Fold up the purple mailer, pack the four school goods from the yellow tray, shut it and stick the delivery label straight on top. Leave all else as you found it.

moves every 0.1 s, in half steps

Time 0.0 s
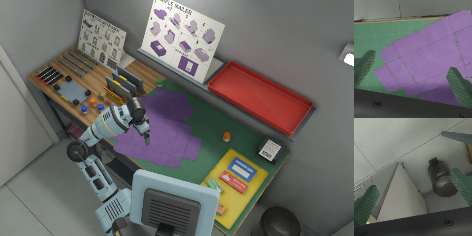C554 R597828295500600501444500583110e568786224 L456805453500600501444499583110e393783421

hold
R500496500 L500496500
R500488500e494482501 L500488500e500494502
R498478500e488464500 L498478500e497484504
R498468500e486454500 L498470500e495474503
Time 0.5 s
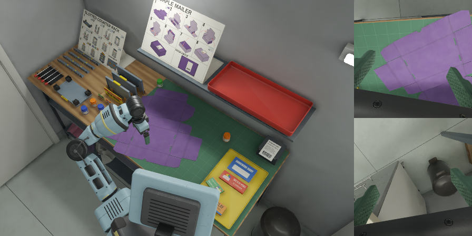C554 R597825295500600501444500583110e567782225 L456801453500600501444500583110e393782422

R500460500e488450502 L498462500e498464502
R500452500e488446502 L500452500e500458498
R500448500e485444504 L500446500e503454496
R500454500500500498500e488450502 L500454500500500498500e501458496
R500458500e492456501 L500460500e498462498
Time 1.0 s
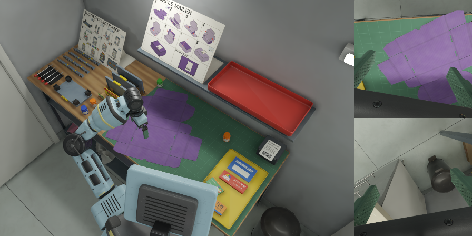C554 R597812295501600501444500583110e563768226 L455789453501600501444500583110e394770421

R500460498500500500500e492456501 L500460500e500460498
R500462500e493456503 L500460500e500460498
R500460500e493456503 L500460500e500460498
R500460500e494456501 L500460500e498460498
R500458500e492454501 L500458500e500458498
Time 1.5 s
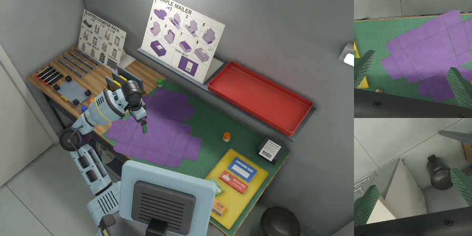C554 R597802295501600501444500583110e561756226 L455779453501600501444500583110e394759421

R500458500e491454503 L500458500e498458498
R500458500e491454503 L498458498e498458498
R500460500e494456501 L498460500e496460497
R500458500e492454501 L500460500e498458498
R500460500e492454501 L500462500e496458497
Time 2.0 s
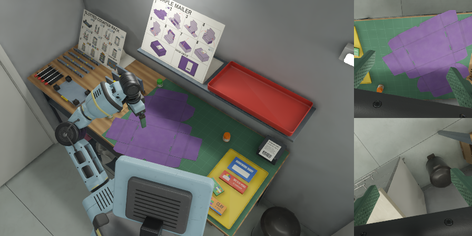C554 R597790295501600501444500583110e559743227 L455767453501600501445500583110e393748420

R500458500500500498500e492452501 L500458500502500500500e497456495
R500458500e492452501 L498458500e496454497
R500458500e492450501 L498458500e496452497
R500458500e489448502 L500458500e497450495
R500460500e489448504 L502458500e497450495
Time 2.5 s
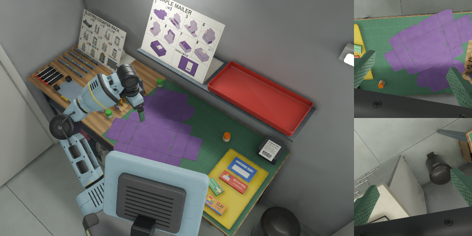C554 R597777295502600501444500583110e557730228 L455754453501600502445499583110e393735419

R500462500e491450505 L502462500e497452495
R500470500500500502500e493452505 L502470500e496454497
R502482500e495460507 L502480502498500500500e496460499
R504496503e499478506 L504492503498500502500e500478502
R504504503 L504502503
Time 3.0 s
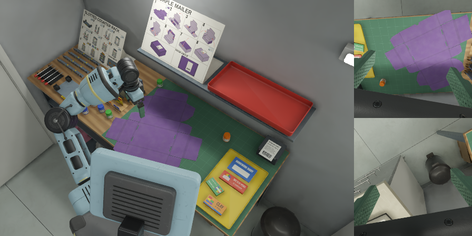C554 R597773295500600501444500583110e555718229 L456749453500600500445499583110e392724419

R502502500500500500500
R498494500500500500500
hold
L498498500
hold
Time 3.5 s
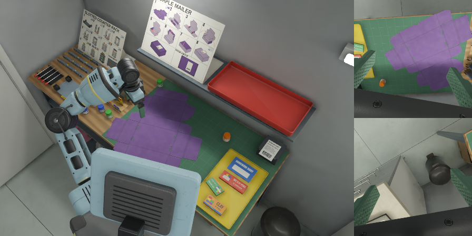C554 R597773295500600501444500583110e556719230 L456749453500600501445499583110e392724419

B501503502
B502506504
R500498502 B503510506
B504514508
B505517511
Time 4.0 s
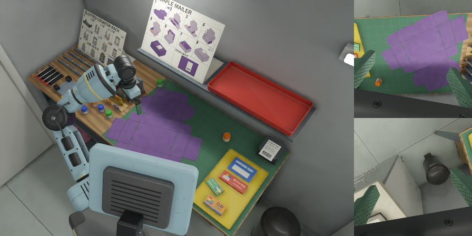C554 R596773303500600501442499581110e556719236 L451749458500600501443499582110e389724422

B505520513
B506523515
R498498500 B507526516
B508529518
L500500502 B508531520
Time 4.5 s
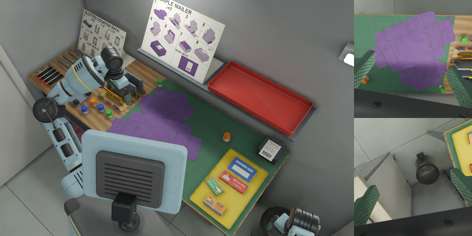C554 R591773325500600501437500578110e555719254 L437749471500600501438499578110e378724431

B509533521
B510535522
B510537523
B510537524
B510538524
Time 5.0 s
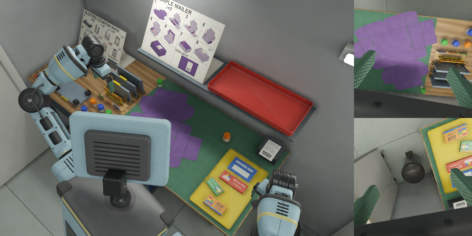C554 R581773356500600501430500572110e552719282 L415749488500600501431499573110e360724443

B510539524
B510539525
B510539525
B510538524
B510537523
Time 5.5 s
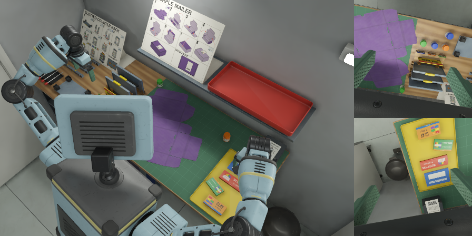C554 R568772388500600501424500565110e545719311 L390749504500600501425500566110e340724454

B510535523
B509534522
B508532520
B508530518
B508527517
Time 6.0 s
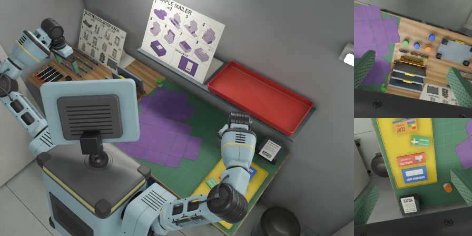C554 R554772414500600501419500559110e538719336 L369749515500600501420500560110e322724462

B507525516
B506522514
B505518512
B504515510
B503512507
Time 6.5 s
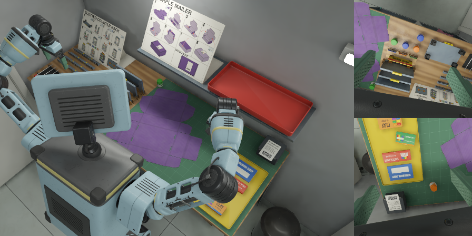C554 R546772429500600501417500555110e532719352 L355749521500600501417500556110e310724466

B502508505
B501504503
hold
hold
hold
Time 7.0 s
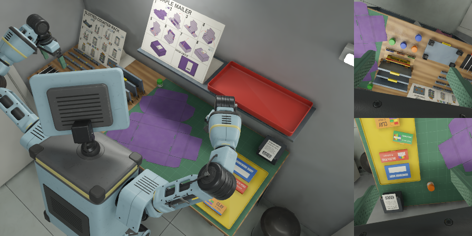C554 R545772430500600501416500554110e531719354 L353749522500600501417499556110e308724466

hold
hold
hold
L498504502500500498500
L495510505503500496500
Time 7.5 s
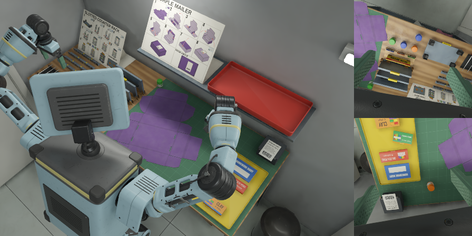C554 R545772431500600501416500554110e531719354 L353750522501600501417500556110e307724466

L492520511503502494500
L491528517503502492500e484522501
L490538523506502489500e478528498
L490546525508504487500e473538502
L494554527508506485500e471548505
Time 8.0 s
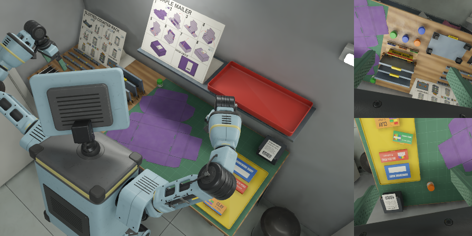C554 R544772431500600501416500554110e531719354 L350760528510599506419505558110e302732467

L501564531509510483500e470556507
L509572534511512482500e472564510
L521578536511514480500e476572512
L535580534514516478500e481578517
L552580531514516476500e486586522
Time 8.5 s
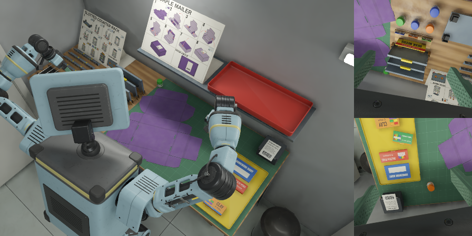C554 R544772431500600501416500554110e531719354 L356780537530594514429513569110e295750470

L569584525512514474500e494590525
L584586520506510473500e505590531
L593588513500506474500
L588586506491496480500e525580536
L577588500480488489500e534574540
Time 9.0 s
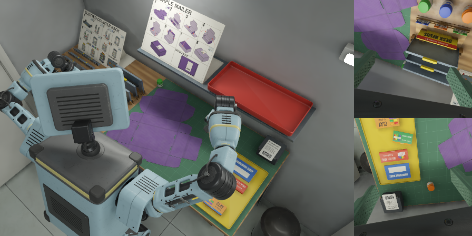C554 R544773431500600501416500554110e531719354 L378804540550586511435529570110e298774479

L567586499474484496500e538560539
L557586497471482503500e543550537
L554590491470482509500e550548541
L555578489475484514500e552538539
L557574487479486517500e556530539
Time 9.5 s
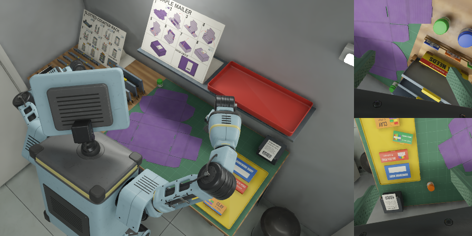C554 R544772431500600501416500554110e531719355 L394827538544590497423539550110e311788490

L559566485483486519500e561522538
L557558485486488522500e561516536
L551550486490490523500e561508534
L549546486494490523500e560504532
L544534489498492524500e558498528
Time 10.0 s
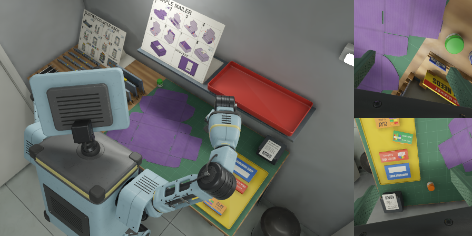C554 R544772431500600501416500554110e531719354 L408842534525597491411526538110e328792499

L538528492500492522500e555494525
L531522495505492521500e549490522
L525520498505494519500e544490517
L522512500505494517500e540490515
L518508501508494515500e537488512
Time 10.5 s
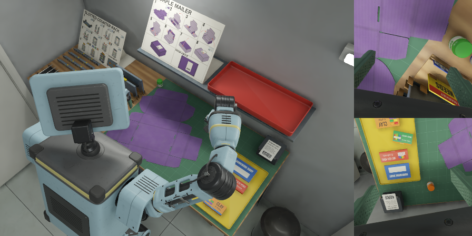C554 R544772431500600501416500554110e531719354 L416848533507600495406508532110e341789505

L514508500506496513500e529490509
L512504504507496509500e523490508
L508504501505498507500e515494505
hold
hold
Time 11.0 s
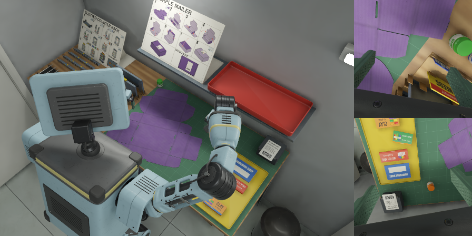C554 R544772431500600501416500554110e531719354 L418848534500600500405500530110e347787506

L500502500500498500500
hold
hold
hold
R500500498
R505500495500502500500
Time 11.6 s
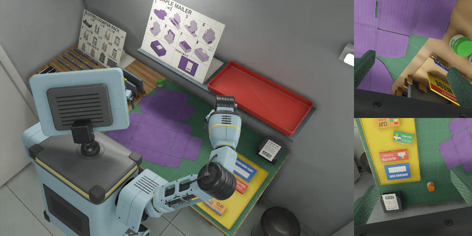C554 R544772430500600501416500554110e531719354 L418849534500600500404500529110e347787506

R510498487500504500500
R518496479502506498500
R523498471504508499500
R526500462504510499500
R530500454502512498500e501508456
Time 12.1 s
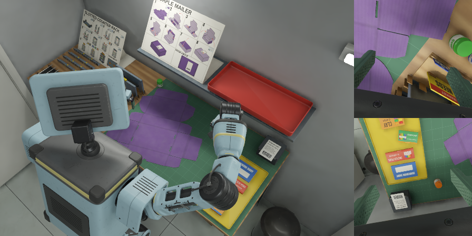C554 R550772423501600504420499561110e532721347 L418849534500600500404500529110e347787506

R532502451504514499500e500510451
R533506447506516501500e503520446
R534512443506516503500e505530442 L500500500
R532516438506514503500e506536438
R528524440508514503500e506542436
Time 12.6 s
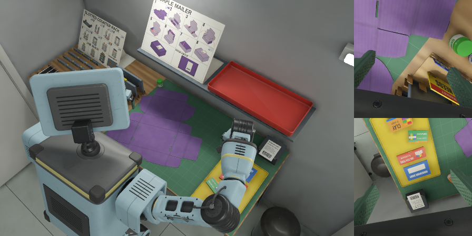C554 R559775407501600509430494571110e533727332 L418848534500600500404500529110e347787507

R521534445507514505500e508550440
R514540452507514507500e509560445
R509548459509512509500e510568451
R501554472509508509500
R492558485508506511500
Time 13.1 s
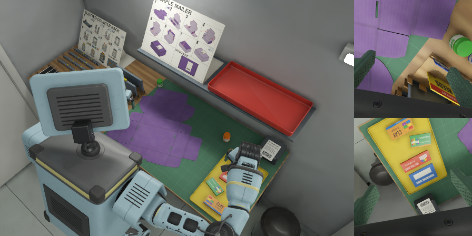C554 R561788396494598518439482577110e535745317 L418848534500600500404500529110e347788507

R484560497510504512500
R475562514510500512500e519592493
R467560529510496512500e521594507
R457556542510492512500e523586520
R449548555511488510500e521582534
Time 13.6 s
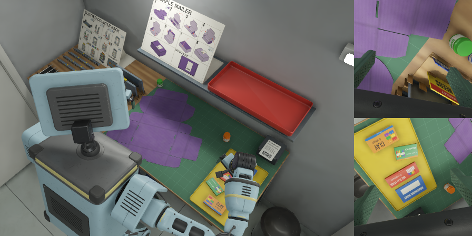C554 R552804403482595527439468573110e540768316 L418849534500600500404500530110e347787506

R441542565511486510500e521578544
R435530575511484506500e521570558
R429520576510480504500e520558566
R425512575510478502500e517546570
R421506574509478497500e516538578
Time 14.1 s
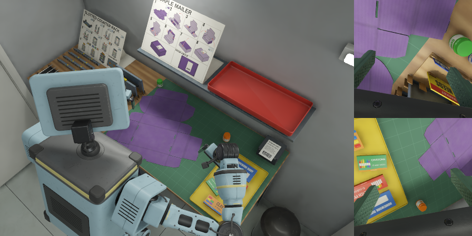C554 R534810424474591532429460557110e546786332 L418849534500600500404500530110e347787506

R422498570509478495500e513528581
R423492565509478493500e512516579
R424488557507478493500e508508576
R427486549508478491500e504500574
R432484542508480489500e501494567
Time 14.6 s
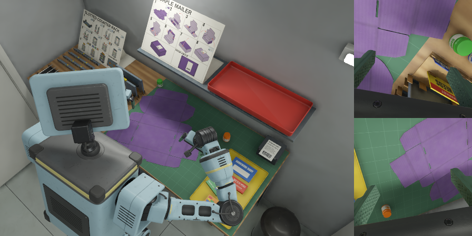C554 R513808440474591532416463538110e549790354 L418848534500600500404500529110e347787507

R435488536508482491500e500492563
R445486530506484491500e499488557
R452488523506486491500e496488552
R459488518506488491500e498488540
R465492515503490492500e497488534
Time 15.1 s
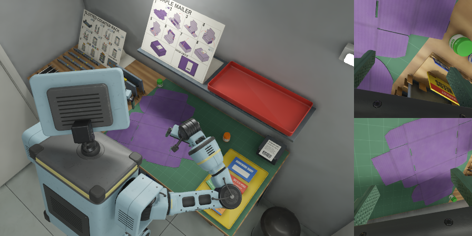C554 R499804447478592533408469525110e549787369 L418849534500600500404500529110e347788507

R474494510503492494500e496490526
R483496507503494496500e497492516
R491500503
hold
hold
hold
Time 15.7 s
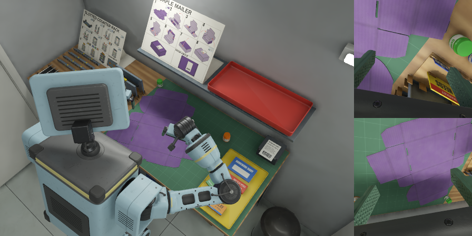C554 R496804449480592534407471521110e548786373 L418849534500600500404500530110e347787506

R504516503496500497460
R509536506493500495460
R515558508487502492460
R520574511483502491460
R524586512482502489460
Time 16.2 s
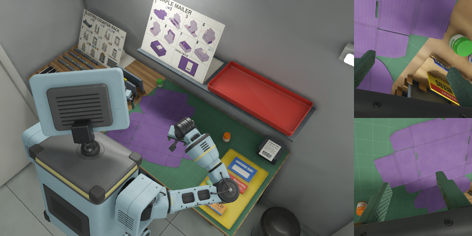C554 R499815450484595525405478524061e547790375 L418848534500600500404500529110e347787506

R524592512480502487460
R524592512480502487460
R524592514480502487468
R522586512482502489500
R518574511484502489500e486516524
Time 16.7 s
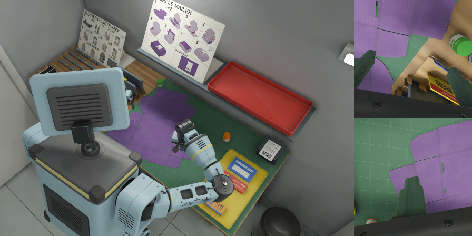C554 R506840454496600507404494529000e543798382 L418849534500600500404500529110e347787506

R515556506487502492500
R511536506493502495500
R506518503
R502504500500500498500
hold
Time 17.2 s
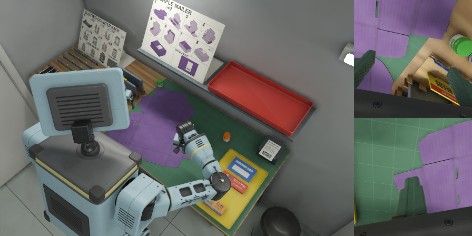C554 R508849455500600500405500530000e541799385 L418849534500600500404500530110e347787506

hold
R500510502 L498512500500500500460
R500522502 L498524500500500500460
R500530500 L498532500500500500460
R500530500 L498530500500500500460
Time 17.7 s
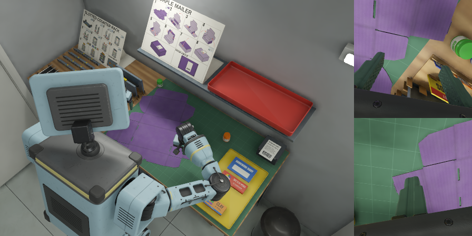C554 R508853455500600500405500530000e541801385 L418853534500600500404500530077e347789506

R500532500 L496532499500500500460
R500530502 L498532500502500500460
R500530502500498500500 L498532500500500500460
R500534502 L498532500500500500466
R500542500 L498542500
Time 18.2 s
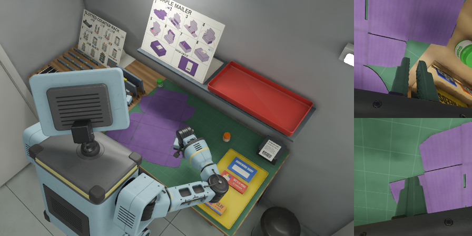C554 R508860455500600500404500529000e539805384 L417860534500600500404500529013e347793505

R500552498 L498552500
R500552500 L500554500
R500544502 L502548500e509514497
R500534500 L500536500
R500526500 L500526500
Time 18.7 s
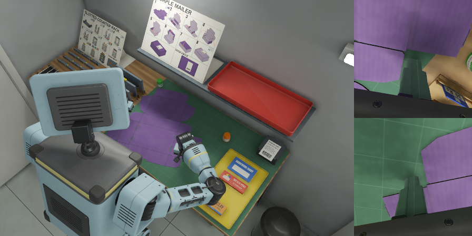C554 R508874455500600500404500529000e537810384 L417874534500600500404500530000e350798504

R500520498 L500522500
R498518498 L500520500
R500510500 L500510500
L500506500
R500510500
hold
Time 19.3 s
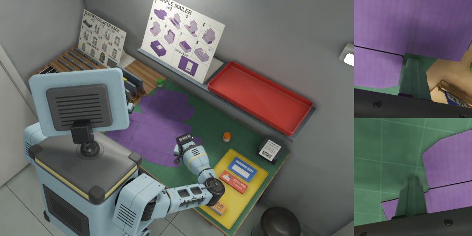C554 R508876455500600500404500529000e536811384 L417877534500600500404500530000e350799504

hold
R500506502 L503504496
R499502504e501494506 L505502495
R497502508 L506502491
R496502514 L508502487
R494502513 L506502487
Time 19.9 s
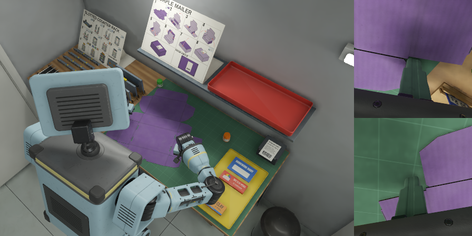C554 R508876457500600500404500529000e536811385 L418877532500600501404500529000e351800504

R494502511 L508502489
R494502497500504500500 L517502495500504500500
R497502479500510500500 L531502499498510500500
R499502467500512502500 L540502500498514500500
R500502464500512502500 L545502499500514498500
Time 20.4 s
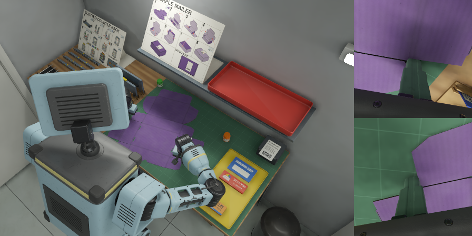C554 R507876453500600500407500535000e537811383 L423877531499600500407499536000e355800504

R500502464500514500500 L545502499500514498500
R499502465500514500500 L545502499500514498500
R498502465500514500500 L545502499500514498500
R498502465500514502500 L545502497500514498500
R498502465500514502500 L545502495498514498500
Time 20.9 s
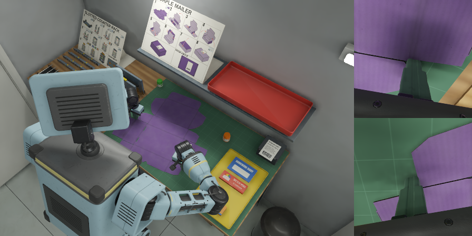C554 R507876444500600500411500546000e539812374 L432878532499600501411499547000e365801504

R498502465500512500500 L545502495498514498500
R497502467500512500500 L541502496500512498500
R499500471500510502500 L535500498500510498500
R500496478500506500500 L522496504
R503488484 L508488511500502500500
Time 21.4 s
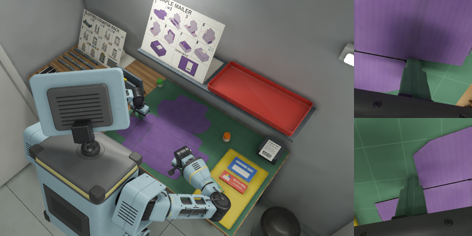C554 R506876436500600500416500555000e541811367 L441877531500600500416500555000e373802503

R504470490 L500470512e499478508
R501456496 L497456506
R500456498e510476502 L497456504
R502466498 L500466502
R500482498 L500482502
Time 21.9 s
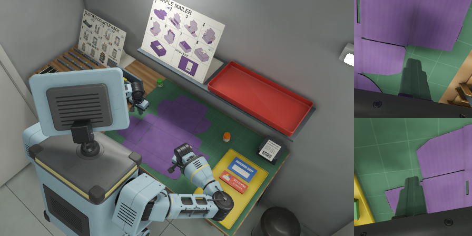C554 R506866434501600500416500555000e543807366 L441867533500600500417500555000e372796505

hold
R500500500
hold
R500500500500500502540 L501500496500500500540
R498502502500500502540 L505500483500500500540
R496502501500500502540 L512500465500500500540
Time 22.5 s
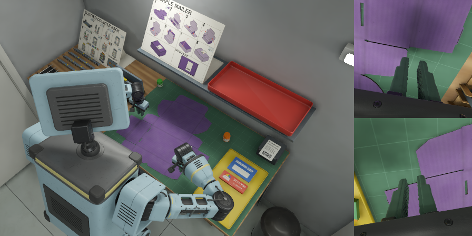C554 R506866434500600500416500555015e543806366 L441867532500600500416500555015e371796505

R492502501502500502535 L519500444500498500540
R492502501 L524498427500498500535
R492504501502500502500 L530502416
R489504502 L534508412
R489504504502498502500 L536514417500498500500e529512495
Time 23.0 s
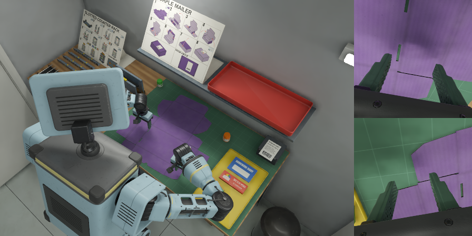C554 R504867435498600501416497554050e543807366 L449868510500600500416500554064e373799504

R489504504503498505500 L536518425
R489504502 L535520435
R489502502502500502500 L532520442
R489504502501500504500 L522520461
R491504503 L511522480
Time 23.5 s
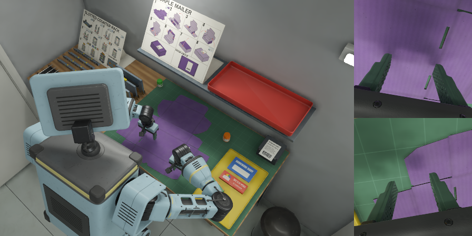C554 R501868436494600503416493554050e542809366 L457873495500600501416500554064e382803501

R494502501502500502500 L505524493
R494502501 L502524498
R496502501 L500522498
R496502501502498502500 L500518498
L500516500
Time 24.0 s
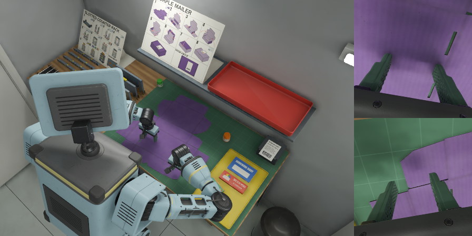C554 R499868436493600505416492553050e542809366 L457877495500600500415500553064e383806500

R500502500500500500500
hold
hold
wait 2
R504498503
hold
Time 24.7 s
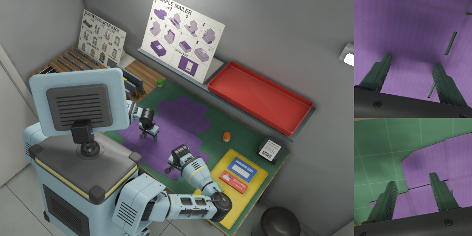C554 R499868436493600505416492553050e542810366 L457877495500600500415500553064e383806500

hold
hold
R502514502 L500518500
R502528502
R499532504 L500520500
R499528506 L500522500
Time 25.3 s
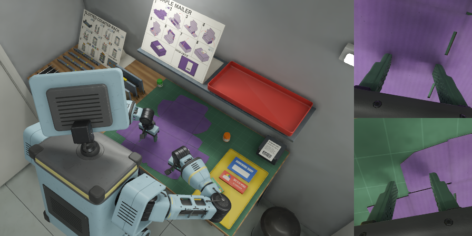C554 R499873436493600505416492553050e541811366 L457877495500600500415500553064e383806500

R493520507
R491514509 L500524500
R488506510 L502526500
R488500510
hold
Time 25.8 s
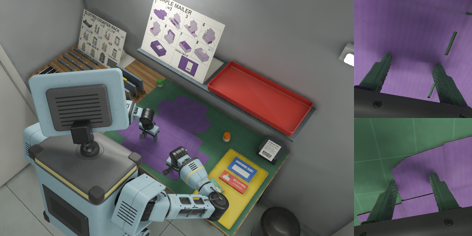C554 R497876438493600504416492553050e539814369 L457877495500600500415500553064e383806500

R497500506
hold
hold
R504500503
R508502499
R504502503
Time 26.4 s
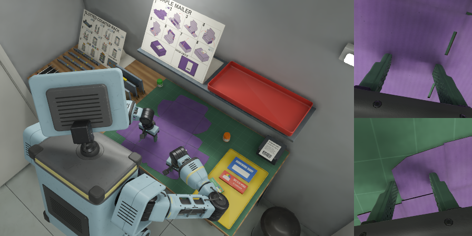C554 R497876437493600505416492553050e539814368 L457877495500600500415500553064e383806500

R497502508
R495502507
hold
R497502506
hold
hold
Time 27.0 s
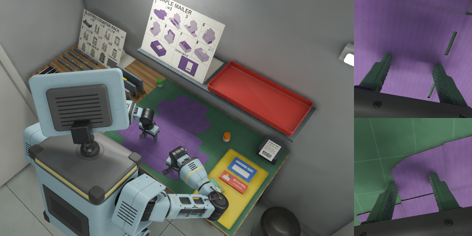C554 R497876438494600504416493553050e539814369 L457877495500600500415500553064e383806500

R497498506
R497496506
R504498501
R511500498
R509504497
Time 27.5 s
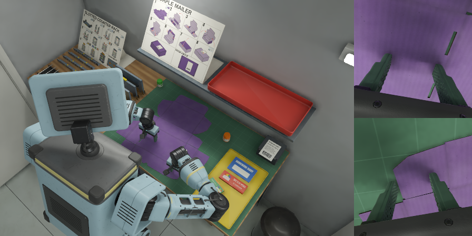C554 R498875437493600505416492553050e539814368 L457877495500600500415500553064e383806500

R502506502
R495506507
R490502511e498498514
R492494509
R495482507
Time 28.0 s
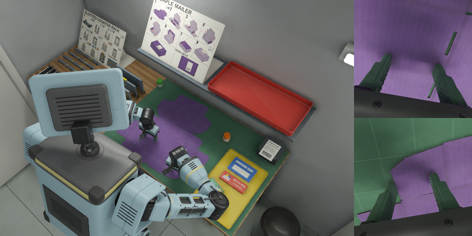C554 R497875438494600504416493553051e539813369 L457877495500600500415500553064e383806500

R492470509
R488464510
R479456517
R468450523
R452460533503500505500
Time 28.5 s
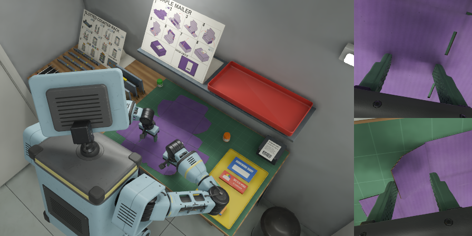C554 R492863441494600504416493553051e540811374 L457877495500600500415500553064e383806500

R441474541503500507500
R434494544506500511500
R436510544508500513500
R441526539e470522538
R448538534503500505500e468522535
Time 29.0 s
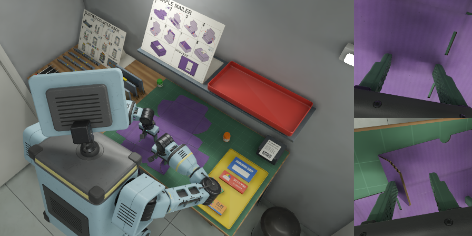C554 R476863451487599508416484553050e532816386 L457877495500600500415500553064e383806500

R463542526
R479542517
R490536511
R495526505
R500496502
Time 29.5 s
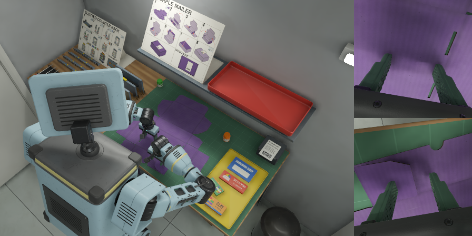C554 R470873455486599509417483553050e527820390 L457877495500600500415500553064e383806500

R504464501
R508434499
R516416501
R537422510498500498500
R562440520495500495500
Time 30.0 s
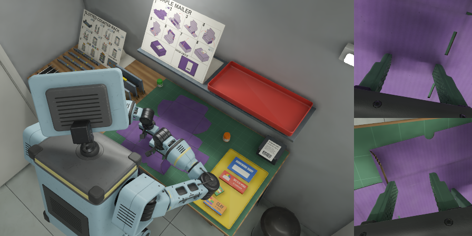C554 R473856455487599510417484553050e531814392 L457877495500600500415500553064e383806500

R586470532493500493500e524458504
R601496543493500493500e520464501
R604516549495500493500
R599528552
R593536553
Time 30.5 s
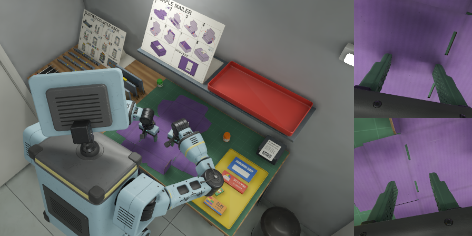C554 R498854465492600504416491553050e535806392 L457877495500600500415500553064e383806500

R592540555500500498500
R590544555
R588544555
R583544552
R574544546
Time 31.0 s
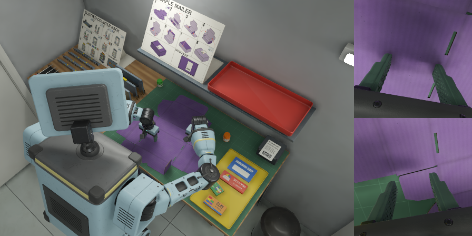C554 R524866480492600504416491553050e531806399 L457877495500600500415500553064e383806500

R548548532
R519550517
R500542510
R492530509
R486516510
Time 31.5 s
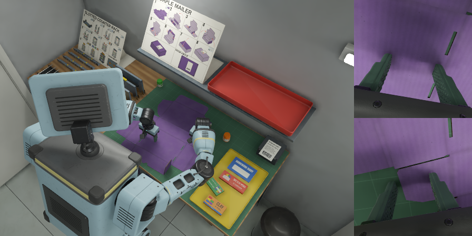C554 R527876483493600504416492553050e525808405 L457877495500600500416500553064e383806500

R484506512e494496509
R488504510
R495504507
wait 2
R495500507
R497496508
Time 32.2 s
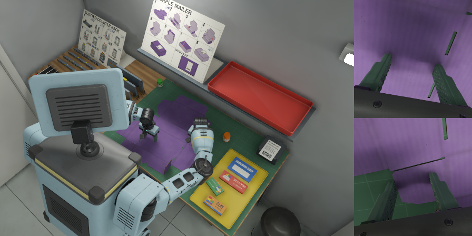C554 R526876484494600504416493553051e525807406 L457877495500600500415500553064e383806500

R504498503
R511502498
R509506497
R502508502
R493506507
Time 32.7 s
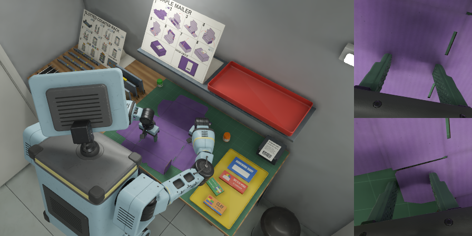C554 R527876484493600504416492553050e525808405 L457877495500600500415500553064e383806500

R488502510
R490494511
R492484509
R491472509
R486464512
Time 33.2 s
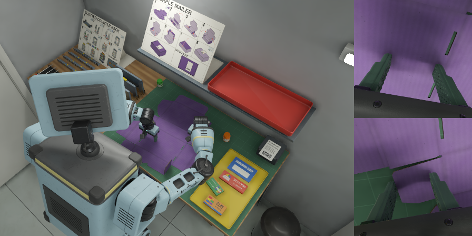C554 R525872484494600504416493553051e525806406 L457877495500600500415500553064e383806500

R475454518
R464450525
R448460534506500503500
R436478542512500502500
R432498544520500503500e491508507
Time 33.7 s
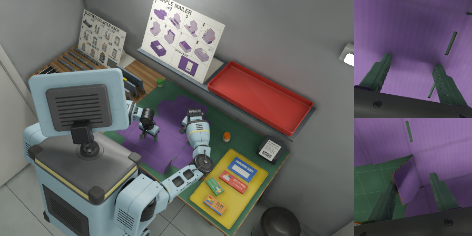C554 R517861489494600506416491553050e524803410 L457877495500600500415500553064e383806499

R439508541524502502500
R446522536518502503500
R448538534510502504500
R463544526
R479544517
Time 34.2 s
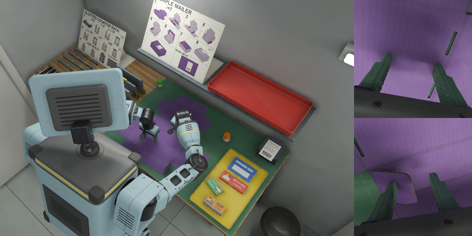C554 R501868500493598520417483553050e518808413 L457877495500600500415500553064e383806500

R488538510
R495528507
R501498504
R504466503
R508436501
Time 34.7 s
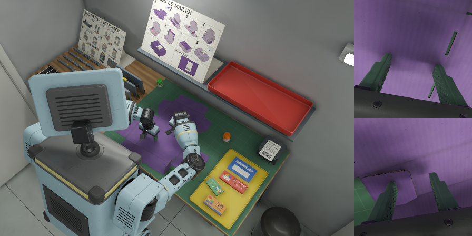C554 R499871501493598520417483553050e516809414 L457877495500600500415500553064e383806500

R511418494
R515422470496500499500e541464482
R515438444490498500500
R520466416484498501500
R525492397480498501500
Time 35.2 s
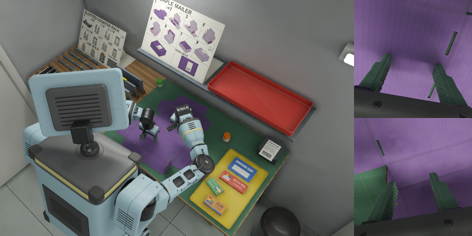C554 R502851492493598517416485553050e527802407 L457877495500600500415500553064e383806499

R535512394482498501500
R546526402486498502500
R560538415
R569548426
R572550433498500500500e530504426
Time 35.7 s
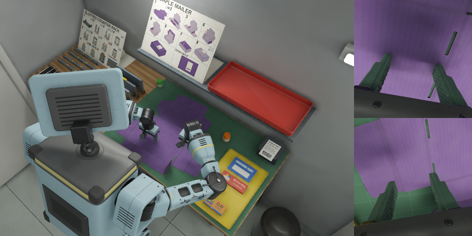C554 R515857464493600506416491553050e538805386 L457877495500600500415500553064e383806499

R571550435e526500429
R568548440e521500434
R559550447
R535550469
R514548490
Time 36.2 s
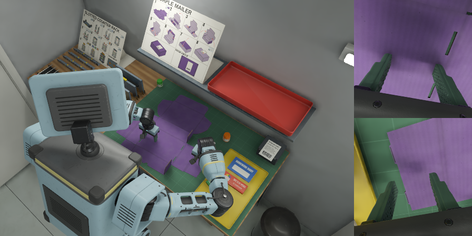C554 R530870449493600505416491553050e543806370 L457877495500600500415500553064e383806500

R499540504
R492526509
R488514512
R486506512
R486506510
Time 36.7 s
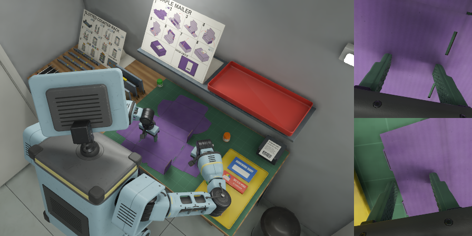C554 R529876450494600505416492553050e541809372 L457877495500600500415500553064e383806500

R493506507500500502500
hold
hold
R491504507
R489504508
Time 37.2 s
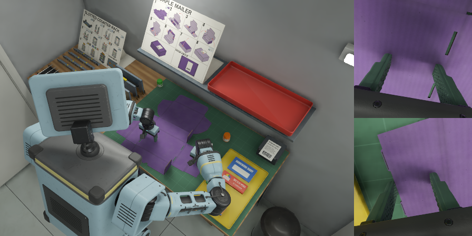C554 R528876450494600504416493554051e541809372 L457877495500600500415500553064e383806500

hold
hold
R491498509
R493494507
R502496502
R509502497
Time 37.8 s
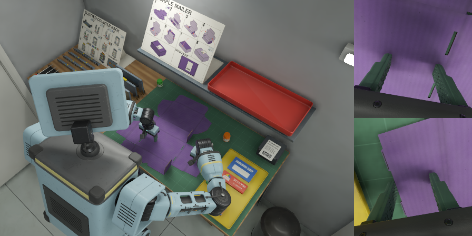C554 R529875450494600504416492553050e541809372 L457877495500600500415500553064e383806500

R509506497
R504506501
R492504509
R484500512
R488492510
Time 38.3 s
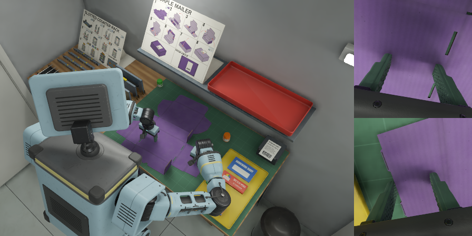C554 R528875450494600504416493554051e541809372 L457877495500600500415500553064e383806500

R489480508
R484468512
R480460513
R477456517
R475456516
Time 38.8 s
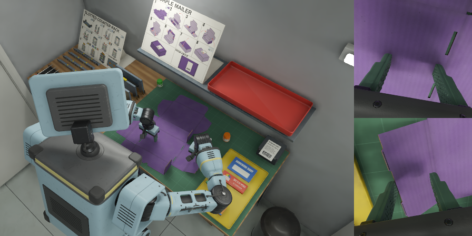C554 R526865452494600504416493554051e542806373 L457877495500600500415500553064e383806500

R473454518e504482515
R472452520e503480521
R466448525
R459448528
R452450533
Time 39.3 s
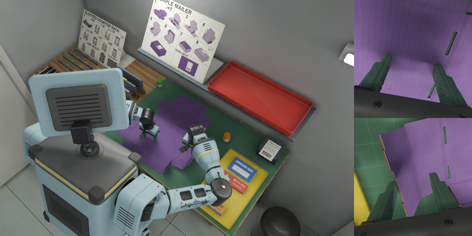C554 R517851457493600505416492553050e542802380 L457877495500600500415500553064e383806499

R448454536
R443462541
R438472543
R436482542
R434490544
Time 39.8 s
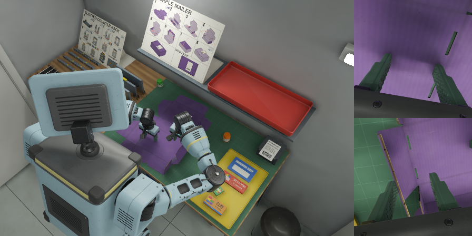C554 R500842468493600505416492553050e536801394 L457877495500600500415500553064e383806499

R436498544e467498555
R439506541e465498551
R452510533
R468510525
R488500510
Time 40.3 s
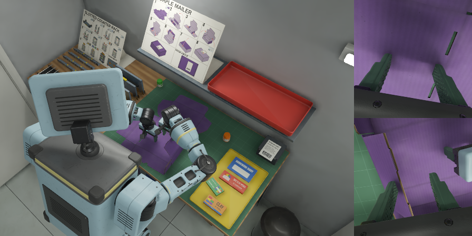C554 R487843476493600504416492553050e528801407 L457877495500600500415500553064e383806499

R506488499 L500526500
R521476493
R526468490 L500522500
R522464489 L500514500
R517464493 L500504500
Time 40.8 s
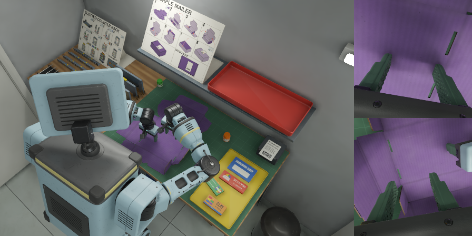C554 R491836474493600505416491553050e531798405 L457877495500600500415500553064e383806500

R511472498 L500492500
R507480497 L500482500
L500484500
R500498500
hold
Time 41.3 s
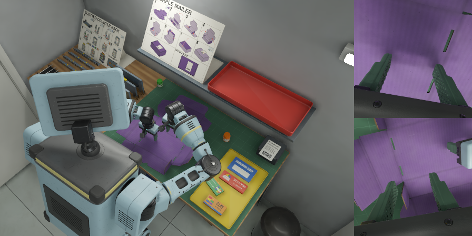C554 R492831473493600505416491553050e532796404 L458874494500600500415500553064e383804500

hold
hold
hold
R498504498
R496506497 L500504498
hold
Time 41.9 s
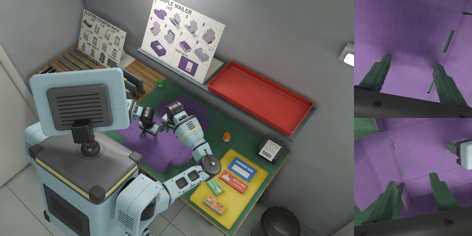C554 R492831473493600505416491553050e532796404 L458874494500600500416500553064e383805500

R500504500
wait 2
R502508502500486500540 L496500499500500500486e495492503
R501516506500472498540 L492496499498500500500
R501520508500464498540 L490492498498500498500
R503522509500462498540 L486490496498500498500
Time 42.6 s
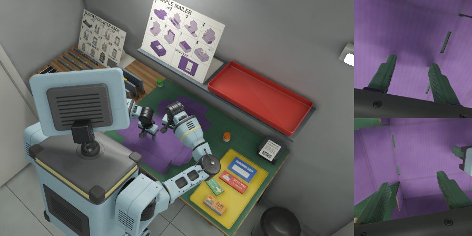C554 R492834474493600504408492538078e531796405 L456873494501600500416501554050e381803501

R503522507500462498532 L485488495499500496500
R501524506500464498500 L485484495497500495500
R501526504500464498500 L481484495497500495500
R501530504500464498500 L477482492497500495500
R502534502500462498500 L473484494496500497500
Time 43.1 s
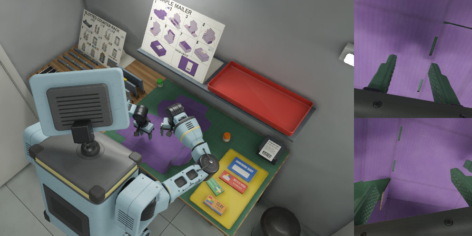C554 R493841476494600502400494504110e530797406 L451869493505600498416505553050e373802503

R500536502500464498500 L471486493496500497500
R500538500500464498500e500504500 L469490491
R500538500502464498500 L465494490498500498500
R502538500502464498500 L463500492
R500538500500464498500 L465502492
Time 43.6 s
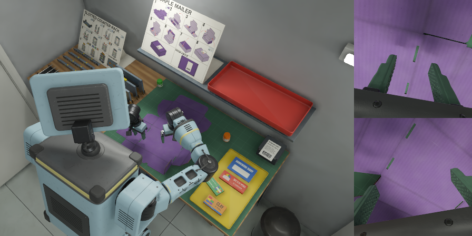C554 R493851476495600501405496469110e529800406 L442866491507600496416508553050e363801504

R500540500501464496500 L465506492
R500540500501462496500 L463508492
R498540498500462498500 L463508492
R498538500500464498500 L463506490
R500538500500464498500 L463506490
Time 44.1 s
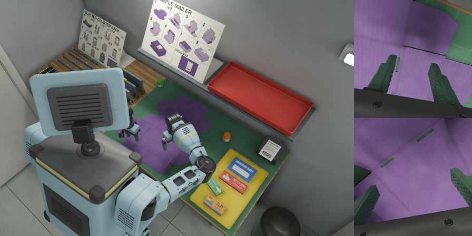C554 R493862476498600500422498438110e527803406 L432868488507600496416508553050e354802504

R500538500502464498500 L465506492e466492497
R502540500500464498500 L467506493e470492497
R500540500500466498500 L471506493
R498536498500476498500 L475508494498500500500
R500528500502486500500 L478502496
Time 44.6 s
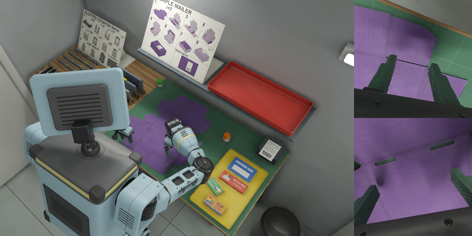C554 R493872476500600500444500417110e525806406 L424869486507600496416508553050e346800503

R500526500500494500500 L483502495
R500528500 L486504496
R500526500 L490504498
R500528498 L492504499
R500530498 L496516499
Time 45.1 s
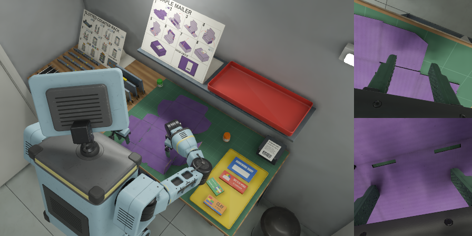C554 R493876476500600500447500415110e524807407 L420870485508600495416509553050e342800502

L502528502
L506530503
L508526501
L511520498
L513512496
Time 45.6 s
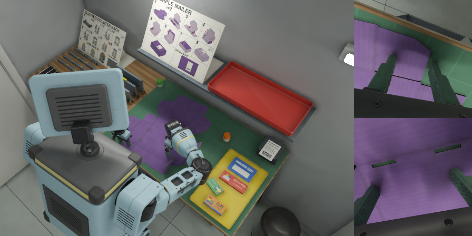C554 R493876476500600500447500415110e524808407 L421877485507600495416508553051e344804501

L517506495
L522506491
hold
hold
L513498496
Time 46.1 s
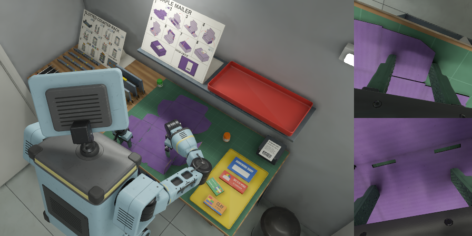C554 R493876476501600500447500415110e524808407 L422877484505600497415506553052e347805501

L511492496
L504492501
L495498507
L495502507
L501504504
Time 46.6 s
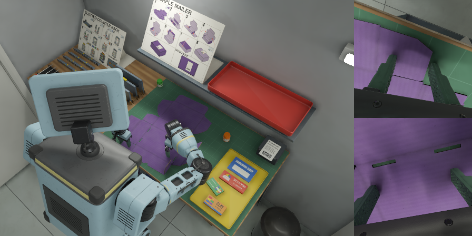C554 R493876476500600500447500415110e524808407 L421876484507600496416508553050e344804501

L512504498
L517500493e519500505
L515490494
L515480494
L517470493
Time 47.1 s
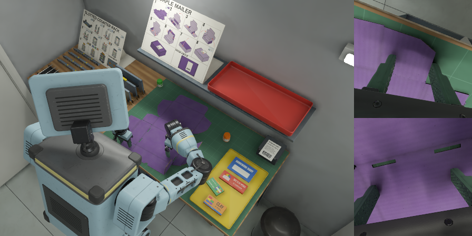C554 R493876476501600500447500415110e524808407 L422875484506600496415507553052e347803502

L520462491
L529454484
L540452478
L555462470497502493500
L565476464495502493500
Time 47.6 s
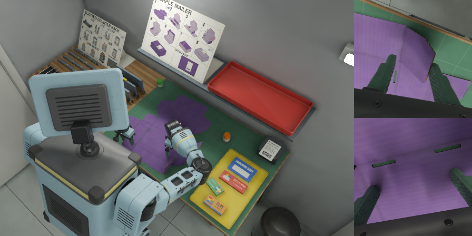C554 R493876476501600500447500415110e524808407 L429863479507600496416508553051e353801504

L569494461494500489500e555512501
L567510462492500487500e547518495
L560526467493500491500e546526489
L553538470e547530485
L538542480498500498500e537526486
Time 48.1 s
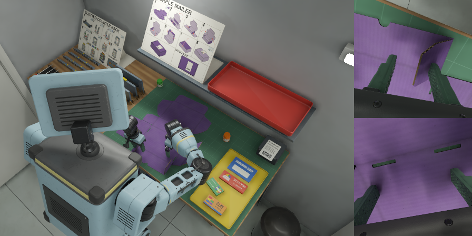C554 R493876476500600500447500415110e524808407 L446867469514599491417516553050e367807502

L524540488
L513534496
L508526499
L504498503
L499464504
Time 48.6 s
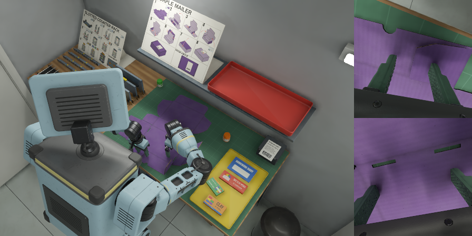C554 R493876476500600500447500415110e524808407 L449873467514599491417517553050e371810500

L495432505
L494416511
L492422537501500504500
L489440565503500507500e489450520
L492470590505500509500e483458516
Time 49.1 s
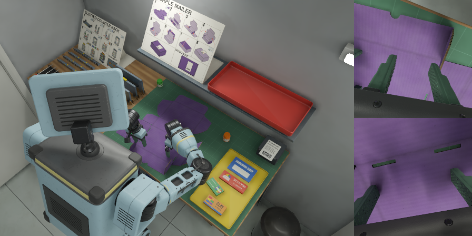C554 R493876476500600500447500415110e524808407 L447855472513599492417516553050e368800505

L493496608505500509500e486474510
L498514613503500507500e489486504
L501528609501500504500e496496501
L507534608502500502500
L507542605
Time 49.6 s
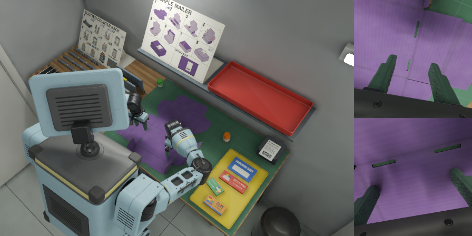C554 R493876476500600500447500415110e524808407 L446856500508600495416509553050e366796506

L510544603
L510544603
L511544597
L509544584
L509548556
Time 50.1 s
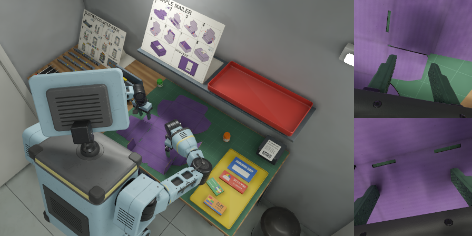C554 R493876476500600500447500415110e524808407 L448868529507600495416509553050e375799504

L508550526
L512542504e519512493
L513528496
L517514493
L517508493
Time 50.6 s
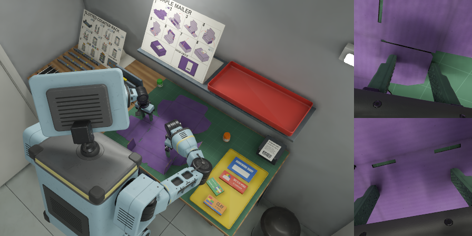C554 R493876476500600500447500415110e524808407 L451877530507600496416508553051e380802502

L515502494
hold
hold
L509502497
L504502501
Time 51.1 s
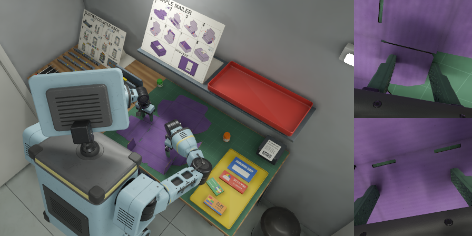C554 R493876476501600500447500415110e524808407 L451877531506600496415507553051e381802502

L500504502
L497504504
L502504502
L508504499
L513504496
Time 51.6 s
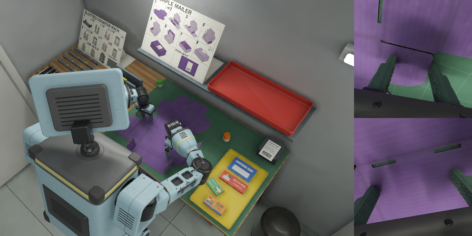C554 R493876476500600500447500415110e524808407 L451877531507600496416508553051e380803502

L515504494
hold
hold
L513500494
L511496496
L502498500
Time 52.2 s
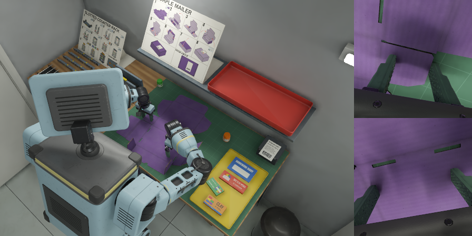C554 R493876476501600500447500415110e524808407 L451877530506600497415507553051e381802502

L495502505
L497506506
L501506504
L511506498
L515502492
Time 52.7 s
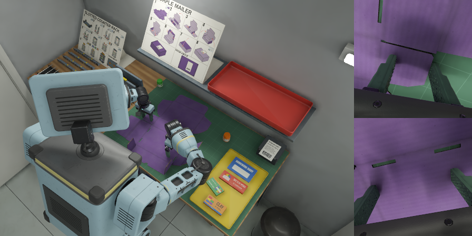C554 R493876476500600500447500415110e524808407 L451877531507600496416508553051e380803502

L513494494
L513484494
L515472492
L520464489
L529454482
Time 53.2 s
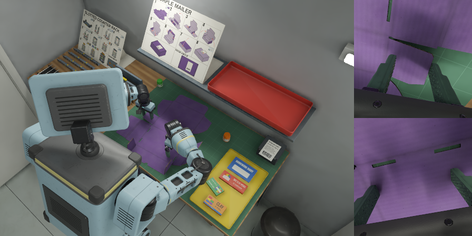C554 R493876476501600500447500415110e524808407 L452871530506600497415507553052e380800502

L540452476e515474505
L556462466499502494500
L565478460504502488500
L565496460507500483500
L563508464507498479500
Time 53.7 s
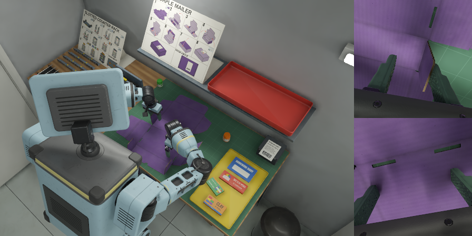C554 R493876476500600500447500415110e524808407 L465862521514599500416511554050e385797502

L560524467505498483500
L553538470502498490500
L540544478
L529544486
L517538495e518510489
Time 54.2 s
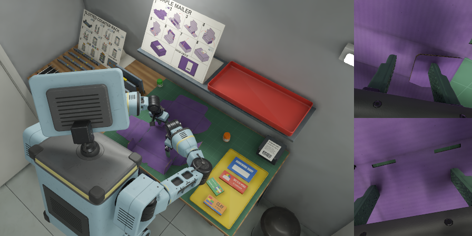C554 R493876476500600500447500415110e524808407 L477871514522598503417517553050e392803498

L509528497e511504494
L502496502
L499466504
L495436507
L489420506
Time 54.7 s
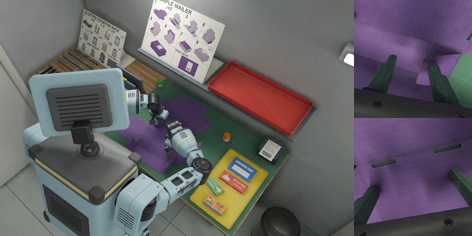C554 R493876476500600500447500415110e524808407 L477863514522598503417517553050e391801499

L467422501497500504500
L443440489496502510500
L416466480494502515500e440476523
L398492478491502519500e428486521
L391512486491502517500e419498513
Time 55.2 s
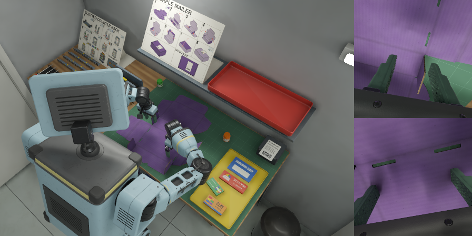C554 R493876476500600500447500415110e524808407 L457852509512599498416511553050e377793505

L391528499492502513500e414506508
L398538516e413508502
L404550527e415512496
L409550536e420510491
L411550536e425508488
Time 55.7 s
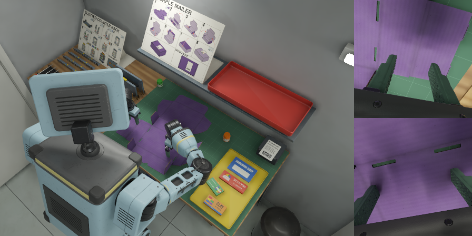C554 R493876476500600500447500415110e524808407 L433861514508600496416509554050e354796506

L416550533e434506485
L428548529
L458548520
L485550508
L504542501
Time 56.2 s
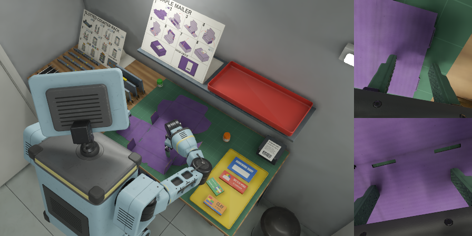C554 R493876476500600500447500415110e524807407 L417875519507600496416508554050e342798502

L511528496
L515514492
L519506493
L517506493498500500500
hold
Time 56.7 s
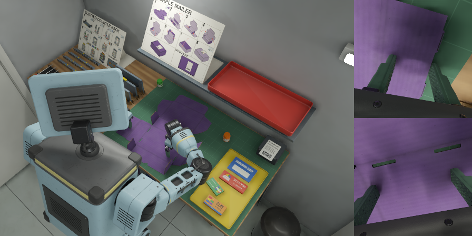C554 R493876476500600500447500415110e524807407 L419877518506600497416507553051e345800503

hold
L511500496
L509496497
L502496502
L495500505
L495506507
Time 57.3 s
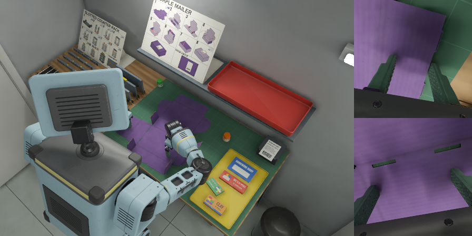C554 R493876476500600500447500415110e524807407 L419876518507600496416508554050e344800502

L499508504
L511504498
L517502493
L515492494
L513480494
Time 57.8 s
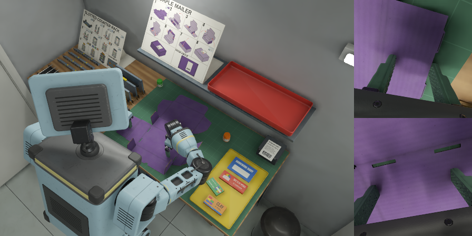C554 R493876476501600500447500415110e524807407 L419876518506600496416507553051e345800503

L515466492
L520460489e503480509
L525456486
L527456486
L529452484
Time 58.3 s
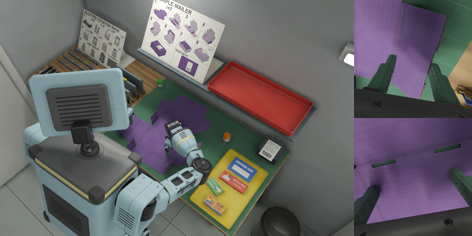C554 R493876476501600500447500415110e524808407 L423864516506600496416507553051e346796504

L531452483
L536448479
L543446474
L551448470
L558454467
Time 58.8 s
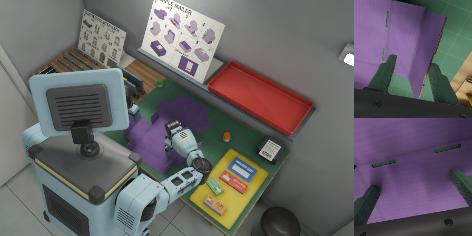C554 R493876476500600500447500415110e524808407 L434850509507600496416508553051e353792506

L562462465e555486509
L567470462e562488506
L567480462e565494500
L569488461e567500497
L569500461e568504495
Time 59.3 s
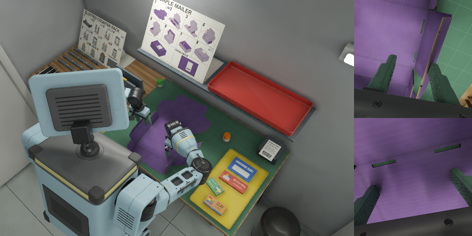C554 R493876476500600500447500415110e524807407 L451843497507600496416508554051e370790507

L565508464
L553508472
L537510482
L520508491
L508504499
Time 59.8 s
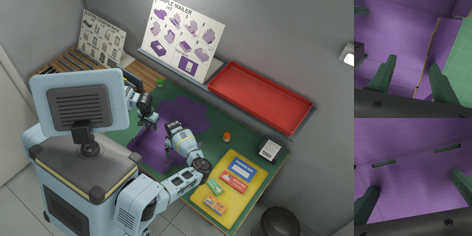C554 R493876476500600500447500415110e524808407 L461844491507600495416508554050e382791505

hold
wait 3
L503504505
L503504507
L503504507500500500500
hold
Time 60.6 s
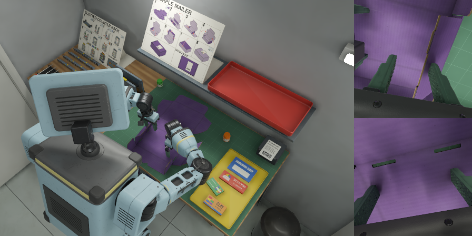C554 R493876476500600500447500415110e524808407 L461844492507600496416508553050e382791505

hold
L491486509500500500540
L479468517500500500540
L474452520500500500540
L477448515498504500540
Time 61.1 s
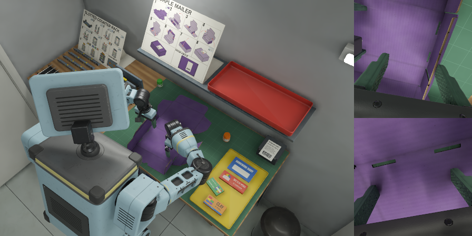C554 R493876476500600500447500415110e524808407 L458838494508600496416508553079e378788506

L484472499500516502531
L492500485502530502500
L496520477502536502500e502500498
L498524475502536500500
L500524476502536500500
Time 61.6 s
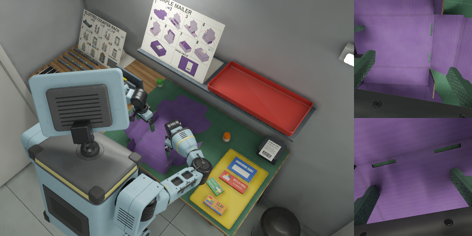C554 R493876476500600500447500415110e524807407 L455836491506600496430507571110e377787507

L498528475502538502500
L498528475502538502500
L498528477502536500500
L495530479502536500500
L495532479502536502500
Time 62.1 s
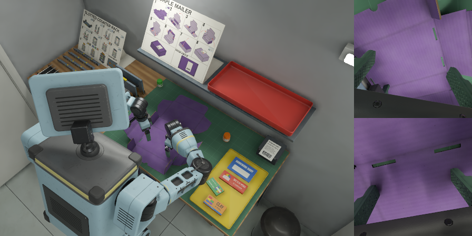C554 R493876476500600500447500415110e524807407 L454844482504600497462505592110e378790506

L497534481504536503500
L497536481504536501500
L495538481504536501500
L495538483504538501500
L495536483504538501500e504506499
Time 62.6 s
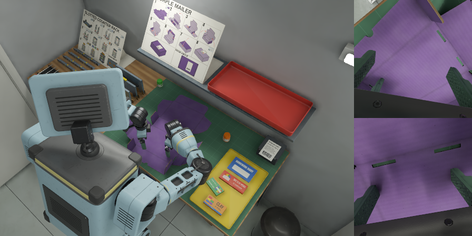C554 R493876476500600500447500415110e524807407 L452852477502600499492501600110e380794504

L495536481502536500500
L495536483504536501500
L495538483504536501500
L495538483504536501500
L495538483504536501500
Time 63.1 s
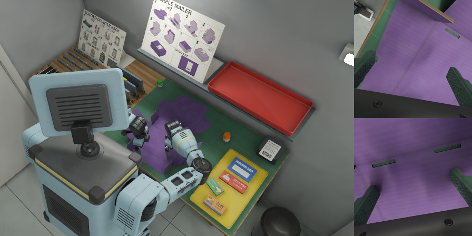C554 R493876476500600500447500415110e524808407 L450863471503600503530497595110e381797503

L495538483504536503500
L497540483502534502500
L499546492502524500500
L500550500
L505540507500504500500
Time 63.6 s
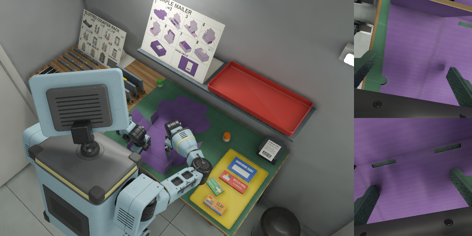C554 R493876476500600500447500415110e524808407 L449874467503600505553494585110e383802501

L508526513
L511512518
L515508523
L512508524
hold
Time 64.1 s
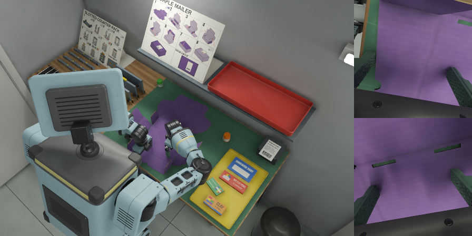C554 R493876476500600500447500415110e524808407 L450877469501600502555497584110e383803501

hold
hold
L507504517e502492502
L509502520
hold
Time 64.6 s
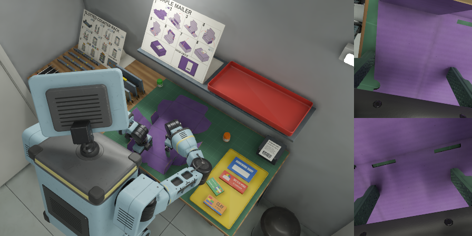C554 R493876476500600500447500415110e524808407 L450877469501600502554498584110e384802501

hold
L510502516
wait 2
L508498513
L506494511
L502496502
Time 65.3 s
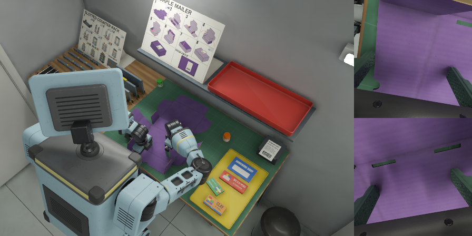C554 R493876476500600500446500416110e524808407 L450876470501600503554496584110e384802501

L499500496
L499504496
L500506500
L507504509
L510502516
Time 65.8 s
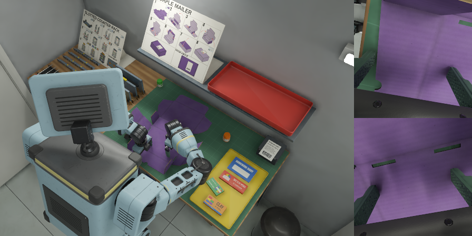C554 R493876476500600500446500416110e524808407 L450877469502600504554495584110e383802501

L509494518
L508482513
L510468516
L513460520
L520450529
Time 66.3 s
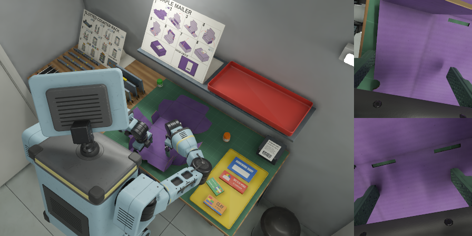C554 R493876477500600500446500416110e524808407 L451871471502600504554496584110e383799502

L528444541
L536454554
L541470561
L534510554500498500500e514494498
L523546536496498501500e515514492
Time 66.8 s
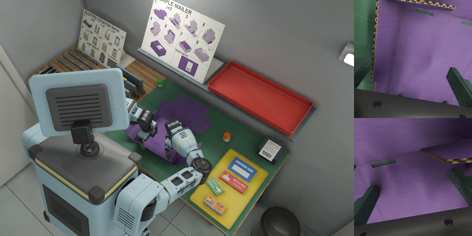C554 R493876477500600500445500416110e524808407 L459864482500600502554498584110e386793503

L511560520496498501500
L506560511496498501500
L505556507495500503500
L505542507493500505500
L501534504489498506500
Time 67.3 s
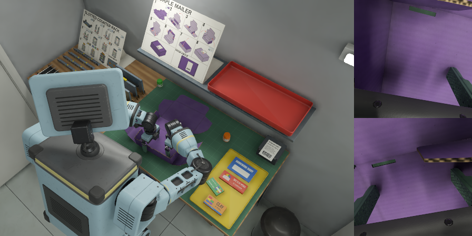C554 R493876477500600500446500416110e524808407 L459876484496600494554507584109e389800500

L500524502487498508500
L500524500489500508500
hold
hold
R499510496500498500478
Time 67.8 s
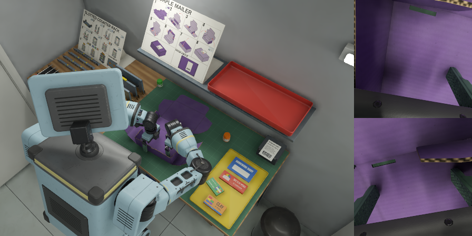C554 R493876477500600500446500416110e524808407 L460876484495600492553509584109e390801499

R500488498
R504452501e516472501
R505418507e519454505 L498524500
R507404507
R516408513
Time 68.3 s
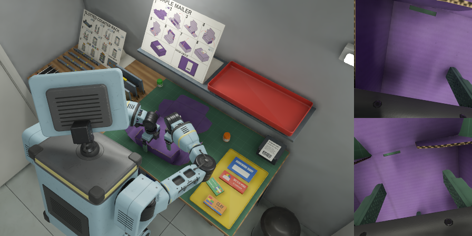C554 R494858477501600501446501416088e528800407 L460876484495600493553509584109e390801499

R546438532
R573474552498502502500
R587496563
R587506563500500500500
R571530550
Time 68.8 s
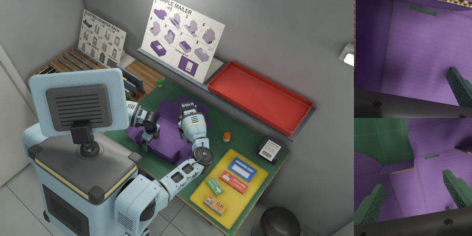C554 R513852490500600500446500416088e525794413 L460876484495600493553509584109e390801499

R549556534
R525578518
R509586509
R502578502e481528505
R498554498
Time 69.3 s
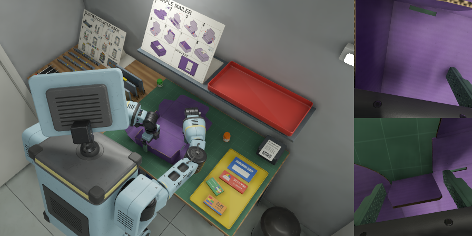C554 R518870492500600500446500416088e518800417 L460876484495600493553509584109e390801499

R497518495
R493490493
R492468489
R488462484
R484460475
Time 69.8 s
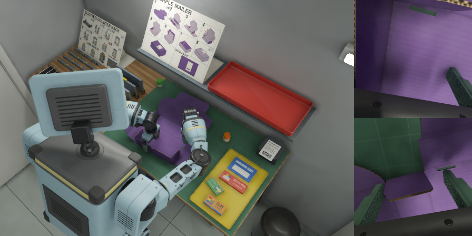C554 R515864489501600501446502416089e523799413 L460876484495600493553509584109e390801499

R475462466
R470470459
R465480452
R464490446e525498470
R465500444e523500471
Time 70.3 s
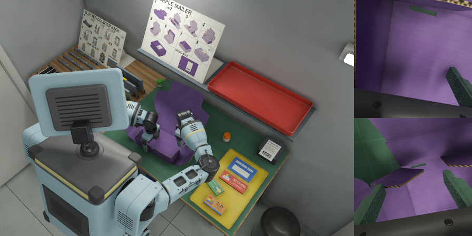C554 R507855478502600503446503416088e531797405 L460876484495600493553509584109e390800499

R468510450
R471516457
R477520466
R484522475
R490526484
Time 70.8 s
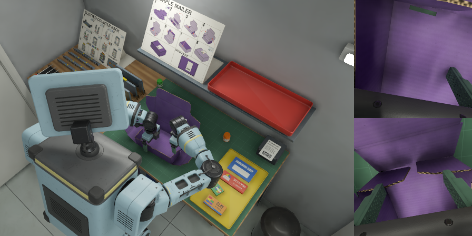C554 R501857469501600502446502416088e534798399 L460876484495600493553509584109e390801499

R495528491 L496522499
R501526496 L496514499498502502500
R502524498 L496504499505502497500
L496494499507502495500
L496486499507502495500
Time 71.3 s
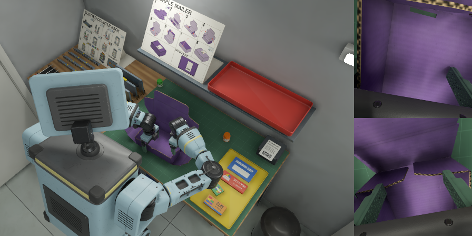C554 R500858468501600502446502416087e535799398 L459875484500600499554501584110e388800500

L500488500505502497500
hold
L502502500500500502500
hold
hold
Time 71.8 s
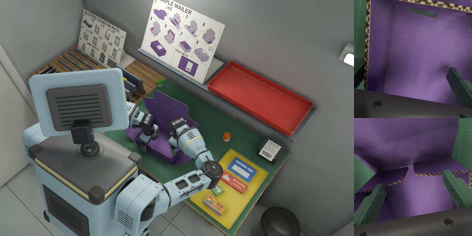C554 R500858468501600502446502416087e535799398 L459874483500600501554499584110e387799501

R502524500496500501487 L497484495500500500460
R502526500 L492464487500500498460e490476511
R502524500 L485440479502500498460
R500522500 L480424472504500499460
L476418476505494497460
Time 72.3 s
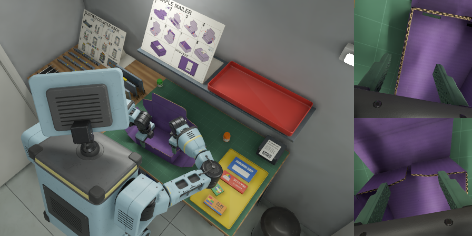C554 R500858468501600501446501416074e534799399 L455859478502600503554496584058e384792504

R498524500 L474426488503488494460
L473444514501478492460
L476462535500470490463
L475474543498466488500
L477476545500466488500
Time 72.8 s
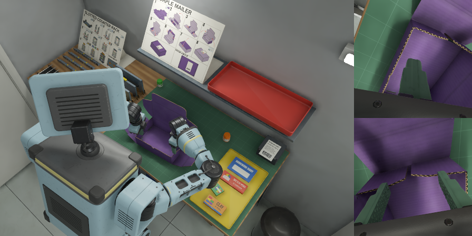C554 R500858468501600501446501416074e534799399 L449846483510599506534491594000e372787507

L477478545500468490500e448486506
L477478545500468490500e449484504
L475482545500466488500e445490501
L473488544500466488500
L471492544500466488500
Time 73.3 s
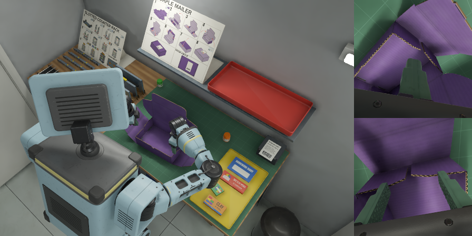C554 R500858468501600501446501416074e534799399 L440840496519598511499489599000e358784508

L471494544502466488500
L469498544502468488500
L469502544502468488500
L469504544502466488500
L469504544502466486500
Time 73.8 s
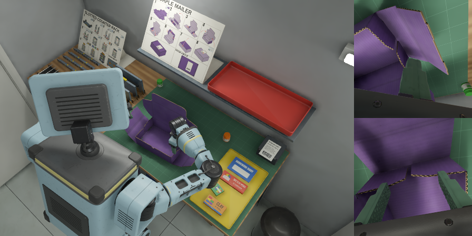C554 R500858468501600501446501416074e534799399 L432840507525595520466489594000e344785506

L467502543504466486500
L469502544504468488500
L471506540502468488500
L474512536502468488500
L479522529502468488500e477506490
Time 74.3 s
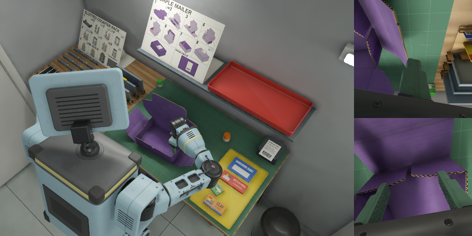C554 R500858468501600501446501416074e534799399 L423842518528591531438493578000e332786503

L489534518502468486500e489512494
L496546510504466486500
L499552504504468488500
L502548502502472490500
L502540500501478492500
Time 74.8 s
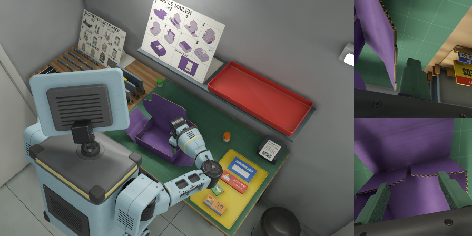C554 R500858468501600501446501416074e534800399 L422853519528587541418499557000e332792501

L502522500501488496500
L502508502500496498500
hold
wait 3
L500502500
L500500500
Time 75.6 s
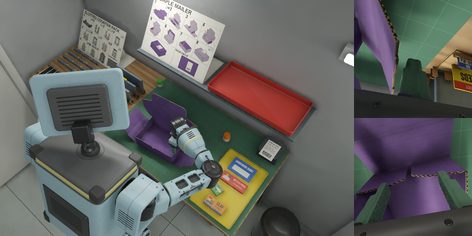C554 R500858468501600501446501416074e534800399 L422855519528586542416500554000e332794501

hold
hold
hold
L517500497494500489540
L532496491485500477540
L541494482480500472540
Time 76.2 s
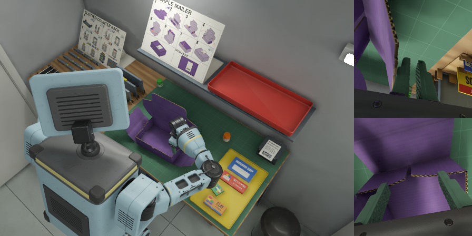C554 R500858468501600501446501416074e534800399 L425854518535586538417510554018e331795500

L549494475480500471538
L555494470480502471500e504508499
L562494469480502471500e510510500
L559500471481500469500e509518497
L551512474479500468500
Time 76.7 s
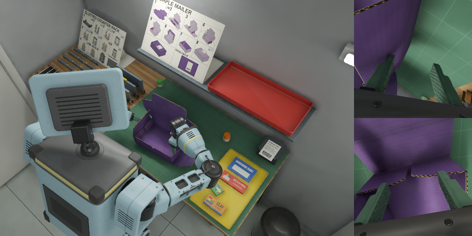C554 R500858468501600501446501416074e534799399 L439853511556580524423539551056e333798500

L546518477480500471500
L550520480484500475500
L552520482
L547516487500500500500
L536516492510500514500
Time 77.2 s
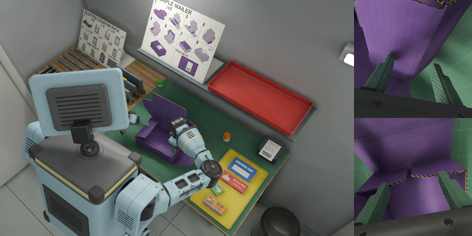C554 R500858469501600501446501416074e534799399 L451857505570570514432559544056e338806499

L522518500518500527500
L513520506521500534500
L511518510521500534500e562494516
L508520511521500534500e565492514
L508522513521500534500e565496509
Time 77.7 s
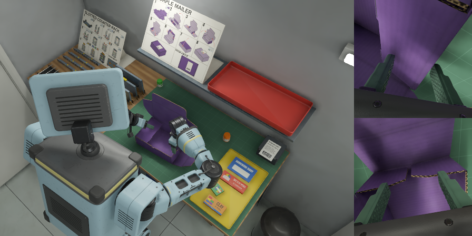C554 R500858469500600501446501416074e534799399 L456862505550582527420531552056e354806502

L507526517521500534500e566500503
L507530521522498530500e563500500
L502532525516498525500e545502499
L496530528509500518500
L490526527505500509500
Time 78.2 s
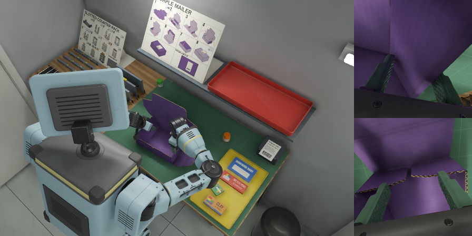C554 R500858469500600501446501416074e534799399 L457868509530586540416503555056e367807502

L490520523503500505500
L494514515
hold
hold
hold
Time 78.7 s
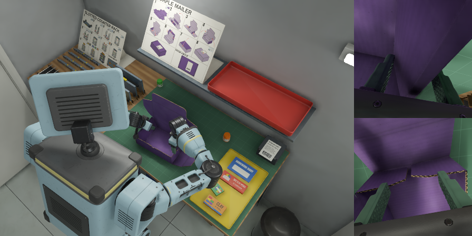C554 R500858469500600501446501416074e534799399 L455871513527587542416500555056e367807502

L502502502500500500460
L502502502500500500460
L500502502500500500460
L497502506500498502461
L494502511502498502500
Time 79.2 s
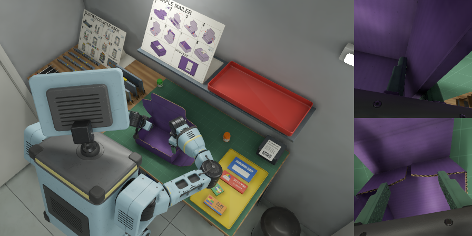C554 R500858469500600501445501416074e534799399 L455871513528587541416501554014e367807502

hold
hold
hold
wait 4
L504512501500500500508
L504520501
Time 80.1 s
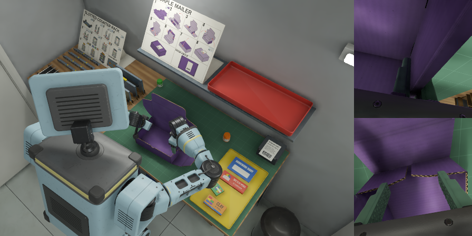C554 R499858469500600501446501416074e534799399 L455871513527587542416500554009e367807502

L504526501
L504532501
L504536499
L504536499
L502536498498500500508
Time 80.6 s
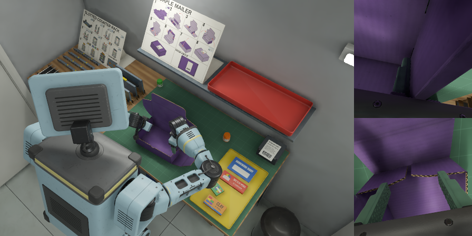C554 R499858469500600501446501416073e534799399 L455874513527587542416499555010e367808501

L502540498
hold
L504538501
hold
hold
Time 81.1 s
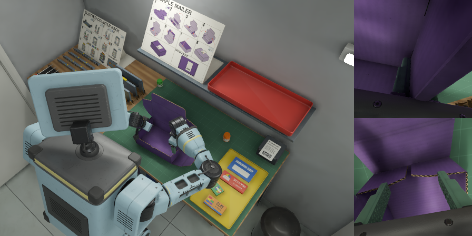C554 R499858469500600501446501416073e534799399 L455874513526588540416500555010e367809501

hold
L504536501505500497500
hold
hold
R504504499498500500460
R506486499500502500460
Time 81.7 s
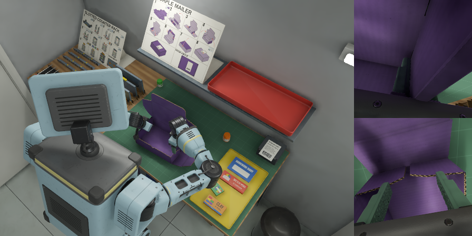C554 R500858468500600500445500416061e534799399 L455874513526588540416500554010e367809501

R512468500506512501460
R517458495508520503460
R520468489510528504460
R522478487510532502500
R522484487510532502500
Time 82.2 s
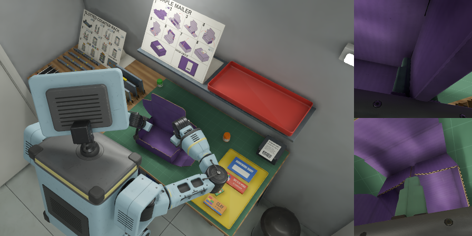C554 R504849465500600509428506431000e539797392 L455874513526588540416500554010e367809501

R522484487512532504500
R525486486512532504500e521492459
R525488486512532504500
R527490486512532504500
R529494486512532504500
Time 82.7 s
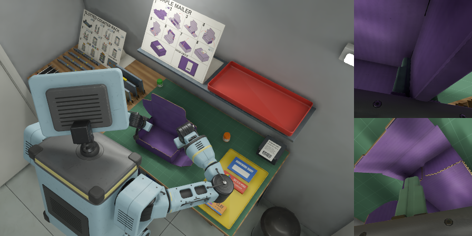C554 R510844460501598520410510457000e544796381 L455874513526588540416500554010e367809501

R533498485512532504500
R535500485512532504500
R537502484510532502500
R539504484510532502500
R541504484512534504500
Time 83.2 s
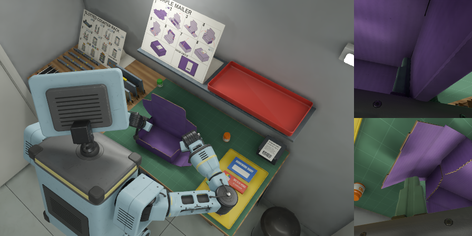C554 R520844455507595530401511488000e547796369 L455874513526588540416500555010e367809501

R539506484512532504500
R541504484512532502500
R539504484512532502500
R537508486512532504500
R532516489512532504500
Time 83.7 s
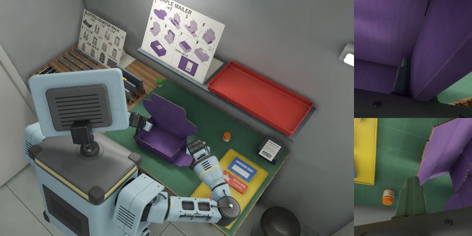C554 R529845450515591538402508520000e548796357 L455874513526588540416500555010e367809501

R525526494512532504500
R517536497510532504500
R508548499510532502500e495518493
R502554502512530502500
R502548502510526502500
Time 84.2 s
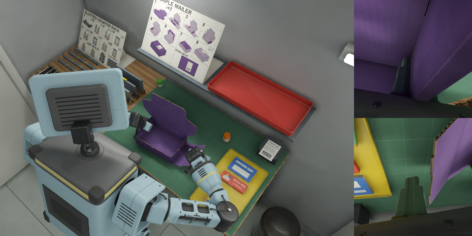C554 R532856448525588542412502548000e546801354 L455875513526588540416500555010e367809501

R504538503508522501500
R504524503504512501500
hold
hold
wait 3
R505502507
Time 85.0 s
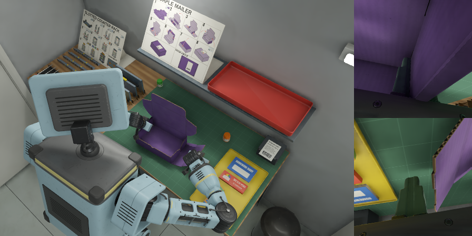C554 R532859448528586542416500554000e545804354 L455875513526588540416500555010e367809501

hold
hold
hold
R492496509503500507540
R481488517506500511540
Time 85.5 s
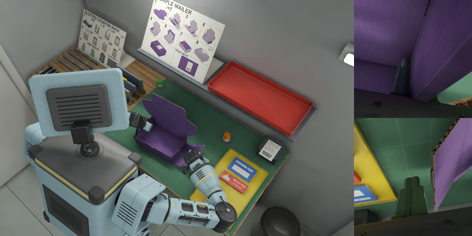C554 R532859449526586543416498554006e545804354 L455875513526588540416500555010e367809501

R470482524508502513540
R459482530510500516536
R448484536513500522500
R441486541516500527500
R438490545518498529500
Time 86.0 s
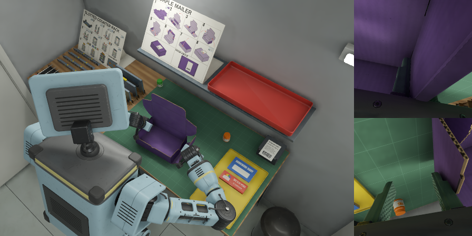C554 R520853457511584553419477554056e544807357 L455875513526588540416500555010e367809501

R444492546519498531500e492516513
R451502543519500531500e491516505
R457512538519500531500
R460518536518500529500
R462522536516500525500
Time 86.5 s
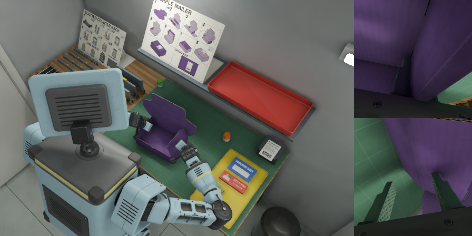C554 R507853467490574566428449547056e541812359 L455875513526588540416500555010e367809501

R463520539510500514500
R468518537500500502500
R479518531490500486500
R495520521482500473500
R503520517479500468500
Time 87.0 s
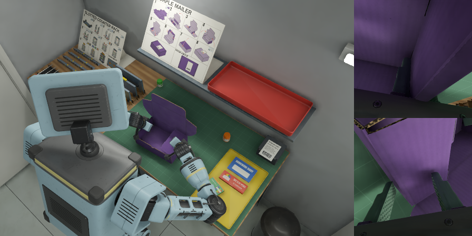C554 R499858475491575566427450547056e536818369 L455875513526588540416500555010e367809501

R506522515479500466500
R508524515479500466500e486496563
R510524516479500466500e484494562
R514530516479502468500e480496560
R518532517478502470500
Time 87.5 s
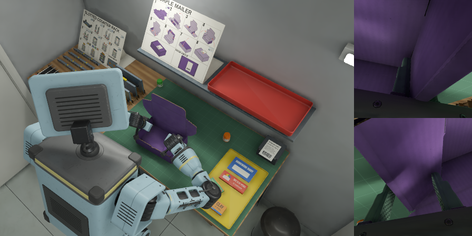C554 R501863478515585550417483554056e532817385 L455875513526588540416500555010e367809501

R524532512484500475500
R529532507489500482500
R532528503493500491500
R528522502
R518514503
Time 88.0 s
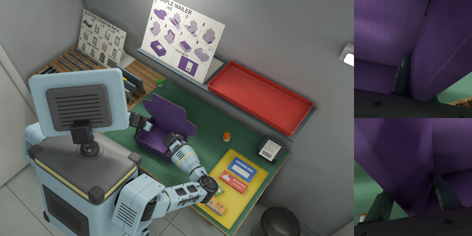C554 R506869480527587542416499554056e530818389 L455875513526588540416500555010e367809501

R510508504
hold
hold
R504504503498502498460
R504504503498502498460
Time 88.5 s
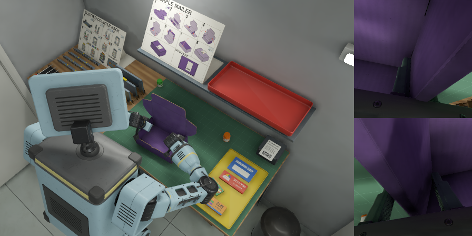C554 R507870480527587542416499554055e530818389 L455875513526588540416500555010e367809501

R504502503500500500460
R508502501500500500466
hold
hold
hold
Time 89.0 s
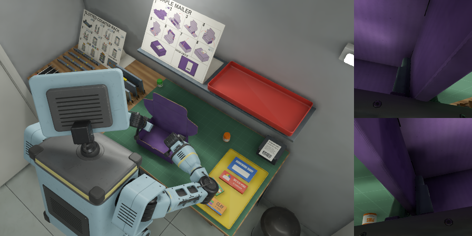C554 R508870479528586542417500555009e530817389 L456875513526588540416500555010e368809501

hold
hold
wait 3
R495514505500498502508
R495522505
R495528505
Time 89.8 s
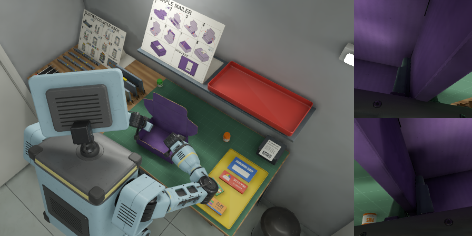C554 R508870479528586542416501555010e530818389 L456875513526588540416500555010e368809501

R495534505500500502508
R495536505
R495532505
R495536505
R495542505
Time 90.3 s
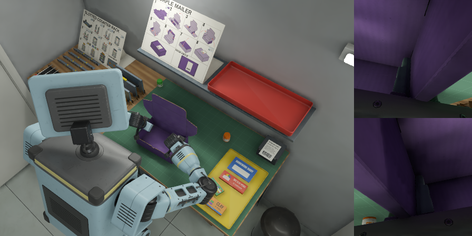C554 R508873479528587541417501555010e529819389 L456875513526588540416500555010e368809501

hold
hold
hold
hold
R497526506504498499540 L497522504507500497531
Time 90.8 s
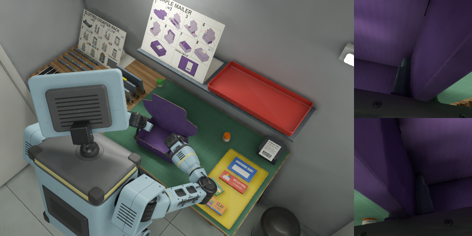C554 R508873479527587540417501555010e529819389 L456875513526588540416500555011e368809501

R497514508504498499540 L495512505
R497502508504498499540 L495498505e489494502
R499488506504500499540 L493484505
R494470497504500499540e509486497 L492468497
R486456484504500499540e513480494 L488456484503502496500
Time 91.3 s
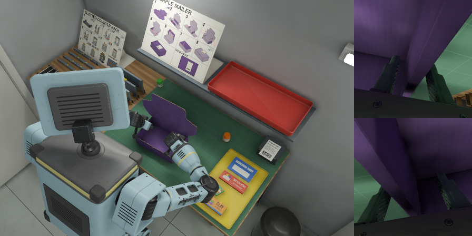C554 R507868479527587542416500554076e530818389 L454869513527587542416500555041e366807502

R481442469502500498530 L482442471
R478432462 L477430466
R484436459496494499500 L477436468500506500500
R496448459492486499500 L478452476500514502500
R512468463490476498500 L480468489502524502500e466470509
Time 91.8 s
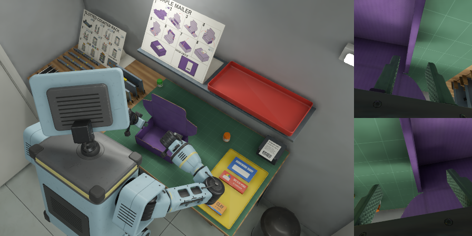C554 R504851469525587542412502548098e536811385 L448852505531586540421500561041e359800505

R523488469488470500500 L482484497502532502500
R531496473486466500500 L483494503500536502500
R533498473486466498500 L485498506500536502500
R533498471488468498500 L485498508502536500500
R533500471488468498500e522468465 L485498506502536500500
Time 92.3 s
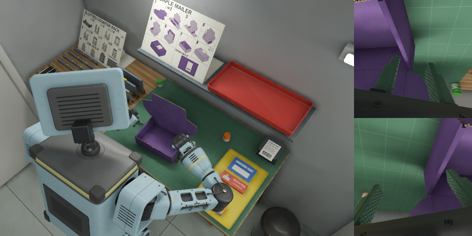C554 R513849461514592538402508519098e543804374 L444850507542586530445498584041e347794505

R535498473486466498500 L485498506500536500500
R535498473486466498500 L487496506500536500500
R537500474488468496500 L487496508502534502500
R543502472488468496500 L485496508502534502500
R551504474486468496500 L485496506502536500500e474476496
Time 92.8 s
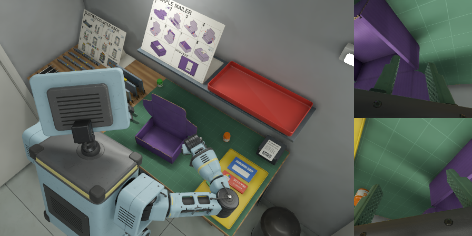C554 R523849453507595530402511486098e547796366 L440848508549586516476496597041e338789504

R562504478486468496500 L485496506502536500500
R578508482489468494500 L485496506502536502500
R592514484491470492500 L485498506500536502500
R600516486491470492500 L485496506500536500500
R602516486491470491500 L485494508502536500500
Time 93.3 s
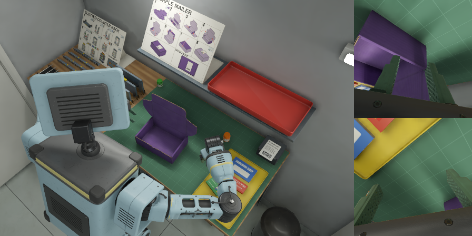C554 R546851449505597522411514457098e548792360 L436846510552586500509494599041e333784503

R604516486491470491500 L485494508502536500500
R604516486489470490500 L485496506502536500500
R604518486489470490500e502492514 L485496506502536502500
R602518486491470491500e501492518 L485496506502536502500
R599514488491472491500 L487496506502534500500
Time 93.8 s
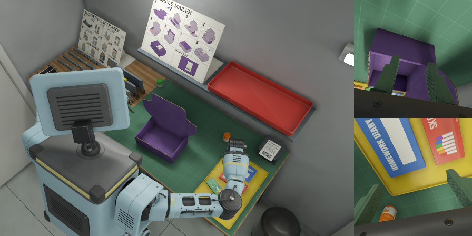C554 R575855444508599515428516433098e549791362 L432844512548586485542493591041e332783503

R589512488493476493500 L489494504502530500500
R566512492495480493500 L493498503500518500500
R545508495497486495500
R521504497
R506500499498498498500
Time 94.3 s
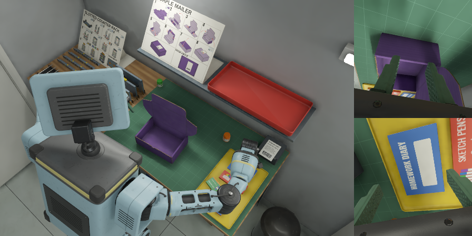C554 R588857442509599512437515423098e548791367 L431844513547586480551492586041e333784503

hold
hold
hold
hold
R498502498 L498502498
R496500497
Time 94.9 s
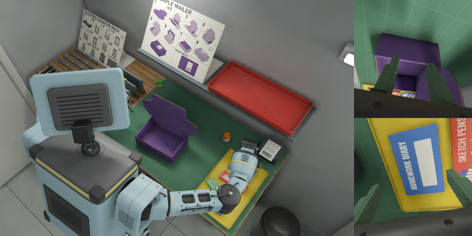C554 R588857442510599512438515423098e548791367 L431844512547586480551492586041e332784503

R496500497
hold
hold
hold
R502518500495500503500
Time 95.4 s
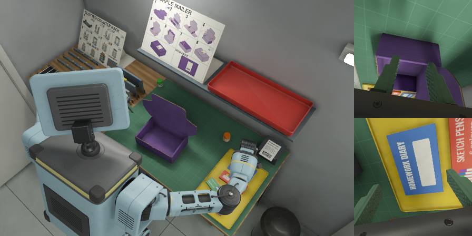C554 R587857442510599512438515423098e548791367 L431844512547586480551492586041e332784503

R502538498489500508500
R500554500484500512500
R502560500484500514500
R502554500489500508500
R500542500
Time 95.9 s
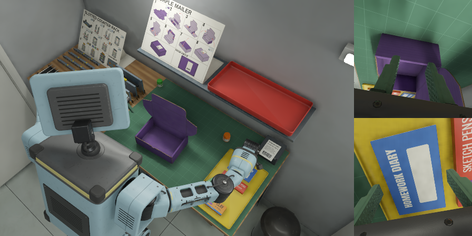C554 R587870442500600500437500422098e544797381 L431844512547586480551492586041e332784503

R500530498
R500522500
R500512500
hold
hold
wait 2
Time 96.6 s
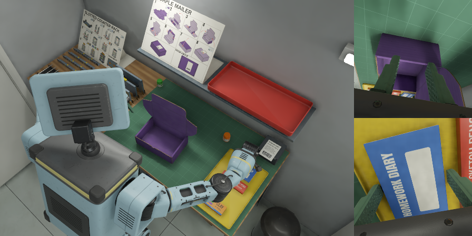C554 R587875442500600500437500422098e542799383 L431844512547586480551492586041e332784503

hold
R502500500
hold
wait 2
R500500502500500500475
hold
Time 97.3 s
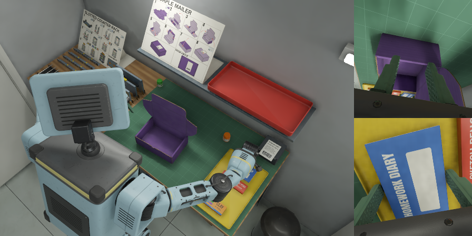C554 R588875442500600500437500422090e542799383 L431844512547586480551492586041e332784503

hold
hold
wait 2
R498480500
R496458499
R484438499e522466467
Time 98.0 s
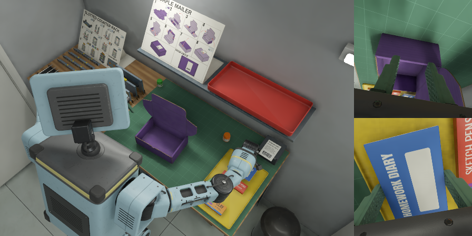C554 R587871442501600500437500422089e543797381 L431844512547586480551492586041e332784503

R463432502500498502500
R435444504500496502500
R408464505500494502500
R394474507500494502500
R394476507500494502500
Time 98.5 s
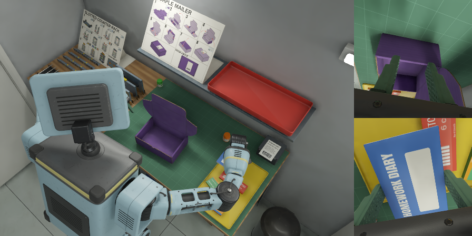C554 R569858444501600500440501420089e548792370 L431844512547586480551492586041e332784503

R394476507500494502500
R395476507500494502500e502492498
R395476509500494502500
R392476515500494502500
R395482524
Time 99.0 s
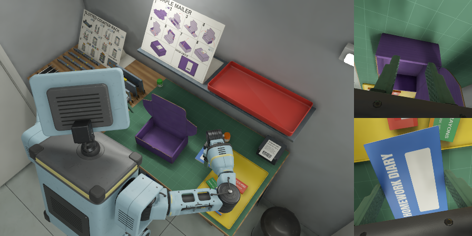C554 R543852446500600500444501417089e548791369 L431844512547586480551492586041e332784503

R399488534500498500500
R404494545500498500500
R408498554e474508575
R410500558e469506580
R409500560e462508583
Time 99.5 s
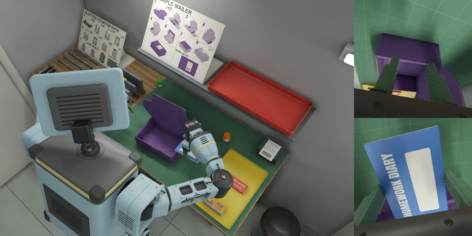C554 R514850460500600500446500416089e542793387 L431844512547586480551492586041e332783503

R410504558e457512580
R409500560e449508579
R412500559e445506576
R412500559
R416502555
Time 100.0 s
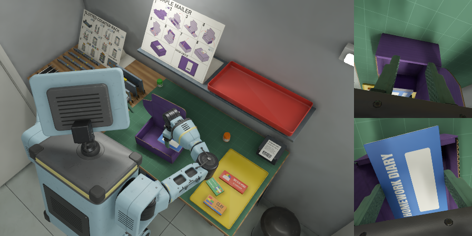C554 R492850474500600500445500416089e528796409 L431844512547586480551492586041e332784503

R423500552
R441500539
R459500526
R482500513
hold
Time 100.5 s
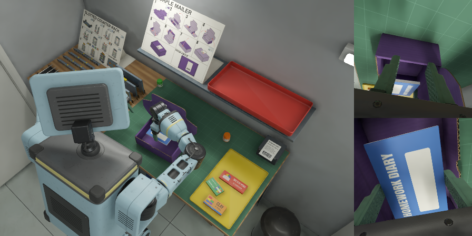C554 R476850485500600500446500416089e517796420 L431844512547586480551492586041e332784503

hold
hold
R500516500
R500534500
R500556498
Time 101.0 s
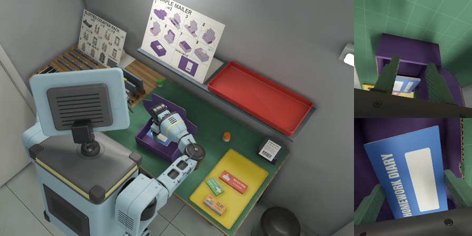C554 R476854485500600500445500416089e516798419 L431844512547586480551492586041e332784503

R498570500
R498574500e486528498
R500566500
R500548500
R500536498
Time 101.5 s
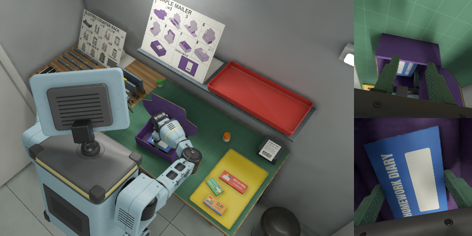C554 R476872485500600500446500416089e513806418 L431844512547586480551492586041e332784503

R500524500
R500518500
R500508500
hold
hold
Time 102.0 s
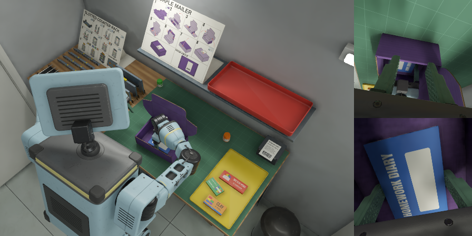C554 R476875485501600500445500416089e512807418 L430844512547586480551492586041e332784503

R500504500500500502514
hold
hold
hold
R500490500
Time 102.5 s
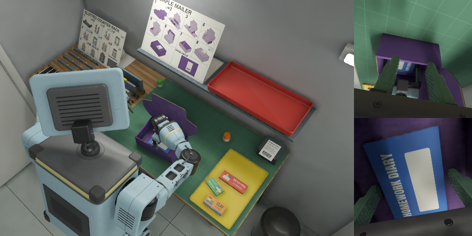C554 R476876485500600500445500416103e512808418 L431844512547586480551492586041e332784503

R500470500
R502442502
R500420500
R507410495
R516410490e531452497
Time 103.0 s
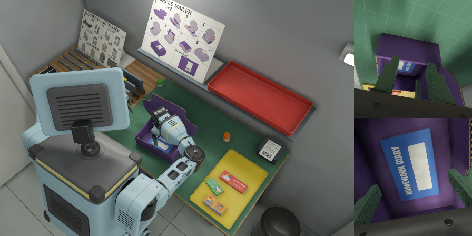C554 R477857485500600500446500416103e516801418 L431844512547586480551492586041e332784503

R538432476
R568468454
R588494441
R593502438
R591502440
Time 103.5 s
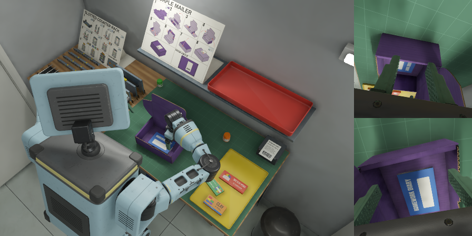C554 R497850471500600501445500416103e532796405 L431844512547586480551492586041e332784503

R591504440
R591504440e549488421
R593504440e543484422
R593502440
R593504438
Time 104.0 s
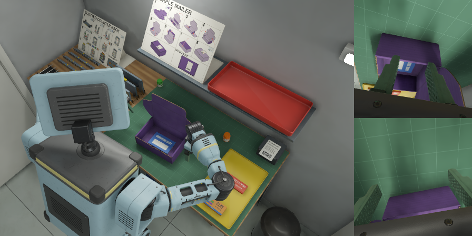C554 R522851454500600500446500416103e544793382 L431844512547586480551492586041e332784503

R593506440
R594506442500502500500
R594508444500506498500
R594512446498508498500
R596512447498508500500e509484447
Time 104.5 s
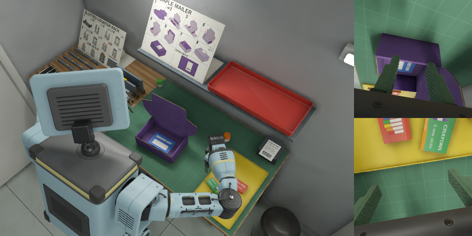C554 R547854438500600500442500418103e549791363 L431844512547586480551492586041e332784503

R595512449500506500500
R595512451500506500500
R589512452500508500500
R576510458
R553508470500504498500
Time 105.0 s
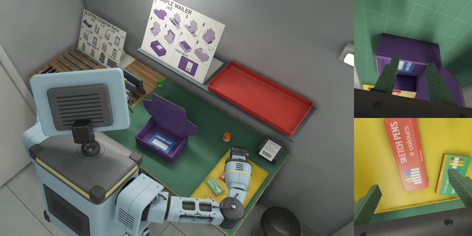C554 R570857425500600500438500422103e549789352 L431844512547586480551492586041e332784503

R531504483
R513502494
hold
hold
hold
R498516500500500500467
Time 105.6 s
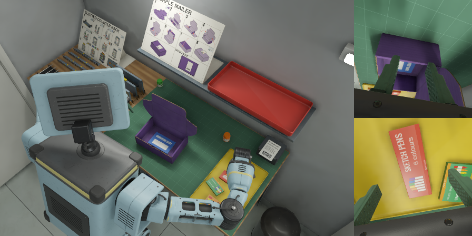C554 R573857424500600500437500422103e549789351 L431844512547586480551492586041e332784503

R500536500
R500554498
R500560500
R500554500e496514512
R502540500
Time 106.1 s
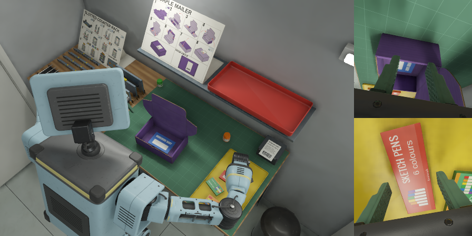C554 R573870424500600500437500422070e548793354 L431844512547586480551492586041e332784503

R500530500
R498524498
R500512500
hold
hold
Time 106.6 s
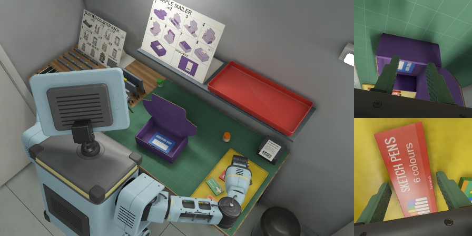C554 R573875424500600500437500422070e548795355 L431844512547586480551492586041e332784503

hold
R500500500500500500470
hold
hold
hold
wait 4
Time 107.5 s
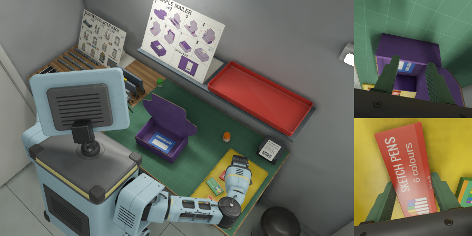C554 R573875424500600500437500422053e548795355 L431844512547586480551492586041e332784503

R500478500
R498456502
R486436510
R467432519500498500500
R438444533500494500500
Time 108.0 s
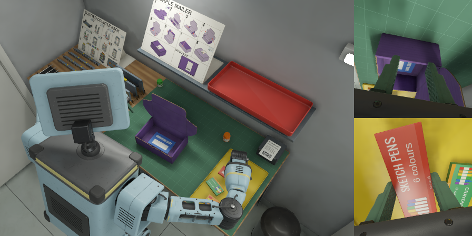C554 R570863426501600500438501422053e549791353 L431844512547586480551492586041e332784503

R416460545500494502500
R407468552498494502500e500496538
R409470552498492500500e499496544
R409470552500492500500e498500548
R407474552500494502500e495504554
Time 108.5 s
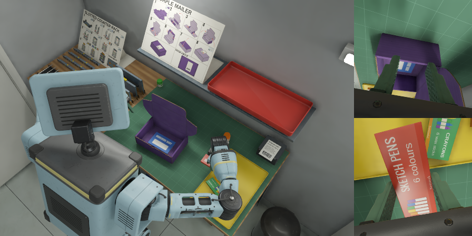C554 R546854440501600500443500418053e549790363 L431844512547586480551492586041e332784503

R406476554500494502500
R406482556
R408492558500498500500
R407496560
R407500560
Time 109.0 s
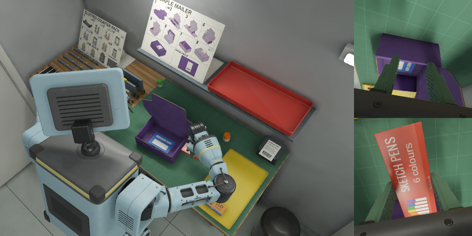C554 R523850454500600500445500416053e544793382 L431844512547586480551492586041e332784503

R407502560e463508581
R409502560e457504580
R409500560e451506579
R407502560e445508578
R409502560e441506576
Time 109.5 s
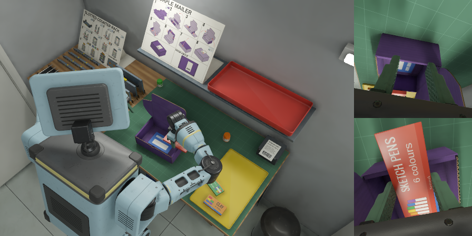C554 R495850472500600499445499416053e532795404 L431844512547586480551492586041e332784503

R414500559502498500500
R420500554
R439500541
R459500526
R480502511
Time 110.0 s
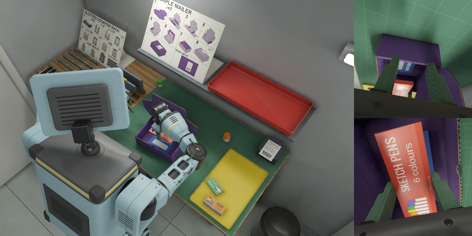C554 R476850485500600500446500416053e517796419 L430844512547586480551492586041e332784503

R493500503
hold
hold
R502516500
R502534500
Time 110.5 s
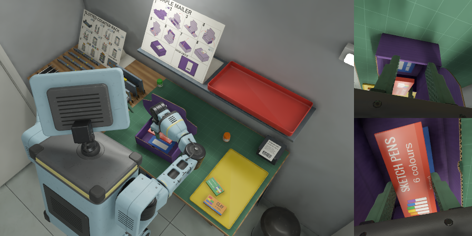C554 R476853485500600500446500416053e517797420 L431844512547586480551492586041e332784503

R500554500
R498564500
R498566498
R500558500
R500544500e492514499
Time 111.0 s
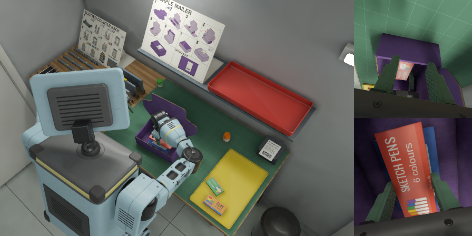C554 R476869485500600500446500416053e514805418 L431844512547586480551492586041e332784503

R500532500e494508499
R500522500e494506499
R500518500
R500510500
hold
hold
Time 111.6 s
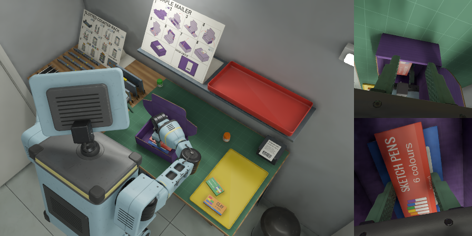C554 R476873485500600500446500416053e512806418 L431844512547586480551492586041e332783503

hold
R500500500
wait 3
R500500500500500500518
hold
hold
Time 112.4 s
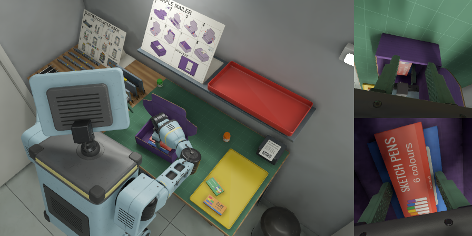C554 R476873485500600500446500416071e512806418 L431844512547586480551492586041e332784503

hold
hold
R500486500
R500468500
R502442500
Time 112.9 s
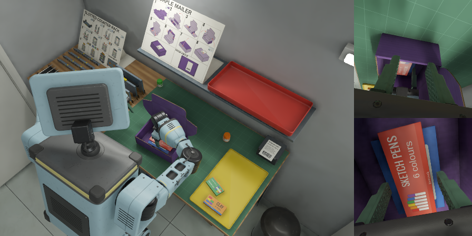C554 R476870485500600500446500416071e513805418 L431844512547586480551492586041e332784503

R502420498
R511414492
R525422482
R552450466
R577482452e564484445
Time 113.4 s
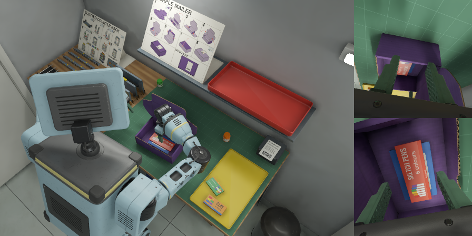C554 R484850480500600500446500416071e522797415 L430844512547586480551492586041e332783503

R588500443
R590502442
R589504439
R589502439
R588504441
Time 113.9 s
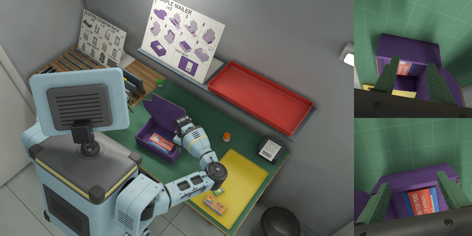C554 R506850465500600500446500416071e538795394 L431844512547586480551492586041e332783503

R590504442
R588504441e537484423
R585504439e531482422
R578504430500502500500e526486417
R568504420500504500500e521486410
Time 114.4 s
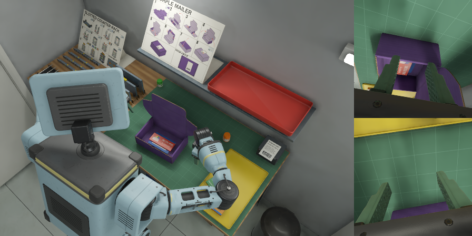C554 R529851448500600501446501416071e547792372 L431844512547586480551492586041e332783503

R551510409498506500500 L500502500500500502500
R536508402500506500500 L500500500
R529510397500506500500
R527510397500506500500
R525510397498506502500
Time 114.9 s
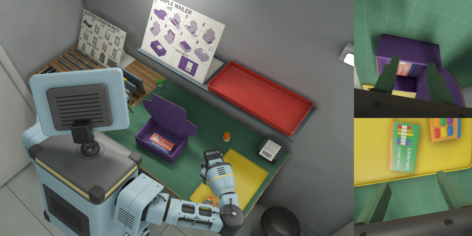C554 R540854418500600501441501420071e549787345 L431844512546586480551493586041e333783503

R525510397498506502500
R526510403500506500500
R525510409500506500500
R518508428
R512504451500502500500
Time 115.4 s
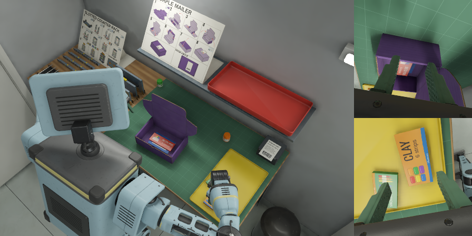C554 R545857396500600500437500422071e543779322 L431844512546586480551493586041e333783503

R506502475500502500500
hold
hold
hold
hold
R502516500
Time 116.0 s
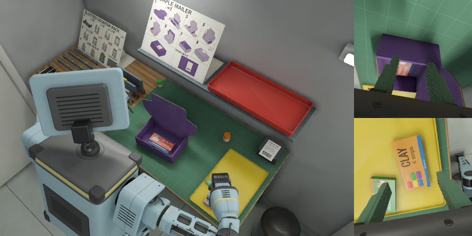C554 R546857393500600500437500423071e542777319 L431844512546586480551493586041e333783503

R504536501
R504554499500498500500 L500500500
R504560499
R504552499
R502542500
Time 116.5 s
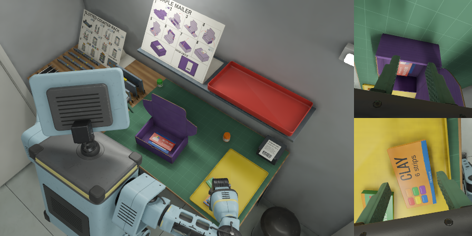C554 R547871392500600500437500422071e543781323 L431844512546586480551493586041e333783503

R500532500
R500522500
R500512500
hold
hold
hold
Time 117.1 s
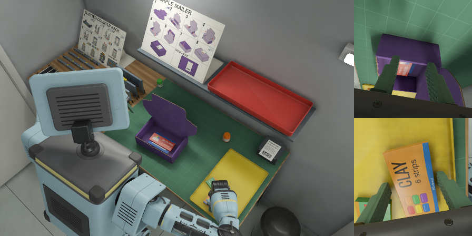C554 R547875393500600500437500422071e544783324 L431844512546586480551493586041e333783503

R500500500500500500470
hold
hold
hold
hold
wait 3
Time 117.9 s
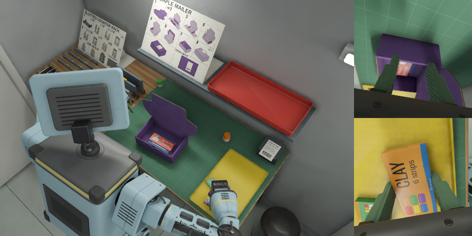C554 R547875392500600500437500422054e544783324 L431844512546586480551493586041e333783503

R500478500
R500456502
R495440515
R490434535498498500500
R483446566498496500500
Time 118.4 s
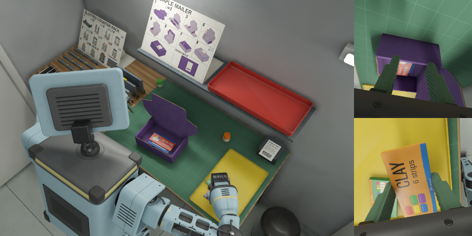C554 R546862398501600500438500422054e544781324 L430844512546586480551493586041e333783503

R475464591500494500500e523522573
R472476601500494500500
R473476603500494500500
R472476601500494500500
R472476601502494500500
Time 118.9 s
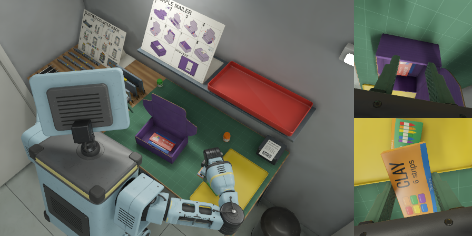C554 R539855425500600500442500418054e549788347 L431844512546586480551493586041e333783503

R472476601502494500500
R466476600500496500500
R454480594500496498500e488506599
R440486585e483504594
R427494573500498500500e478508588
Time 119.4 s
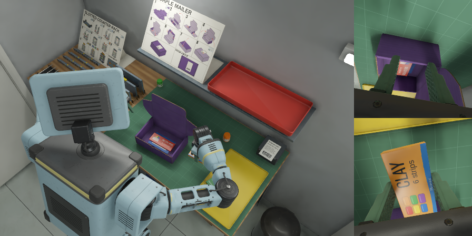C554 R526850451500600500445500416054e547791374 L431844512546586480551493586041e333783503

R416498566e472512583
R411500561e467512580
R410502558e461512579
R410502558e457510578
R412502559
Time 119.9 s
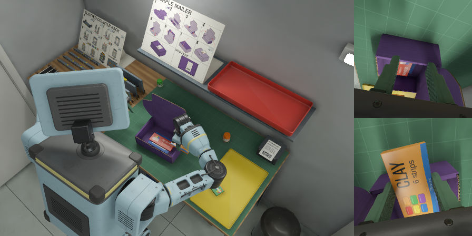C554 R502850468500600499446500416054e538794396 L431844512546586480551493586041e333783503

R409500560
R412500559
R414500557
R421500552502500500500
R439500539
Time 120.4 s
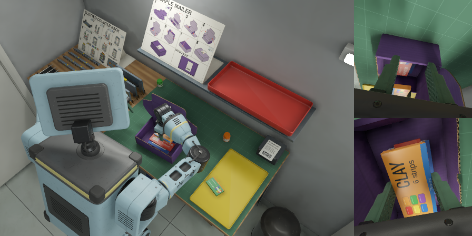C554 R481850482500600499446500416054e521796416 L431844512546586480551493586041e333783503

R461500526
R482500513
hold
hold
R500518500
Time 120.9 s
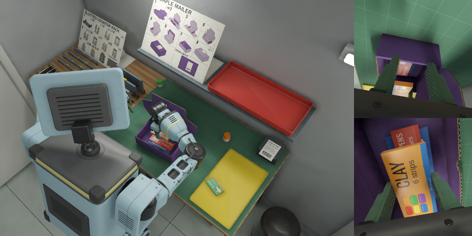C554 R476851485500600500446500416054e517797419 L431844512546586480551493586041e333783503

R500540500e496512497
R500564498
R500572500
R500564498
R500544500
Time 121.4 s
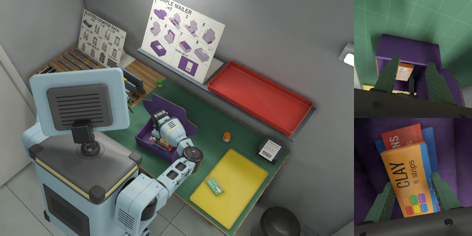C554 R476867485500600500446500416054e514803418 L431844512546586480551493586041e333783503

R500530500
R498522500
R500510500
hold
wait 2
R500500500
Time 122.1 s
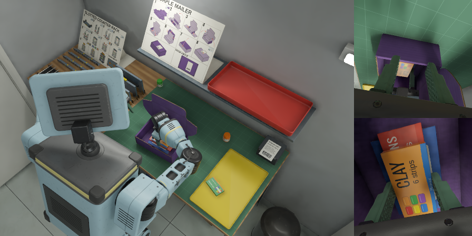C554 R476870485500600500446500416054e513805418 L430844512546586480551493586041e333783503

hold
hold
hold
R500500500500500500514
hold
hold
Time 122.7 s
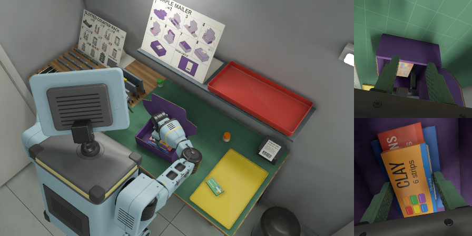C554 R476870485500600500446500416068e513805418 L431844512546586480551493586041e333783503

hold
hold
R502488500
R502470500
R500444500
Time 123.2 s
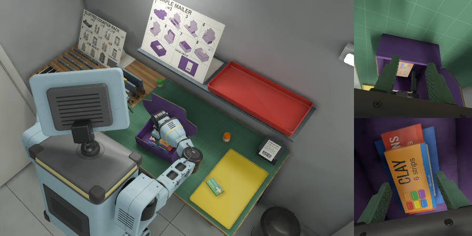C554 R476866485500600500446500416068e514804418 L431844512546586480551493586041e333783503

R500422498
R518422487
R541438472
R566466458
R581488448e564488441
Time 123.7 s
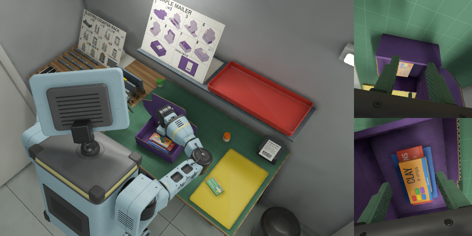C554 R486850478500600501446500416068e524797413 L430844512546586480551493586041e333783503

R588502441
R588504441
R586504441498500500500
R588504441
R588502443
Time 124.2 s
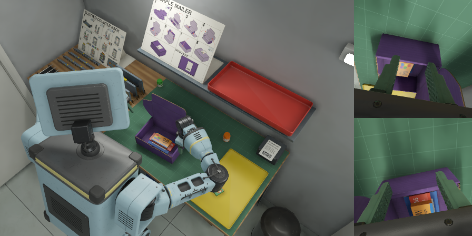C554 R508851464500600500446500416068e539796392 L430844512546586480551493586041e333783503

R588502443e536484425
R588504441500502500500e533482422
R585504439500504500500
R578508430500510500500
R571510422500520500500
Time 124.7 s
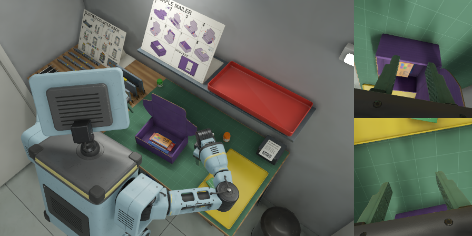C554 R531852446500600500443500418068e547792370 L431844512546586480551493586041e333783503

R560514416498528500500
R550514417498532500500
R546516418500534500500
R541516422500532500500
R533512434500526500500
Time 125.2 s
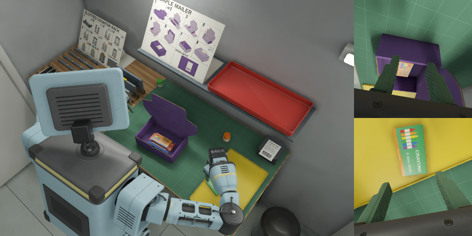C554 R546856422500600500420500440068e549789347 L431844512546586480551493586041e333783503

R523506457500518500500
R514504478500510500500
hold
hold
hold
hold
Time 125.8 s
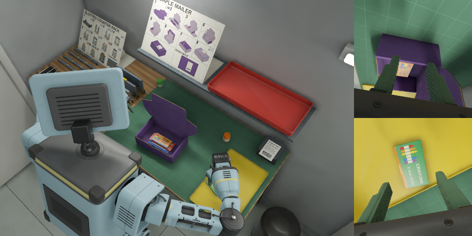C554 R548857418500600500416500445068e548788341 L431844512546586480551493586041e333783503

R500518500
R502536500
R504554501
R506560501500498500500e500514512
R504554499
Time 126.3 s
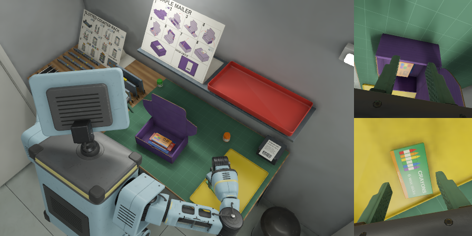C554 R549866418500600500416500445068e548791343 L431844512546586480551493586041e333783503

R502540500
R500530500
R500524498
R500512500
hold
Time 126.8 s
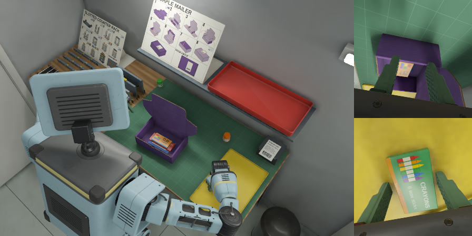C554 R549875418500600500417500444068e547794345 L431844512546586480551493586041e333783503

hold
R500500500500500500472
hold
hold
hold
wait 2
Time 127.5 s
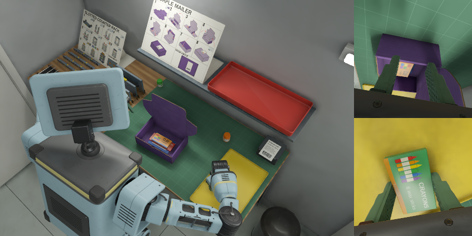C554 R549875418500600500417500444054e547794345 L431844512546586480551493586041e333783503

R500478500
R500456502
R492436515500494500500
R483430532500488500500
R468438558500478500500
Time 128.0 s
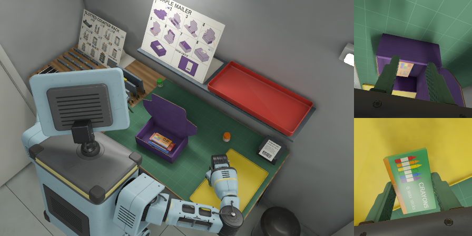C554 R547863421500600501419500441054e548790345 L431844512546586480551493586041e333783503

R455452578498468500500
R447458589498464500500e500504589
R447460589500466500500e496500590
R440468585502470500500e490502589
R430478580500478500500e484506589
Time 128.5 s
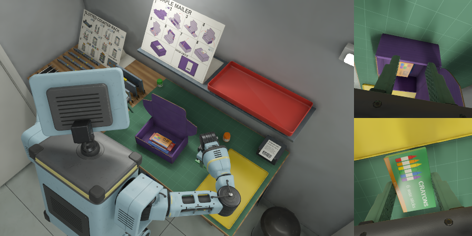C554 R533851444500600500441500419054e548791368 L431844512546586480551493586041e333783503

R419486572500488500500e478508586
R413496565e475510581
R409500560500498500500
R409500560
R407500562502500500500
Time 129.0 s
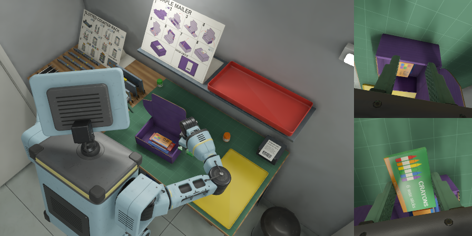C554 R513850461500600499446500416054e540794391 L431844512546586480551493586041e333783503

R409502560
R409502560
R407502560
R412502557e438498571
R421502552
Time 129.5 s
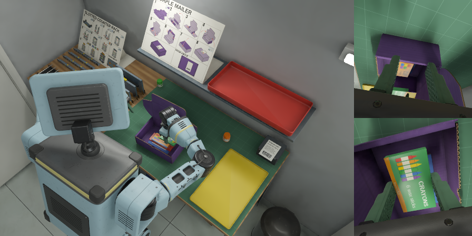C554 R485850479500600500446500416054e525796412 L431844512546586480551493586041e333783503

R439500541
R459500526
R482500513
hold
hold
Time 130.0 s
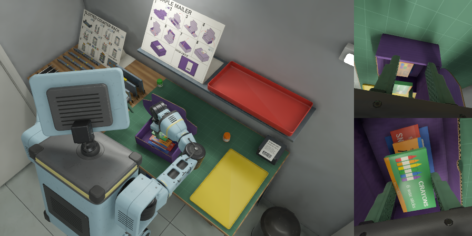C554 R476851485500600500446500416054e517796420 L431844512546586480551493586041e333783503

hold
R500516500
R500536500
R500552500
R500560500
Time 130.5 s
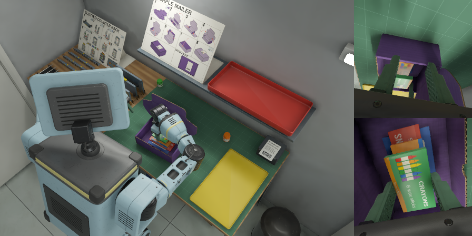C554 R476857486500600500446500416054e516800419 L431844512546586480551493586041e333783503

R498552498
R498538500
R500526500
R500520500
hold
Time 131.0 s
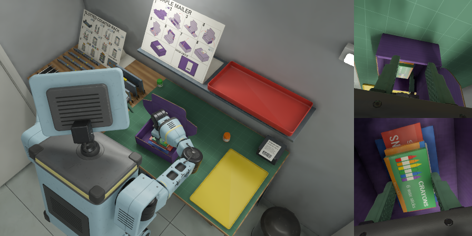C554 R476866486500600500446500416054e514804418 L431844512546586480551492586041e333783503

R500516498
hold
hold
R500500502500500500500
hold
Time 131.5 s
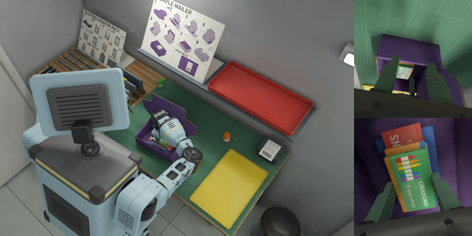C554 R475866486500600500446500416054e514804418 L430844512546586480551493586041e333784503

hold
hold
R500500500
hold
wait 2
R500500500500500500514
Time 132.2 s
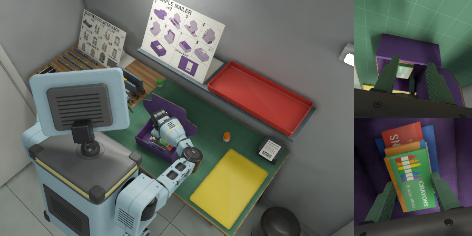C554 R475866486500600500446500416054e514804418 L431844512546586480551493586041e333783503

hold
hold
hold
hold
R500492498 L500496502
R502482498 L501490504500500498500
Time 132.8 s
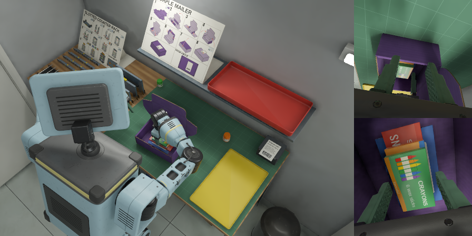C554 R476864486500600500446500416068e514804418 L431843513546586480551492586041e333783503

R502458498 L503484507
R500430498 L502478511500498498500
R511414494502500502500 L502470512499498496500
R525416482503500505500 L503466517499498494500
R548432467509500509500 L507464521
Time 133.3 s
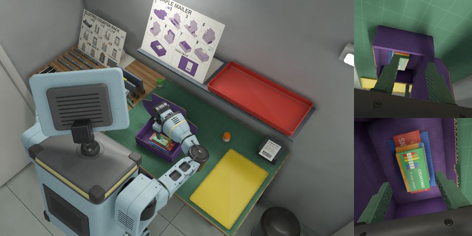C554 R479845483497600503446501416068e520797417 L431836516550584480549491586041e332782503

R566456454512500514500 L512462528501500496500
R578470446514502516500e582498406 L519470531501502494500
R580472444515502519500e575496397 L522478538501504494500
R578472446515500519500 L524486540501504494500
R578472446516500517500 L526490539501506496500
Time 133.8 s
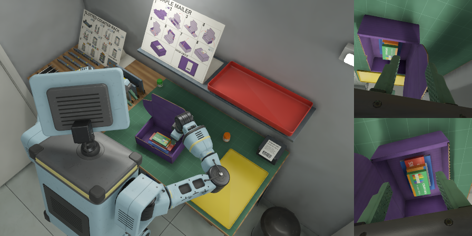C554 R500836468482597518445505417068e540795391 L437829526553582480551488585041e337781505

R581472450517502519500 L527498533501506496500
R586470459517500519500 L528500525503504496500
R585474485519498519500 L526506512502502498500
R583478524521496520500 L526510502e525498506
R574484555519494517500 L525514496
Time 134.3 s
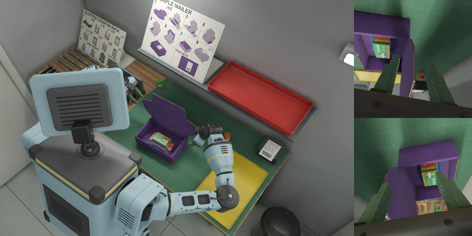C554 R523829465465587535445511417068e547795369 L444830530554581479554486583041e346782507

R560490568518494515500 L522514491500500500500
R528504565513496510500 L520514487
R492516551507498505500 L518512487
R470522536 L514510490
R468522525e493508519 L511508492
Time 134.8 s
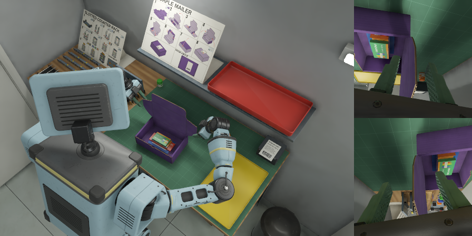C554 R525832478458581540446514417068e544798379 L449834527554581479554486583041e350783508

R479514515e496502512
R491506507e499500504 L502502498
hold
hold
hold
hold
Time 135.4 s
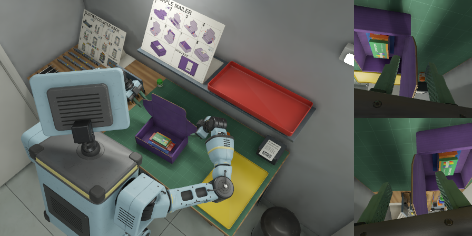C554 R523833480458581540446514417068e543798381 L450834527554581479554486583041e350784508

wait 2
L500498502
hold
L500500500
hold
R498500498500500500460 L498500498500500500460
R497500493500500500460 L497500493
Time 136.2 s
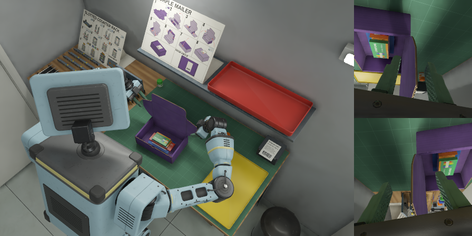C554 R523833480458581540446514417065e543798381 L450834527554581478554486583031e350784508

R494502489500500500460 L494502489
R492502487500500500460 L492502487
R494500489500500500464 L492502489
R497500493
R498500498
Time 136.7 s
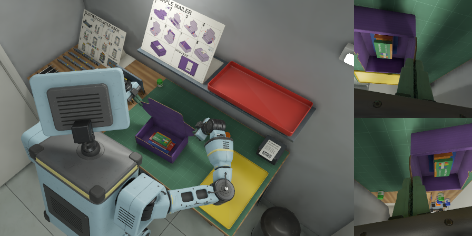C554 R522833477458581540446514417003e544799378 L448834524554581479554486583002e347784507

hold
hold
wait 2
R495500495502514502508 L497502493500488498508
R490502488504528503500 L494504487499474496500
R486502486506534503500 L493506481499466494500e461492492
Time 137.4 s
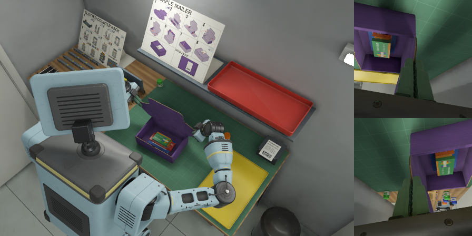C554 R521833476461581544440514421002e545799374 L448834524556581482548486586003e344784507

R486502486505534505500 L493506481499464494500e463490490
R484504487503536507500 L493506481497464493500e469492491
R484504489503536507500 L495506481497464495500
R482504489505534505500 L497506479499464496500
R481504491505534505500 L499506480497464493500
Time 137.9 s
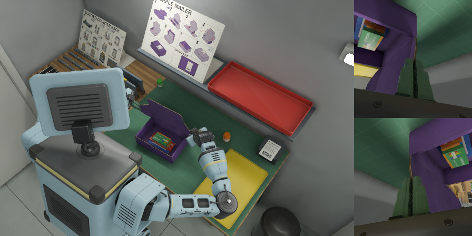C554 R517834472477577560416515449003e546801364 L446835518564577504512485598003e336782504

R481504493503536505500 L499506482497464493500
R481504493503536505500 L501506480497464493500
R481504495505534505500 L503506480497464493500
R480504497505534507500 L505506483497464493500
R480504499505536507500 L505506483497464493500
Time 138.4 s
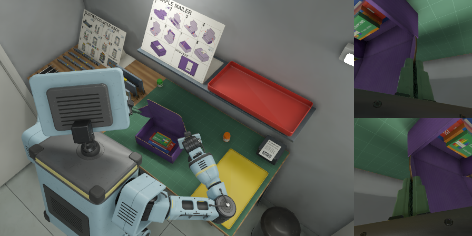C554 R513835470494574567404514477003e544805362 L445836513564574522482487597003e335786503

R480504499505536505500 L507506483499464494500
R480504499505534505500 L507506483499464492500
R480504501505534505500e482528525 L509506483499464492500e532526503
R480504501505536505500e479530531 L511504484499464492500
R482504501507536505500 L511506484499466492500
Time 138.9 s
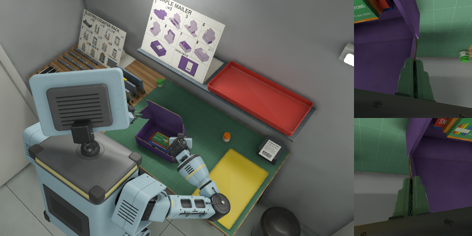C554 R507836469517570570401509514003e539814368 L447837508557570543447491584003e342793504

R481506503509534506500 L511506484500466490500
R481504503510534504500 L511506484500464490500
R481504505510534504500 L511506484500464488500
R481506505510534504500 L510508485502466488500
R481510503514534502500 L511510484504468486500e552536490
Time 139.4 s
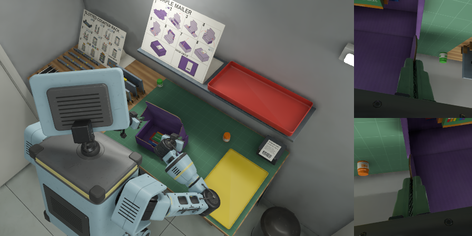C554 R502837470537564567411502546003e530824377 L450838503546564561422497562003e355804503

R480512499518532501500 L509514483507470483500e549538488
R480516497521528497500e464532510 L507518481509472479500e539544482
R483520493523522494500e470528499 L503522482513476480500
R487524490526512490500e481524479 L499526484519488481500
R490530486529502484500e492522462 L492532485525498482500
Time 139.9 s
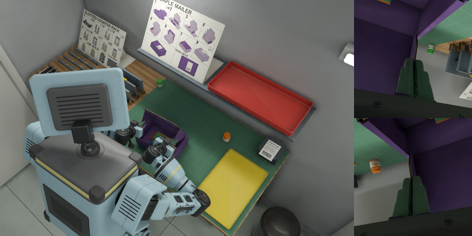C554 R497842469555547569424494564003e521833378 L451842499541547578410505544003e364814498

R494532485528494480500e501516456 L490534488529504482500
R496532485524492478500e503510458 L487534490531506485500
R498530486522492479500e502506464 L489530494528508488500
R500524490517492482500 L491526494522508491500
R499514494509496491500 L494516497513504496500
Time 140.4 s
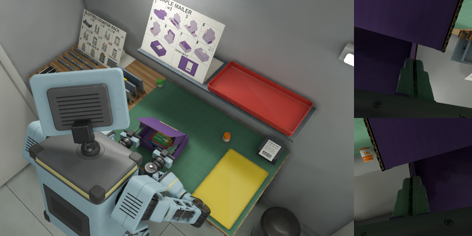C554 R496849465556519580419496558003e521836368 L448850496551519584414504551003e360821494

R498506498502498498500
hold
hold
R500500500500500502540 L500502500498500500490
R500500500500500502540
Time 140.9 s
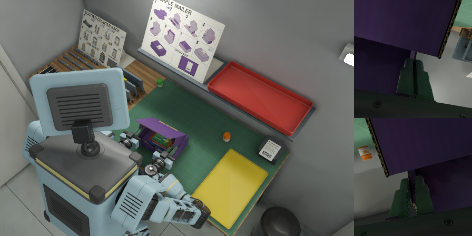C554 R496850465556517581418496557017e521836367 L447851496551517584414503551003e360821494

R498500500500500500540
R500500500500500500534
L498502500
hold
R495498491496496497500
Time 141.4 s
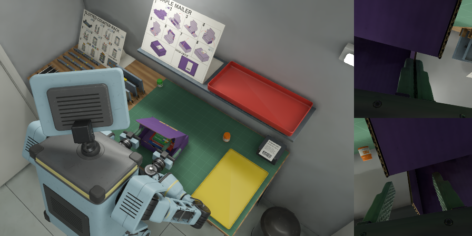C554 R496850465556517581418496557058e521836367 L448851496551517584414503551002e360821494

R488494472490490496500
R487490457485484494500
R492486452481480493500e538466464 L498502500498500500500
R504486460477478492500e550452466
R522488475475476492500
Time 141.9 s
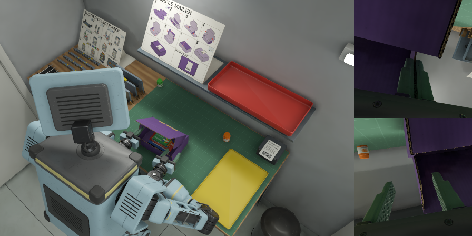C554 R495847454543529586410510542058e529829359 L447851496551517584414503552002e360821494

R537490486473476494500
R542490489473476494500 L500502500
R538488492473476494500
R535486496473476494500
R533482499471476493500
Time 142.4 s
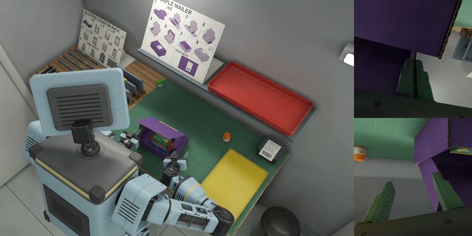C554 R504844452527547584404523518058e542809350 L447851496551517584414503551002e360821494

R528478502471476493500
R523472508472476496500
R520470513472476496500
R518468517471476493500
R516466517471476493500
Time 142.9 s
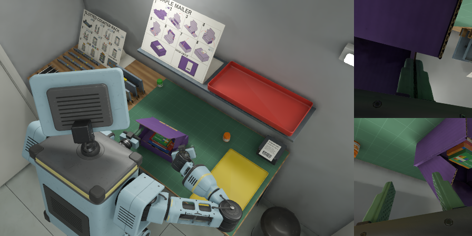C554 R511835455512569572406530487058e548793351 L447851496551516584414503551002e360821494

R512464516470476495500e511448532
R507464517470476495500e510452540
R501464520473476494500e504460549
R491464521473476494500
R480458521473476494500
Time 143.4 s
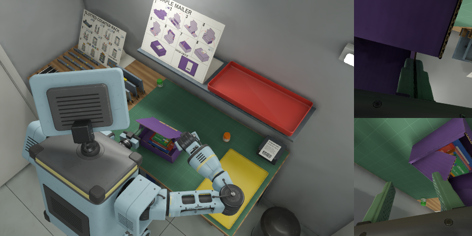C554 R511825460501585553413527458058e550781363 L447851496551517584414503551002e360821494

R472460522471476493500
R470460524471476493500
R466460525473476494500
R457466529473478494500
R441476539475478494500
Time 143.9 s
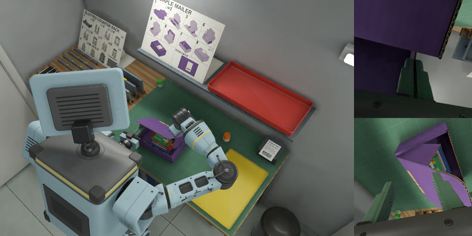C554 R501815467497596528427517434058e546772385 L448851496551517584414503551002e360821494

R427490549477480494500e448474607
R418502556479482495500e436480609
R414508559481484495500e426488606
R412508559483484495500
R414508557483484495500
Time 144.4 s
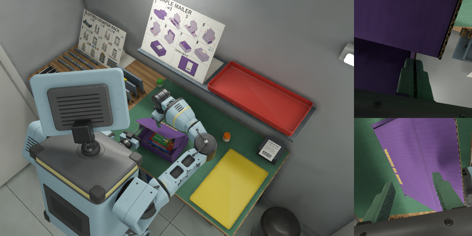C554 R478816482499600508440506420058e528768414 L447851496551516584414503551002e360821494

R418508556485486495500
R431516536488490496500
R451528504494494499500
R468538483500496498500
R480544474507498495500e509514493
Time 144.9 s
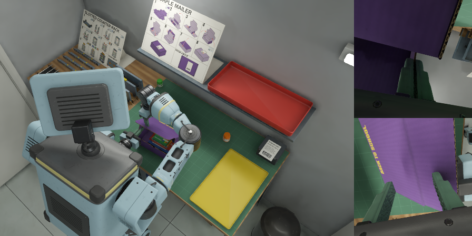C554 R463822486501600501446502416058e513770427 L447851496551516584414503551002e360821494

R487546480515500492500e514510490
R494550489522500487500
R500548500529500482500
R507540509531500481500
R512532516531500481500
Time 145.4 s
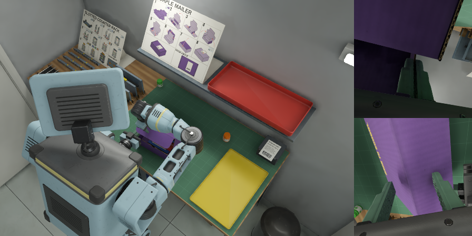C554 R463832485516596524448529419058e515772425 L447851496551516584414503551002e360821493

R517526523532500479500
R520518528534500479500
R521510532534500479500
R521502532531500481500
R522494530529500482500e495490503
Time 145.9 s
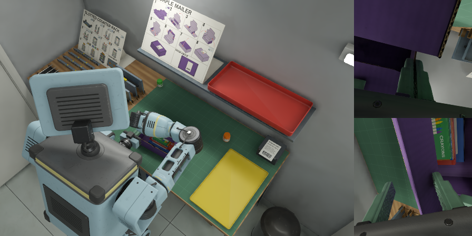C554 R467835492532581549457559432058e514773426 L448851496551517585414503551002e360821494

R513496518515500492500
R502506500493502505500
R494516487478502513500
R489520482471500518500
R489520480471500520500
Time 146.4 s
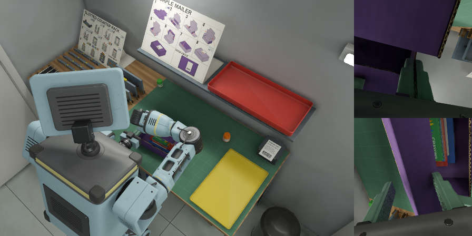C554 R466837490525589538452545425058e514774426 L448851496551517585414503551002e360821494

R489520480473500518500
R492516485480500513500
hold
hold
hold
L500500498498502500510
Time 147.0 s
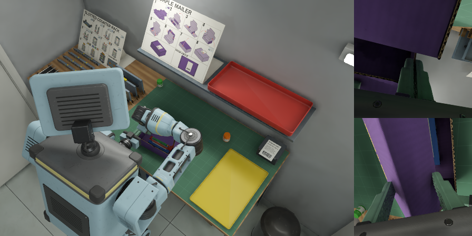C554 R464839488518594528449533420058e515776425 L447851496551516585414503551002e360821494

hold
hold
L500500500
L497500495
L490498488
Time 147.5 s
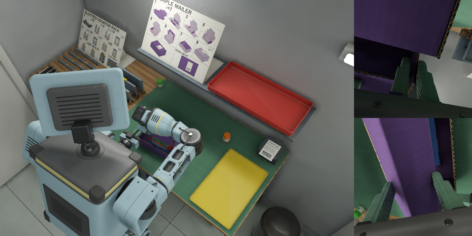C554 R464840488518594528449533420058e515776425 L447851495551517584414503552012e360821494

L483496477502502502500
L476494470501502504500
L476494470501502504500e494502497
L481496477
R500508498504500499500 L485494494496500501500
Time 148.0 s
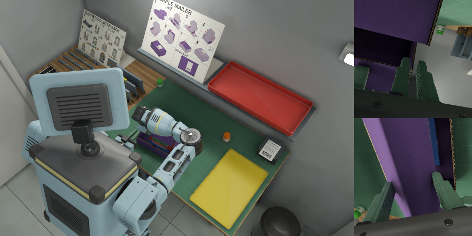C554 R464840487518594528449533420058e515776425 L442850488552518583415501553012e358822493

R497518493511500494500 L482492511483500503500
R494526489516498488500 L480490523471502503500
R494532489518498487500 L477490527465504502500
R494534489518498489500 L482490525465506502500e446446522
R494532489518500491500 L486494522465510504500e450442520
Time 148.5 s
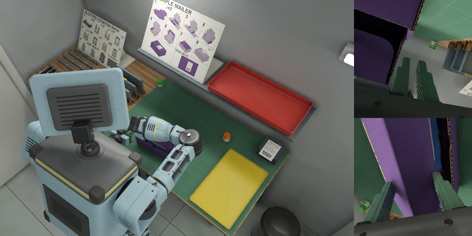C554 R463846485526587541454549426059e514779426 L436847493554539575417512554012e346813497

R494528489507500497500e493510503 L493496521465512504500e449444516
R492522489489500508500 L493500519465512504500e450446510
R493514491477500515500 L493498519465512504500
R495514491473500516500 L493498517465512504500
R495512491473500516500 L493500517465512504500
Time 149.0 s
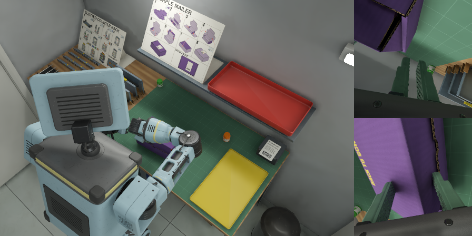C554 R461851482520592533451539422059e514781425 L434846499559563552422527556012e333798500

R497512493473500516500 L493500517465512504500
R497512495473500516500 L495498517465512504500
R497512495473500516500 L493500517465512504500
R499514496473500518500 L493500519465512504500
R499516496473500516500 L493500517463512504500
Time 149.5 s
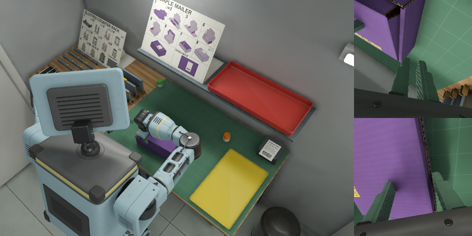C554 R460853481505599509447511416058e514785425 L433846504560577522426542553012e325787499

R498516498478500513500 L494500515463512504500
R498518498484500510500 L493498517465512504500
R500518500491500507500 L495498515467512505500
R500518500495500503500 L496498514467512505500e515488508
R500514500498500502500 L496498510475510502500
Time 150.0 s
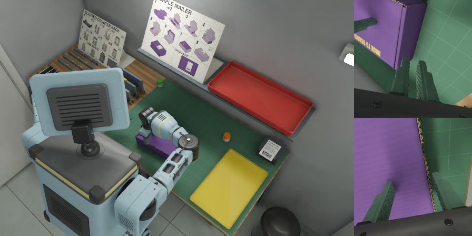C554 R460857481497600496447496415058e512789425 L431845508558581490430555545012e327782501

hold
L498504498496502501500
hold
hold
R502488502498500500468
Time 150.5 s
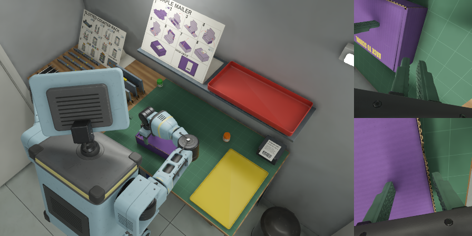C554 R460857481498600497447496415058e511789425 L431845509557581484431557544012e328782501

R507468505
R526450504504500499500e523464494
R548448494509500495500
R574460482516502488500
R596474473521502485500
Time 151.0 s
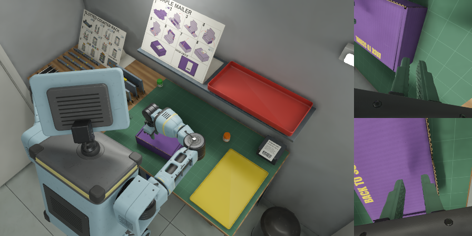C554 R467847480501600501447501415026e520781421 L431845509557581484431557544012e327782501

R604484468523502485500
R604486468523502483500e571476426
R602484468523502483500e563474425
R602484468523502483500
R602486468523502483500
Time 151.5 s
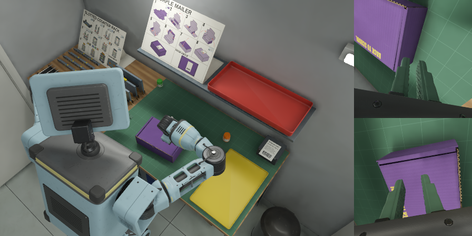C554 R498842470518595525448530420026e539775400 L431845509557581484431557544012e327782501

R604486468523502483500
R604488468523502483500
R604492468523502483500e534498404
R604498468523504483500e527502405
R604502470525504484500e522508404
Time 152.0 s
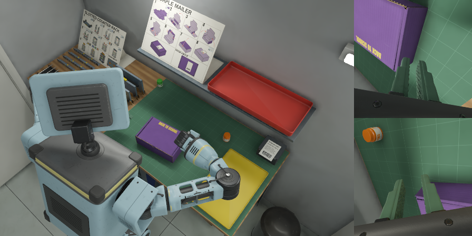C554 R527839461533583544453555431026e549774374 L431845509557581485431557544012e327782501

R602510470523502483500
R602510470523502483500
R604514468523502483500
R604516468525502484500
R602516468525502484500
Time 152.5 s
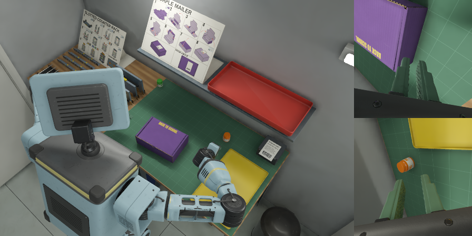C554 R555842453546566560462575446026e550779350 L431845509557581484431557544012e327782501

R600516470523502483500e493512444
R602516470523502483500e493510456
R602516470525502484500
R604518468525504484500
R602516470523502485500
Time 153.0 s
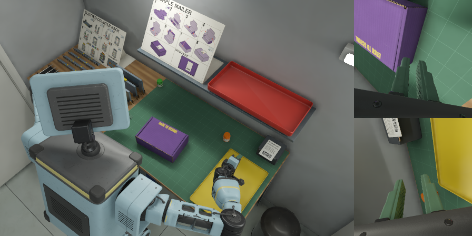C554 R583847444556543571474590465026e548784338 L431845509557581485431557544012e327782501

R598514471521502485500
R587512474521502485500
R566512480516502488500
R543508487511502494500
R521502495
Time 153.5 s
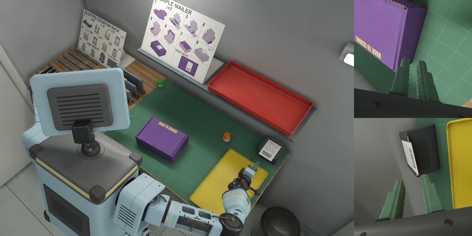C554 R604850437561526575484597480026e547791337 L431845509557581485431557544012e327782501

R506500499502500498500
hold
hold
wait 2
R500500502
hold
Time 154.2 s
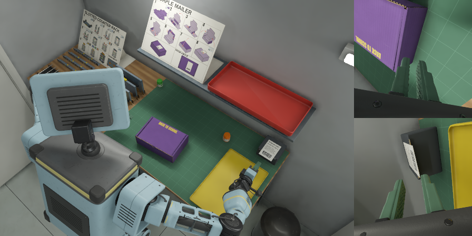C554 R604850437561524576485597481026e547791337 L431845509557581484431557544012e327782501

R500500502
hold
hold
hold
R510508512e503502519
R522518526
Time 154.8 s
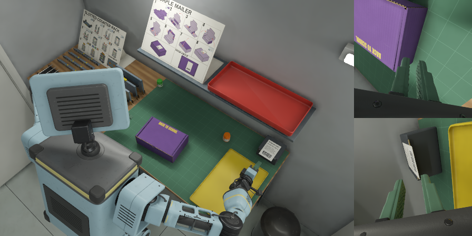C554 R605851438561524575485597481026e547792339 L431845509557581485431557544012e327782501

R532524542
R535530546
R534524542
R529514533
R524506528
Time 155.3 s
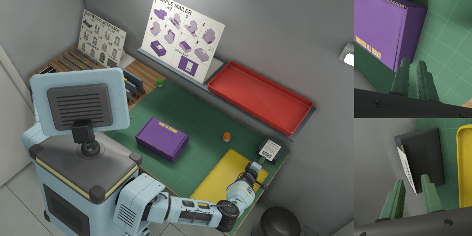C554 R614857449561524576485597481026e547799353 L431845509557581484431557544012e327782501

R522504528
R522502526
R519502523
R512500514
hold
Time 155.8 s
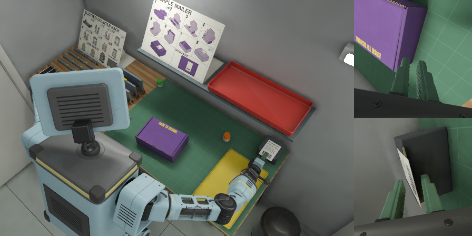C554 R619857455561524576484597481026e545803362 L431845509557581484431557544012e327782501

hold
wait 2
R500498500500500500474
R500496500
R502494500
hold
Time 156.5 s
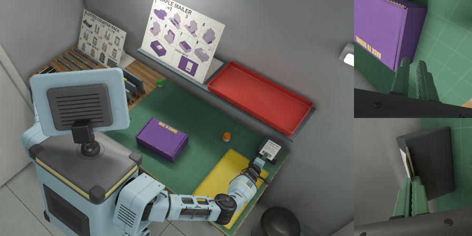C554 R619856455561524576485597482001e545802361 L431845509557581484431557544012e327782501

R500504500
hold
hold
R498486498 L504500501
R495468493e511470480 L508500499
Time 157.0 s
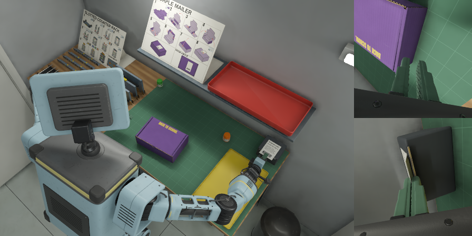C554 R619855455561524576485597481000e546801360 L431845509557581484431557544012e328782501

R488452486 L512498498
R481444483 L513500496
R460444483 L517502497498502502500
R437446488500498500500 L521500495
R413464500 L523500496
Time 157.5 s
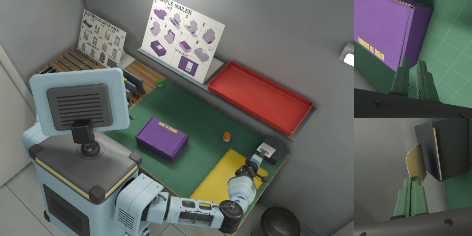C554 R610841451561524576485597481000e549789348 L436845508556581483431557544012e332783503

R398482514498498502500 L525500496498500502500
R393490521498496502500e503484494 L527500496498502502500
R395490522e502490502 L531500495498502502500
R393492523500496500500e501500508 L532502493498502502500
R391492523e501502516 L532500493
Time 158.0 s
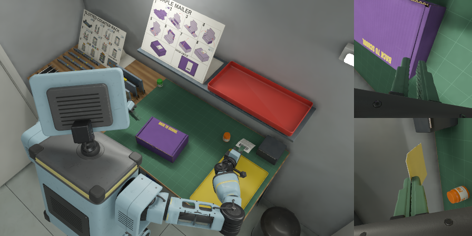C554 R582837456559526577484597480000e549785346 L444845507555581481431557544012e340784505

R391494523498496502500e502504525 L530502493498502502500
R393488523e501506531 L529500495
R393492523500496500500e500512538 L531500495498502502500
R393496521500496500500e499516546 L531502495498502502500
R395498522498498502500 L531502495498502502500
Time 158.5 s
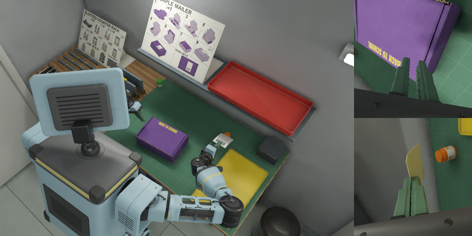C554 R552835462556527578484596478000e550788355 L452846505553582478431557544012e348785507

R395498522498498502500 L529500495
R393502523 L530500493498502500500
R391504523500496500500e482530576 L529502495498502502500e534498503
R393506521e477528579 L529502495498502502500e534496503
R395506522498496500500e471532580 L531500495
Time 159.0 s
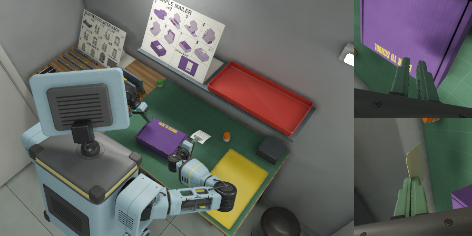C554 R526835468554528579484596477000e546795374 L459846503552582476431557544012e357785508

R395508522e463538581 L527502494498502502500
R393506521500498502500e454538582 L523500496
R393506521500498502500e446538581 L521498495
R395508522498498502500e441538578 L519500495
R399506522498496500500e438534573 L515500496498502500500
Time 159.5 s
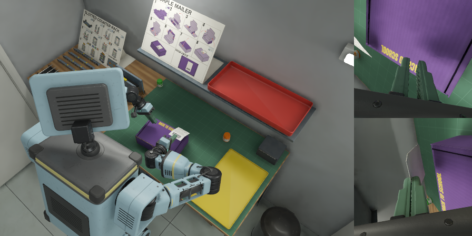C554 R497837474552530580484595475000e533806396 L466846502551582474431557544012e364785508

R408506520e439530563 L510500500
R429504515500498500500e450522547 L510500500
R452502508 L508500499500500502500
R477502504 L504500499
hold
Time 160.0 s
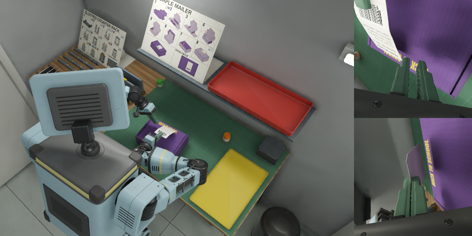C554 R477839478551531581484595474000e521811407 L469846501550582472431557544012e367786508

hold
hold
R500512502 L505502497
R500526502 L511506492
R500530502 L520512487
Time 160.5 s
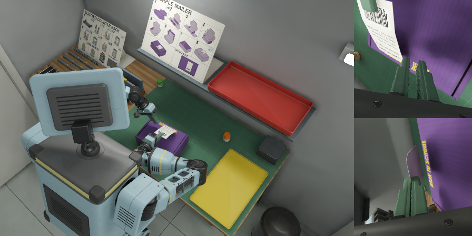C554 R477840479551531581484595474000e521812407 L469846501550582472431557544012e368786508

R500526500 L525514486
R498524498 L527514484
R497526493 L529516482
R495526491 L527516484
R495526491e494508499 L523512485
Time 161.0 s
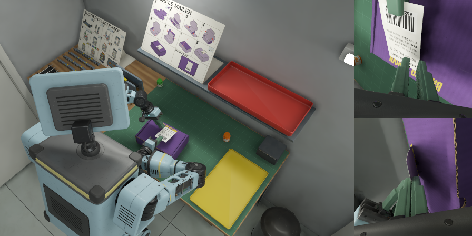C554 R476849478551531581484595474000e519816405 L477851496550582472430557544012e375789507

R495522493 L518508489
R497520495 L511508494
R498514498 L507514497
L507522497
L505524497
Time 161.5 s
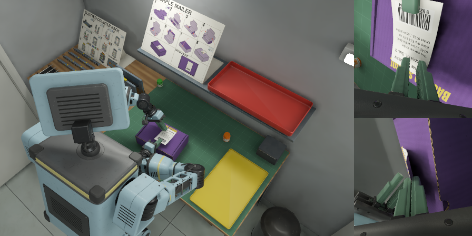C554 R476853477551531581484595474000e518818405 L480854494550582472431557544012e379791505

L500520498
L500512502
hold
hold
R498500500500500502512
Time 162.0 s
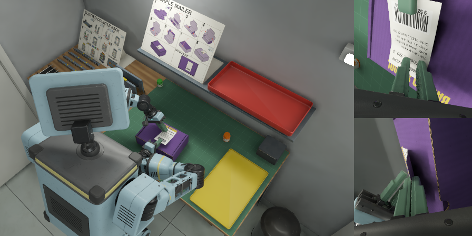C554 R476853477551531581484595474000e518818405 L481856494550582472431557544012e379792505

hold
hold
hold
R497496493
R491492482
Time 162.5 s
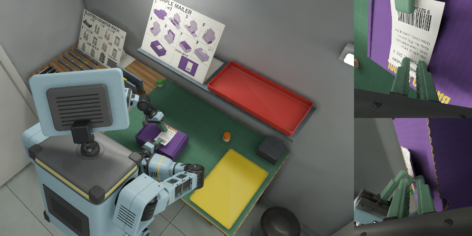C554 R475853476550531581483595474012e518818405 L481856494550582472431558544012e379792505

R490486474496500501500
R496480475491500505500
R514478488484500510500
R529478507475500514500
R542486531471502518500e533460495
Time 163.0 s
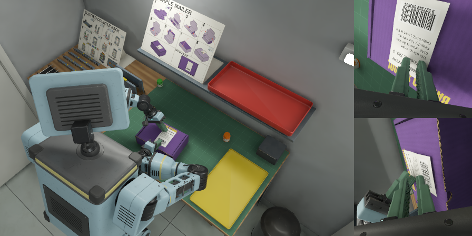C554 R476847472548544576477590463012e522815403 L481856494550582472431558544012e379792505

R546500556471500518500e526460502
R542512566475500514500e515470505
R534522554482500511500e505484505
R522528538489500508500
R511532518
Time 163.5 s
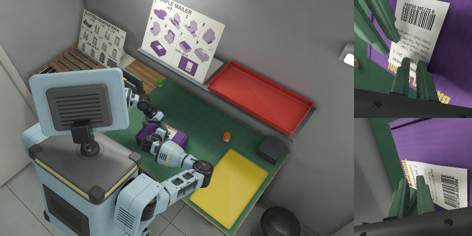C554 R486851485541564565466577446012e526809404 L481856494550582472431557544012e379792505

R500528502
R492520487
R486514475
R477512464
R473512455
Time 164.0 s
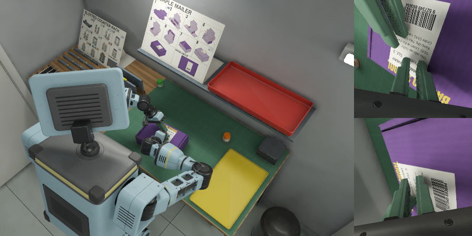C554 R485854483542563566466578447011e525812402 L481856494550582472431558544012e379792505

R471512453
R473512455
R476512460e498510498
R483504469 L500502502e500494502
R489488480 L500486502e499484504
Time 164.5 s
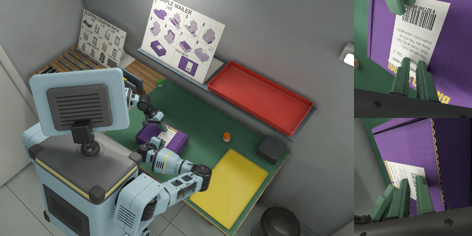C554 R479855473542563566467578447011e525814401 L481856494550582472431558543012e379792505

R493474491 L500474502
R500464500 L500466500
R500474500 L498474500
hold
hold
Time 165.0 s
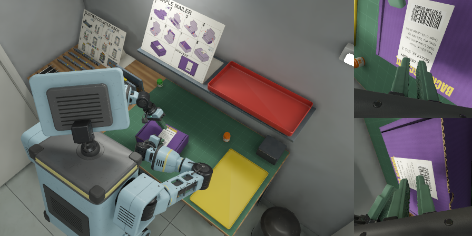C554 R478848472541564565466577446012e525812402 L480850494550582473431557544012e378788506

hold
hold
hold
R498502500
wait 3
R511496496500500500538 L485494504502500500538
R524490492502500498500 L468488511
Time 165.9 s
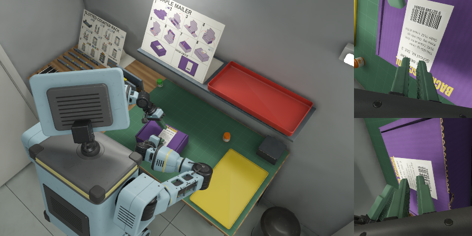C554 R479848472541564565466577446016e526811402 L479849494550582473431557544018e377788506

R538484488505500497500 L448480520504500503500
R549480484507500495500 L433476526505498505500
R560474481509500495500 L424470530505498505500e430468509
R566472478509500495500 L418468529505500505500e426466504
R570472479509500493500 L416468531505500505500e425470500
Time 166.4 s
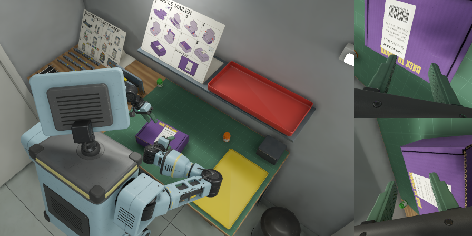C554 R491843468543559569469581450050e536806390 L464843501548585477429553545050e360781509

R570472479509500493500 L418466531505498505500
R560478481507500495500e534470443 L425472526505498505500
R549478486507500495500e526470452 L433472524505500505500
R536484490507500497500e518480464 L448482518503500505500
R524492492 L468490513
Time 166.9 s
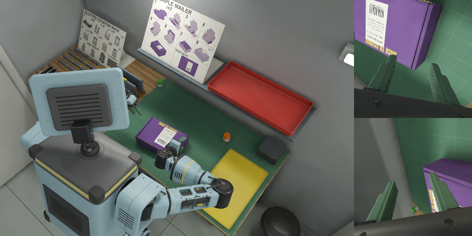C554 R507836463546551573473586457050e544799376 L443835508545588482426548547050e343775507

R513496496 L485494508
hold
hold
hold
R500500500 L500502500
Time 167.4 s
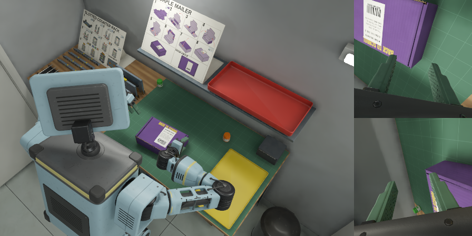C554 R509835462546550573473586457050e545798374 L440834509544588482426547548050e341775507

hold
hold
hold
hold
hold
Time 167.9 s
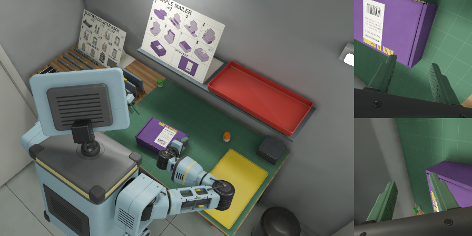C554 R509835462546550573473586457050e545798374 L440834509544588482426547548050e341775507

done
